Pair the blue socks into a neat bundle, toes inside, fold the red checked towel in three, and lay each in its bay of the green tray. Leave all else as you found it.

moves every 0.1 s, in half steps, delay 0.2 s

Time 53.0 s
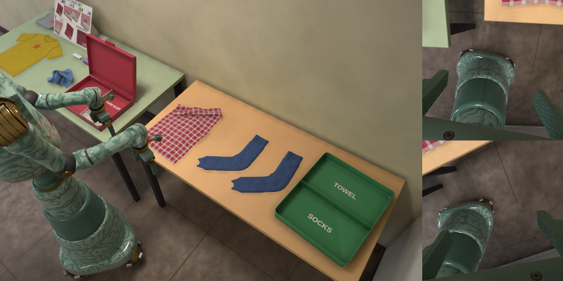C552 R413800451500600500568500427110e349750419 L357799505500600500568500427110e285747505

hold
R502498499
R509498500498494496500
R521494503495486489500
R537490506488478481500
R552484510485468474500e521498496
R567476513481458467500e528498493
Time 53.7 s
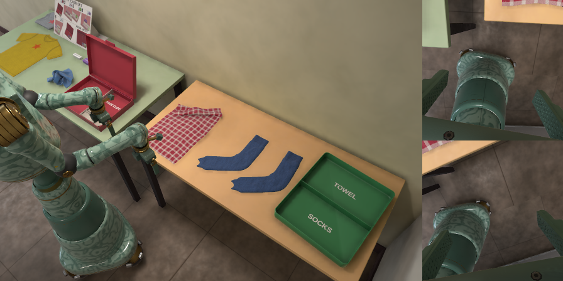C552 R416800451503600498572497430110e350750419 L357799505500600500568500427110e285747505

R580466520477450463500e532496493
R591454530471442456500e538492494
R599440542465436448500e539490494
R600426557459428442500e543490492
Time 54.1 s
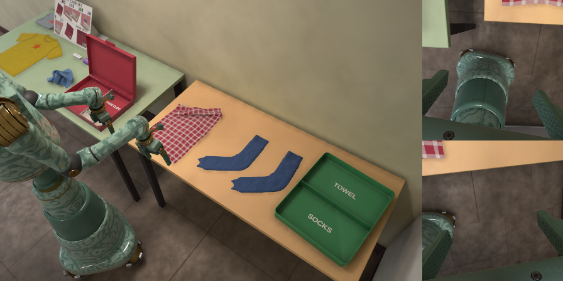C552 R430795455528595489585470457110e356749419 L357799505500600500568500427110e285747505

R597414572451420439500e546488490
R586404591444416434500e550484488
R568400609438412431500e554482486
R544404623432406427500e554480482
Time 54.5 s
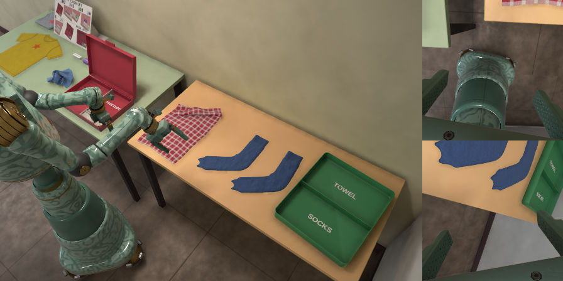C552 R451780467570571490571432517110e366747417 L357799505500600500568500427110e285747505

R516420633424404424500e556476478
R485446633416404423500e557472476
R458480625411402422500e556468474
R436520609408402423500e555466472
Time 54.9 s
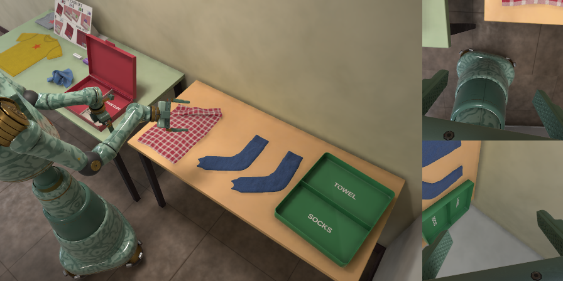C552 R461761492593527523498439579110e378742415 L357799505500600500568500427110e285747505

R423556584409406427500e554464477
R421578560416410435500e546464488
R425584542423414445500e538466501
R431584528430420455500e531468513
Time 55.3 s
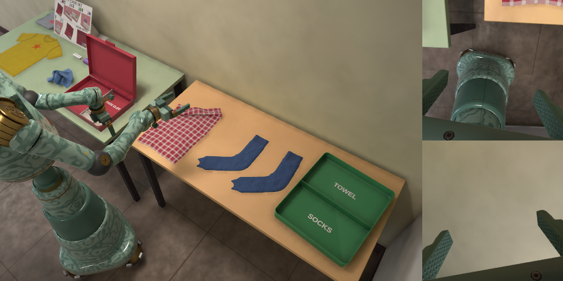C552 R449764516568512573426518565110e390735410 L357799505500600500568500427110e285747505

R441582512435424459500e529470521
R453580490436428463500e526468525
R468578467437432469500e524468526
R485572447438438471500
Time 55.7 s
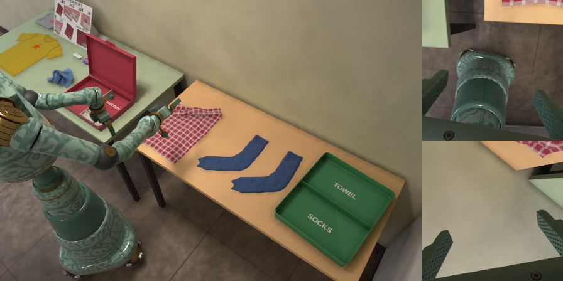C552 R435782522526539588424565494110e396729413 L357799505500600500568500427110e285747505

R498566429439442473500
R512554418441448476500
R523540412443452480500
R530528409446458482500
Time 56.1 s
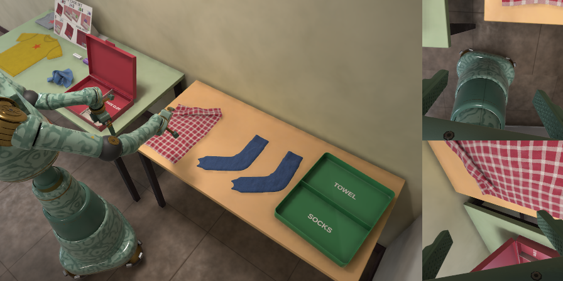C552 R430797513503569573453565440110e401722418 L357799505500600500568500427110e285747505

R534516409450462485500
R537506414453468488500
R535498424459474489500
R533492432465478493500
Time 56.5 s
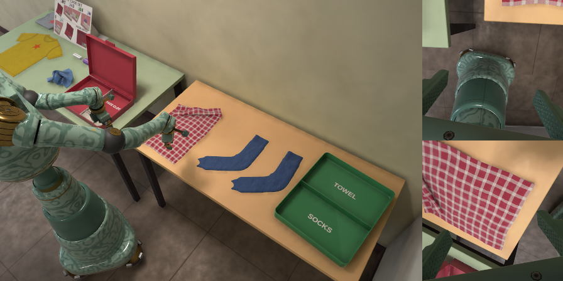C552 R437805491496594534492534406110e404716421 L357799505500600500568500427110e285747505

R527488444472482494500
R520488456478488496500
R516490470485492496500
R508494485490496498500
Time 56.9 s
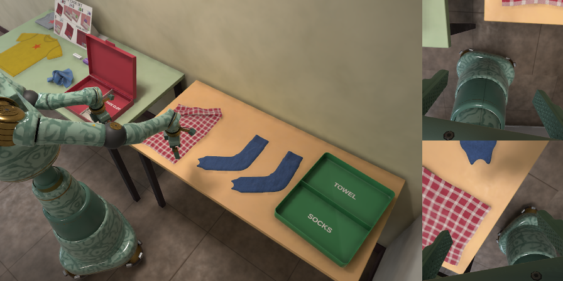C552 R445804476498600508510508401110e406713423 L357799505500600500568500427110e285747505

R502498495
hold
hold
hold
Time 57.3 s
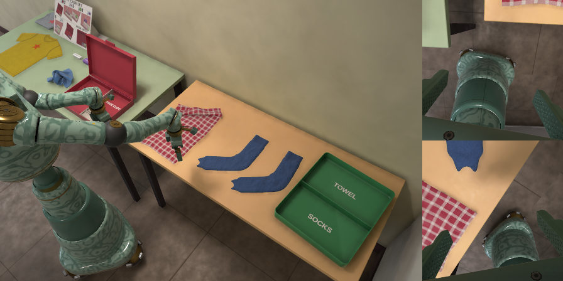C552 R448803472500600500514500401110e406712424 L357799505500600500568500427110e285747505

hold
hold
R497498499
hold
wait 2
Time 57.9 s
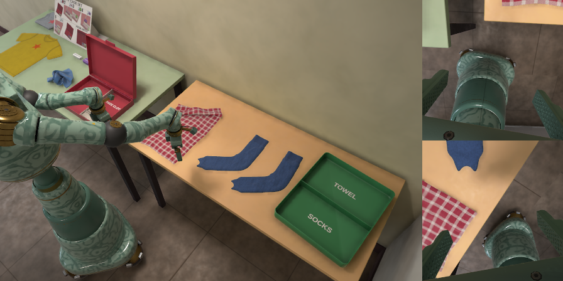C552 R447803472500600500514500401110e407712424 L357799505500600500568500427110e285747505

R500500500 Le500498518
L500498500e502490548
Le505480572
Le509472576
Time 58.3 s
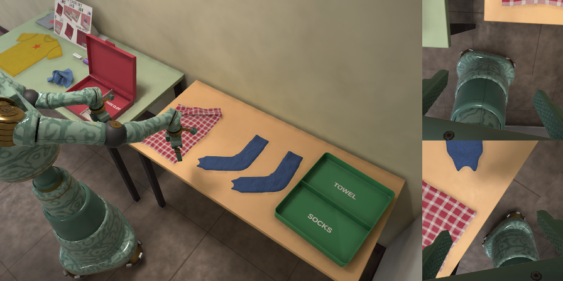C552 R447803472500600500514500401110e407712424 L357799505500600500568500427110e285746506

Le513466574
Le518460571
Le523454567
Le526450561
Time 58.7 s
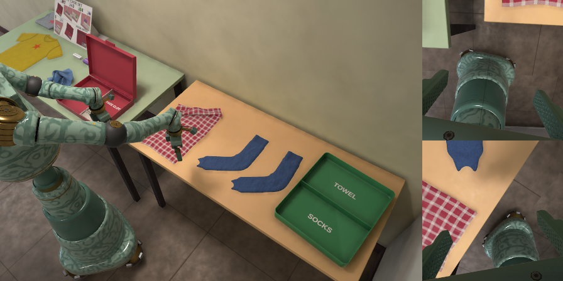C552 R447803472500600500514500401110e407712424 L357799505500600500568500427110e287741522

Le530446554
Le533444548
Le536440540
L498498501e527454527
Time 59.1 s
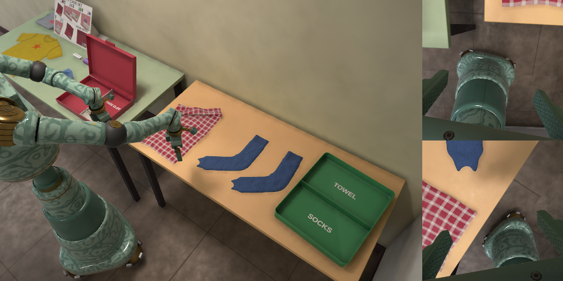C552 R447803472500600500514500401110e407712424 L357799505500600500568500427110e293730535

Le513478512
hold
hold
hold
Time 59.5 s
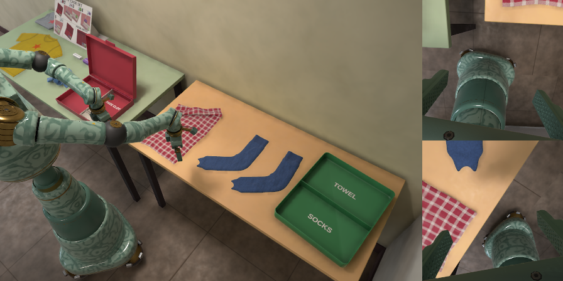C552 R447803472500600500514500401110e406712424 L357799505500600500568500427110e298721541

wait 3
Re507498492 Le502504504
R500498500
Re510504488 Le501506506
R500496500
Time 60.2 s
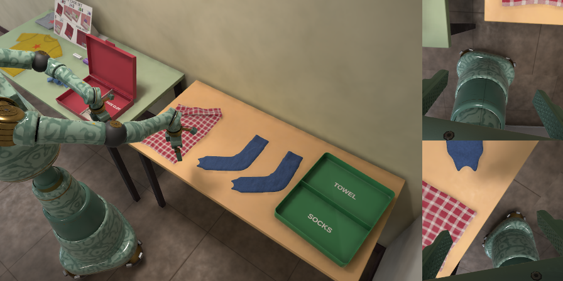C552 R447803472500600500514500401110e407712424 L357799505500600500568500427110e298722541

Re508508485 Le501510506
Re510508484 Le502510508
Re512510483 Le502512508
Re511508486 L499496498e502512508
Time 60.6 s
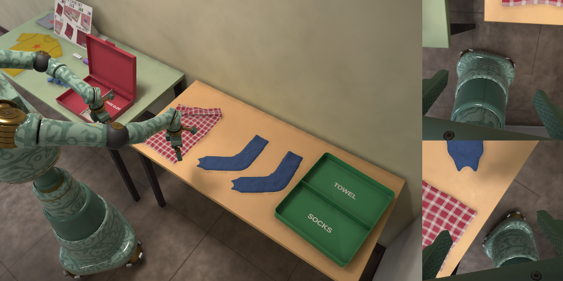C552 R447802472500600500514500401110e409713421 L357799505500600500568500427110e298723542

Re511510486 Le503512510
Re510512484 Le503514510
Re512512483 Le503516510
R500496500e512514483 Le505514511
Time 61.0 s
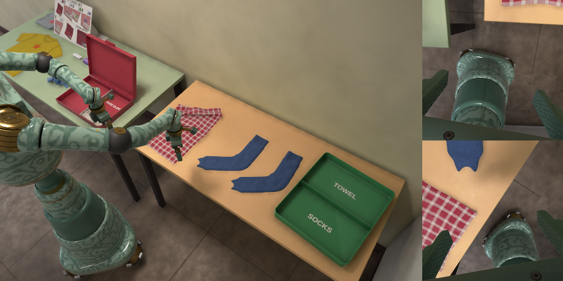C552 R447803472500600500514500401110e411715418 L357799505500600500568500427110e299726544

Re512516483 Le505516511
Re512516485 Le506516512
Re512516485 Le506516512
Re512518485 Le506516512
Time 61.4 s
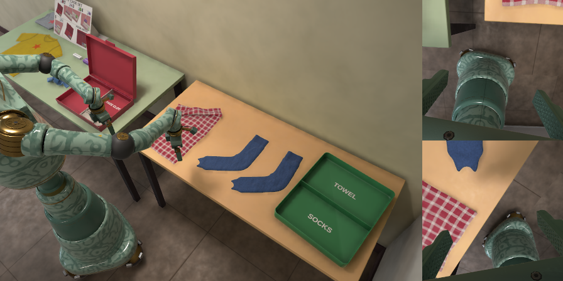C552 R447802472500600500514500401110e414718415 L357799505500600500568500427110e300729547

Re512518485 Le508518512
Re511520486 Le509518513
Re511520486 Le509518513
R498498501e511522486 L500498500e511516512
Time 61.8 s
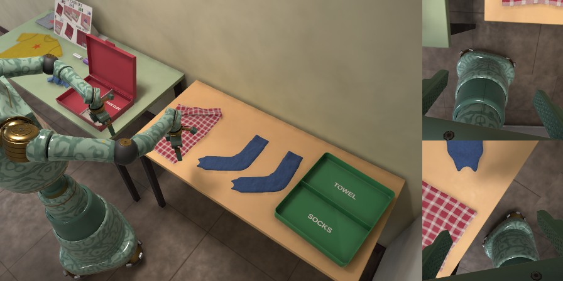C552 R447803472500600500514500401110e416722411 L357799505500600500568500427110e301733550

Re511522486 Le511516512
Re510522488 Le511516512
R499498498500500500500e510522488 Le511516512
Re510522488 Le513514512
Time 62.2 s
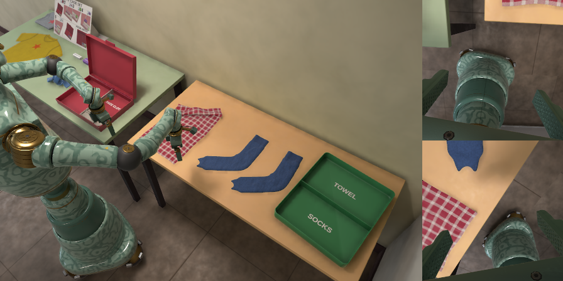C552 R447802472500600500514500401110e419727409 L357799505500600500568500427110e303737553

Re509522491 Le513512512
Re509522491 Le513512512
Re510522493 Le513512512
Re510524493 Le513512512
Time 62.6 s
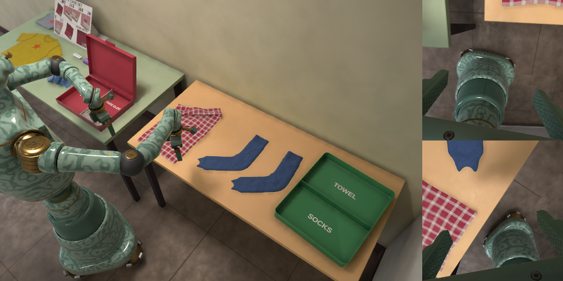C552 R447802472500600500514500401110e421731406 L357799505500600500568500427110e305740556

Re510524493 L499498498e513512512
Re510524493 Le514512511
Re510524493 Le514510511
R498500501500498500500e508526494 Le514510511
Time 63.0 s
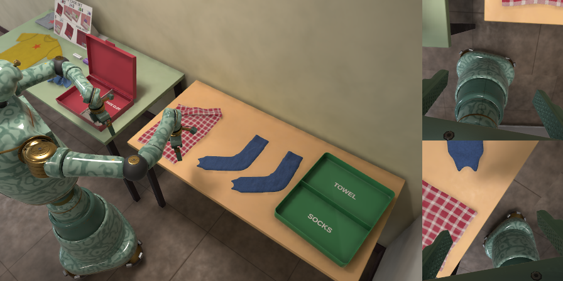C552 R447802472500600500514500401110e423736404 L357799505500600500568500427110e308743558

Re508526494 Le513510509
Re509524495 Le513510509
R497498499e509524495 Le513510509
Re509526495 Le513508509
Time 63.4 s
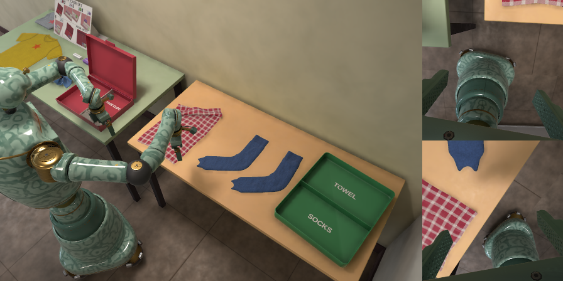C552 R447802472500600500515500401110e425742403 L357799505500600500568500427110e311745561

Re510526497 Le513508507
Re508524498 L499500498e513508507
Re508522498 Le513508507
Re508524498 Le513508507
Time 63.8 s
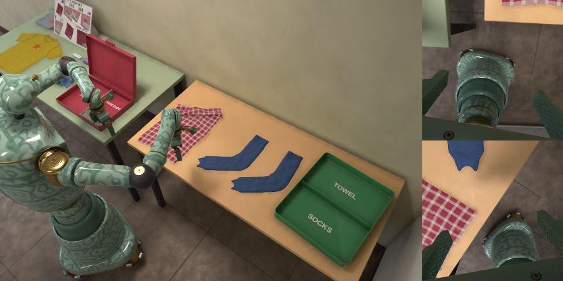C552 R447802472500600500515500401110e427748402 L357799505500600500568500427110e313747563

Re509526500 Le511508508
Re509526500 Le510508506
Re509524500 L497500499e510508506
R499500498e507522501 Le509508504
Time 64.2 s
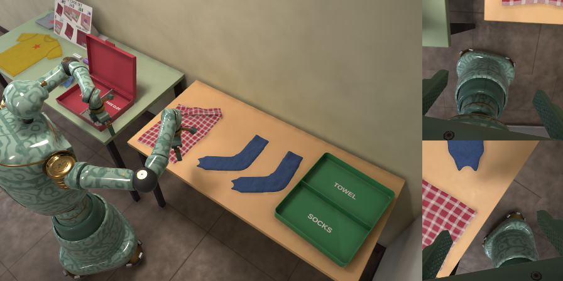C552 R447802472500600500514500401110e429753402 L357799505500600500568500427110e316749564

Re507520501 Le509506504
Re507518501 Le508506503
R498502501e505518502 Le506506504
R498500501e505514502 L500500500e505504502
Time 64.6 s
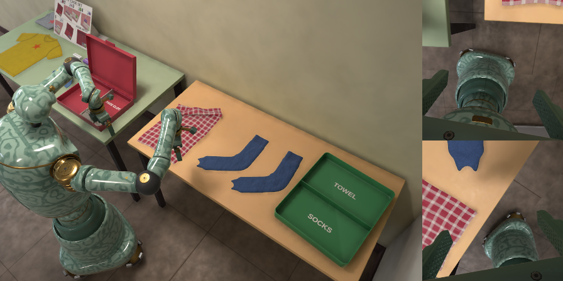C552 R447802472500600500514500401110e430757402 L357799505500600500568500427110e318750566

Re504514500 Le505506502
Re504514500 Le505506502
Re503510501 Le504504503
Re503510501 Le503504501
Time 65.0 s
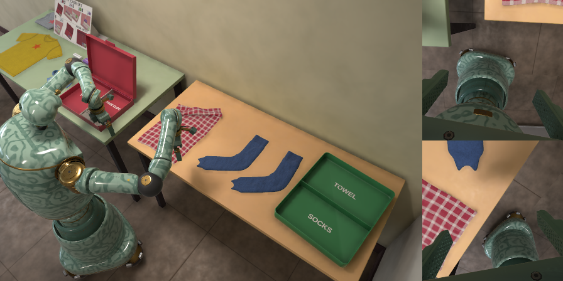C552 R447802472500600500514500401110e432761402 L357799505500600500568500427110e319751566

Re503510501 Le503504501
R499502498e503508501 Le503504501
R500504500e503508501 L500502500e503504501
Re503504501 Le503502501
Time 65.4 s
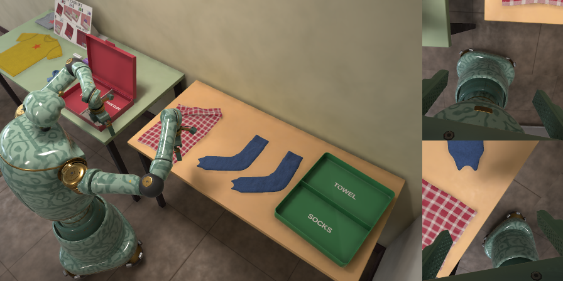C552 R447802472500600500514500401110e432763403 L357799505500600500568500427110e319752567

L497502499
hold
hold
hold
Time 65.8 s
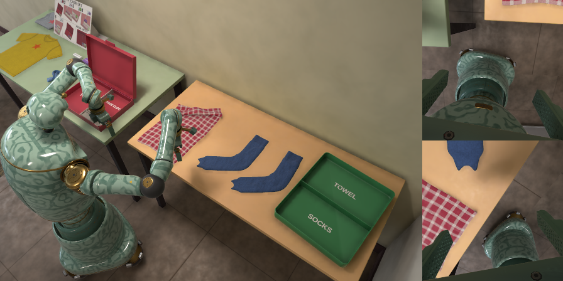C552 R447803472500600500514500401110e433764403 L357799505500600500568500427110e320753567

L500500500
hold
hold
B500499500
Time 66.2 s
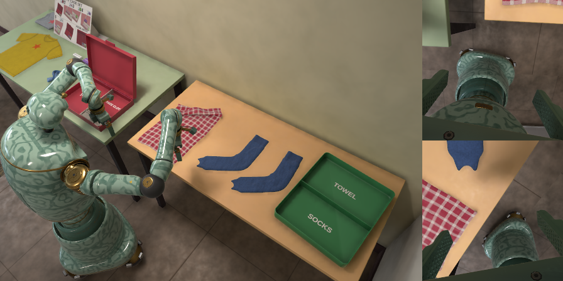C552 R447803472500600500514500401110e433764403 L357799505500600500568500427110e320752567

B502495501
B504489503
B506483506
B508476508
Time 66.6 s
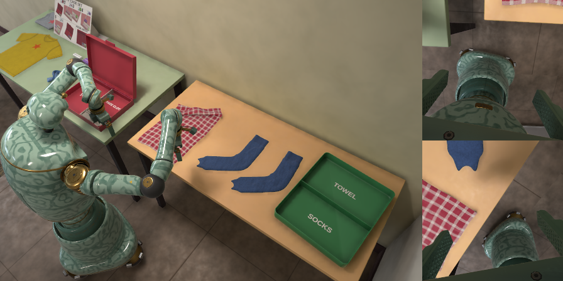C552 R448803472500600500514500401110e434764402 L358799505500600500568500427110e321752566

B510470509
B513464510
B515459512
B516453514
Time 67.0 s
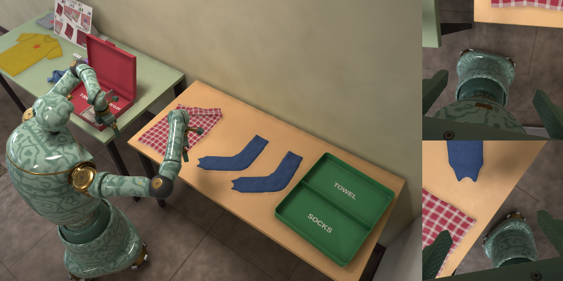C552 R456803470500600500517500401110e444764401 L365799502500600500570500428110e327752562

B518449516
B520445517
B521442517
B522438518
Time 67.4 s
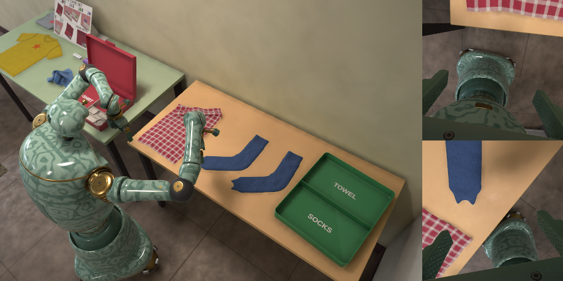C552 R474803467500600500521500402110e464764397 L382799495500600500573500431110e341752553

B523435519
B524433520
B524433521
B524433521
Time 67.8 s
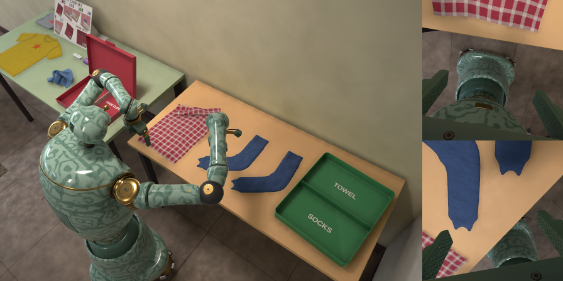C552 R498803464500600500526500403110e492764394 L404799486500600500576500435110e360752543

B524432520
B524432520
B524434520
B524436520
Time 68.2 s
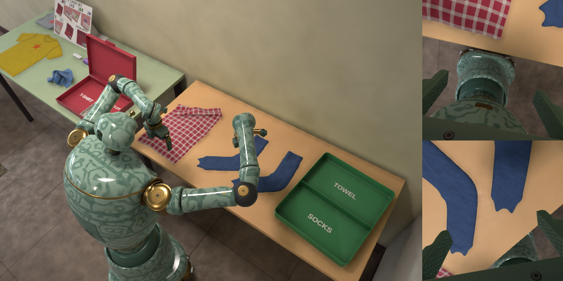C552 R524803462500600500532500405110e523764392 L429799479500600500580500440110e382752533

B522438519
B521441517
B520445516
B518449515
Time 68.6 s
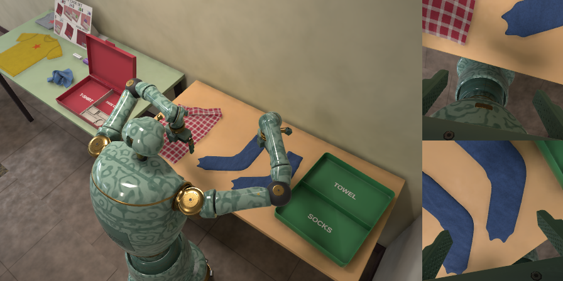C552 R550803463500600500538500407110e552764392 L454799474500600500584500445110e403752524

B516454514
B514459513
B513464511
B511470509
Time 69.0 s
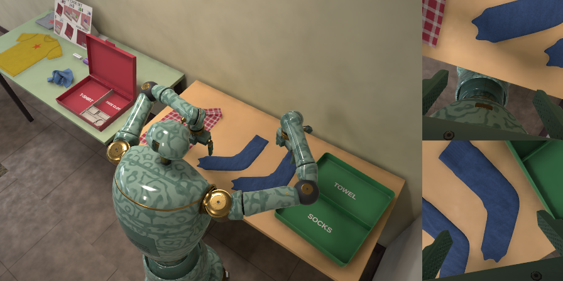C552 R570803463500600500542500409110e576764393 L474799470500600500586500449110e421753518

B508476507
B506482505
B504489503
B502495502
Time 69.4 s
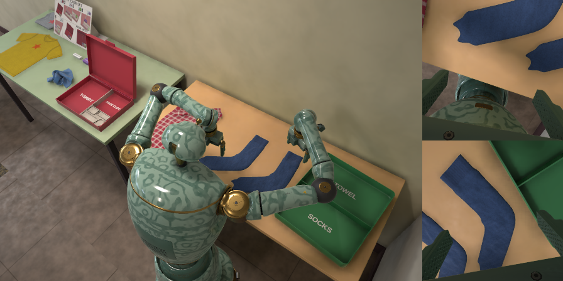C552 R582803465500600500544500410110e590764394 L486799468500600500587500452110e431752515

hold
hold
R499498498
hold
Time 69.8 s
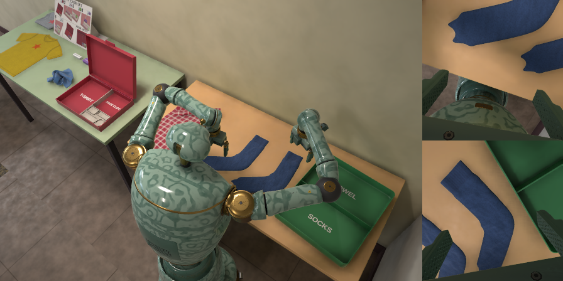C552 R585803465500600500545500411110e593764395 L488799468500600500588500452110e434752514

hold
hold
R494512510500500500460 L512514496500508500460
R491528522500500500460 L524530495500516500460
R489542535500500500460 L538546494500522500460
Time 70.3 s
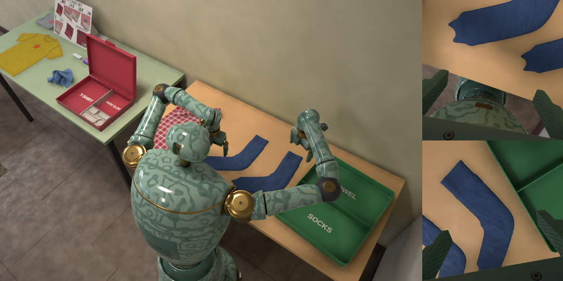C552 R584803465500600500545500411110e593764395 L488799468500600500588500452110e433753514

R484550544500500500464 L546556493500526500468
R481558550 L552566492500532500500e553576489
R481564555 L558572491501536497500e553588485
R480566557 L562576489501536497500e551590477
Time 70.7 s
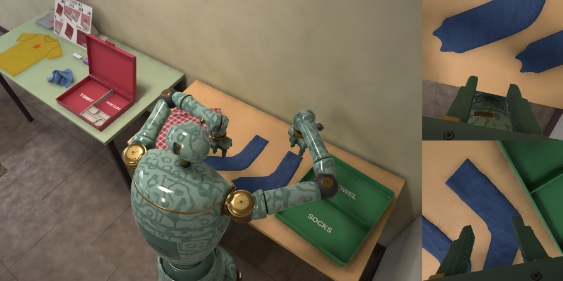C552 R582811472500600499545499411038e592767401 L496809467499600500579500439038e442761514

R479564556 L560574490502536499500e545584470
R480558548 L551566490502534499500
R483550542 L545556491501528497500
R488538533 L535542494499520498500
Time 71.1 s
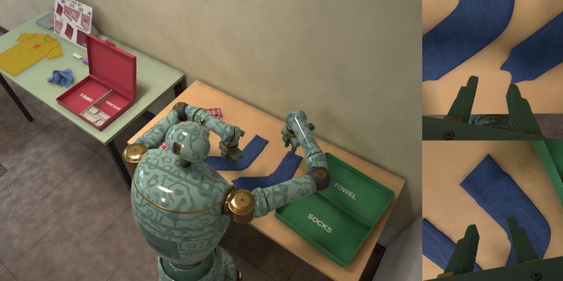C552 R578826484500600499545499411038e589775413 L509825465499600500560500420038e453780509

R491526522 L525530496499516498500
R495512512 L514516497
R497502504
hold
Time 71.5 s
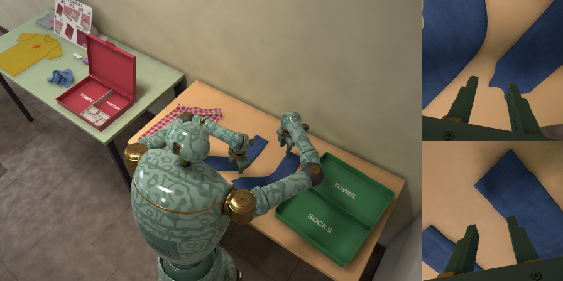C552 R575835492500600499545499411038e586779420 L517835464499600500546500411038e457790504

hold
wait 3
R501498497 L499498498
hold
hold
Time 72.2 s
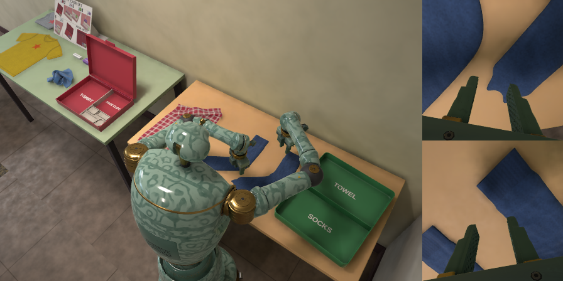C552 R574835492500600500545500411038e586780420 L517835463500600500545500411038e458791503

hold
R504516498 L502518499
R508536498 L505536497e501536488
R511552499 L507550496e501548484
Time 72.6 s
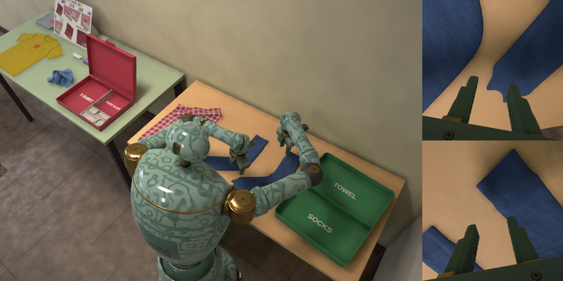C552 R575835492500600500545500411038e586780420 L517835463500600500545500411038e458791503

R513554498 L509554495e501546484
R510550497 L507550496e499540485
R505542497 L504542496e497536486
R502532499 L501532497
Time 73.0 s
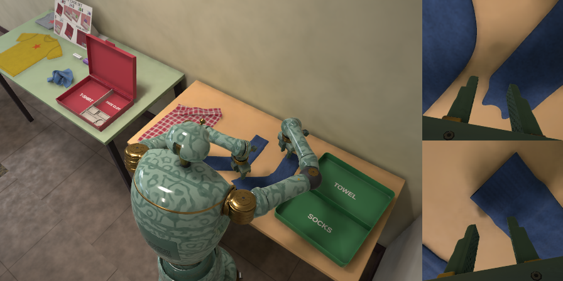C552 R577847492500600500545500411038e585785420 L519847463500600500545500411038e458800500

R502524499502502499491 L499524498502500499491
R502512495 L501514497
R504504491500500500490 L504512494501500502486
R506506490 L504512491
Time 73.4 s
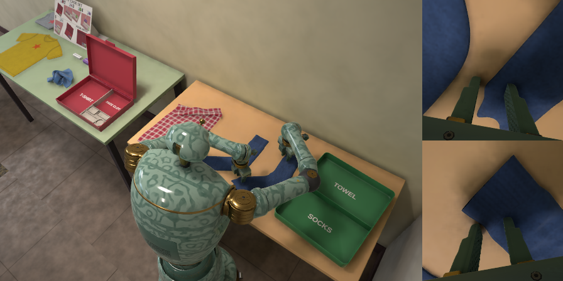C552 R578853492500600500545500411029e585789420 L520852462501600500545499411033e457805498

R506506490500500500491 L504512494501500502491
R507506487 L504512489
R507506487500500500495 L504512491503500501495
R507506487498500501495 L505512488
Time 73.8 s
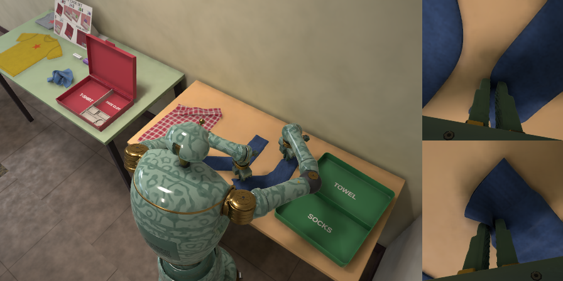C552 R579853489500600501545500411009e586789418 L521852460500600500545499411008e458805497

R506506490 L504512489500500500500
R505504493 L503512492
R504504494500500500500
R503504496
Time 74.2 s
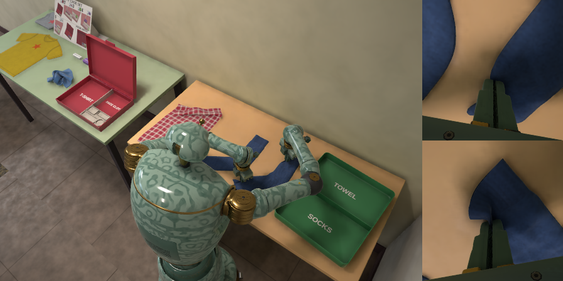C552 R579853488500600500545500411003e587789416 L521852459501600500545500411002e460805496

hold
hold
R503486496 L501492497
R503466496 L500470496
R502442495 L501444493
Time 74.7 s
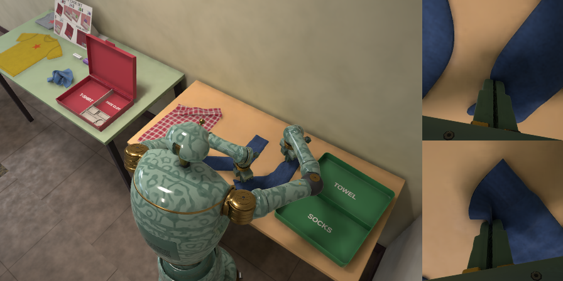C552 R580853487500600500545500411003e587789415 L522852458501600500545500411002e460805496

R499426494 L499424494e515446508
R499416498 L499412498e513436509
R498410501 L498408501e510426511
R494406501 L495406503e505422511
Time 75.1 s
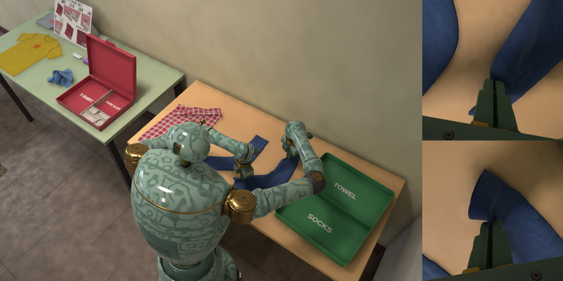C552 R580844486500600500545500411003e588784414 L522843457501600500545500411002e462796497

R485410501 L485410501e499424512
R460432496500502500500 L458432501500502500500e478440527
R432456490500504500500 L429456502501506502500e459458539
R418470488500506500500 L411470502499508503500e449470541
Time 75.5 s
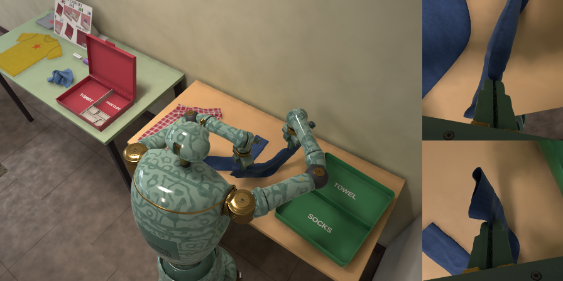C552 R580824487500600500545500411003e588773415 L521823458501600500545500411002e463780500

R415476487498508501500 L408478500498506501500e446478539
R417492491497506499500 L410492503498506501500e441494539
R423510499496506500500 L418510510496506500500e439514535
R446538521493504499500 L441540525493504499500e436552532
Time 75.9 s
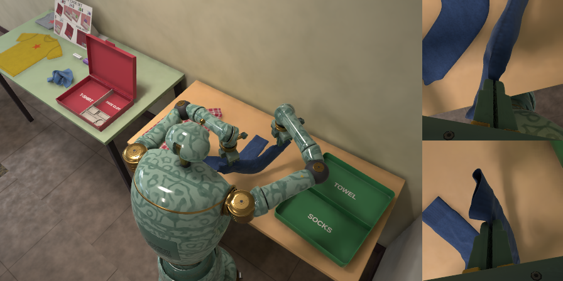C552 R565815485501600501541500409003e587767416 L506814458501600500541500409002e453773509

R467560541489500496500 L465562542489502496500e430586526
R473564558487500497500 L473564558487500497500e421592522
R471556566489500496500 L472556568489500496500
R470552569491500496500 L470552569491500496500
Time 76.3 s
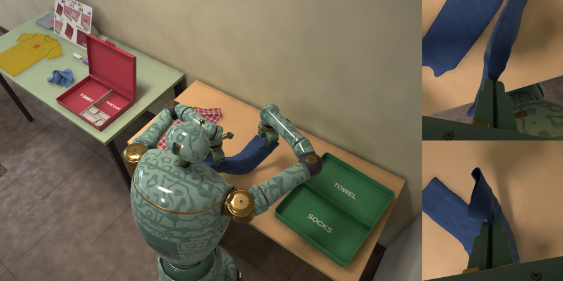C552 R551821488502600495538494408003e582768426 L491820464503600495538494408002e439783516

R470550569494500496500 L469554567492500497500
R472554568494500496500 L472556568493500499500
R474558565496500496500 L474556565495500498500e432562481
R479556556 L476554555496500497500e446558478
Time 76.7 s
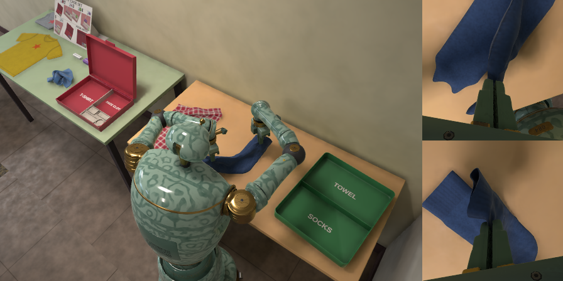C552 R544833503505599487538486408003e569774443 L484833479506599487538486408002e420799517

R482552545502500499515 L481552543499500498516
R488544533504500498500 L487544531
R492532524504498498507 L491530522502500499508
R494516514 L495514512
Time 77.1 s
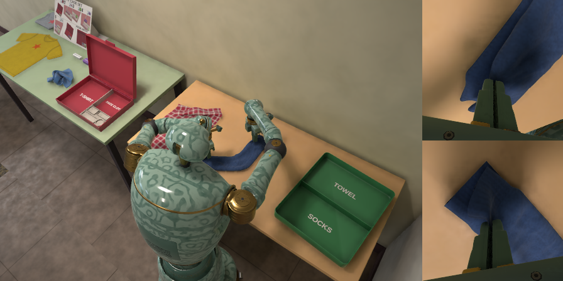C552 R540844514507599484537483409003e553782454 L480843490507598483537482409002e408811513

R497502508504500500504 L497502508503500501504
R496496511507500501500 L495496512504498503500
R494494519513500503505 L491496518506498504504
R488492529517500503500 L488492526508500503500
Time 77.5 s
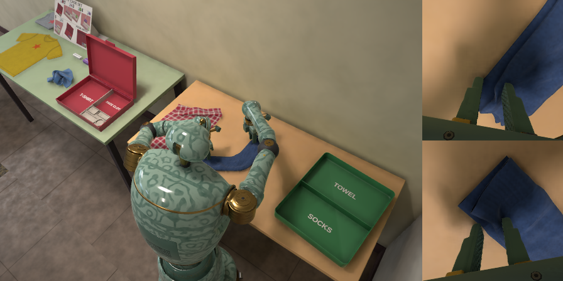C552 R538850519507599486538484409025e548785456 L478849495507599484537483409026e405814512

R487484531518500504532 L487484531511502504536
R490462525514496506500 L488462526516504505500
R496444515509492509500 L489446514520506508500e514448522
R498458505504494507500 L494460505514506506500e512464514
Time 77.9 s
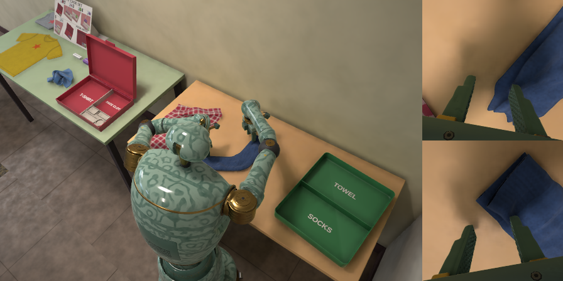C552 R536848525505600497538495408060e548785456 L476847500504599490538489408060e404810513

Le505486506
R500500500 L500500500
hold
hold
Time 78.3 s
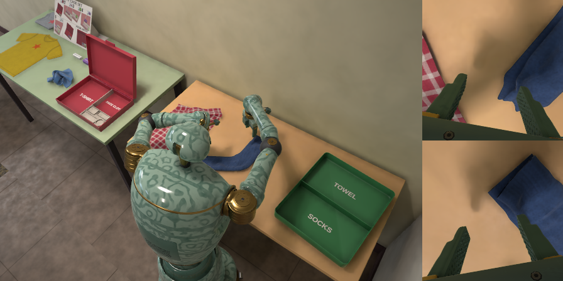C552 R535840527500600501542500409062e550781456 L474840502501600500535500406066e405803517

hold
R515490490500472500500 L498496492500526500500
R530482480501444502500 L497492486502552499500
R537480477501434502500 L496492479502564499500e504516494
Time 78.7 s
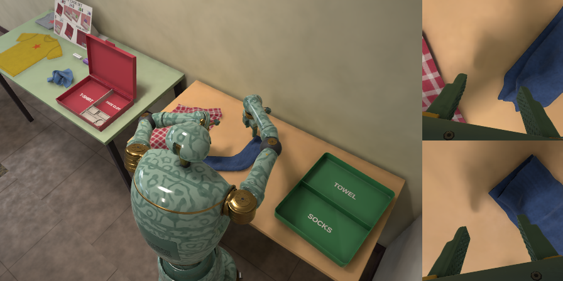C552 R535840527500600501542500409062e550781456 L474840502500600500535499406066e406802517

R537484477500434500500 L495496478502566499500
R535484476500432500500 L495500482502564499500e501506497
R537484475500432500500 L497500481502564499500
R538486474500432500500 L496498479500564500500
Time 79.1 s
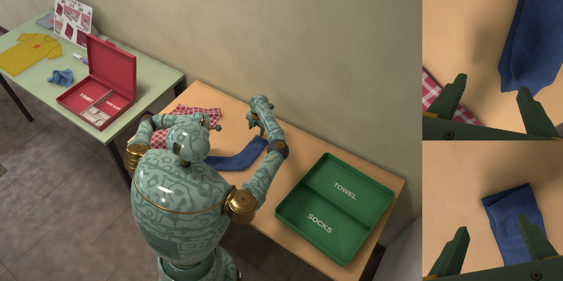C552 R543837523499600501577501437062e558781451 L474838499501600500491500400066e406805516

R537486475498432501500 L496496479500566500500e500500500
R537484477498434501500 L495496480502566499500e500498500
R537484477500434500500 L495498480502564499500e501496502
R537486475501432502500 L496498479502564499500e501500502
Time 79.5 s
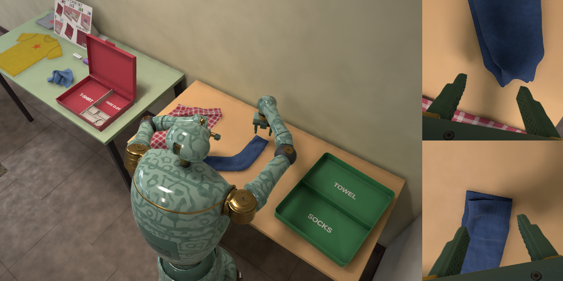C552 R551834517498600500599502483062e565782446 L473838495502600500445501416066e407806515

R538486474501432502500 L497496481502564499500e501496502
R538484474500432500500 L496498479502564499500e502502499
R536484477500434500500 L495498480502562499500e502502499
R532488479498442501500 L495498482502556499500e501500502
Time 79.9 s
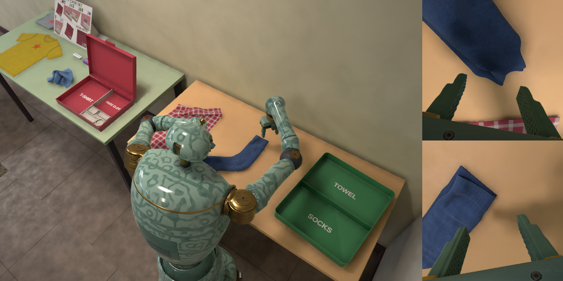C552 R559831512497600499594503533062e570784441 L472838491503600500412503452066e407805516

R529490481498450501500 L497498486502548499500
R521490485500462500500 L498498487502538499500
R514492488500472500500 L498498492500528500500
R508496494500484500500 L498498496500514500500
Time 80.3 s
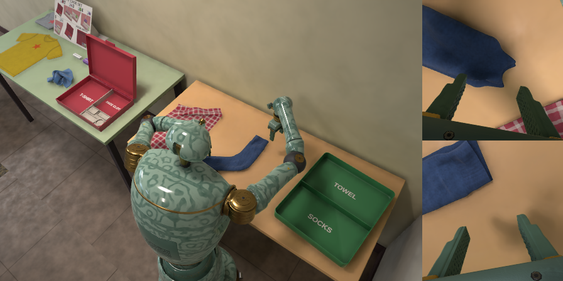C552 R566828508497600497570504571062e573784438 L471838487504600500400504493066e407806516

Le498494501
hold
hold
L499522498500500500500
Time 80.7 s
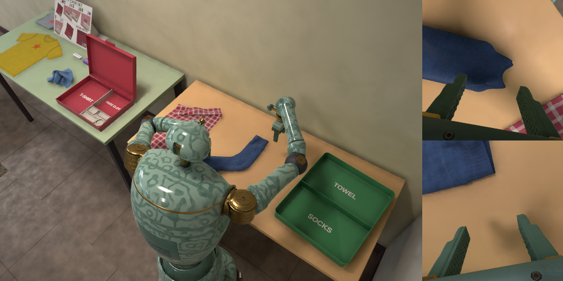C552 R569827507497600497560504580062e574785437 L471837486504600500400504506066e407806515

L501546497
L501554497
L501552497500502500500
L501542497
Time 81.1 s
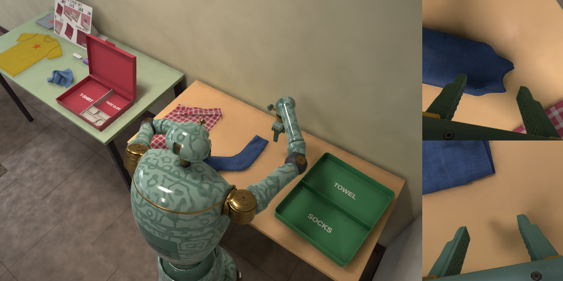C552 R569827507497600497560504580062e574785437 L471842486504600500400504506066e406810513

L501530497500500500491
L504514498
L508504498501500497484
L509506500
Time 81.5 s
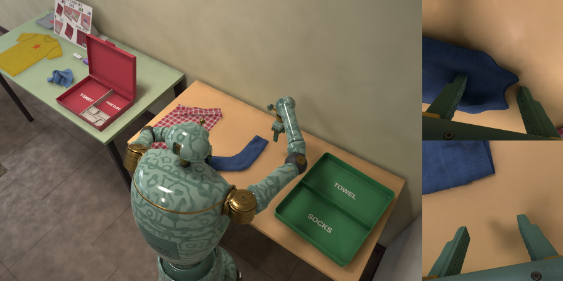C552 R568827507497600497560504580062e574785437 L472852486504600500400504506063e405818509

L509506500500500500490e508514494
L510504497500500500500
L510504497499500498490
L511506499
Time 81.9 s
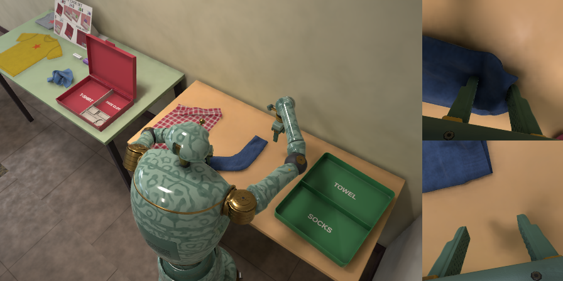C552 R568827507497600497560504580062e574785437 L474852486506600500400506507037e406820508

L511506499499500498490
L511506499500500496490
L508506498499500494492
L510506497500500491500
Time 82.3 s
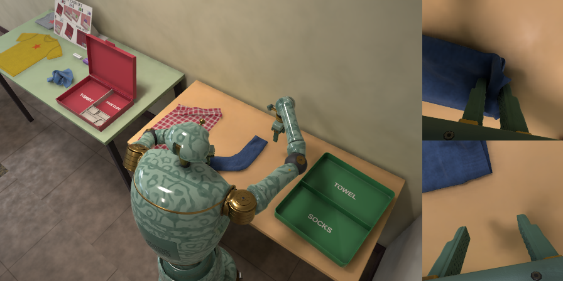C552 R568827507497600497560504580062e574785437 L476851485508600499401508507017e407821507

L513506498499500489495
L513506498498500483500
L510508497499500480500
L504506498500500487500
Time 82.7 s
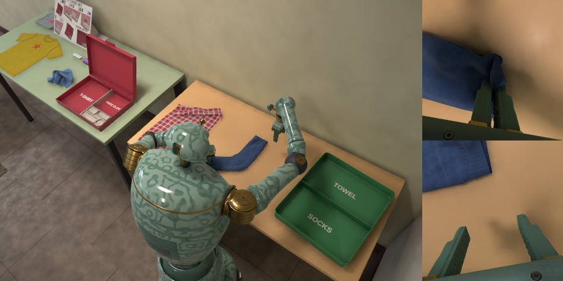C552 R568827507497600497560504580062e574785437 L478851485514599499401514507005e406825504

hold
hold
hold
L506488499498496505500
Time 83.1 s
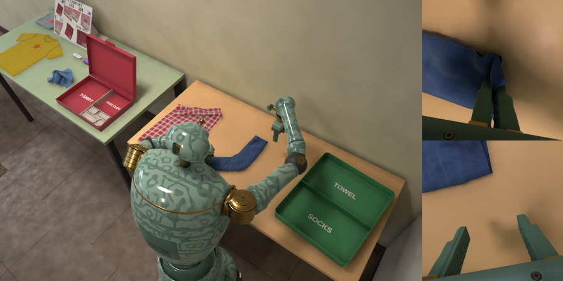C552 R568827507497600497560504580062e574785437 L479851485524597499403524507005e403829500

L513470498499494512500
L521452498500492518500
R499498498 L530444498500488522500
L547444499500484527500e601400545
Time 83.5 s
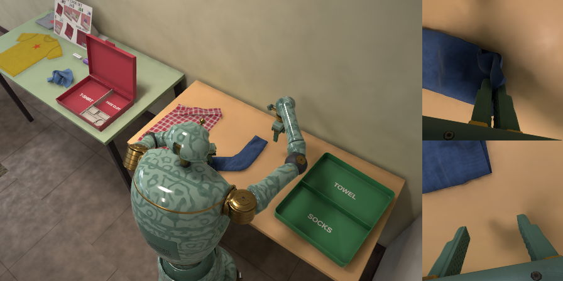C552 R569827507497600497560504580062e574785437 L481847485518598499402518504005e407825504

L563450500499482530500
L577466501498478528500
L583486505497476524500
L577508510496478522500
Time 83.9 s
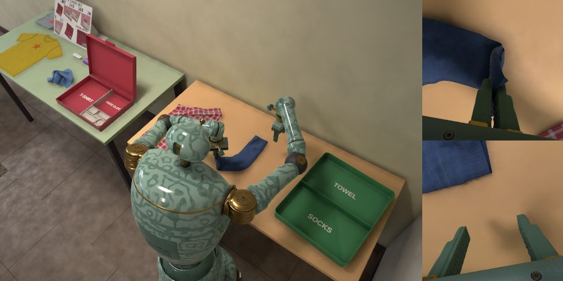C552 R568827507497600497560504580062e574785437 L491837485500600500400500494005e428803514

L566526516496480522500e579476465
L555538515495484521500
L545544513495488516500
L532542511497492513500
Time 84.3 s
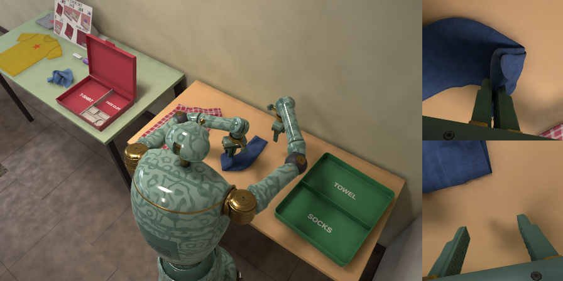C552 R568827507497600497560504580062e574785437 L509839488479598495405478476005e449793509

L521534507499496507500
L510520502499498503500
hold
hold
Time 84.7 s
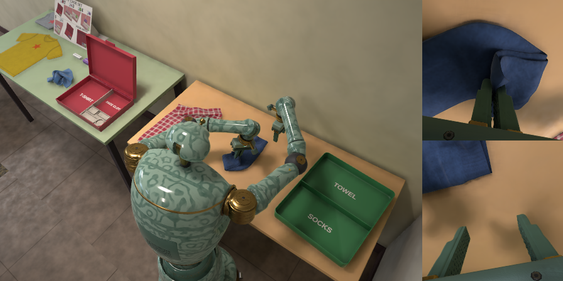C552 R569827507497600497560504580062e574785437 L515847490471595491409469472005e459795501

hold
hold
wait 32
L505496502501500497531
L513494503503500492500
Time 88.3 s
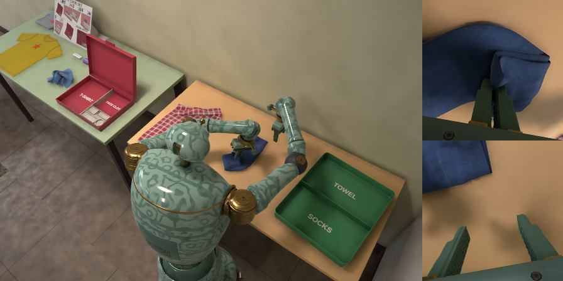C552 R568827507497600497560504580062e574785437 L515848490471595491409469472005e459796500

L521496505504500487500
L524496508505500484500
L526496507506500481500
L525492505507500479500
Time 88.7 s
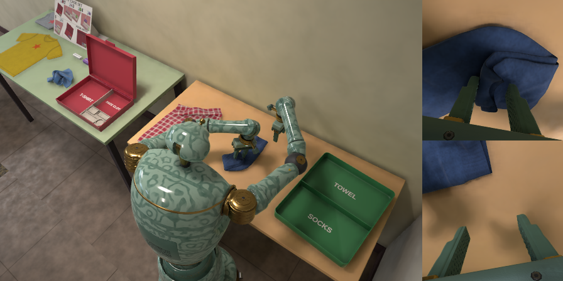C552 R568827507497600497560504580062e574785437 L518847491476597493407475472036e459796500

L513470503507500479500
R496500502 L495446503507500479500
R481512512 L469434509505500484500
R463526523 L444434517504500489500
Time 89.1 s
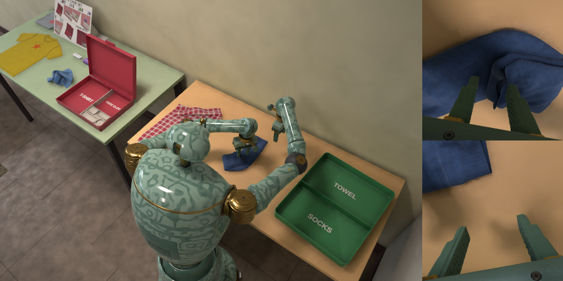C552 R569827507497600497560504580062e574785437 L523842492493600498405493471036e457798502

R446540534499502498500 L427440524e430468549
R436548541 L420446527
R433552545500502500500 L417450531498500501500
R438554541 L414454534
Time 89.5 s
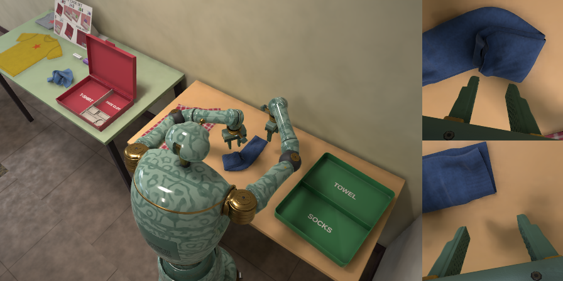C552 R562832511497600496561504579062e569787442 L513830496501600501404501471036e444792512

R459560525 L412468538
R485562510 L410480543e413490519
R498552501 L411486545e411498514
R499536498502500499491 L409488546e410496508
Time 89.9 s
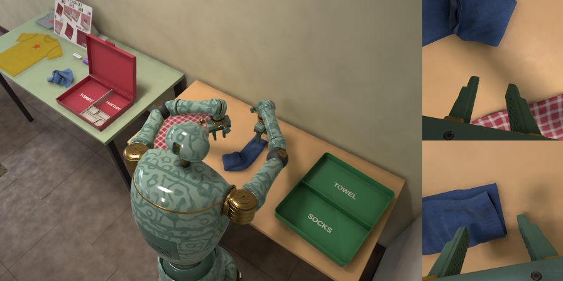C552 R549846520497600496561505579062e557792449 L492821504501600501404501471036e426785519

R497518495500500500500 L411490545e413496501
R495506491500500500490 L413490544
R495506491498500501500 L422492541
R495508491498500501492 L435492535
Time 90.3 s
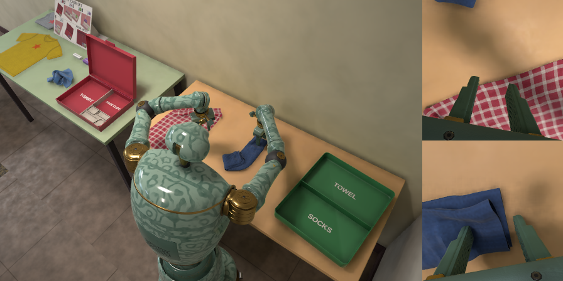C552 R549852519497600496561504579053e556796449 L475818513501600501404501470036e406785521

R495508489 L450494525
R495508489498500501490 L465494520e463486494
R495508489496500502500 L481496512e480486497
R495508489496500502490
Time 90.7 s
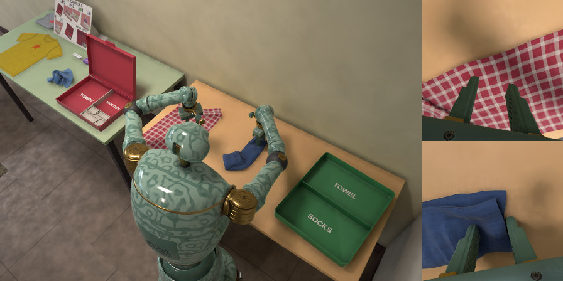C552 R547852518496600496561506579026e557797448 L460817521501600500404501471036e392784519

R492508488496500504490 L500500500
R495508489494500505492
R495508489492500506492
R492508488490500507493
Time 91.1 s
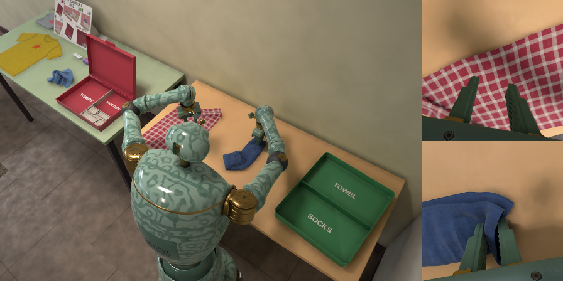C552 R546852516494600493561509579015e557797448 L458816522500600500404500471036e389782519

R492508488488500511500
R493510490486502516500
R496508493
R496508493496500504500
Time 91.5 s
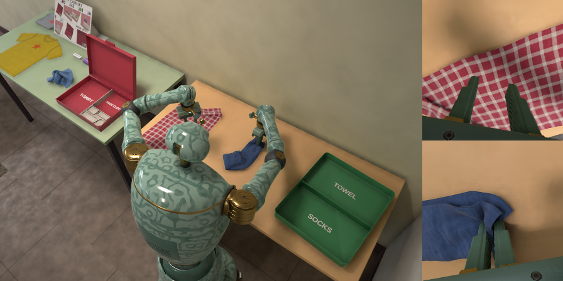C552 R545852514487598485560520577006e555796450 L458817522500600500404500471036e389782519

hold
hold
R494490492501502497500 L499498498500488500506
R492470488505506493500 L499498498500474500500
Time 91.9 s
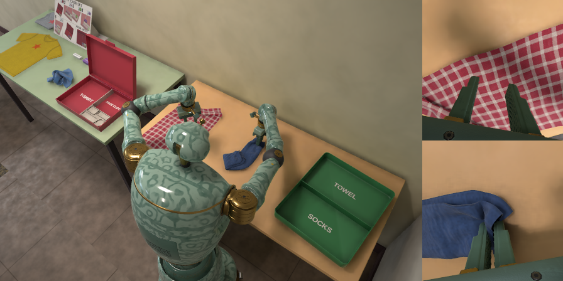C552 R545852514484597483560523577006e553795451 L458817522500600500404500470036e389782519

R490444485510510488490 L499498498500460500500
R485430479513512487500 L499500498500452500500
R470428463514516484500 L500498500500452500500
R460434451516522483500 L500498500500454500500
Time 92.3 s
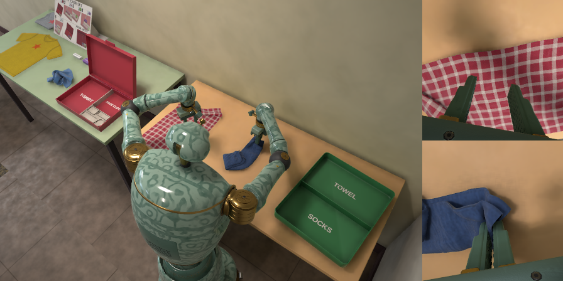C552 R543844512490599489565515574004e560795447 L458817522500600500413500450042e389780519

R451450442516524483500 L499498498500462500500
R445466440515524481500 L499500498500474500500
R443480444512524480500 L499500498500486500500
R443492448512524480500
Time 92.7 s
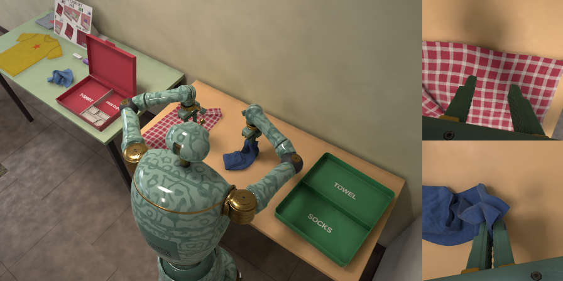C552 R535833503501600501576499565004e571788440 L459816522500600500431500427042e388777518

R444508461514522479500
R446522473513522478500
R447530480512520476500 L500500500
R448532481512518476500
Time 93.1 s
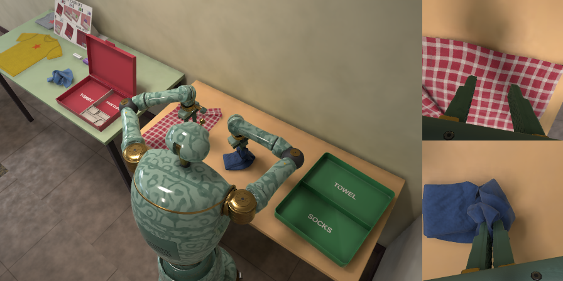C552 R522832491519597511584478549004e571781441 L458816522500600500436500423042e388777518

R453538483512516478500e439496544
R461546484509512482500
R470542489506508486500
R478530491504506489500
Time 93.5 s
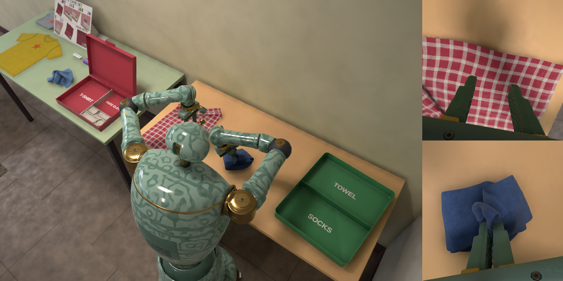C552 R511840487537591516584459535004e559777451 L458817522500600500436500423042e388777518

R487516496
hold
hold
hold
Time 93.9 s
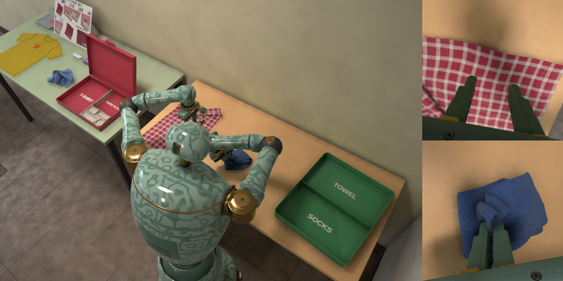C552 R508846486544588517583453531004e550779455 L458817522500600500436500423042e388777518

hold
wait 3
R496500497500500504532
R488498495496500511500
R474498488492500520500
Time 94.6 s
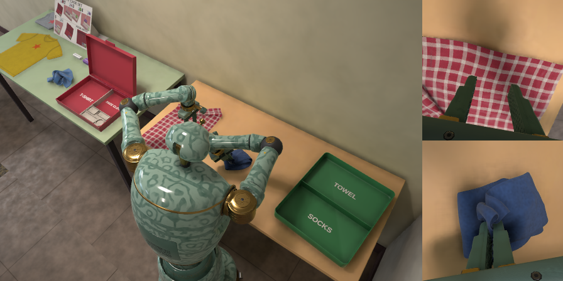C552 R508846486544588517583453531004e551779455 L458817522500600500436500423042e388777518

R461498484490500525500 L500500496
R455496482490500530500 L503504483502498499500
R458490483489500532500e516530487 L505510466502496499500
R472468485487498536500e532520479 L508516449500494500500
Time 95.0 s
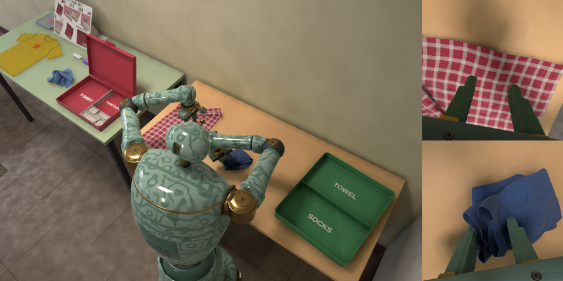C552 R502846484532594512588466533036e553781454 L459817522500600500436500423042e388777518

R490446480485492537506e547506469 L510522439498492501500
R516452456488472526500e559504457 L510524432500492500500
R540470428495452512500e565508447 L512524427500492500500
R550484412497444504500e565508442 L512526422500492500500
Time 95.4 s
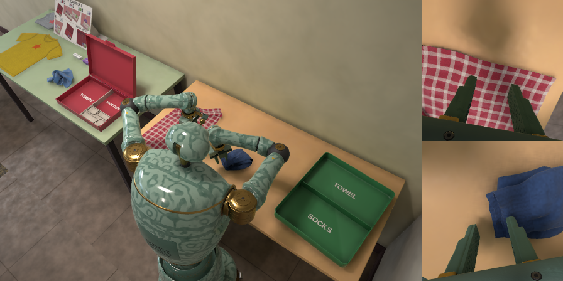C552 R496841481510599504593490536036e559785450 L460820514500600501439501421042e389778519

R551490411499442498500e560508441 L511526425500490500500
R547494420498446496500e550508443 L512524427498490501500
R539494431498454496500 L512524427497492499500
R531496446499464498500 L510524432499492498500
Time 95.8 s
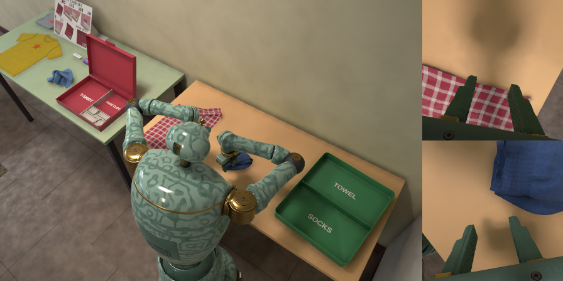C552 R506834464499600501572500570042e573787437 L463826496500600501445501416042e395779520

R523496461499474498500 L508520440500494500500e544514502
R513498478499486498500 L508514453500496500500
L505512466498496501500
L502506481
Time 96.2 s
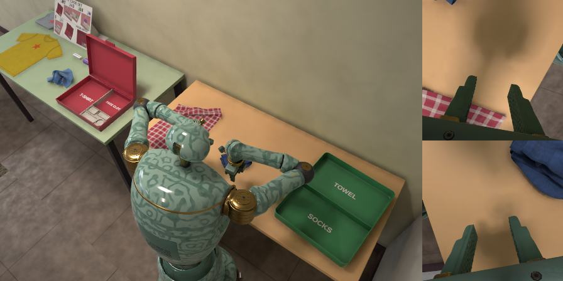C552 R512833453499600501551499586042e580788428 L465831483500600501450501414042e405781521

hold
hold
L499500498
B500504499
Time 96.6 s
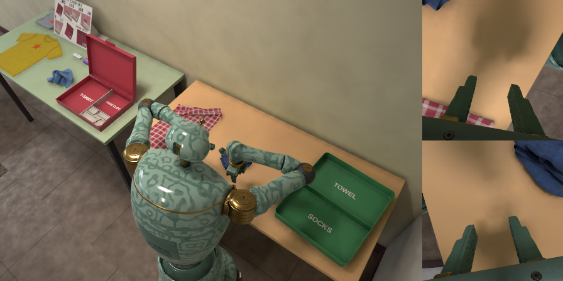C552 R513833451500600501548499588042e581788427 L466833477500600500452500412042e409782521

B499511497
B499519495
B499526494
B498533492
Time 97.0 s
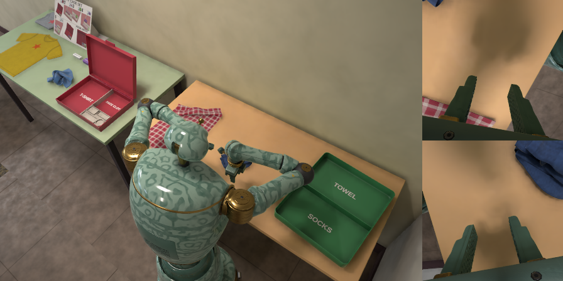C552 R511833452500600501549499587042e579788427 L464833478500600500451500413042e408782522

B498540490
B498546489
B498551488
B497555486
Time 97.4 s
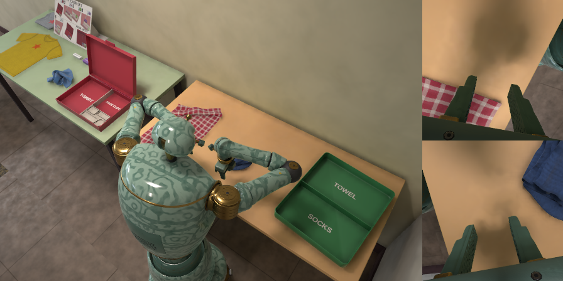C552 R501833456500600501550499586042e568788430 L454833483500600500449500414042e398782529

B497558485
B497561485
B497562485
B498562485
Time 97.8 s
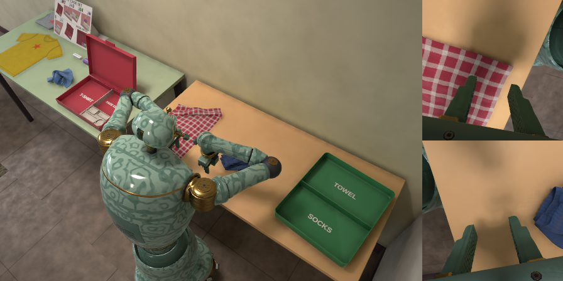C552 R482833464500600501554499584042e548788436 L437833493500600500446500416042e383782542

B498562485
B497560485
B497557485
B498553486
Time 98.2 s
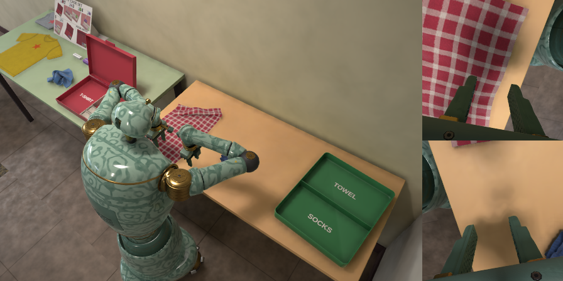C552 R459833477500600501558499581042e526788444 L415833508500600500441500419042e366782557

B498549488
B498544490
B498538491
B498532492
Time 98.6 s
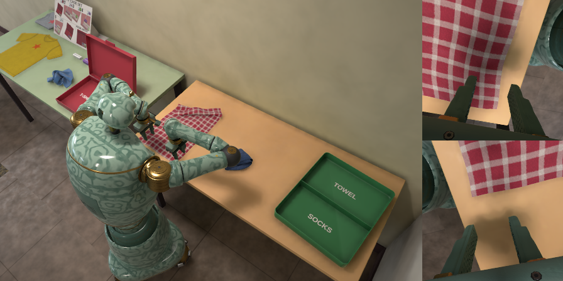C552 R442833487500600501561499579042e507788451 L399833520500600500438500421042e352782571

B498524494
B499516496
B500509498
hold
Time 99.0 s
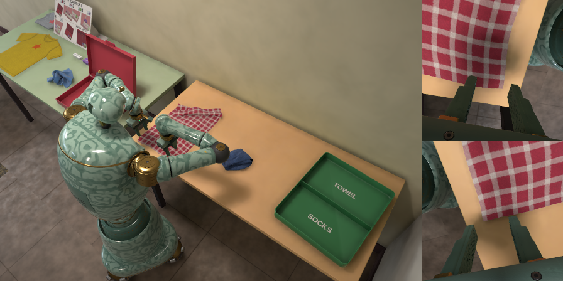C552 R432833492500600500563499578042e495788456 L390833526500600500437500423042e343782579

hold
hold
hold
hold
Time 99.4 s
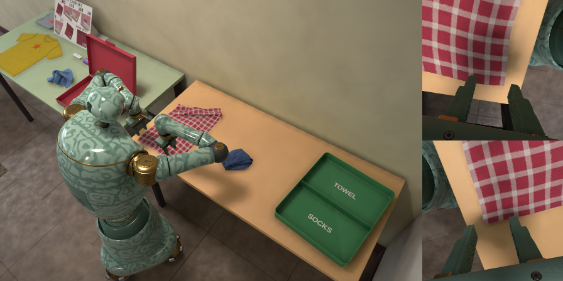C552 R431833493500600501563499577042e494788457 L390833527500600500436500423042e342782581

R496520497 L493520495
R492542497 L487540488
R489556496 L484554486499498503500
R490560498 L481560485
R492558497500498500500e486556489 L484558486
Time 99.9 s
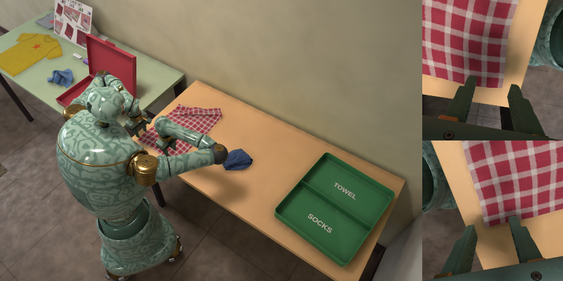C552 R431836492500600501563499577042e493792456 L389836526500600500436500423042e341785580

R494550496e487550487 L487550488502500499500
R496538497e489536488 L493538495
R499528498500500500490e493524490 L496528497501500497490
R502514504e496514493 L502514504
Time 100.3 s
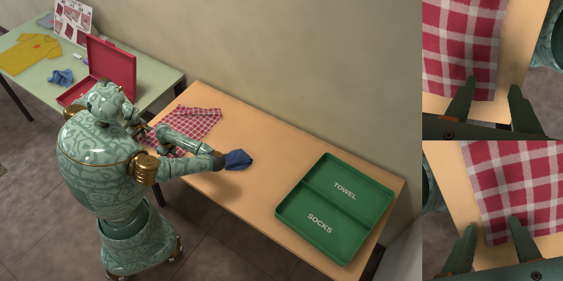C552 R429850492500600500562500578042e490803454 L385850523499600500437499422042e340796579

R504512504498500501489 L504512507498500501480
R506512508 L507512510498500501500
R506512508498500501494 L508512512498500501476
R509512509 L507512510
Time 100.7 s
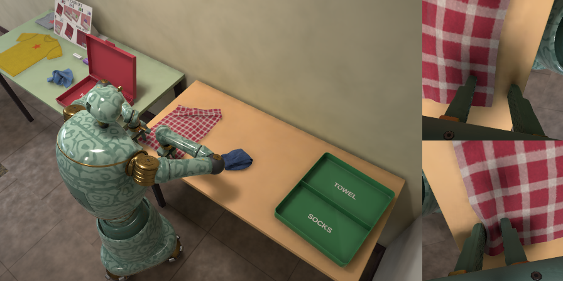C552 R429852493501600501562498578021e490805453 L385852523501600501437501422041e338798578

R508514507496500502496 L503512505497498504492
R508512507 L504512507497498504500
R505512506497502504497 L505512509496500504493
R505512506496502504500 L507512510496500504500
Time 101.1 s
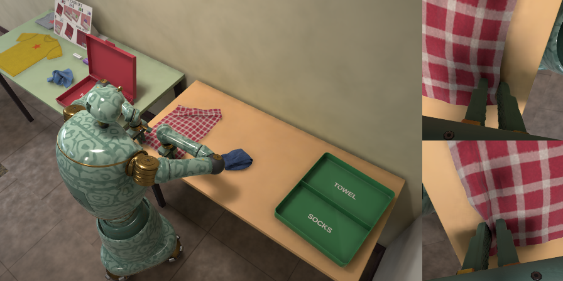C552 R430852494501600501562498578011e490805453 L387852524501600501437501422014e338798578

R505512506493500504495 L506512508496500504500
R508512507 L505512509
R508514507497500504500 L505512511
R507512505 L505512509498498501500
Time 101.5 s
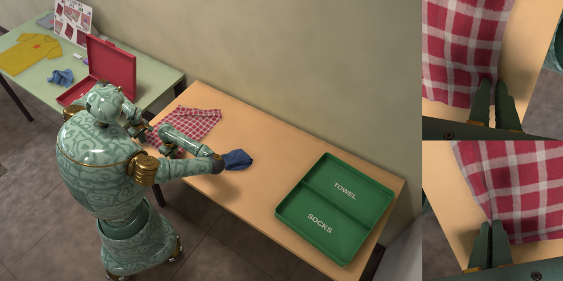C552 R431852495499600498563503578002e490804453 L387852525499600498437497422008e338798578

hold
hold
L502512504501500502500
hold
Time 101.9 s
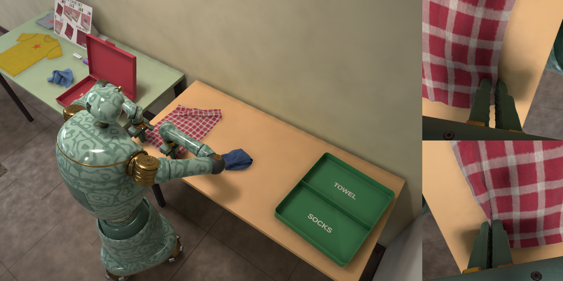C552 R431852496497600497562504578002e490804453 L388852526498600496437496422008e337798579

hold
L497506499500500500506
L493498495502500499516
L491492491e504500500
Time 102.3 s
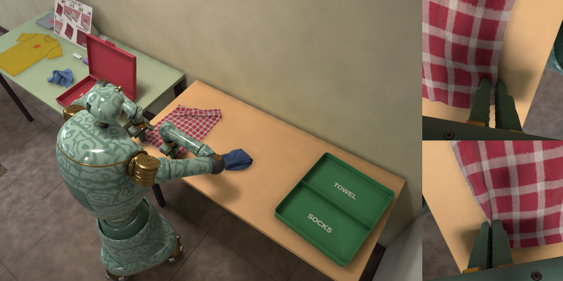C552 R431852496497600497563504578002e490804453 L388852526498600497437496422008e337797579

L493484490502500499540e507494501
L501478497502498499540e508484503
L508476507502496499519
L509478509502494499500
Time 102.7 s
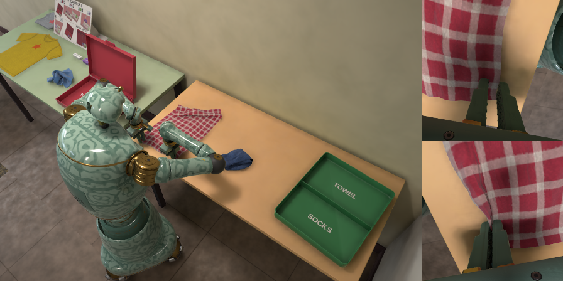C552 R432852496497600497563504578002e490804453 L386850524499600498437498422028e338797579

L508482507
L504490504500498500500
hold
hold
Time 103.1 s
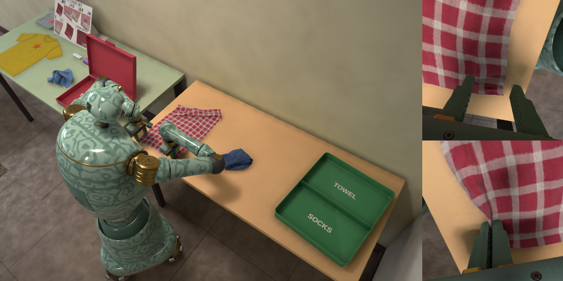C552 R432852496497600497563504578002e490804453 L388845526500600499440499420047e339792580

hold
hold
hold
L504502503
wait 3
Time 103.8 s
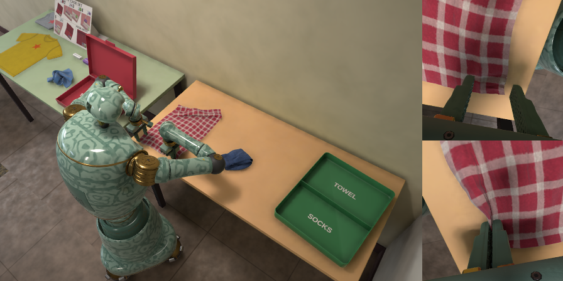C552 R432852496497600497563504578002e490804453 L388845526500600499440499420047e339792580

L498510492500494500500
L497522486500486500500
L498528483500484500500
L499530485500486500500
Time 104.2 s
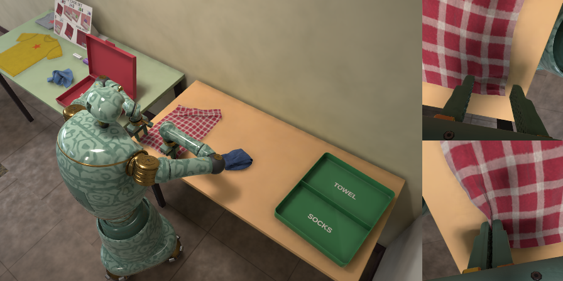C552 R432852496497600497563504578002e490804453 L388845526500600499441499420047e339793580

L500530491
L499526498498498501489
L502516504
L504516507496500502490
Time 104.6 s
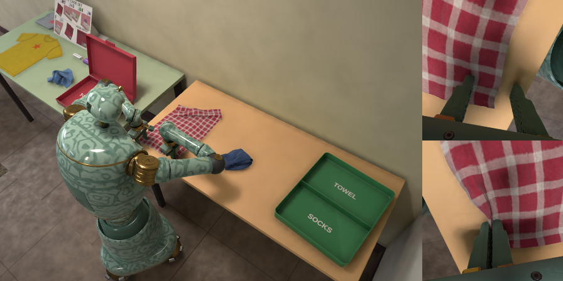C552 R432852496497600497563504578002e490804453 L388852523500600500449500414047e341797578

L505516509
L503516510497500504492
L505516511
L505516509496500502494
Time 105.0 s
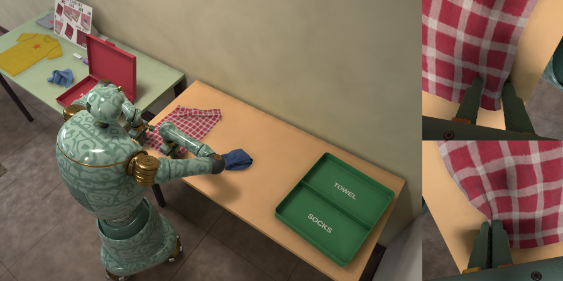C552 R432852496498600497563504578002e490804453 L388852524501600500450500414027e340797578

L505516511496500502500
L505516509495500503496
L505516511495500503500
L505516511495500503495
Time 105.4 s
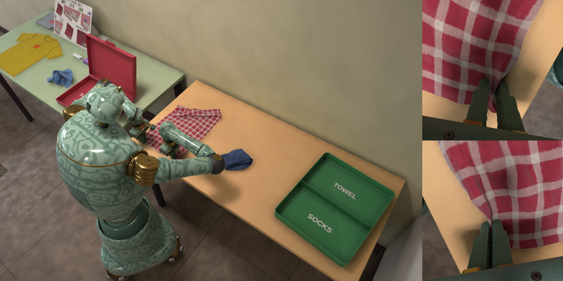C552 R432852496498600497563504578002e490805453 L389852525500600499450499414012e340797578

L505516511
L504516512496500502500
hold
hold
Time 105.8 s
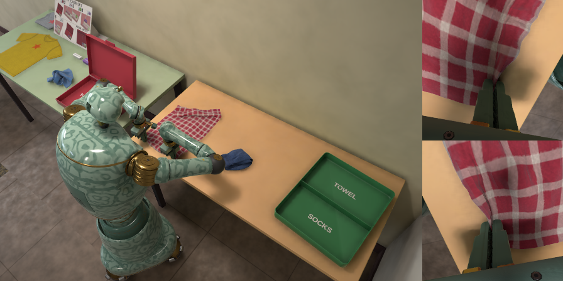C552 R432852496498600497563504578002e490805453 L390852527498600496450496414002e339797579

hold
R504494504500500500500 L505496509503502501500
R506472508501500497500 L507474514502506499500
R508444512503500496500 L510448515504510498500e504466507
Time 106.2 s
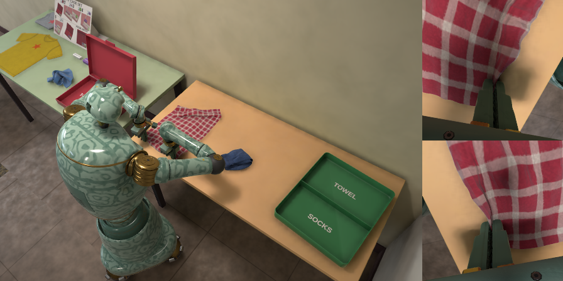C552 R432852496497600497563504578002e490805453 L390852527498600495450495414002e338797579

R506424512505500497500 L510426515505510497500
R509412513505500497500e510432520 L511412517507512496500
R513406518504500496500e510424520 L515404521506514495500
R517402525508500494500e505416515 L519402529508512494500
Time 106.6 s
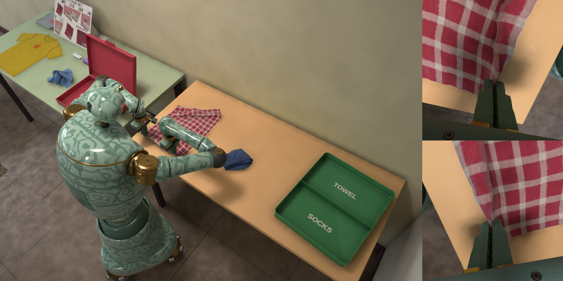C552 R433844498499600499563501578002e492795456 L392844530499600498445498416002e339789580

R522400529510500493500e504418507 L523402533512508492500
R529404535511500490500e500424504 L531404538513504491500
R534408541514500488500e496428502 L534408541515502490500
R536406545516500487500e496436500 L536408545514500488500
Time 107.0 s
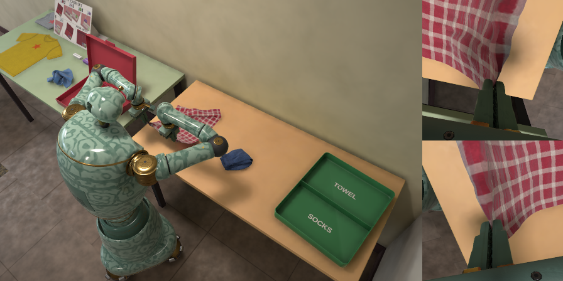C552 R437821504504600505563493578002e494778459 L397820537505600505438507422002e340773581

R535408543514500488500e493442499 L534408545516500487500
R539410545516500487500e491450500 L536410549516500487500
R540412549517500485500e490456503 L540412552518500487500
R545418553519500484500 L546418555519500484500
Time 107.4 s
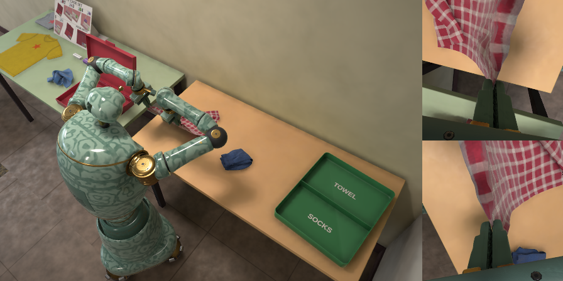C552 R445800513512598515562480576002e492763459 L404800546513598515439520424002e340759580

R548420559519500484500 L550422560519500484500
R551422561519500484500 L549422562520500483500
R552424563520500483500 L550424564520500483500
R553428565520500483500e487504527 L553428565520500483500e529500495
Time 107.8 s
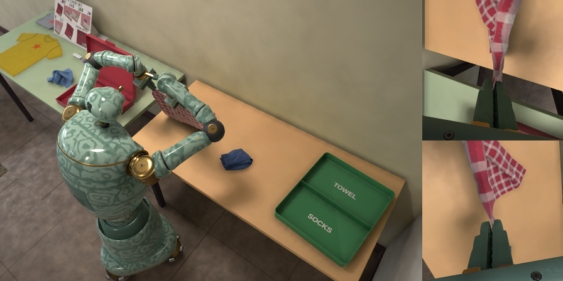C552 R453784524521594526559466573002e490755461 L413784557521594526441534427002e341751577

R557432568521500485500 L555432569520500486500e537506493
R560440570520500486500 L559438573520500486500e539514494
R562444574519500484500 L560442575519500484500e547518492
R560444575519502484500 L560444575519498484500
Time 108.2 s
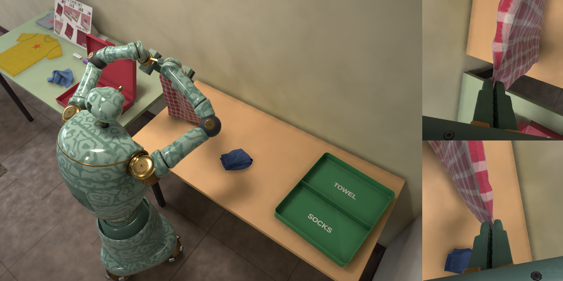C552 R466766540532586540553448567002e486754466 L425766573532586540446551433002e347750576

R559444573520502486500 L559444573519498484500
R558444567518500487500 L555442569520500486500
R553442561517500485500 L549438562518500487500
R540442549515502486500 L541440551516500487500
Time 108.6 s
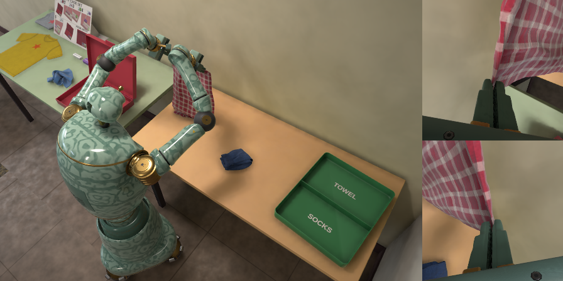C552 R478755554539578549549437561002e480757477 L437755587539578549451563439002e358752573

R531444538512502489500 L531446540514500488500
R523456529510500493500 L523456529511500490500
R517468520508500494500 L517466520508500494500
R510482511506500495500 L510482511
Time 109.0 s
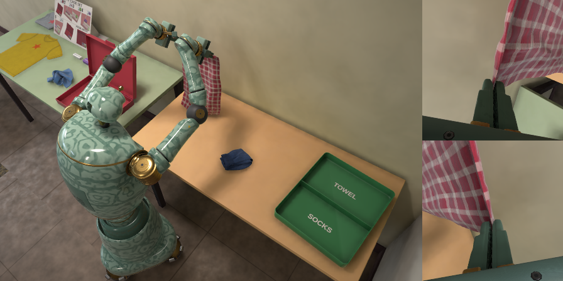C552 R488743566546569557543427554002e472753484 L447742600546569556457572446002e366750567

L502494504
hold
hold
hold
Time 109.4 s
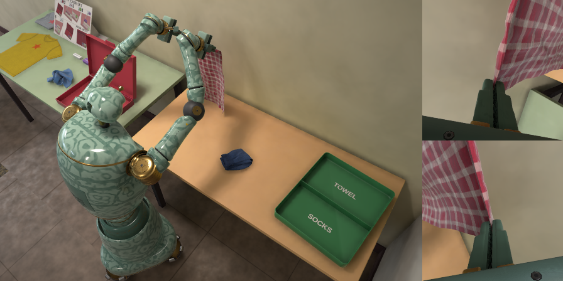C552 R491737570548564560540424550002e470750484 L450737603548565559459576449002e368747565

hold
L497498499
L496496497
hold
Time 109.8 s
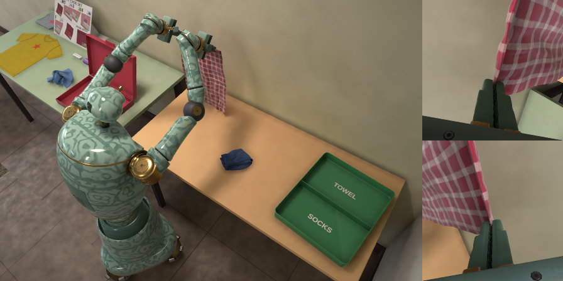C552 R491737570548564560540423550002e470750484 L450737604548565559459576450002e368748565

hold
hold
hold
hold
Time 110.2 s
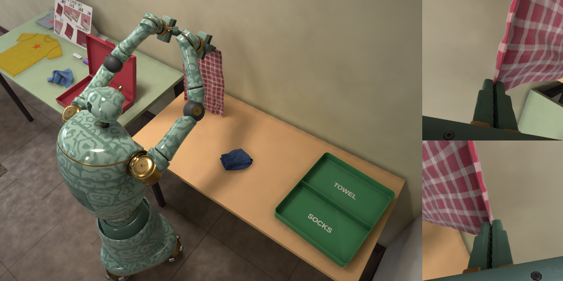C552 R491737570548564560540423550002e470751484 L450736603548565559459576450002e368747565

hold
hold
hold
hold
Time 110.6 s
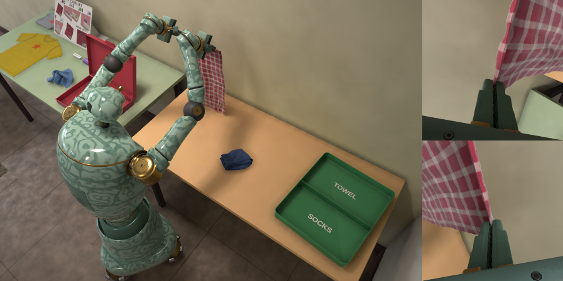C552 R491737570548564560540423550002e470751484 L450736603548565559459576450002e368747565

hold
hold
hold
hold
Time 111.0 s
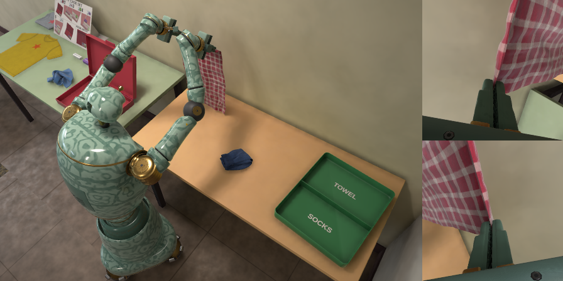C552 R491737570548564560540423550002e470751484 L450736603548565559459576450002e368747565

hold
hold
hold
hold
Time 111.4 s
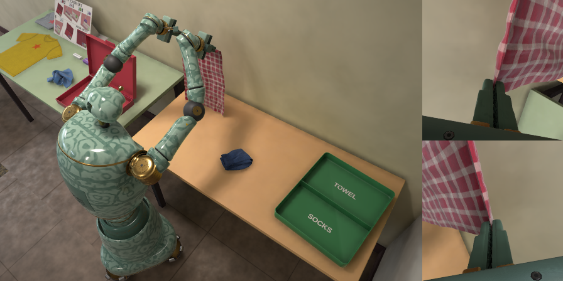C552 R491737570548564560540423550002e470751484 L450736603548565559459576450002e368747565

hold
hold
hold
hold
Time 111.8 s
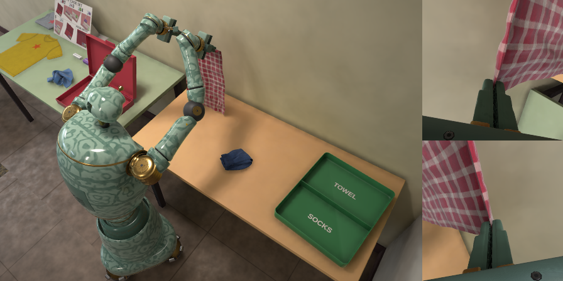C552 R491737570548564560540423550002e470751484 L450736603548565559459576450002e368747565

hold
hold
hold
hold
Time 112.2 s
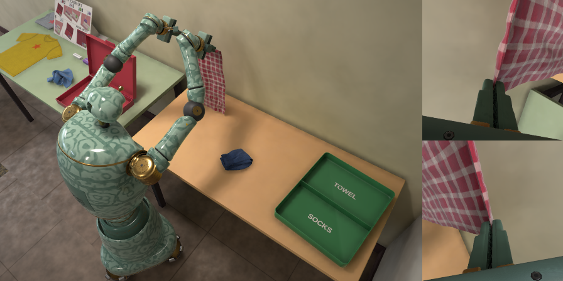C552 R491737570548564560540423550002e470751484 L450736603548565559459576450002e368747565

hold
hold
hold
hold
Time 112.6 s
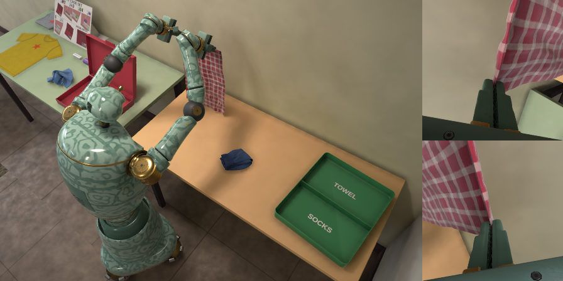C552 R491737570548564560540423550002e470751484 L450736603548565559459576450002e368747565

R498498496 L496500497
R491504487498500501500 L489506488
R480510474496500502500 L478512475497498504500
R470516463496500504500 L470516463494500505500
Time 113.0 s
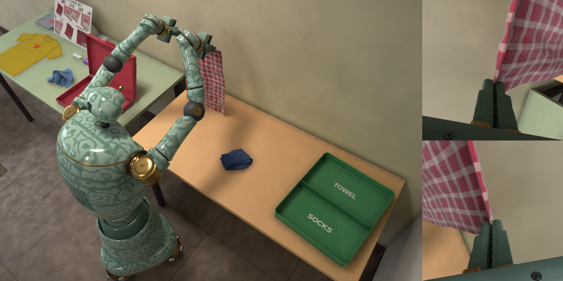C552 R491737570548564560540423550002e470751484 L449737603548565559459576450002e368748566

R465518453494500505500 L463518454494500505500
R456520444490500507500 L454522445492500506500
R448522437488500508500e530482462 L448526437489500510500
R442530429486500512500e536466443 L442532429486500512500
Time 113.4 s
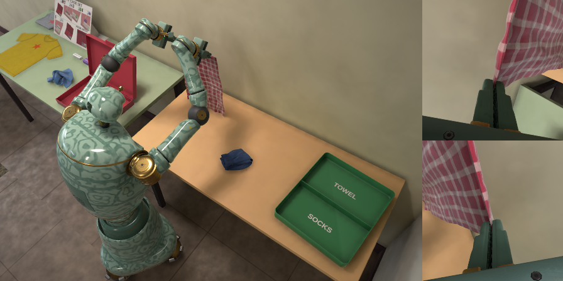C552 R484741562546568558542427553002e474755482 L443741595546568557458573447002e364750569

R439538423484500513500e534460438 L439540423483500515500
R437546424482500513500 L437548424481500516500
R439552423480500517500e520458438 L437552424480500517500
R440554425478500518500e514464448 L440554425480500517500
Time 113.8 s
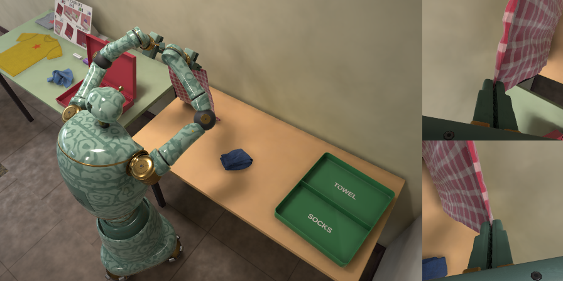C552 R472748547541576551547435559002e482750472 L431748580540577550452564441002e354747573

R440556425480500517500 L440558425480500517500
R441562427480500517500 L441562427478500518500
R442562429478500518500 L442560429478500518500
R441560427478500518500 L441560427478500518500
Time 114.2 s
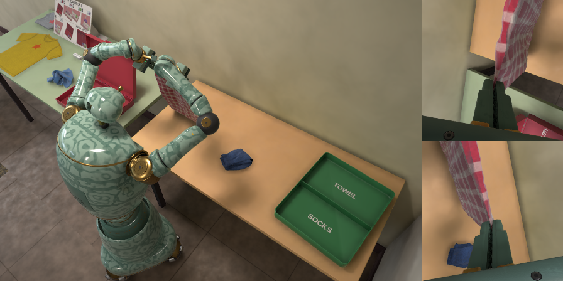C552 R459761531531586539554450567002e485743461 L418760564532587539446550433002e343743574

R442560429478500518500e508502485 L442562426478500518500e482504505
R442562430477500516500e509510491 L444564430478500518500e490512507
R446566433477500516500 L446564433478500518500e490512507
R449560439479500515500 L449558439481500516500e495514507
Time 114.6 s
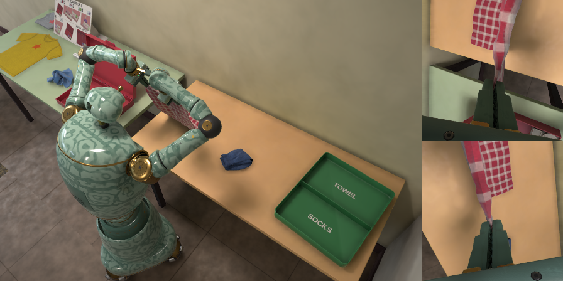C552 R447774516520594526559467573002e487742455 L406773549521594525441533427002e338742574

R453554443483500515500 L452552441483500515500
R460546451484500513500 L460546448484500513500
R468538458486500512500 L468538458486500512500
R472530467489498510500 L472530467489500510500
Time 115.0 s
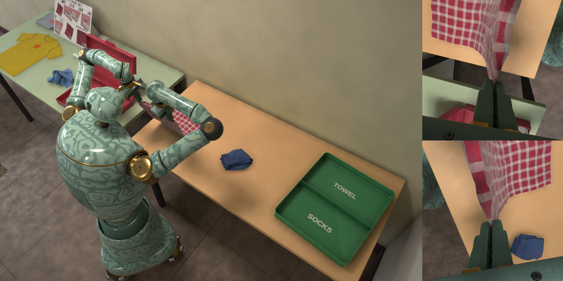C552 R437786503510599513562483577002e489745454 L395786536511599513438517423002e336745576

R478522475492500506500 L480522474492500506500
R488512486 L488512486
R496504496498500501500 L496504496496500502500
R499500498 L499500498
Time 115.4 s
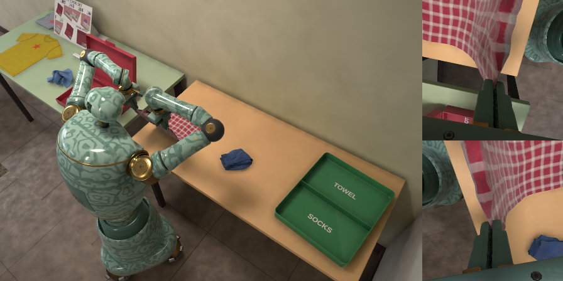C552 R432792497505600506563492578002e490748455 L391792530505600506437508422002e337747577

hold
hold
hold
hold
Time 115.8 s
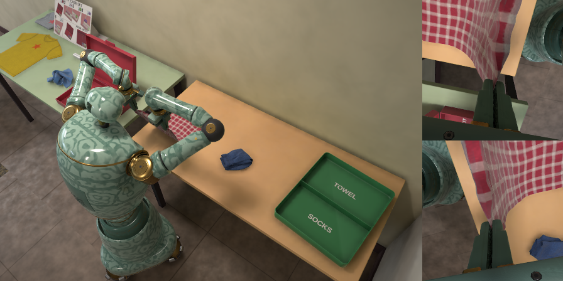C552 R432792496505600506563493578002e490748455 L390792530505600505437507422002e337748577

hold
hold
hold
hold
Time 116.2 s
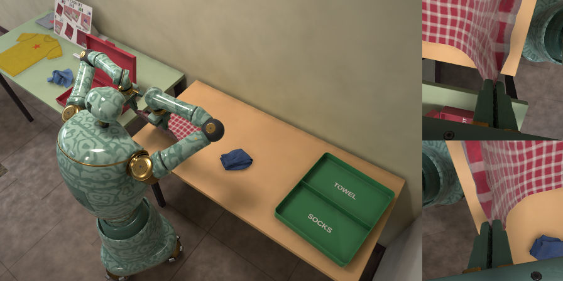C552 R432792496505600506563493578002e490748455 L390792530505600505437507422002e337748577

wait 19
R500518496496500504500 L499518498497500504500
R499540494492502506500 L500540496492502506500
R501560493489502510500 L500560496488502511500
R503572492486502512500e518570504 L501572497486502512500
R510582497480504514500e519582502 L509580504482504513500
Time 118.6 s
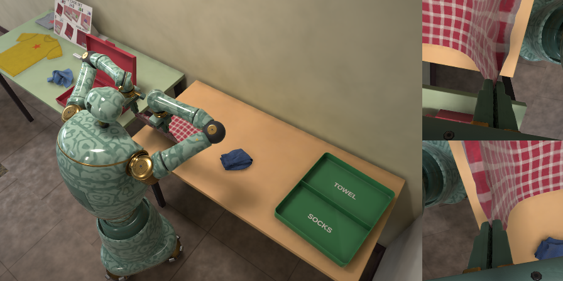C552 R432798496502600502563498577002e491751456 L391798529501600501437502423002e338751578

R519584511480504517500e513586500 L520584517481504516500
R531578531480502517500e507582501 L531580534480502517500
R542570544481500516500 L540570547481500516500
R544568547481500516500 L541568551481500516500e521564496
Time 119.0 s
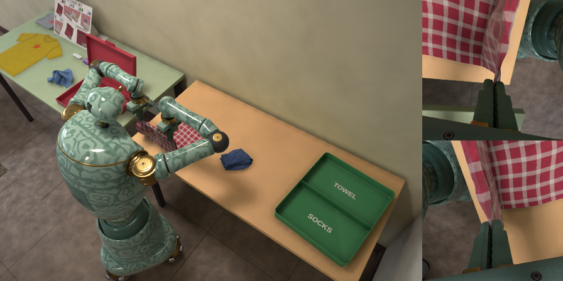C552 R434814496491599490564514575002e495768456 L393813530491599489436486425002e341767581

R542570548481500516500 L541568551481500516500e528562493
R542570548481500516500 L540570549481500516500
R540568545483500515500 L536570545483500515500
R533564535486500512500 L530566537487500513500
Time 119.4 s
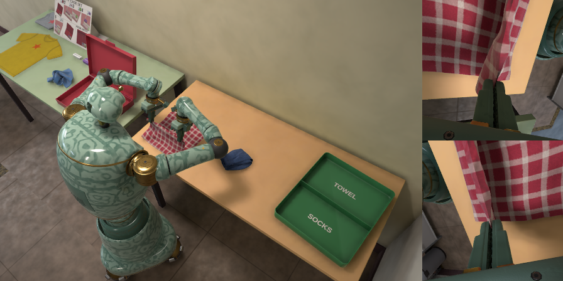C552 R442829506478594475561533572002e493783459 L401829541479594474439467428002e345781580

R525558528488500508514 L524558530491500509514
R519546520494500505500 L516546523494500505500
R514532515497500504500 L511532517497500504500
R507518510500500500500 L509516509500500500500
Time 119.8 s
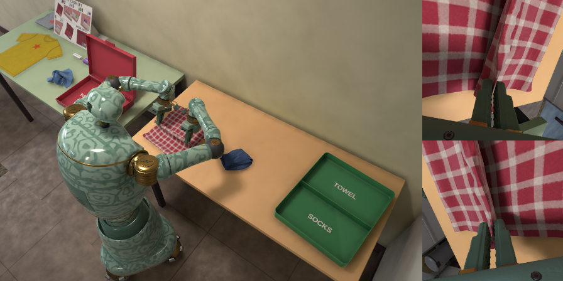C552 R449844514469588464557548567008e489792465 L408843549469588464443452433005e353790577

R504506507503500496500 L506506504503500496500
R506500508507500492500 L505502506508500494500
R510498511512500489500 L508500512512500489500
R515498517519500484500 L515498517519500484500
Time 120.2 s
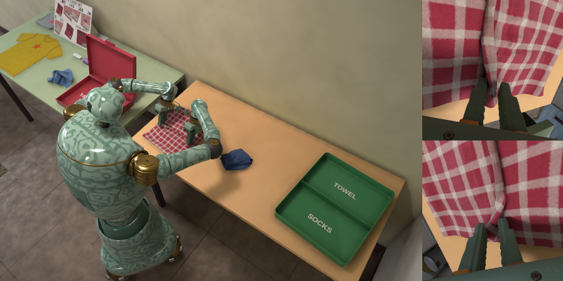C552 R452849516469588463557548567016e487795467 L410848551469588463443452433016e355793575

R521496523523500479500 L521496523523500479500
R522488527522500482500 L522488527522500482500
R524476526519500484526 L523476529519500484526
R528458533517500485500e504482503 L530458532517500485500e502484504
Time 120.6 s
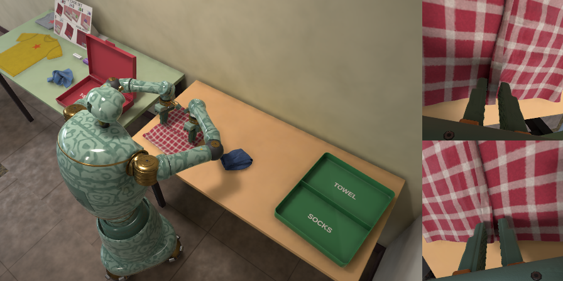C552 R455848521480595476562531572016e488795465 L414848556480595476438469428016e353793576

R534444541517500485500e500476509 L536444540517500485518e510476502
R545454553516500487500 L547456553516500487500e522480495
R555476564512500489500 L557474563512500489500
R557494568509500491500 L559494569509500491500
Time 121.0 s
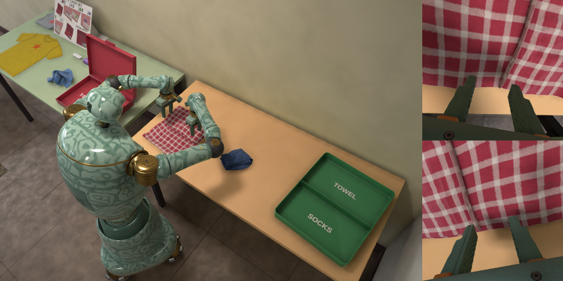C552 R462839529491599489564514575042e489791465 L421839564491599489436486425043e354790577

R554502567508500494500 L558502567510500493500
R548504559508500494500 L551504557508500494500
R540504549508500494500 L544502547508500494500
R531502538506500495500 L534502537506500495500
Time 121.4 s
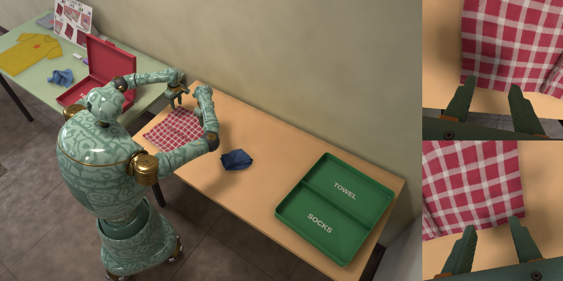C552 R475838544496600496565506576042e484790473 L434838578496600496435494424043e363789573

R522502527 L524502526504500496500
R512502514 L512500514
L503500505
R498498501502500499500
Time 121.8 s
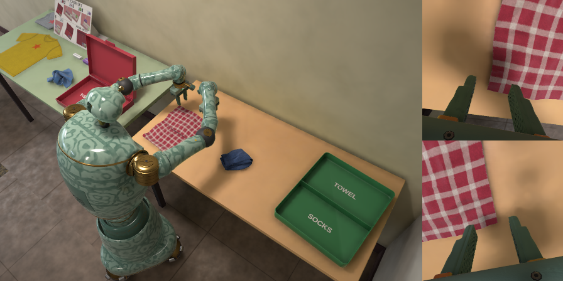C552 R481838551499600499565502576042e479789479 L440838586499600499435499424043e370788569

R499498498
hold
R499504498 L499502498
R496522500 L496522497
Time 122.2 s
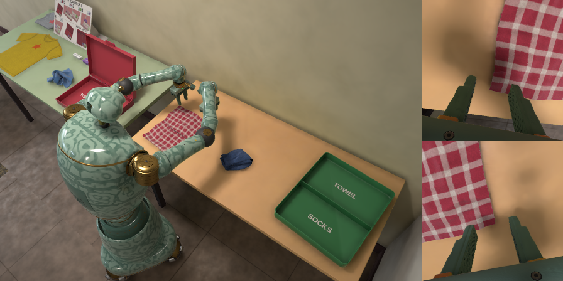C552 R481838552499600499565501576042e479789480 L441838586500600499435499424043e371788568

R492542502 L491544496
R489554501 L488556495
R489556501 L491554496
R494544501 L494544496
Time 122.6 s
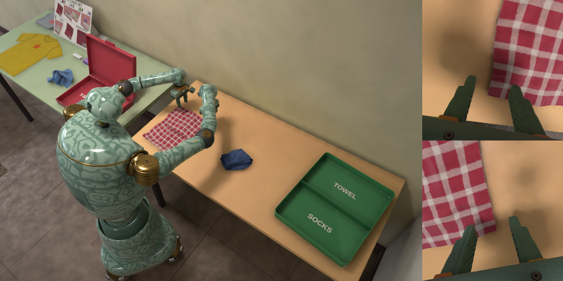C552 R480845552499600499565501576042e478792480 L440845585500600499435499424043e370791568

R497530499502500499490 L496530497502500499489
R495516494 L496514496
R493510490499500498490 L491510491500500500490
R493510490 L491512491
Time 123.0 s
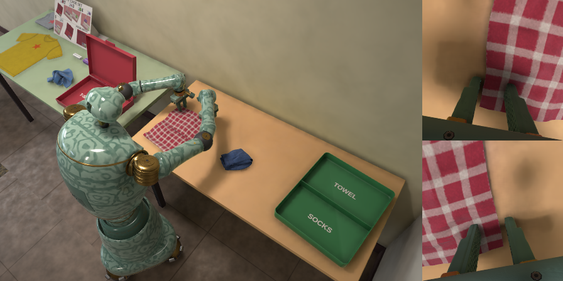C552 R479853552499600500565501576032e476797480 L439852585500600499435500424032e368796568

R493510490500500500493 L492512493500500500494
R493510490 L493512490
R496510493500500500496 L495512494500500500496
R496510493502500499500 L495512494500500500500
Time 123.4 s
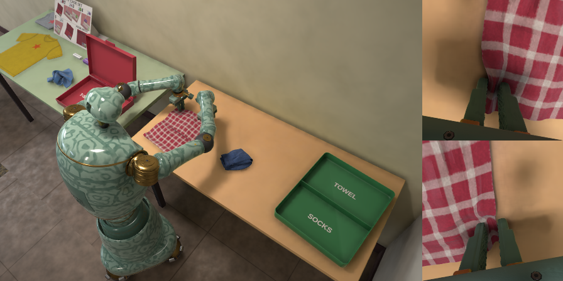C552 R477853550500600500565500576015e477798478 L437852583500600500435500424015e366797569

R497510495502502499496 L496512496502500499496
R495510494504502498500 L495510494504500498500
R495510494503500496495 L493510495503500496495
R495510491 L492512493503500496500
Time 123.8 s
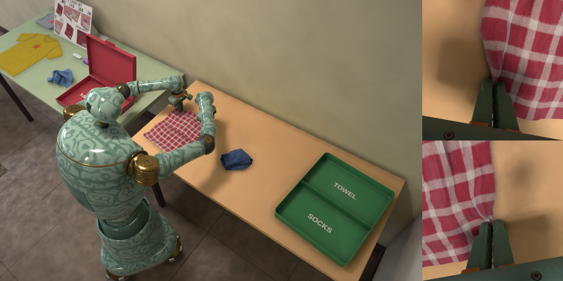C552 R476853549501600501565498576004e479798476 L436852582501600501435501424004e365798570

R496510493502500499500 L495512494
hold
L496510497
hold
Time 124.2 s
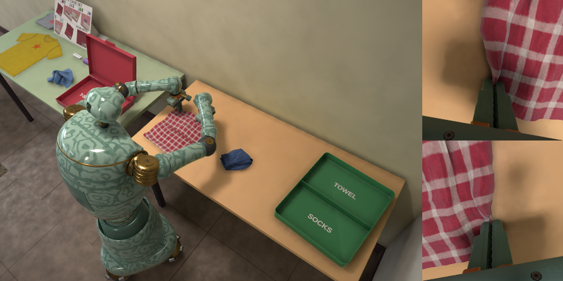C552 R475852548503600504565495576002e480799474 L435852581503600503435505424002e362798571

hold
R496490493 L497492499
R493470486 L496470500
R489444479 L491444496
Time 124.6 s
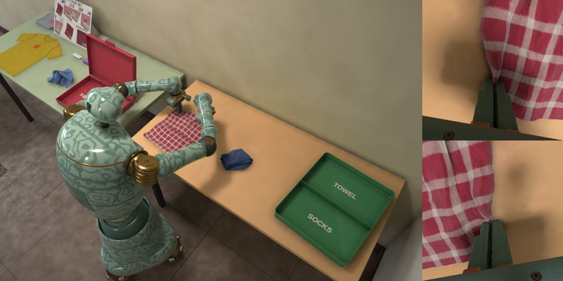C552 R475852548503600504565495576002e480799474 L435852581503600503435504424002e362798571

R481428471501500497500 L483428488504500498500
R472422463504500494500 L471424474506500495500
R465424453509500491500 L460426462510500493500
R456430444511500490500 L451432451512500492500
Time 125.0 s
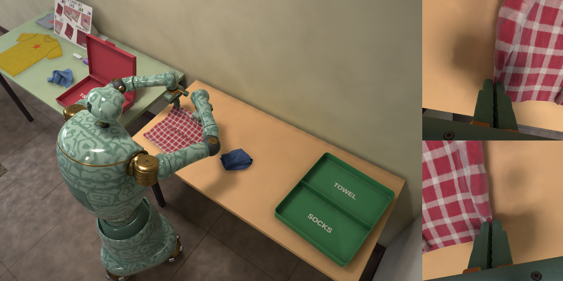C552 R472840543504600505565493576002e485794471 L433840579505600505435507424002e359793574

R452440437511500490500 L446440442512500492500
R446452433511500490500 L441454436512500492500
R442466429510500488500 L437468433512500492500
R441490427510500488500 L436490431512500492500
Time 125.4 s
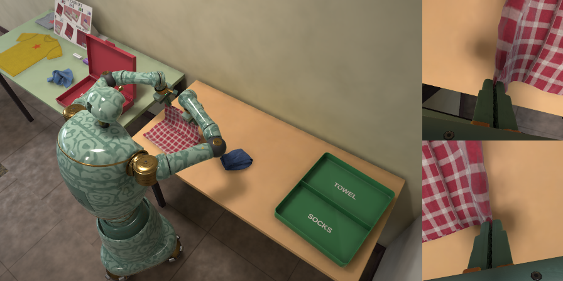C552 R462826531511598514564482575002e491785462 L423826568512598513436518425002e348785579

R441514427512500487500e506496486 L436514431513500491500
R444532430512500487500e500508496 L439532432515498490500
R445544431511502486500e494510510 L441542436515498490500e493520499
R449554439504504487500 L445554440514498497500
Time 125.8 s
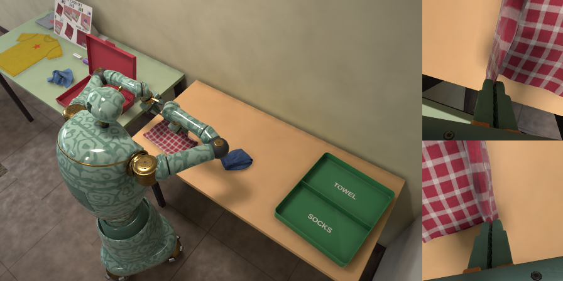C552 R451825518518596523562471573002e494780457 L411824554519596521437529427002e340781581

R454564445497504486500 L451564447511496504500
R464564455495504487500 L460564457509496504500
R471560465499504489514 L470560468508496503514
R480548474501502493500 L480550479
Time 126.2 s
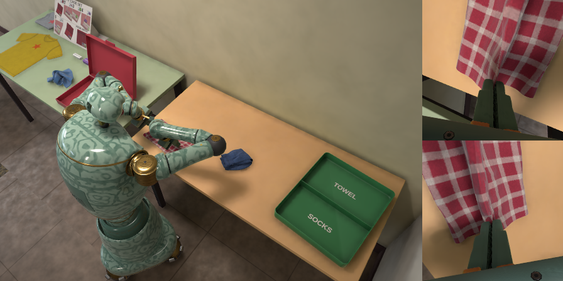C552 R439838503529592526560461570002e491783463 L399837540522592531440538430002e342785580

R487536484502502495500e488530515 L488540486505498502500
R493522490499500498500e493524504 L493524490503500501500
R495510494496500502500 L495508491499500503500
R494502492495500507500 L491500491492500506500
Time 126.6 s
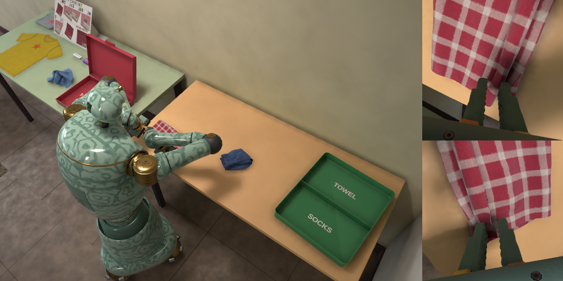C552 R435847499534590526559458569016e487788469 L395847536520591536441541430016e346791578

R489502488490500512500 L487500488487500509500
R483502480482500518500 L481500480480500514500
R479498477477500521500 L478498475477502516500e484504504
R480494479480498519500 L481494476479502515500e486504503
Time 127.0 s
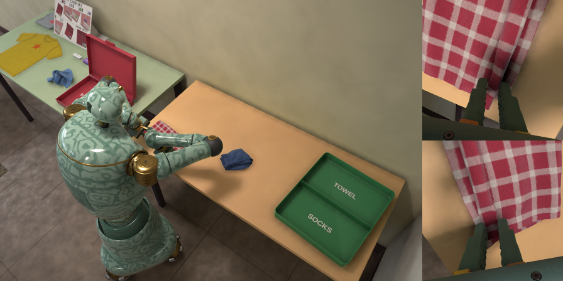C552 R433848496528594521561466571016e488790468 L393848534516594529439532428016e346792578

R484490481484498517540 L484492481482500513540
R486478480484500517500 L487478482481500512500
R486466485485500519500 L488466481479500513500
R492460511495498512500 L505460493488500504500
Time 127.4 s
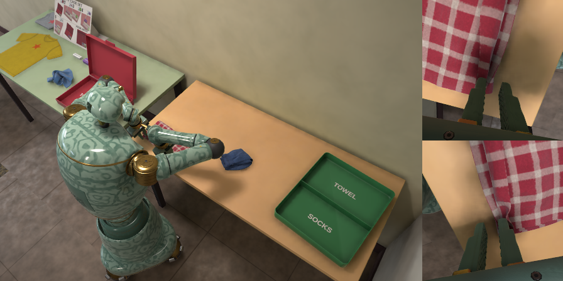C552 R429846492514599507564486575031e489791464 L389846529505599514436514425034e343792579

R499460534508498503500 L521460503499500494500
R503468541513500498500 L526468507504500489500
R504478534512500496500e497494508 L523478506506502490500
R503490519508500498500 L514488502
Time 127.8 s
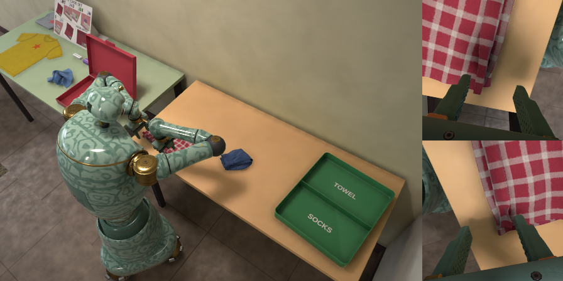C552 R428838495508600506564490576056e491785464 L391838528505600508435509424056e343786580

L504496500503500496500
hold
hold
R505502506495500503460 L504504507494500505460
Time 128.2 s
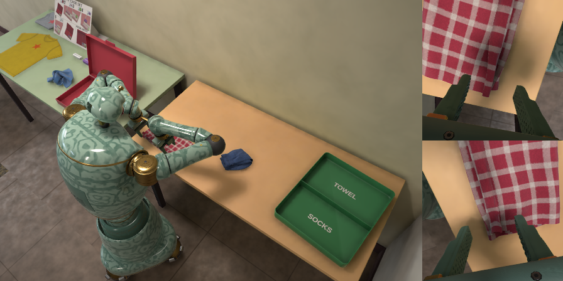C552 R429836499509599510564486575056e490785465 L394836529509599510435513425056e344783580

R511506512488500508460 L510508515489500510460
R515512517485502514460 L514510522486502512460
R519516520484502517484 L514514527482502513483
R519522520481500516500 L515522526481502516500
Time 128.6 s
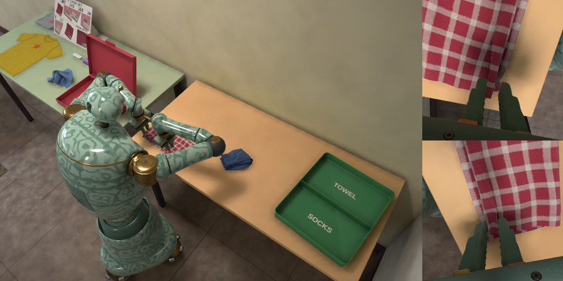C552 R430837501505600505565493576002e491786464 L395837531504600505435506424005e343785580

R516532519481500516500 L514534524481500516500
R511544512486502512500 L510544515486500512500e498542492
R504552504491502509500 L503550505490500507500
R500544500496500504500 L499544498496500504500
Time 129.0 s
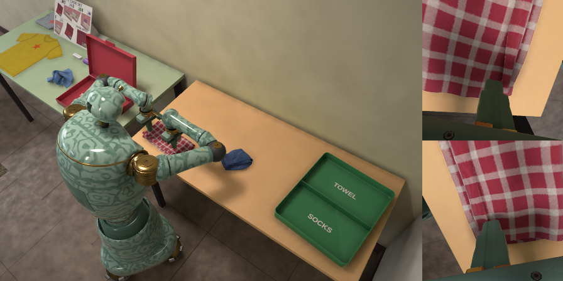C552 R434843505492599491565512575000e491792461 L398843537492599491435488425000e341790580

R499532498497500504500 L498532496497500504500
R495516494492500506500 L496516496494500505500
R493502490489500510512 L492502493489500510511
R490500489490500507500 L491502491491500509500
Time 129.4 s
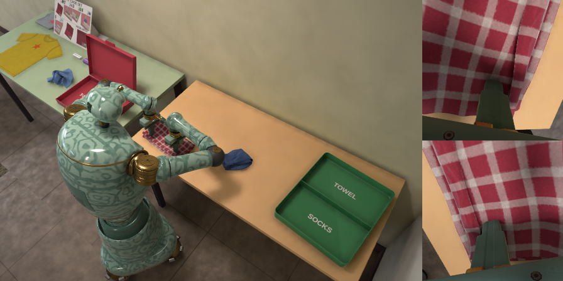C552 R434852505488598486565518574000e490799459 L398851536488598486435482426000e341797578

R493502490495500503511 L491502491496500504518
R492504488503500496500 L491504491503500496500
R492506488509500491511e499512494 L491506491509500491510
R489506488514500488500 L487508488514500488500
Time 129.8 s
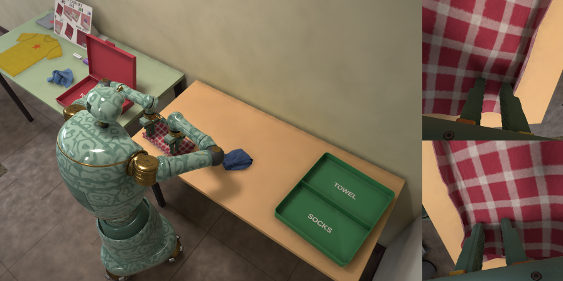C552 R432851504484597481564525573022e489798460 L397850535484597482436475427021e341797578

R490508489516500487511 L491510491516500487510
R489508488514500488500 L490508489512500489500
R490508489511500490511 L491510491511500490509
R491508491509500491500 L492508493511500490500
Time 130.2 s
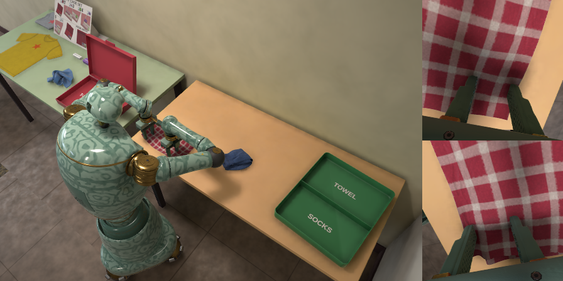C552 R430851501493600493566510575045e490800459 L395851533494600493434491425041e339797578

R495508494509500491505 L494508496509500491503
R497504495509500491500 L496504496508500494500
R498496496507500492500 L496498497508498494500
R498484496504500496500 L497486499
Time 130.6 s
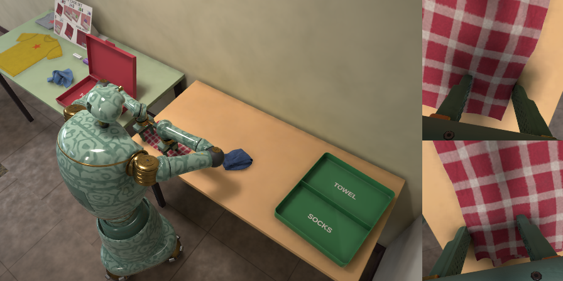C552 R429852500500600500566500575061e489800459 L394851532501600500434501425053e338798578

R496470497504500498505 L496470497502500499513
R493458495504500498500 L495458494504500498500e510472506
R487456488506500495500 L490456489505500497500
R487462487505500493500 L489460488505500497500
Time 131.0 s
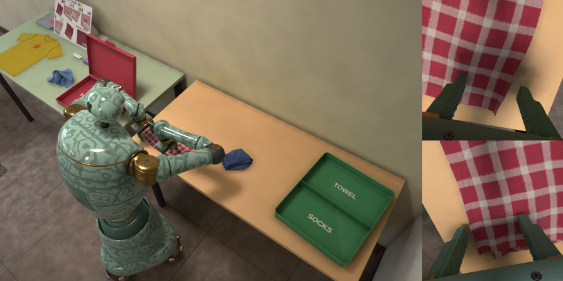C552 R429848499504600505566494575066e490797461 L393847532504600504434506425066e339795579

R490470489504500496500 L490470489505500497500
R496484493 L495484494
R498494496
hold
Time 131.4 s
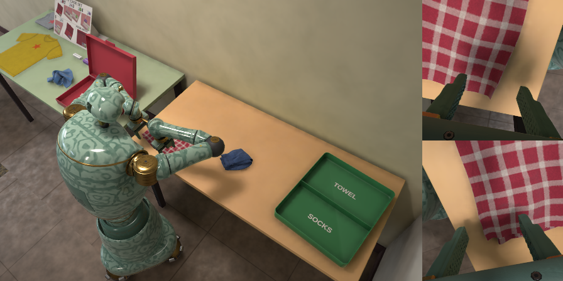C552 R427840497508599509566488575066e490788465 L391840529506599508434511425066e341788580

hold
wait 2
R499520498501502497497 L502518499501502497494
R499538498e495540494 L503538501
R500544500500502500500 L501544502501504497500
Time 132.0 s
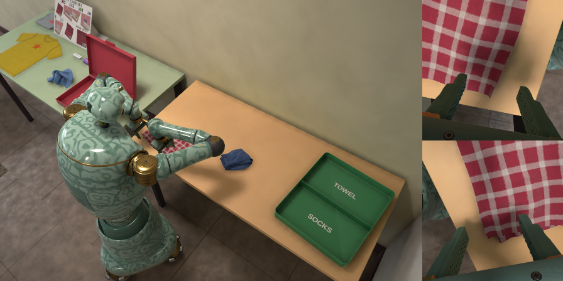C552 R427840497507599509566489575066e490787465 L391840529506599508434510425066e342788580

R500544500 L500542500503504496500
R499536498500502500500 L500536500
R499524498502502499492 L500526500500500500492
R503512501 L502512504500500500500
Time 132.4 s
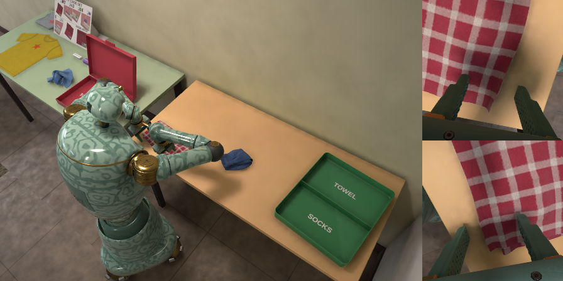C552 R427849497508599509567488574063e488796463 L392848530509599509433513427060e339796579

R505508506504500498491 L504508504501500497491
R509508509 L506508508
R513508513503500496490 L511508512504500498491
R514508515 L514508515
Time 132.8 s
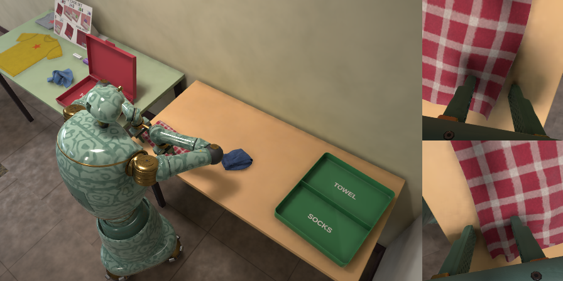C552 R426851497508599509567488573046e488798462 L392851529509599509433512427043e338798578

R513508513502500499490 L513508513503498496491
R515508517 L515508517503498496500
R514508515503500496490 L513508513502500499490
R515508517 L515508517
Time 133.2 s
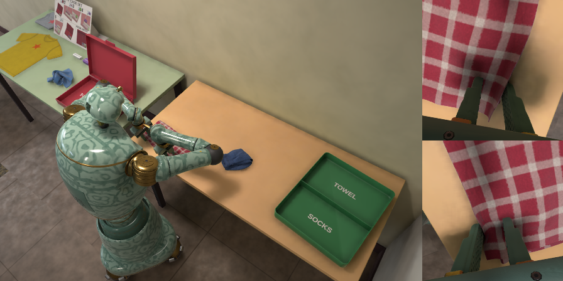C552 R428852498508599509567488573028e488799461 L393851531509599509433513427027e338798578

R513508513504500498491 L513508513503498496491e496514496
R517508516 L513508513e496516496
R513508513503502496494 L510508511e497510499
R513508513503502496494 L510508511
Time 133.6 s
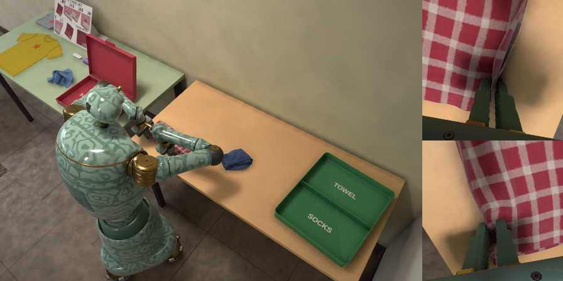C552 R429852500509599509567487574011e489799461 L395852533509599509432513427008e338799578

R511510508 L510510511500500500495
R508510507
L502508504
R503510501497500499490
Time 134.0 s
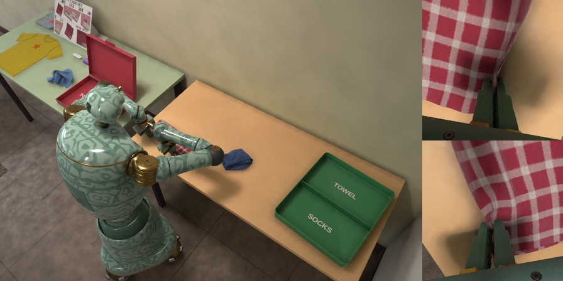C552 R431852502509599511567486573006e489799460 L396852534509599510433514427003e338800578

hold
hold
L501508502500500500500
hold
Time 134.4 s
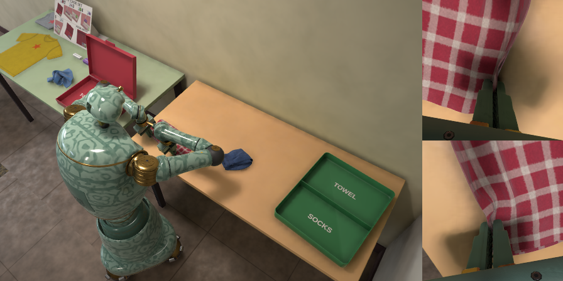C552 R432852503510599511567486573004e489799460 L397852535510599510433514427003e338800578

hold
R504490503 L502488504
R504466504 L503464505
R505438506500500500500e507454510 L506438508
R506418508 L508420507
R513408513502500499500 L513408513502500499500
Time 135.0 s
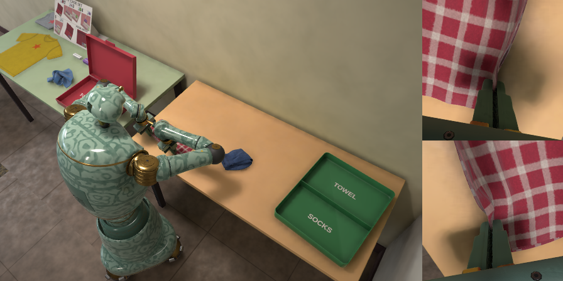C552 R432849503510599510567486573003e490795461 L397848536510599510433514427003e339797579

R520402521502500499500 L520402521
R524400526503500496500 L525400528501500497500e506428504
R529404530503498496500 L529406530503500496500e506436499
R546428542503496496500 L543428541504498498500e514458497
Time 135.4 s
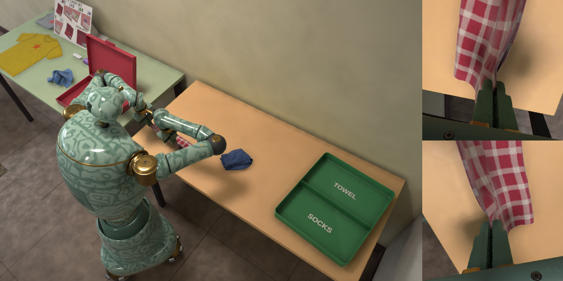C552 R435830507510599511567485573003e492780463 L401829539510599511433515427003e341780581

R566454554504496498500 L559454551504496498500
R579474563504496498500e506518490 L570474559504494496500
R583480566504494496500e502526499 L571482561504494496500
R582484569504494496500 L571484561505494497500
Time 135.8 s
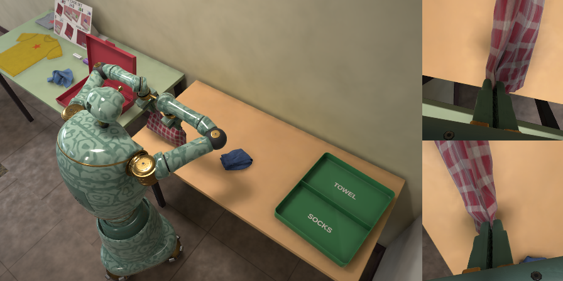C552 R445814516512598513565482574003e493770461 L410813548512598513434517426003e344771581

R581484567504494496500 L571484561505494497500
R583484566504494496500 L572484562504494496500
R583484566506494495500 L572484562504494496500
R583486566506494495500 L572486562504492496500
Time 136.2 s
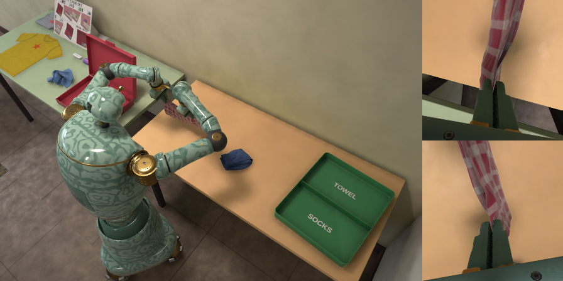C552 R463810531512598516562480576003e492774462 L425809561513598516438520424003e353771578

R583486568504494496500e477518539 L572484562507492496500e558510473
R583484568504496496500 L570486563507494496500
R580486565504496494500 L567486562507494496500
R571488556504496494500 L562486556507494496500
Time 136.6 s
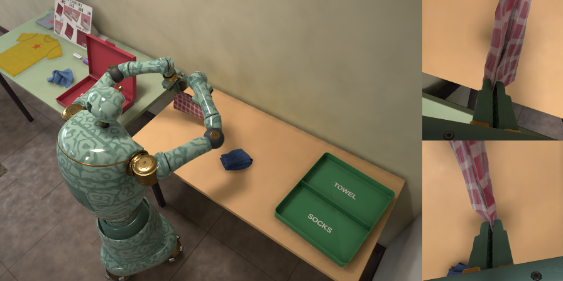C552 R480806546513597519557477579003e489777469 L441805574514597518442523422003e365771573

R562490547504496494500 L551488548505494497500
R549492536504496494500 L540490538505496497500
R538494526 L528494528505496497500
R522496513 L513498516
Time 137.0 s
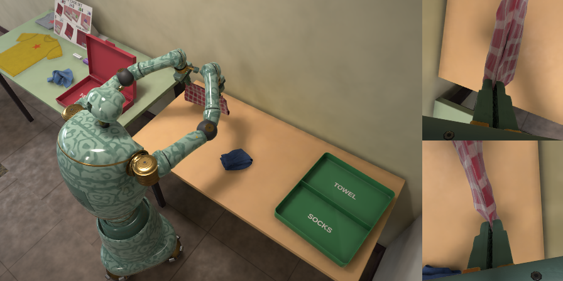C552 R495803559513597522554475580003e481775479 L455803586515597521446525420003e378770564

hold
L496500504
hold
hold
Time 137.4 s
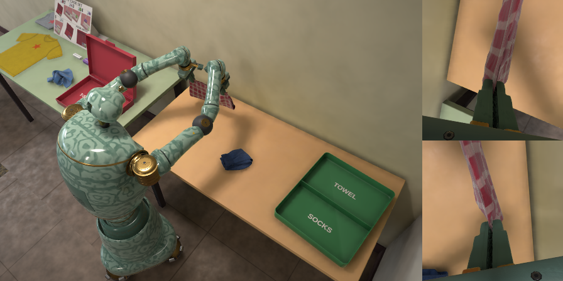C552 R500802563514596523553473580003e477772483 L459802589516596522447527420003e383768560

hold
hold
hold
B500499500
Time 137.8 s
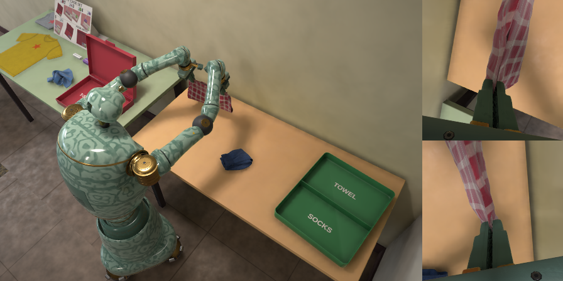C552 R500802563514596523553473580003e477772483 L459802589516596522447527420003e383768560

B501494499
B502488498
B503482498
B504475497
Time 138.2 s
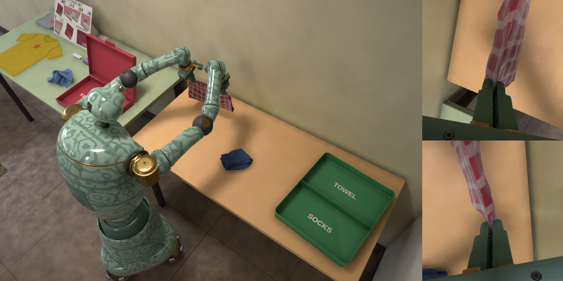C552 R501802562514596523553473580003e478772482 L460802589517596522447527420003e384768559

B505469496
B506464495
B507459495
B507453494
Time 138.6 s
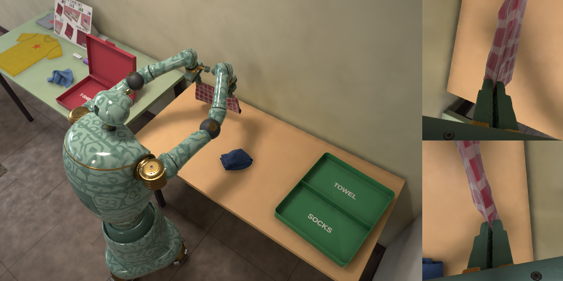C552 R509802557515596523554473580003e488772476 L468802584517596522446527420003e394768554

B508449493
B509444493
B510440492
B510437492
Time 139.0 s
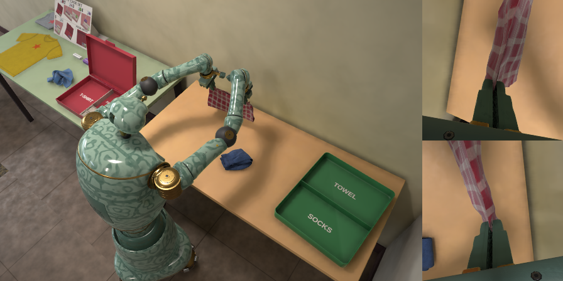C552 R530802543515596523555473579003e505772463 L490802570517596522445527421003e413768543

B510435491
B510432491
B511430491
B512429491
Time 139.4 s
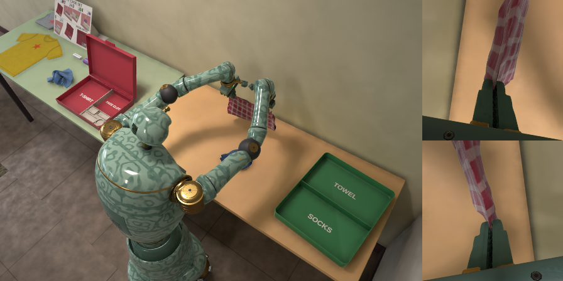C552 R553802527515596523557473578003e530772446 L514802555517596521443527422003e439768528

B512428491
B511428491
B511428491
B511429490
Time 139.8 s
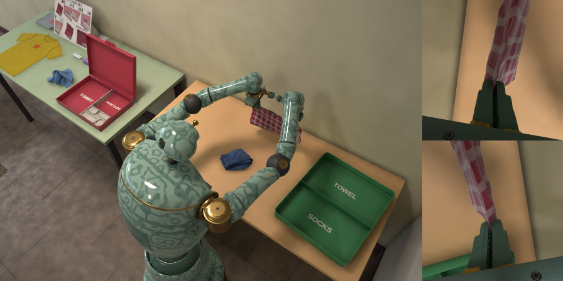C552 R586802503516596522559473576003e557772425 L547802533518596521441527424003e468768510

B511431491
B510433491
B510435492
B510439492
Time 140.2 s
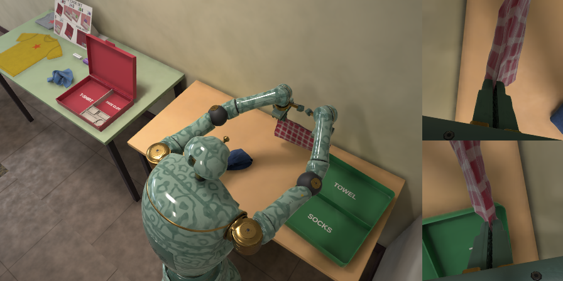C552 R611802483517596522561473574003e583772404 L573802514519596520439527426003e497768490

B509443493
B508447493
L494500505 B508451493
B507456494
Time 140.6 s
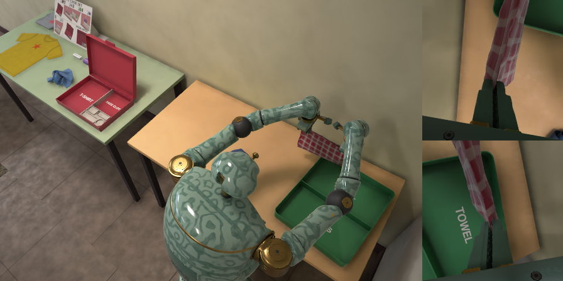C552 R639802460517596521563473573003e605772384 L602802492519596520437527427003e522768473

B506461495
B505466496
B505472496
B504478497
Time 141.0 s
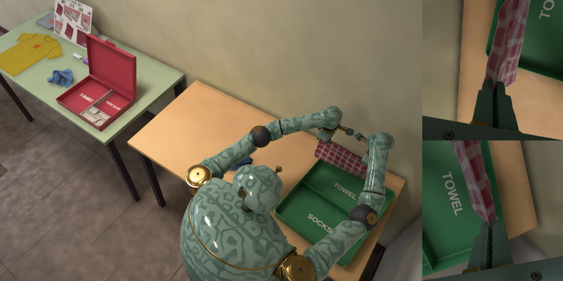C552 R656802445517596521564473572003e621772370 L620802477519596519436527429003e539768460

B503485498
B501491499
hold
hold
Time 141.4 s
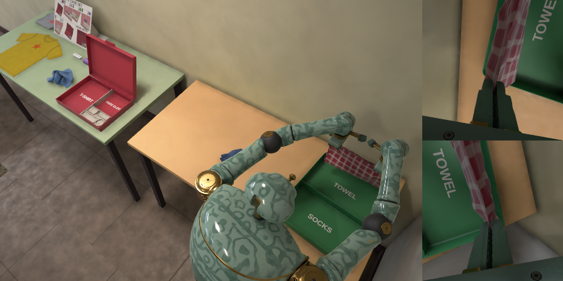C552 R665802437518596521565473571003e629772362 L629802470519596519435527429003e548768453

hold
hold
hold
hold
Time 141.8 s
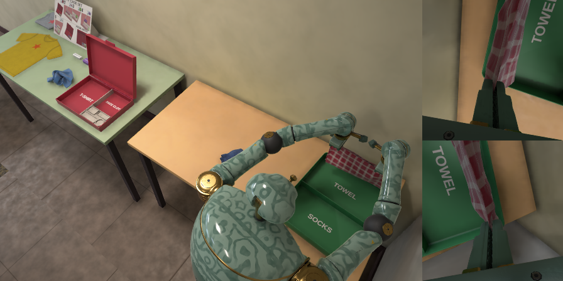C552 R665802437518596521565473571003e630772362 L629802469520596519435527429003e549768453

hold
R499498498500500500500 L499498498500500500500
hold
hold
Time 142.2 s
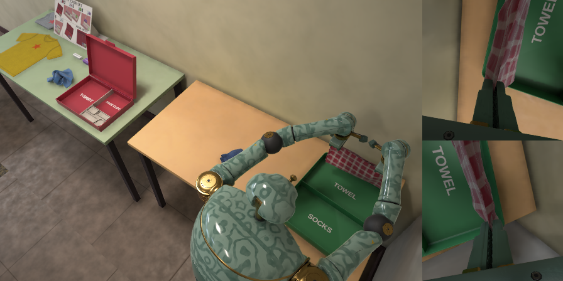C552 R665802437518596521565473571003e630772362 L629802469520596519435527429003e549768453

hold
hold
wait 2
R504518498 L501518502502500499500
R509538500501502497500 L506538504504500498500
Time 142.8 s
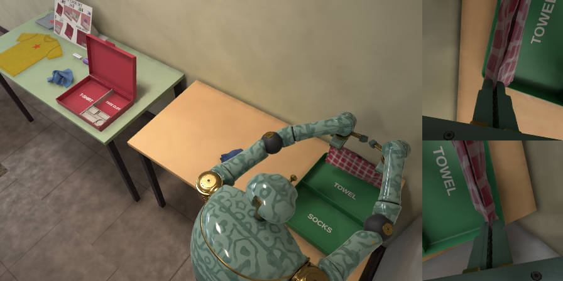C552 R665802437517596521565473571003e630772362 L630801469520596519435527429003e549768453

R513556500502502495500 L511556504505500497500
R512566496502502495500 L510566502507500496500
R502578486503502496500 L500576491
R489582474503502496500 L487582479
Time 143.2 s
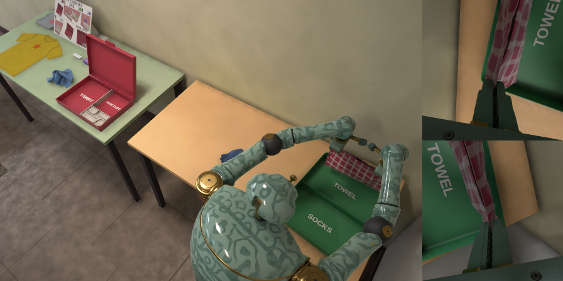C552 R667809437519596522565471570003e631777360 L631809469521596520435529430003e549772453

R474578462 L469580466
R460570451499500498500 L455572455501500502500
R453566447 L448566450
R456564448 L451564451
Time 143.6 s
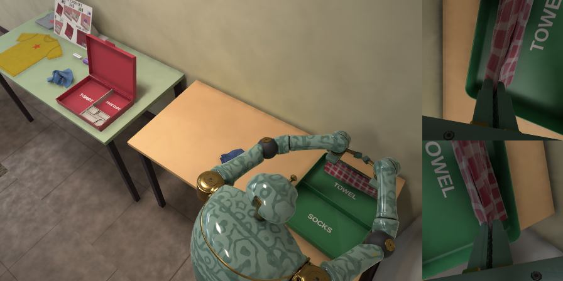C552 R665824434521595523565469570003e635790351 L630823466522595522435531430003e545783458

R465562457500500500500 L460564462501498502500e476532514
R476558470501500497500 L471560474503498501500
R483548480 L480548483
R488536486 L486538489
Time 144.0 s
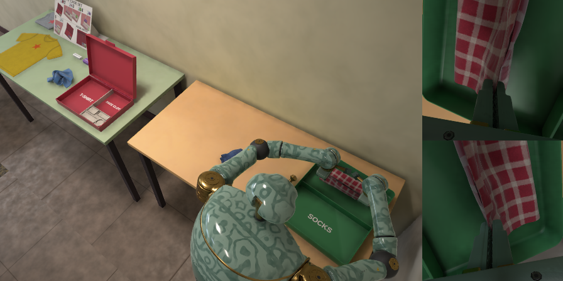C552 R655839422521595524564469570003e637800338 L620839455522595523436532430003e538792462

R494520492 L490522494
R497508495 L493508499
hold
hold
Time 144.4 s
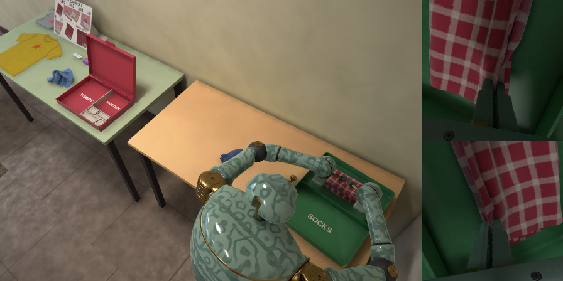C552 R653847420521595524564468570003e636805335 L617847452522595523436532430003e537796463

R501500497501502497500
R501500497501502497517 L496502502502500499517
R500500496498502501500 L496500500501500502500
R497498495497500504500 L495500498497500504500
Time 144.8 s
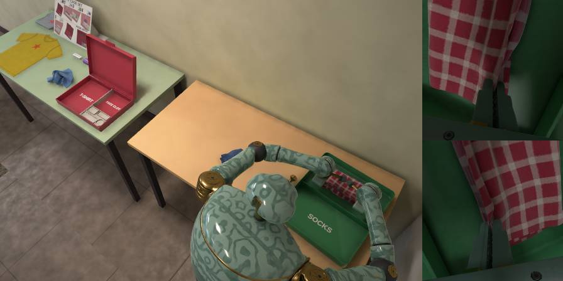C552 R652848419522595524564468570003e636805334 L617847452522595523436532430003e536796463

R493498495492500506500 L494498492493500508500
R491498491488500511500 L490498489488500511500
R484496486483500515500 L486496485483500515500
R480498483479500520500 L484498481479500520500
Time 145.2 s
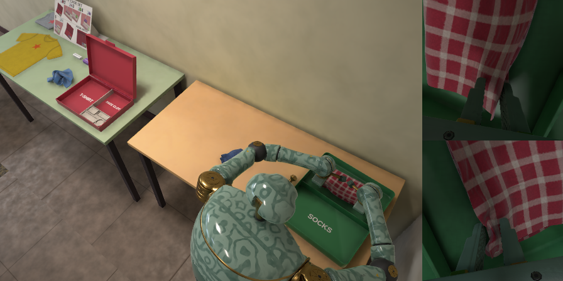C552 R652848419520595522565470570020e637804335 L616847452520595522435530430020e537796463

R483506484478500522503 L487506482479500520503
R487514488480500519500 L489516488480500519500
R492518493485500514500 L492518493485500514497
R496516496491500509500 L496516496491500509500
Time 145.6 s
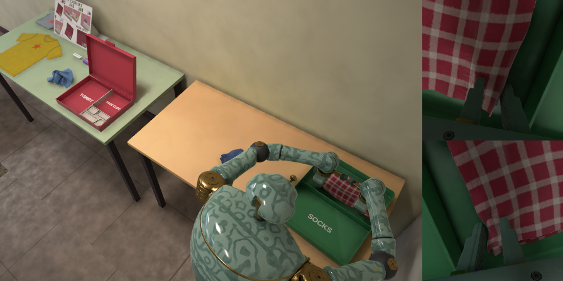C552 R649848416508599509568488573020e636801340 L614847449508599509433512427021e539795461

R499504498 L496506497
R500490500 L499490498
R500466500 L500468500
R500442500501500497500 L501442502501500497500
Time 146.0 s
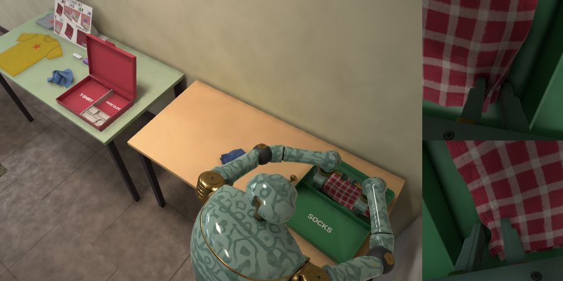C552 R648851414499600499568502573023e635800344 L612850447499600499432498427020e541796458

R500420500504498496500 L500420500503500496503
R500410500504500496540 L496410502504500496540
R504416503504500498540 L475418508504502496540
R505432506504500498540 L450438516503506496522
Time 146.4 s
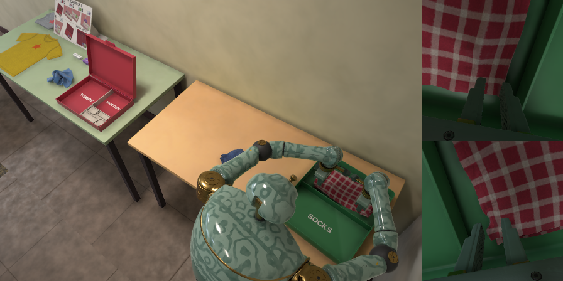C552 R648840415501600501568499573023e637794343 L612839448500600500432500427021e541789460

R508456507501500497537 L427468524502508499500
R512478505 L408492526502510499500
R513490507 L400504528502512499500
R513490507 L398506529500512500500
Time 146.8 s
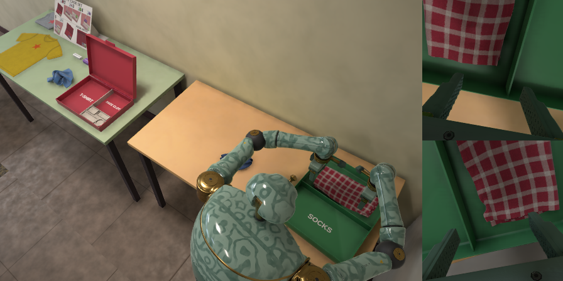C552 R650825416503600503568496573099e639786344 L603826451504600503430505429074e532782469

R513488507502500499500 L400506528500510500500
R513488507 L400506528500510500500
R513490507 L398506529500512500500
R513490507 L398506529500512500500
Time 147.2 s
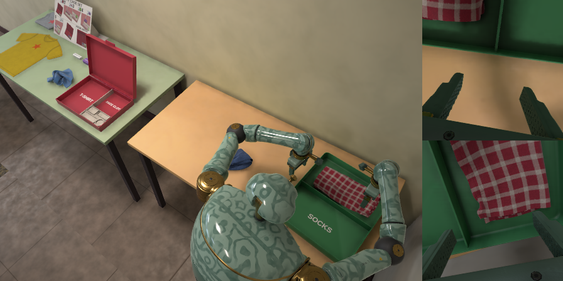C552 R653823417503600503568496573099e638784346 L582827457506600504424507435074e512784480

R513488507 L400506528500510500500e394510509
R512488505 L400506528501510502500e394510502
R512488505 L398506529503512501500
R514490506502500499500 L398508529502512499500
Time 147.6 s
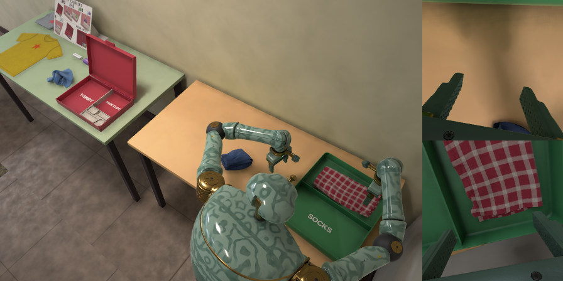C552 R656821419503600503568496573099e637782349 L561827463507600504419508442074e489785484

R513490507 L398506529500510500500
R513490507 L397504527500510500500
R513488507 L400504528502512499500
R513488507 L402504527502512499500
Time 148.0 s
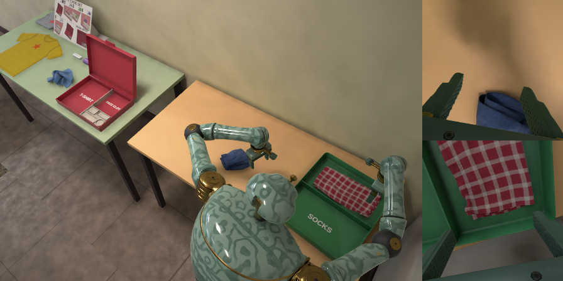C552 R659819420503600504568495573099e636781351 L542829469508600504415510448074e464784481

R513490507 L403504529502510499500
R512490505 L404504528502510499500
R512490505502498499500 L413504524500510500500
R509492504 L428502521500508500500
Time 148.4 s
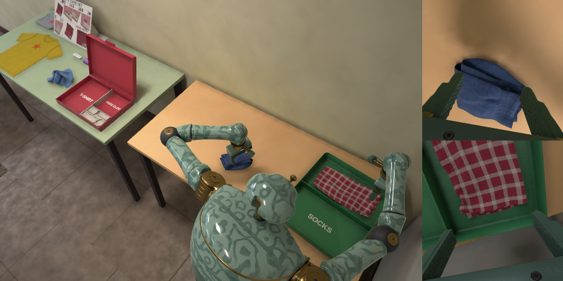C552 R662817422503600504568495573099e634779355 L517830476510599505411511456074e440775469

R508494503 L444502517502506499500
R506494504 L459500512502504499500
L478500505
hold
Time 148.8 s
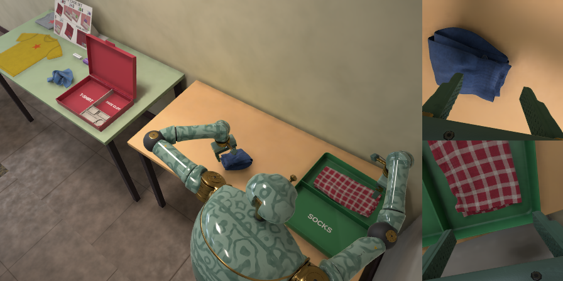C552 R664815423503600504567495574099e633777357 L501831481511599505408512462074e427765456

hold
hold
L503520501500502500500
L507542501500504500500e510518515
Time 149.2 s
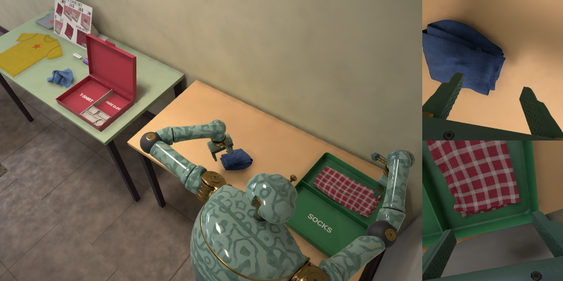C552 R665815424503600504567494574099e633777357 L499831481511599505408512462074e425764454

L511556504500504500500
L511560504500504500500
L510556502500504500500
L510548502
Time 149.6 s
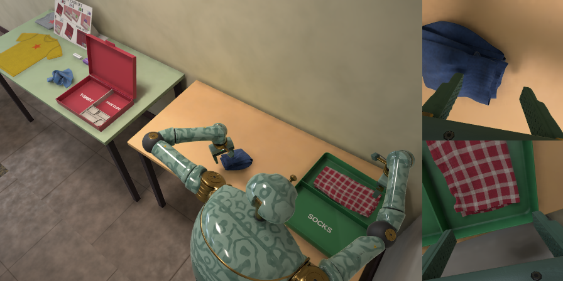C552 R664815424503600504567494574099e633776357 L500837482511599504407512464074e427767457

L504538500
L500526500502502499491
L503514501
L505508502501500497490
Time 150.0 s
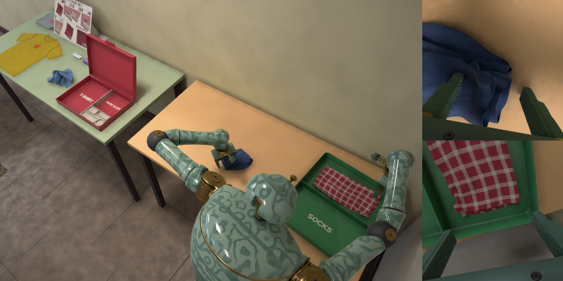C552 R665815424503600504567494574099e633776357 L502850482511599504407512466074e430770461

L508506503
L508506503499498498490
L509508504501500497500
L508508503502500495490
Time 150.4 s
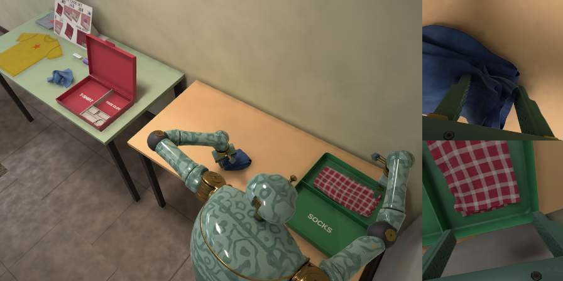C552 R664815424503600505567494574099e633777357 L503850483514599505407515467056e431770461

L508508503502500495500
L508508503502500495490
L509508504503500492490
L508508503504500489490
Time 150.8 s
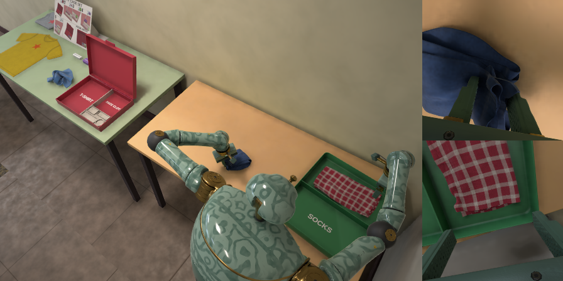C552 R664815424503600505567494574099e633777357 L506850484519598507408520467036e430770461

L508510503503500487490
L508510503502500490491
L509512504
L509514504500500500494
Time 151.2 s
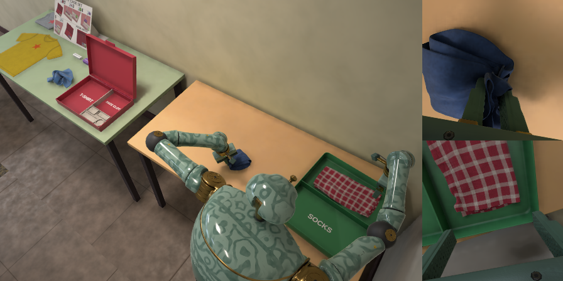C552 R664815424503600505567494574099e633777357 L508850484526596510409528468018e429769459

L511516504498500501494
L511516504498500501495
L506516504498500501495
L504516503498500501495
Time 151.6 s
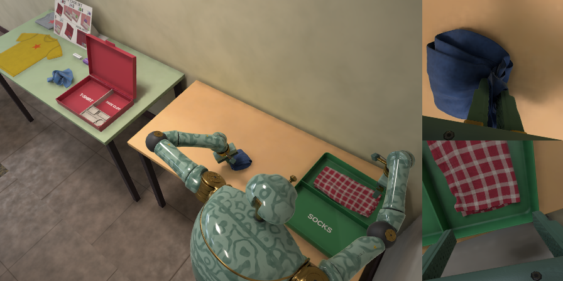C552 R664815424503600505567494574099e633776357 L510850485530595511411532468011e430770460

hold
hold
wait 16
L503496501497500504500
L506474504498500505500
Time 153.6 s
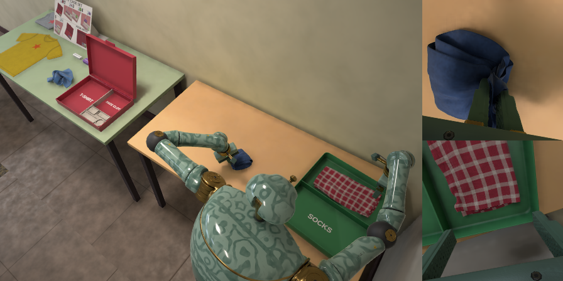C552 R664815423503600505567494574099e633776357 L510850485530595511411532468010e430770460

L511456504498500505500
L510442502497500504500
L507446501
L505460502499500503500
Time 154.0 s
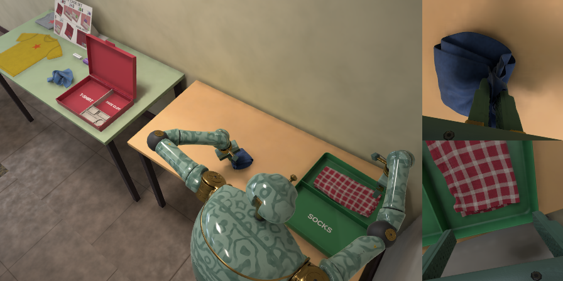C552 R665815424503600504567495574099e633777357 L512845486528596510410529468009e430770461

L503478501
hold
hold
hold
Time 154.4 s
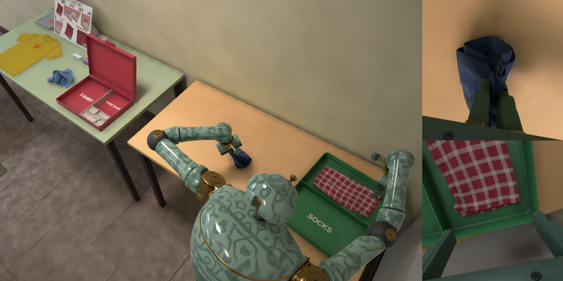C552 R665815424503600504567494574099e633776357 L513836486526596509409527468009e431769461

L510484493
L523468484
L536452477499500503500
L543442474
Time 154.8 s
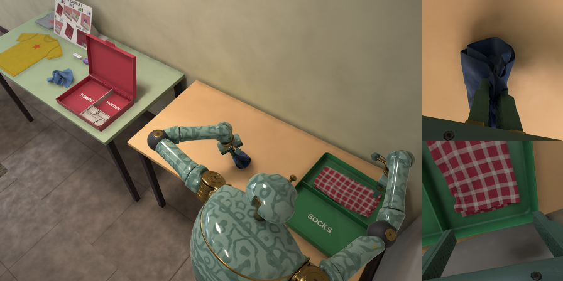C552 R664815424503600504567494574099e633776357 L514834485526596509410528468009e431769461

L550432470499500503500
L555428468499500503500
L563440457499498503500e579526554
L572458448498496501500e594520553
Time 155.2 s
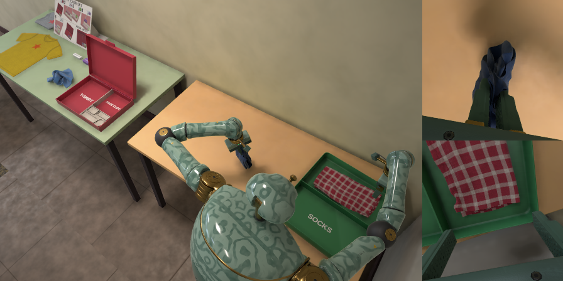C552 R664815424503600504567494574099e633776357 L524821480524597509409526467009e438773468

L578476441498494501500
L579490435498492501500
L579496435500490500500
L579496435500490500500
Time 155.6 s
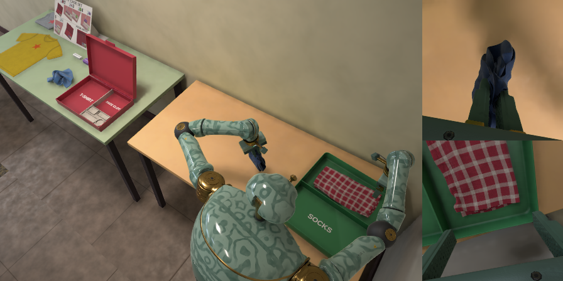C552 R664815424503600504567494574099e633776357 L540813468522597509410524464009e457778479

L578494433500490500500
L580494433499490498500
L581494434499490498500
L579494435499490498500
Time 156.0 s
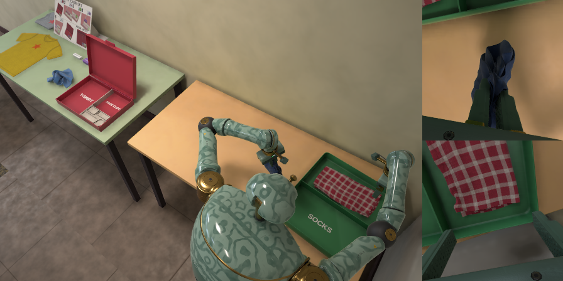C552 R664815424503600504567494574099e633776357 L556812456521597511412524458009e483777485

L579494435499490498500
L579494435499490498500
L579494435499490498500
L579496435499490498500e594490455
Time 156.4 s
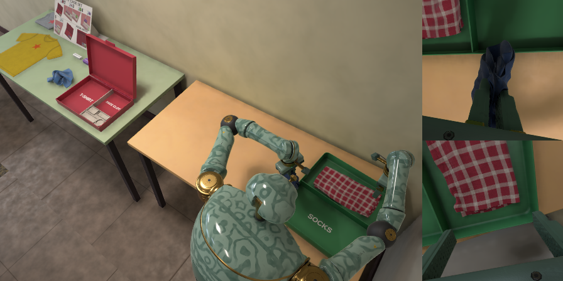C552 R665815424503600504567494574099e633776357 L575811440520597513416524451009e508772481

L578502436499490498500e590498448
L575514440500490496500e580508446
L567542451501494493500
L552570460503498492500
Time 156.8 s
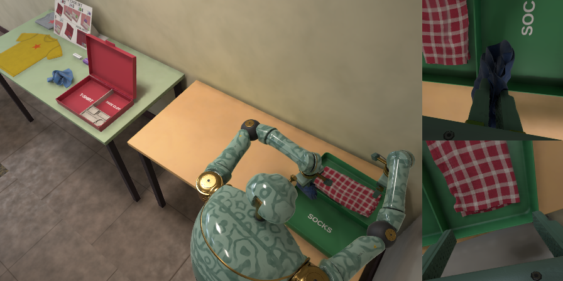C552 R665815424503600504567494574099e633777357 L591811428519597514419524446009e530769471

L535586467504500489500
L519588466505500488500
L486582464507500487500
L459574463507498487500e496552496
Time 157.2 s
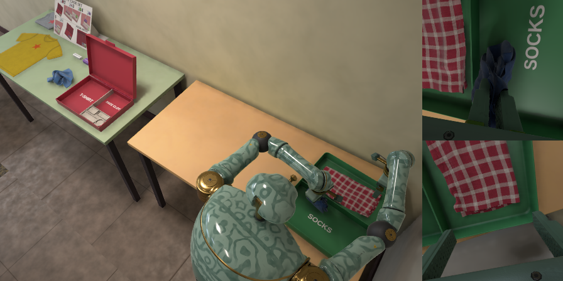C552 R665815424503600504567495574099e633776357 L603826418525595518422530445009e541778462

L449560465504498491500e494544496
L452548468504500494500
L462536474503500496500
L470526481
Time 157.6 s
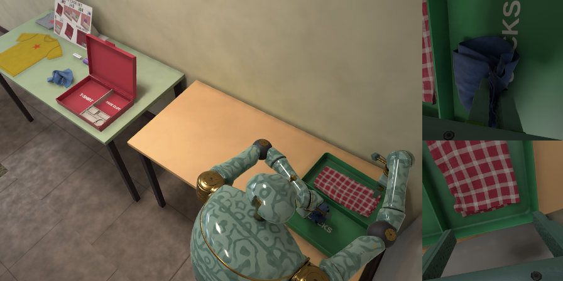C552 R664815424503600504567494574099e633776357 L595841410532592522425539447009e541789460

L484512490
hold
L499500498
hold
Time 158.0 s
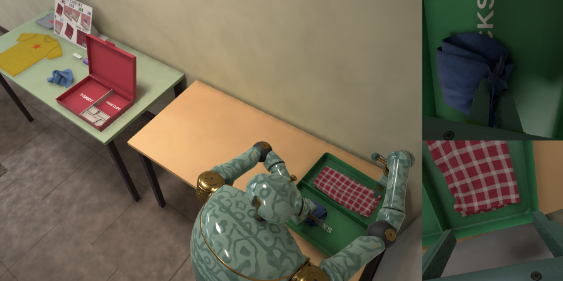C552 R665815424503600504567494574099e633776357 L590846406533592523425540447009e541792459

hold
L494496496498500501519
L490496494496500506531
L487496491491500513500
L483496488485500519500
L482494487483498524500
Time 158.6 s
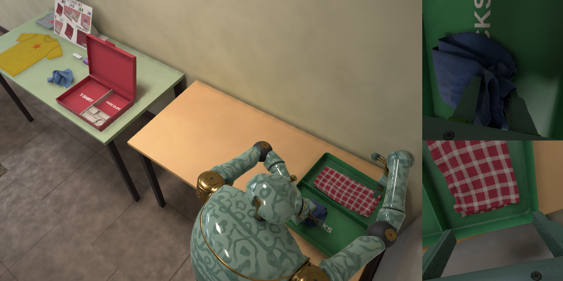C552 R664815424503600504567494574099e633776357 L589845406531593522424538447040e542792459

L483488488483498524500
L488468490487500518500
L494450496491500513540
L500434500493500513540e506454504
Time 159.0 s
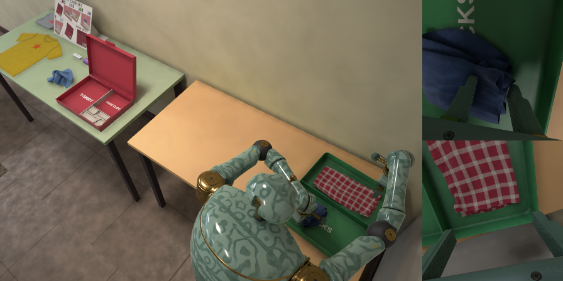C552 R664815424503600504567494574099e633776357 L586844403517598512420521443040e541790460

L504422503492500511540e504448503
L513420507492500511527e503444501
L521424514495500507500e502446499
L524434517496500504500e503454496
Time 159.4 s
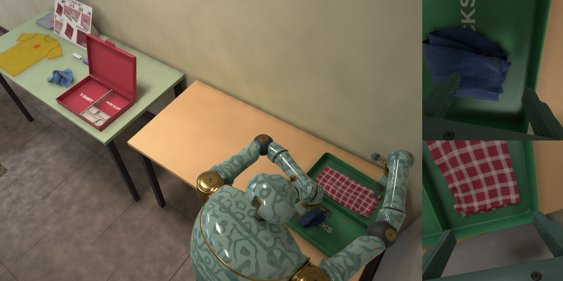C552 R665815424503600504567494574099e633776357 L585831403506600504419507442080e542780461

L522444516497500504500e501462497
L517456512499500503500
L513468507499500503500
L506482504
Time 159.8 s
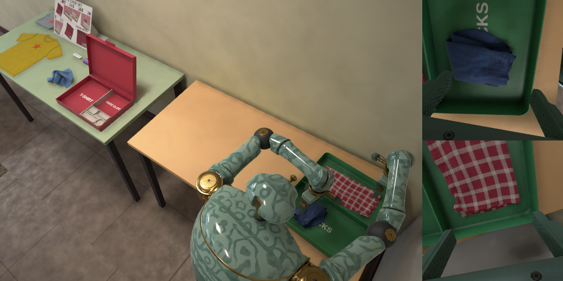C552 R665815424503600504567495574099e633776357 L590816407501600500418501442100e542770461

hold
hold
hold
hold
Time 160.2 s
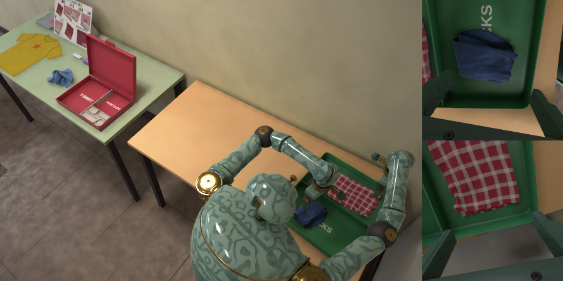C552 R665815424503600504567494574099e633776357 L592812408500600500418500442100e543767460

hold
hold
hold
hold
L500498500
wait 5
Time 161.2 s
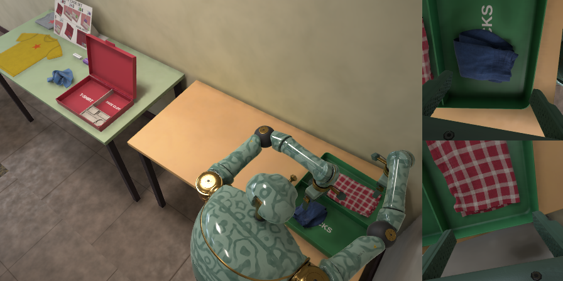C552 R665815424503600504567494574099e633776357 L592812408500600500418500442100e543767460

hold
hold
hold
hold
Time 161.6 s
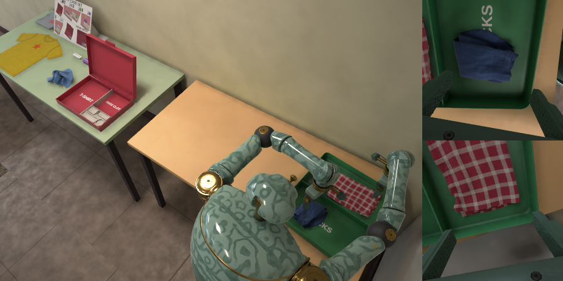C552 R665815424503600504567494574099e633776357 L592812408500600500418500442100e543767460

done
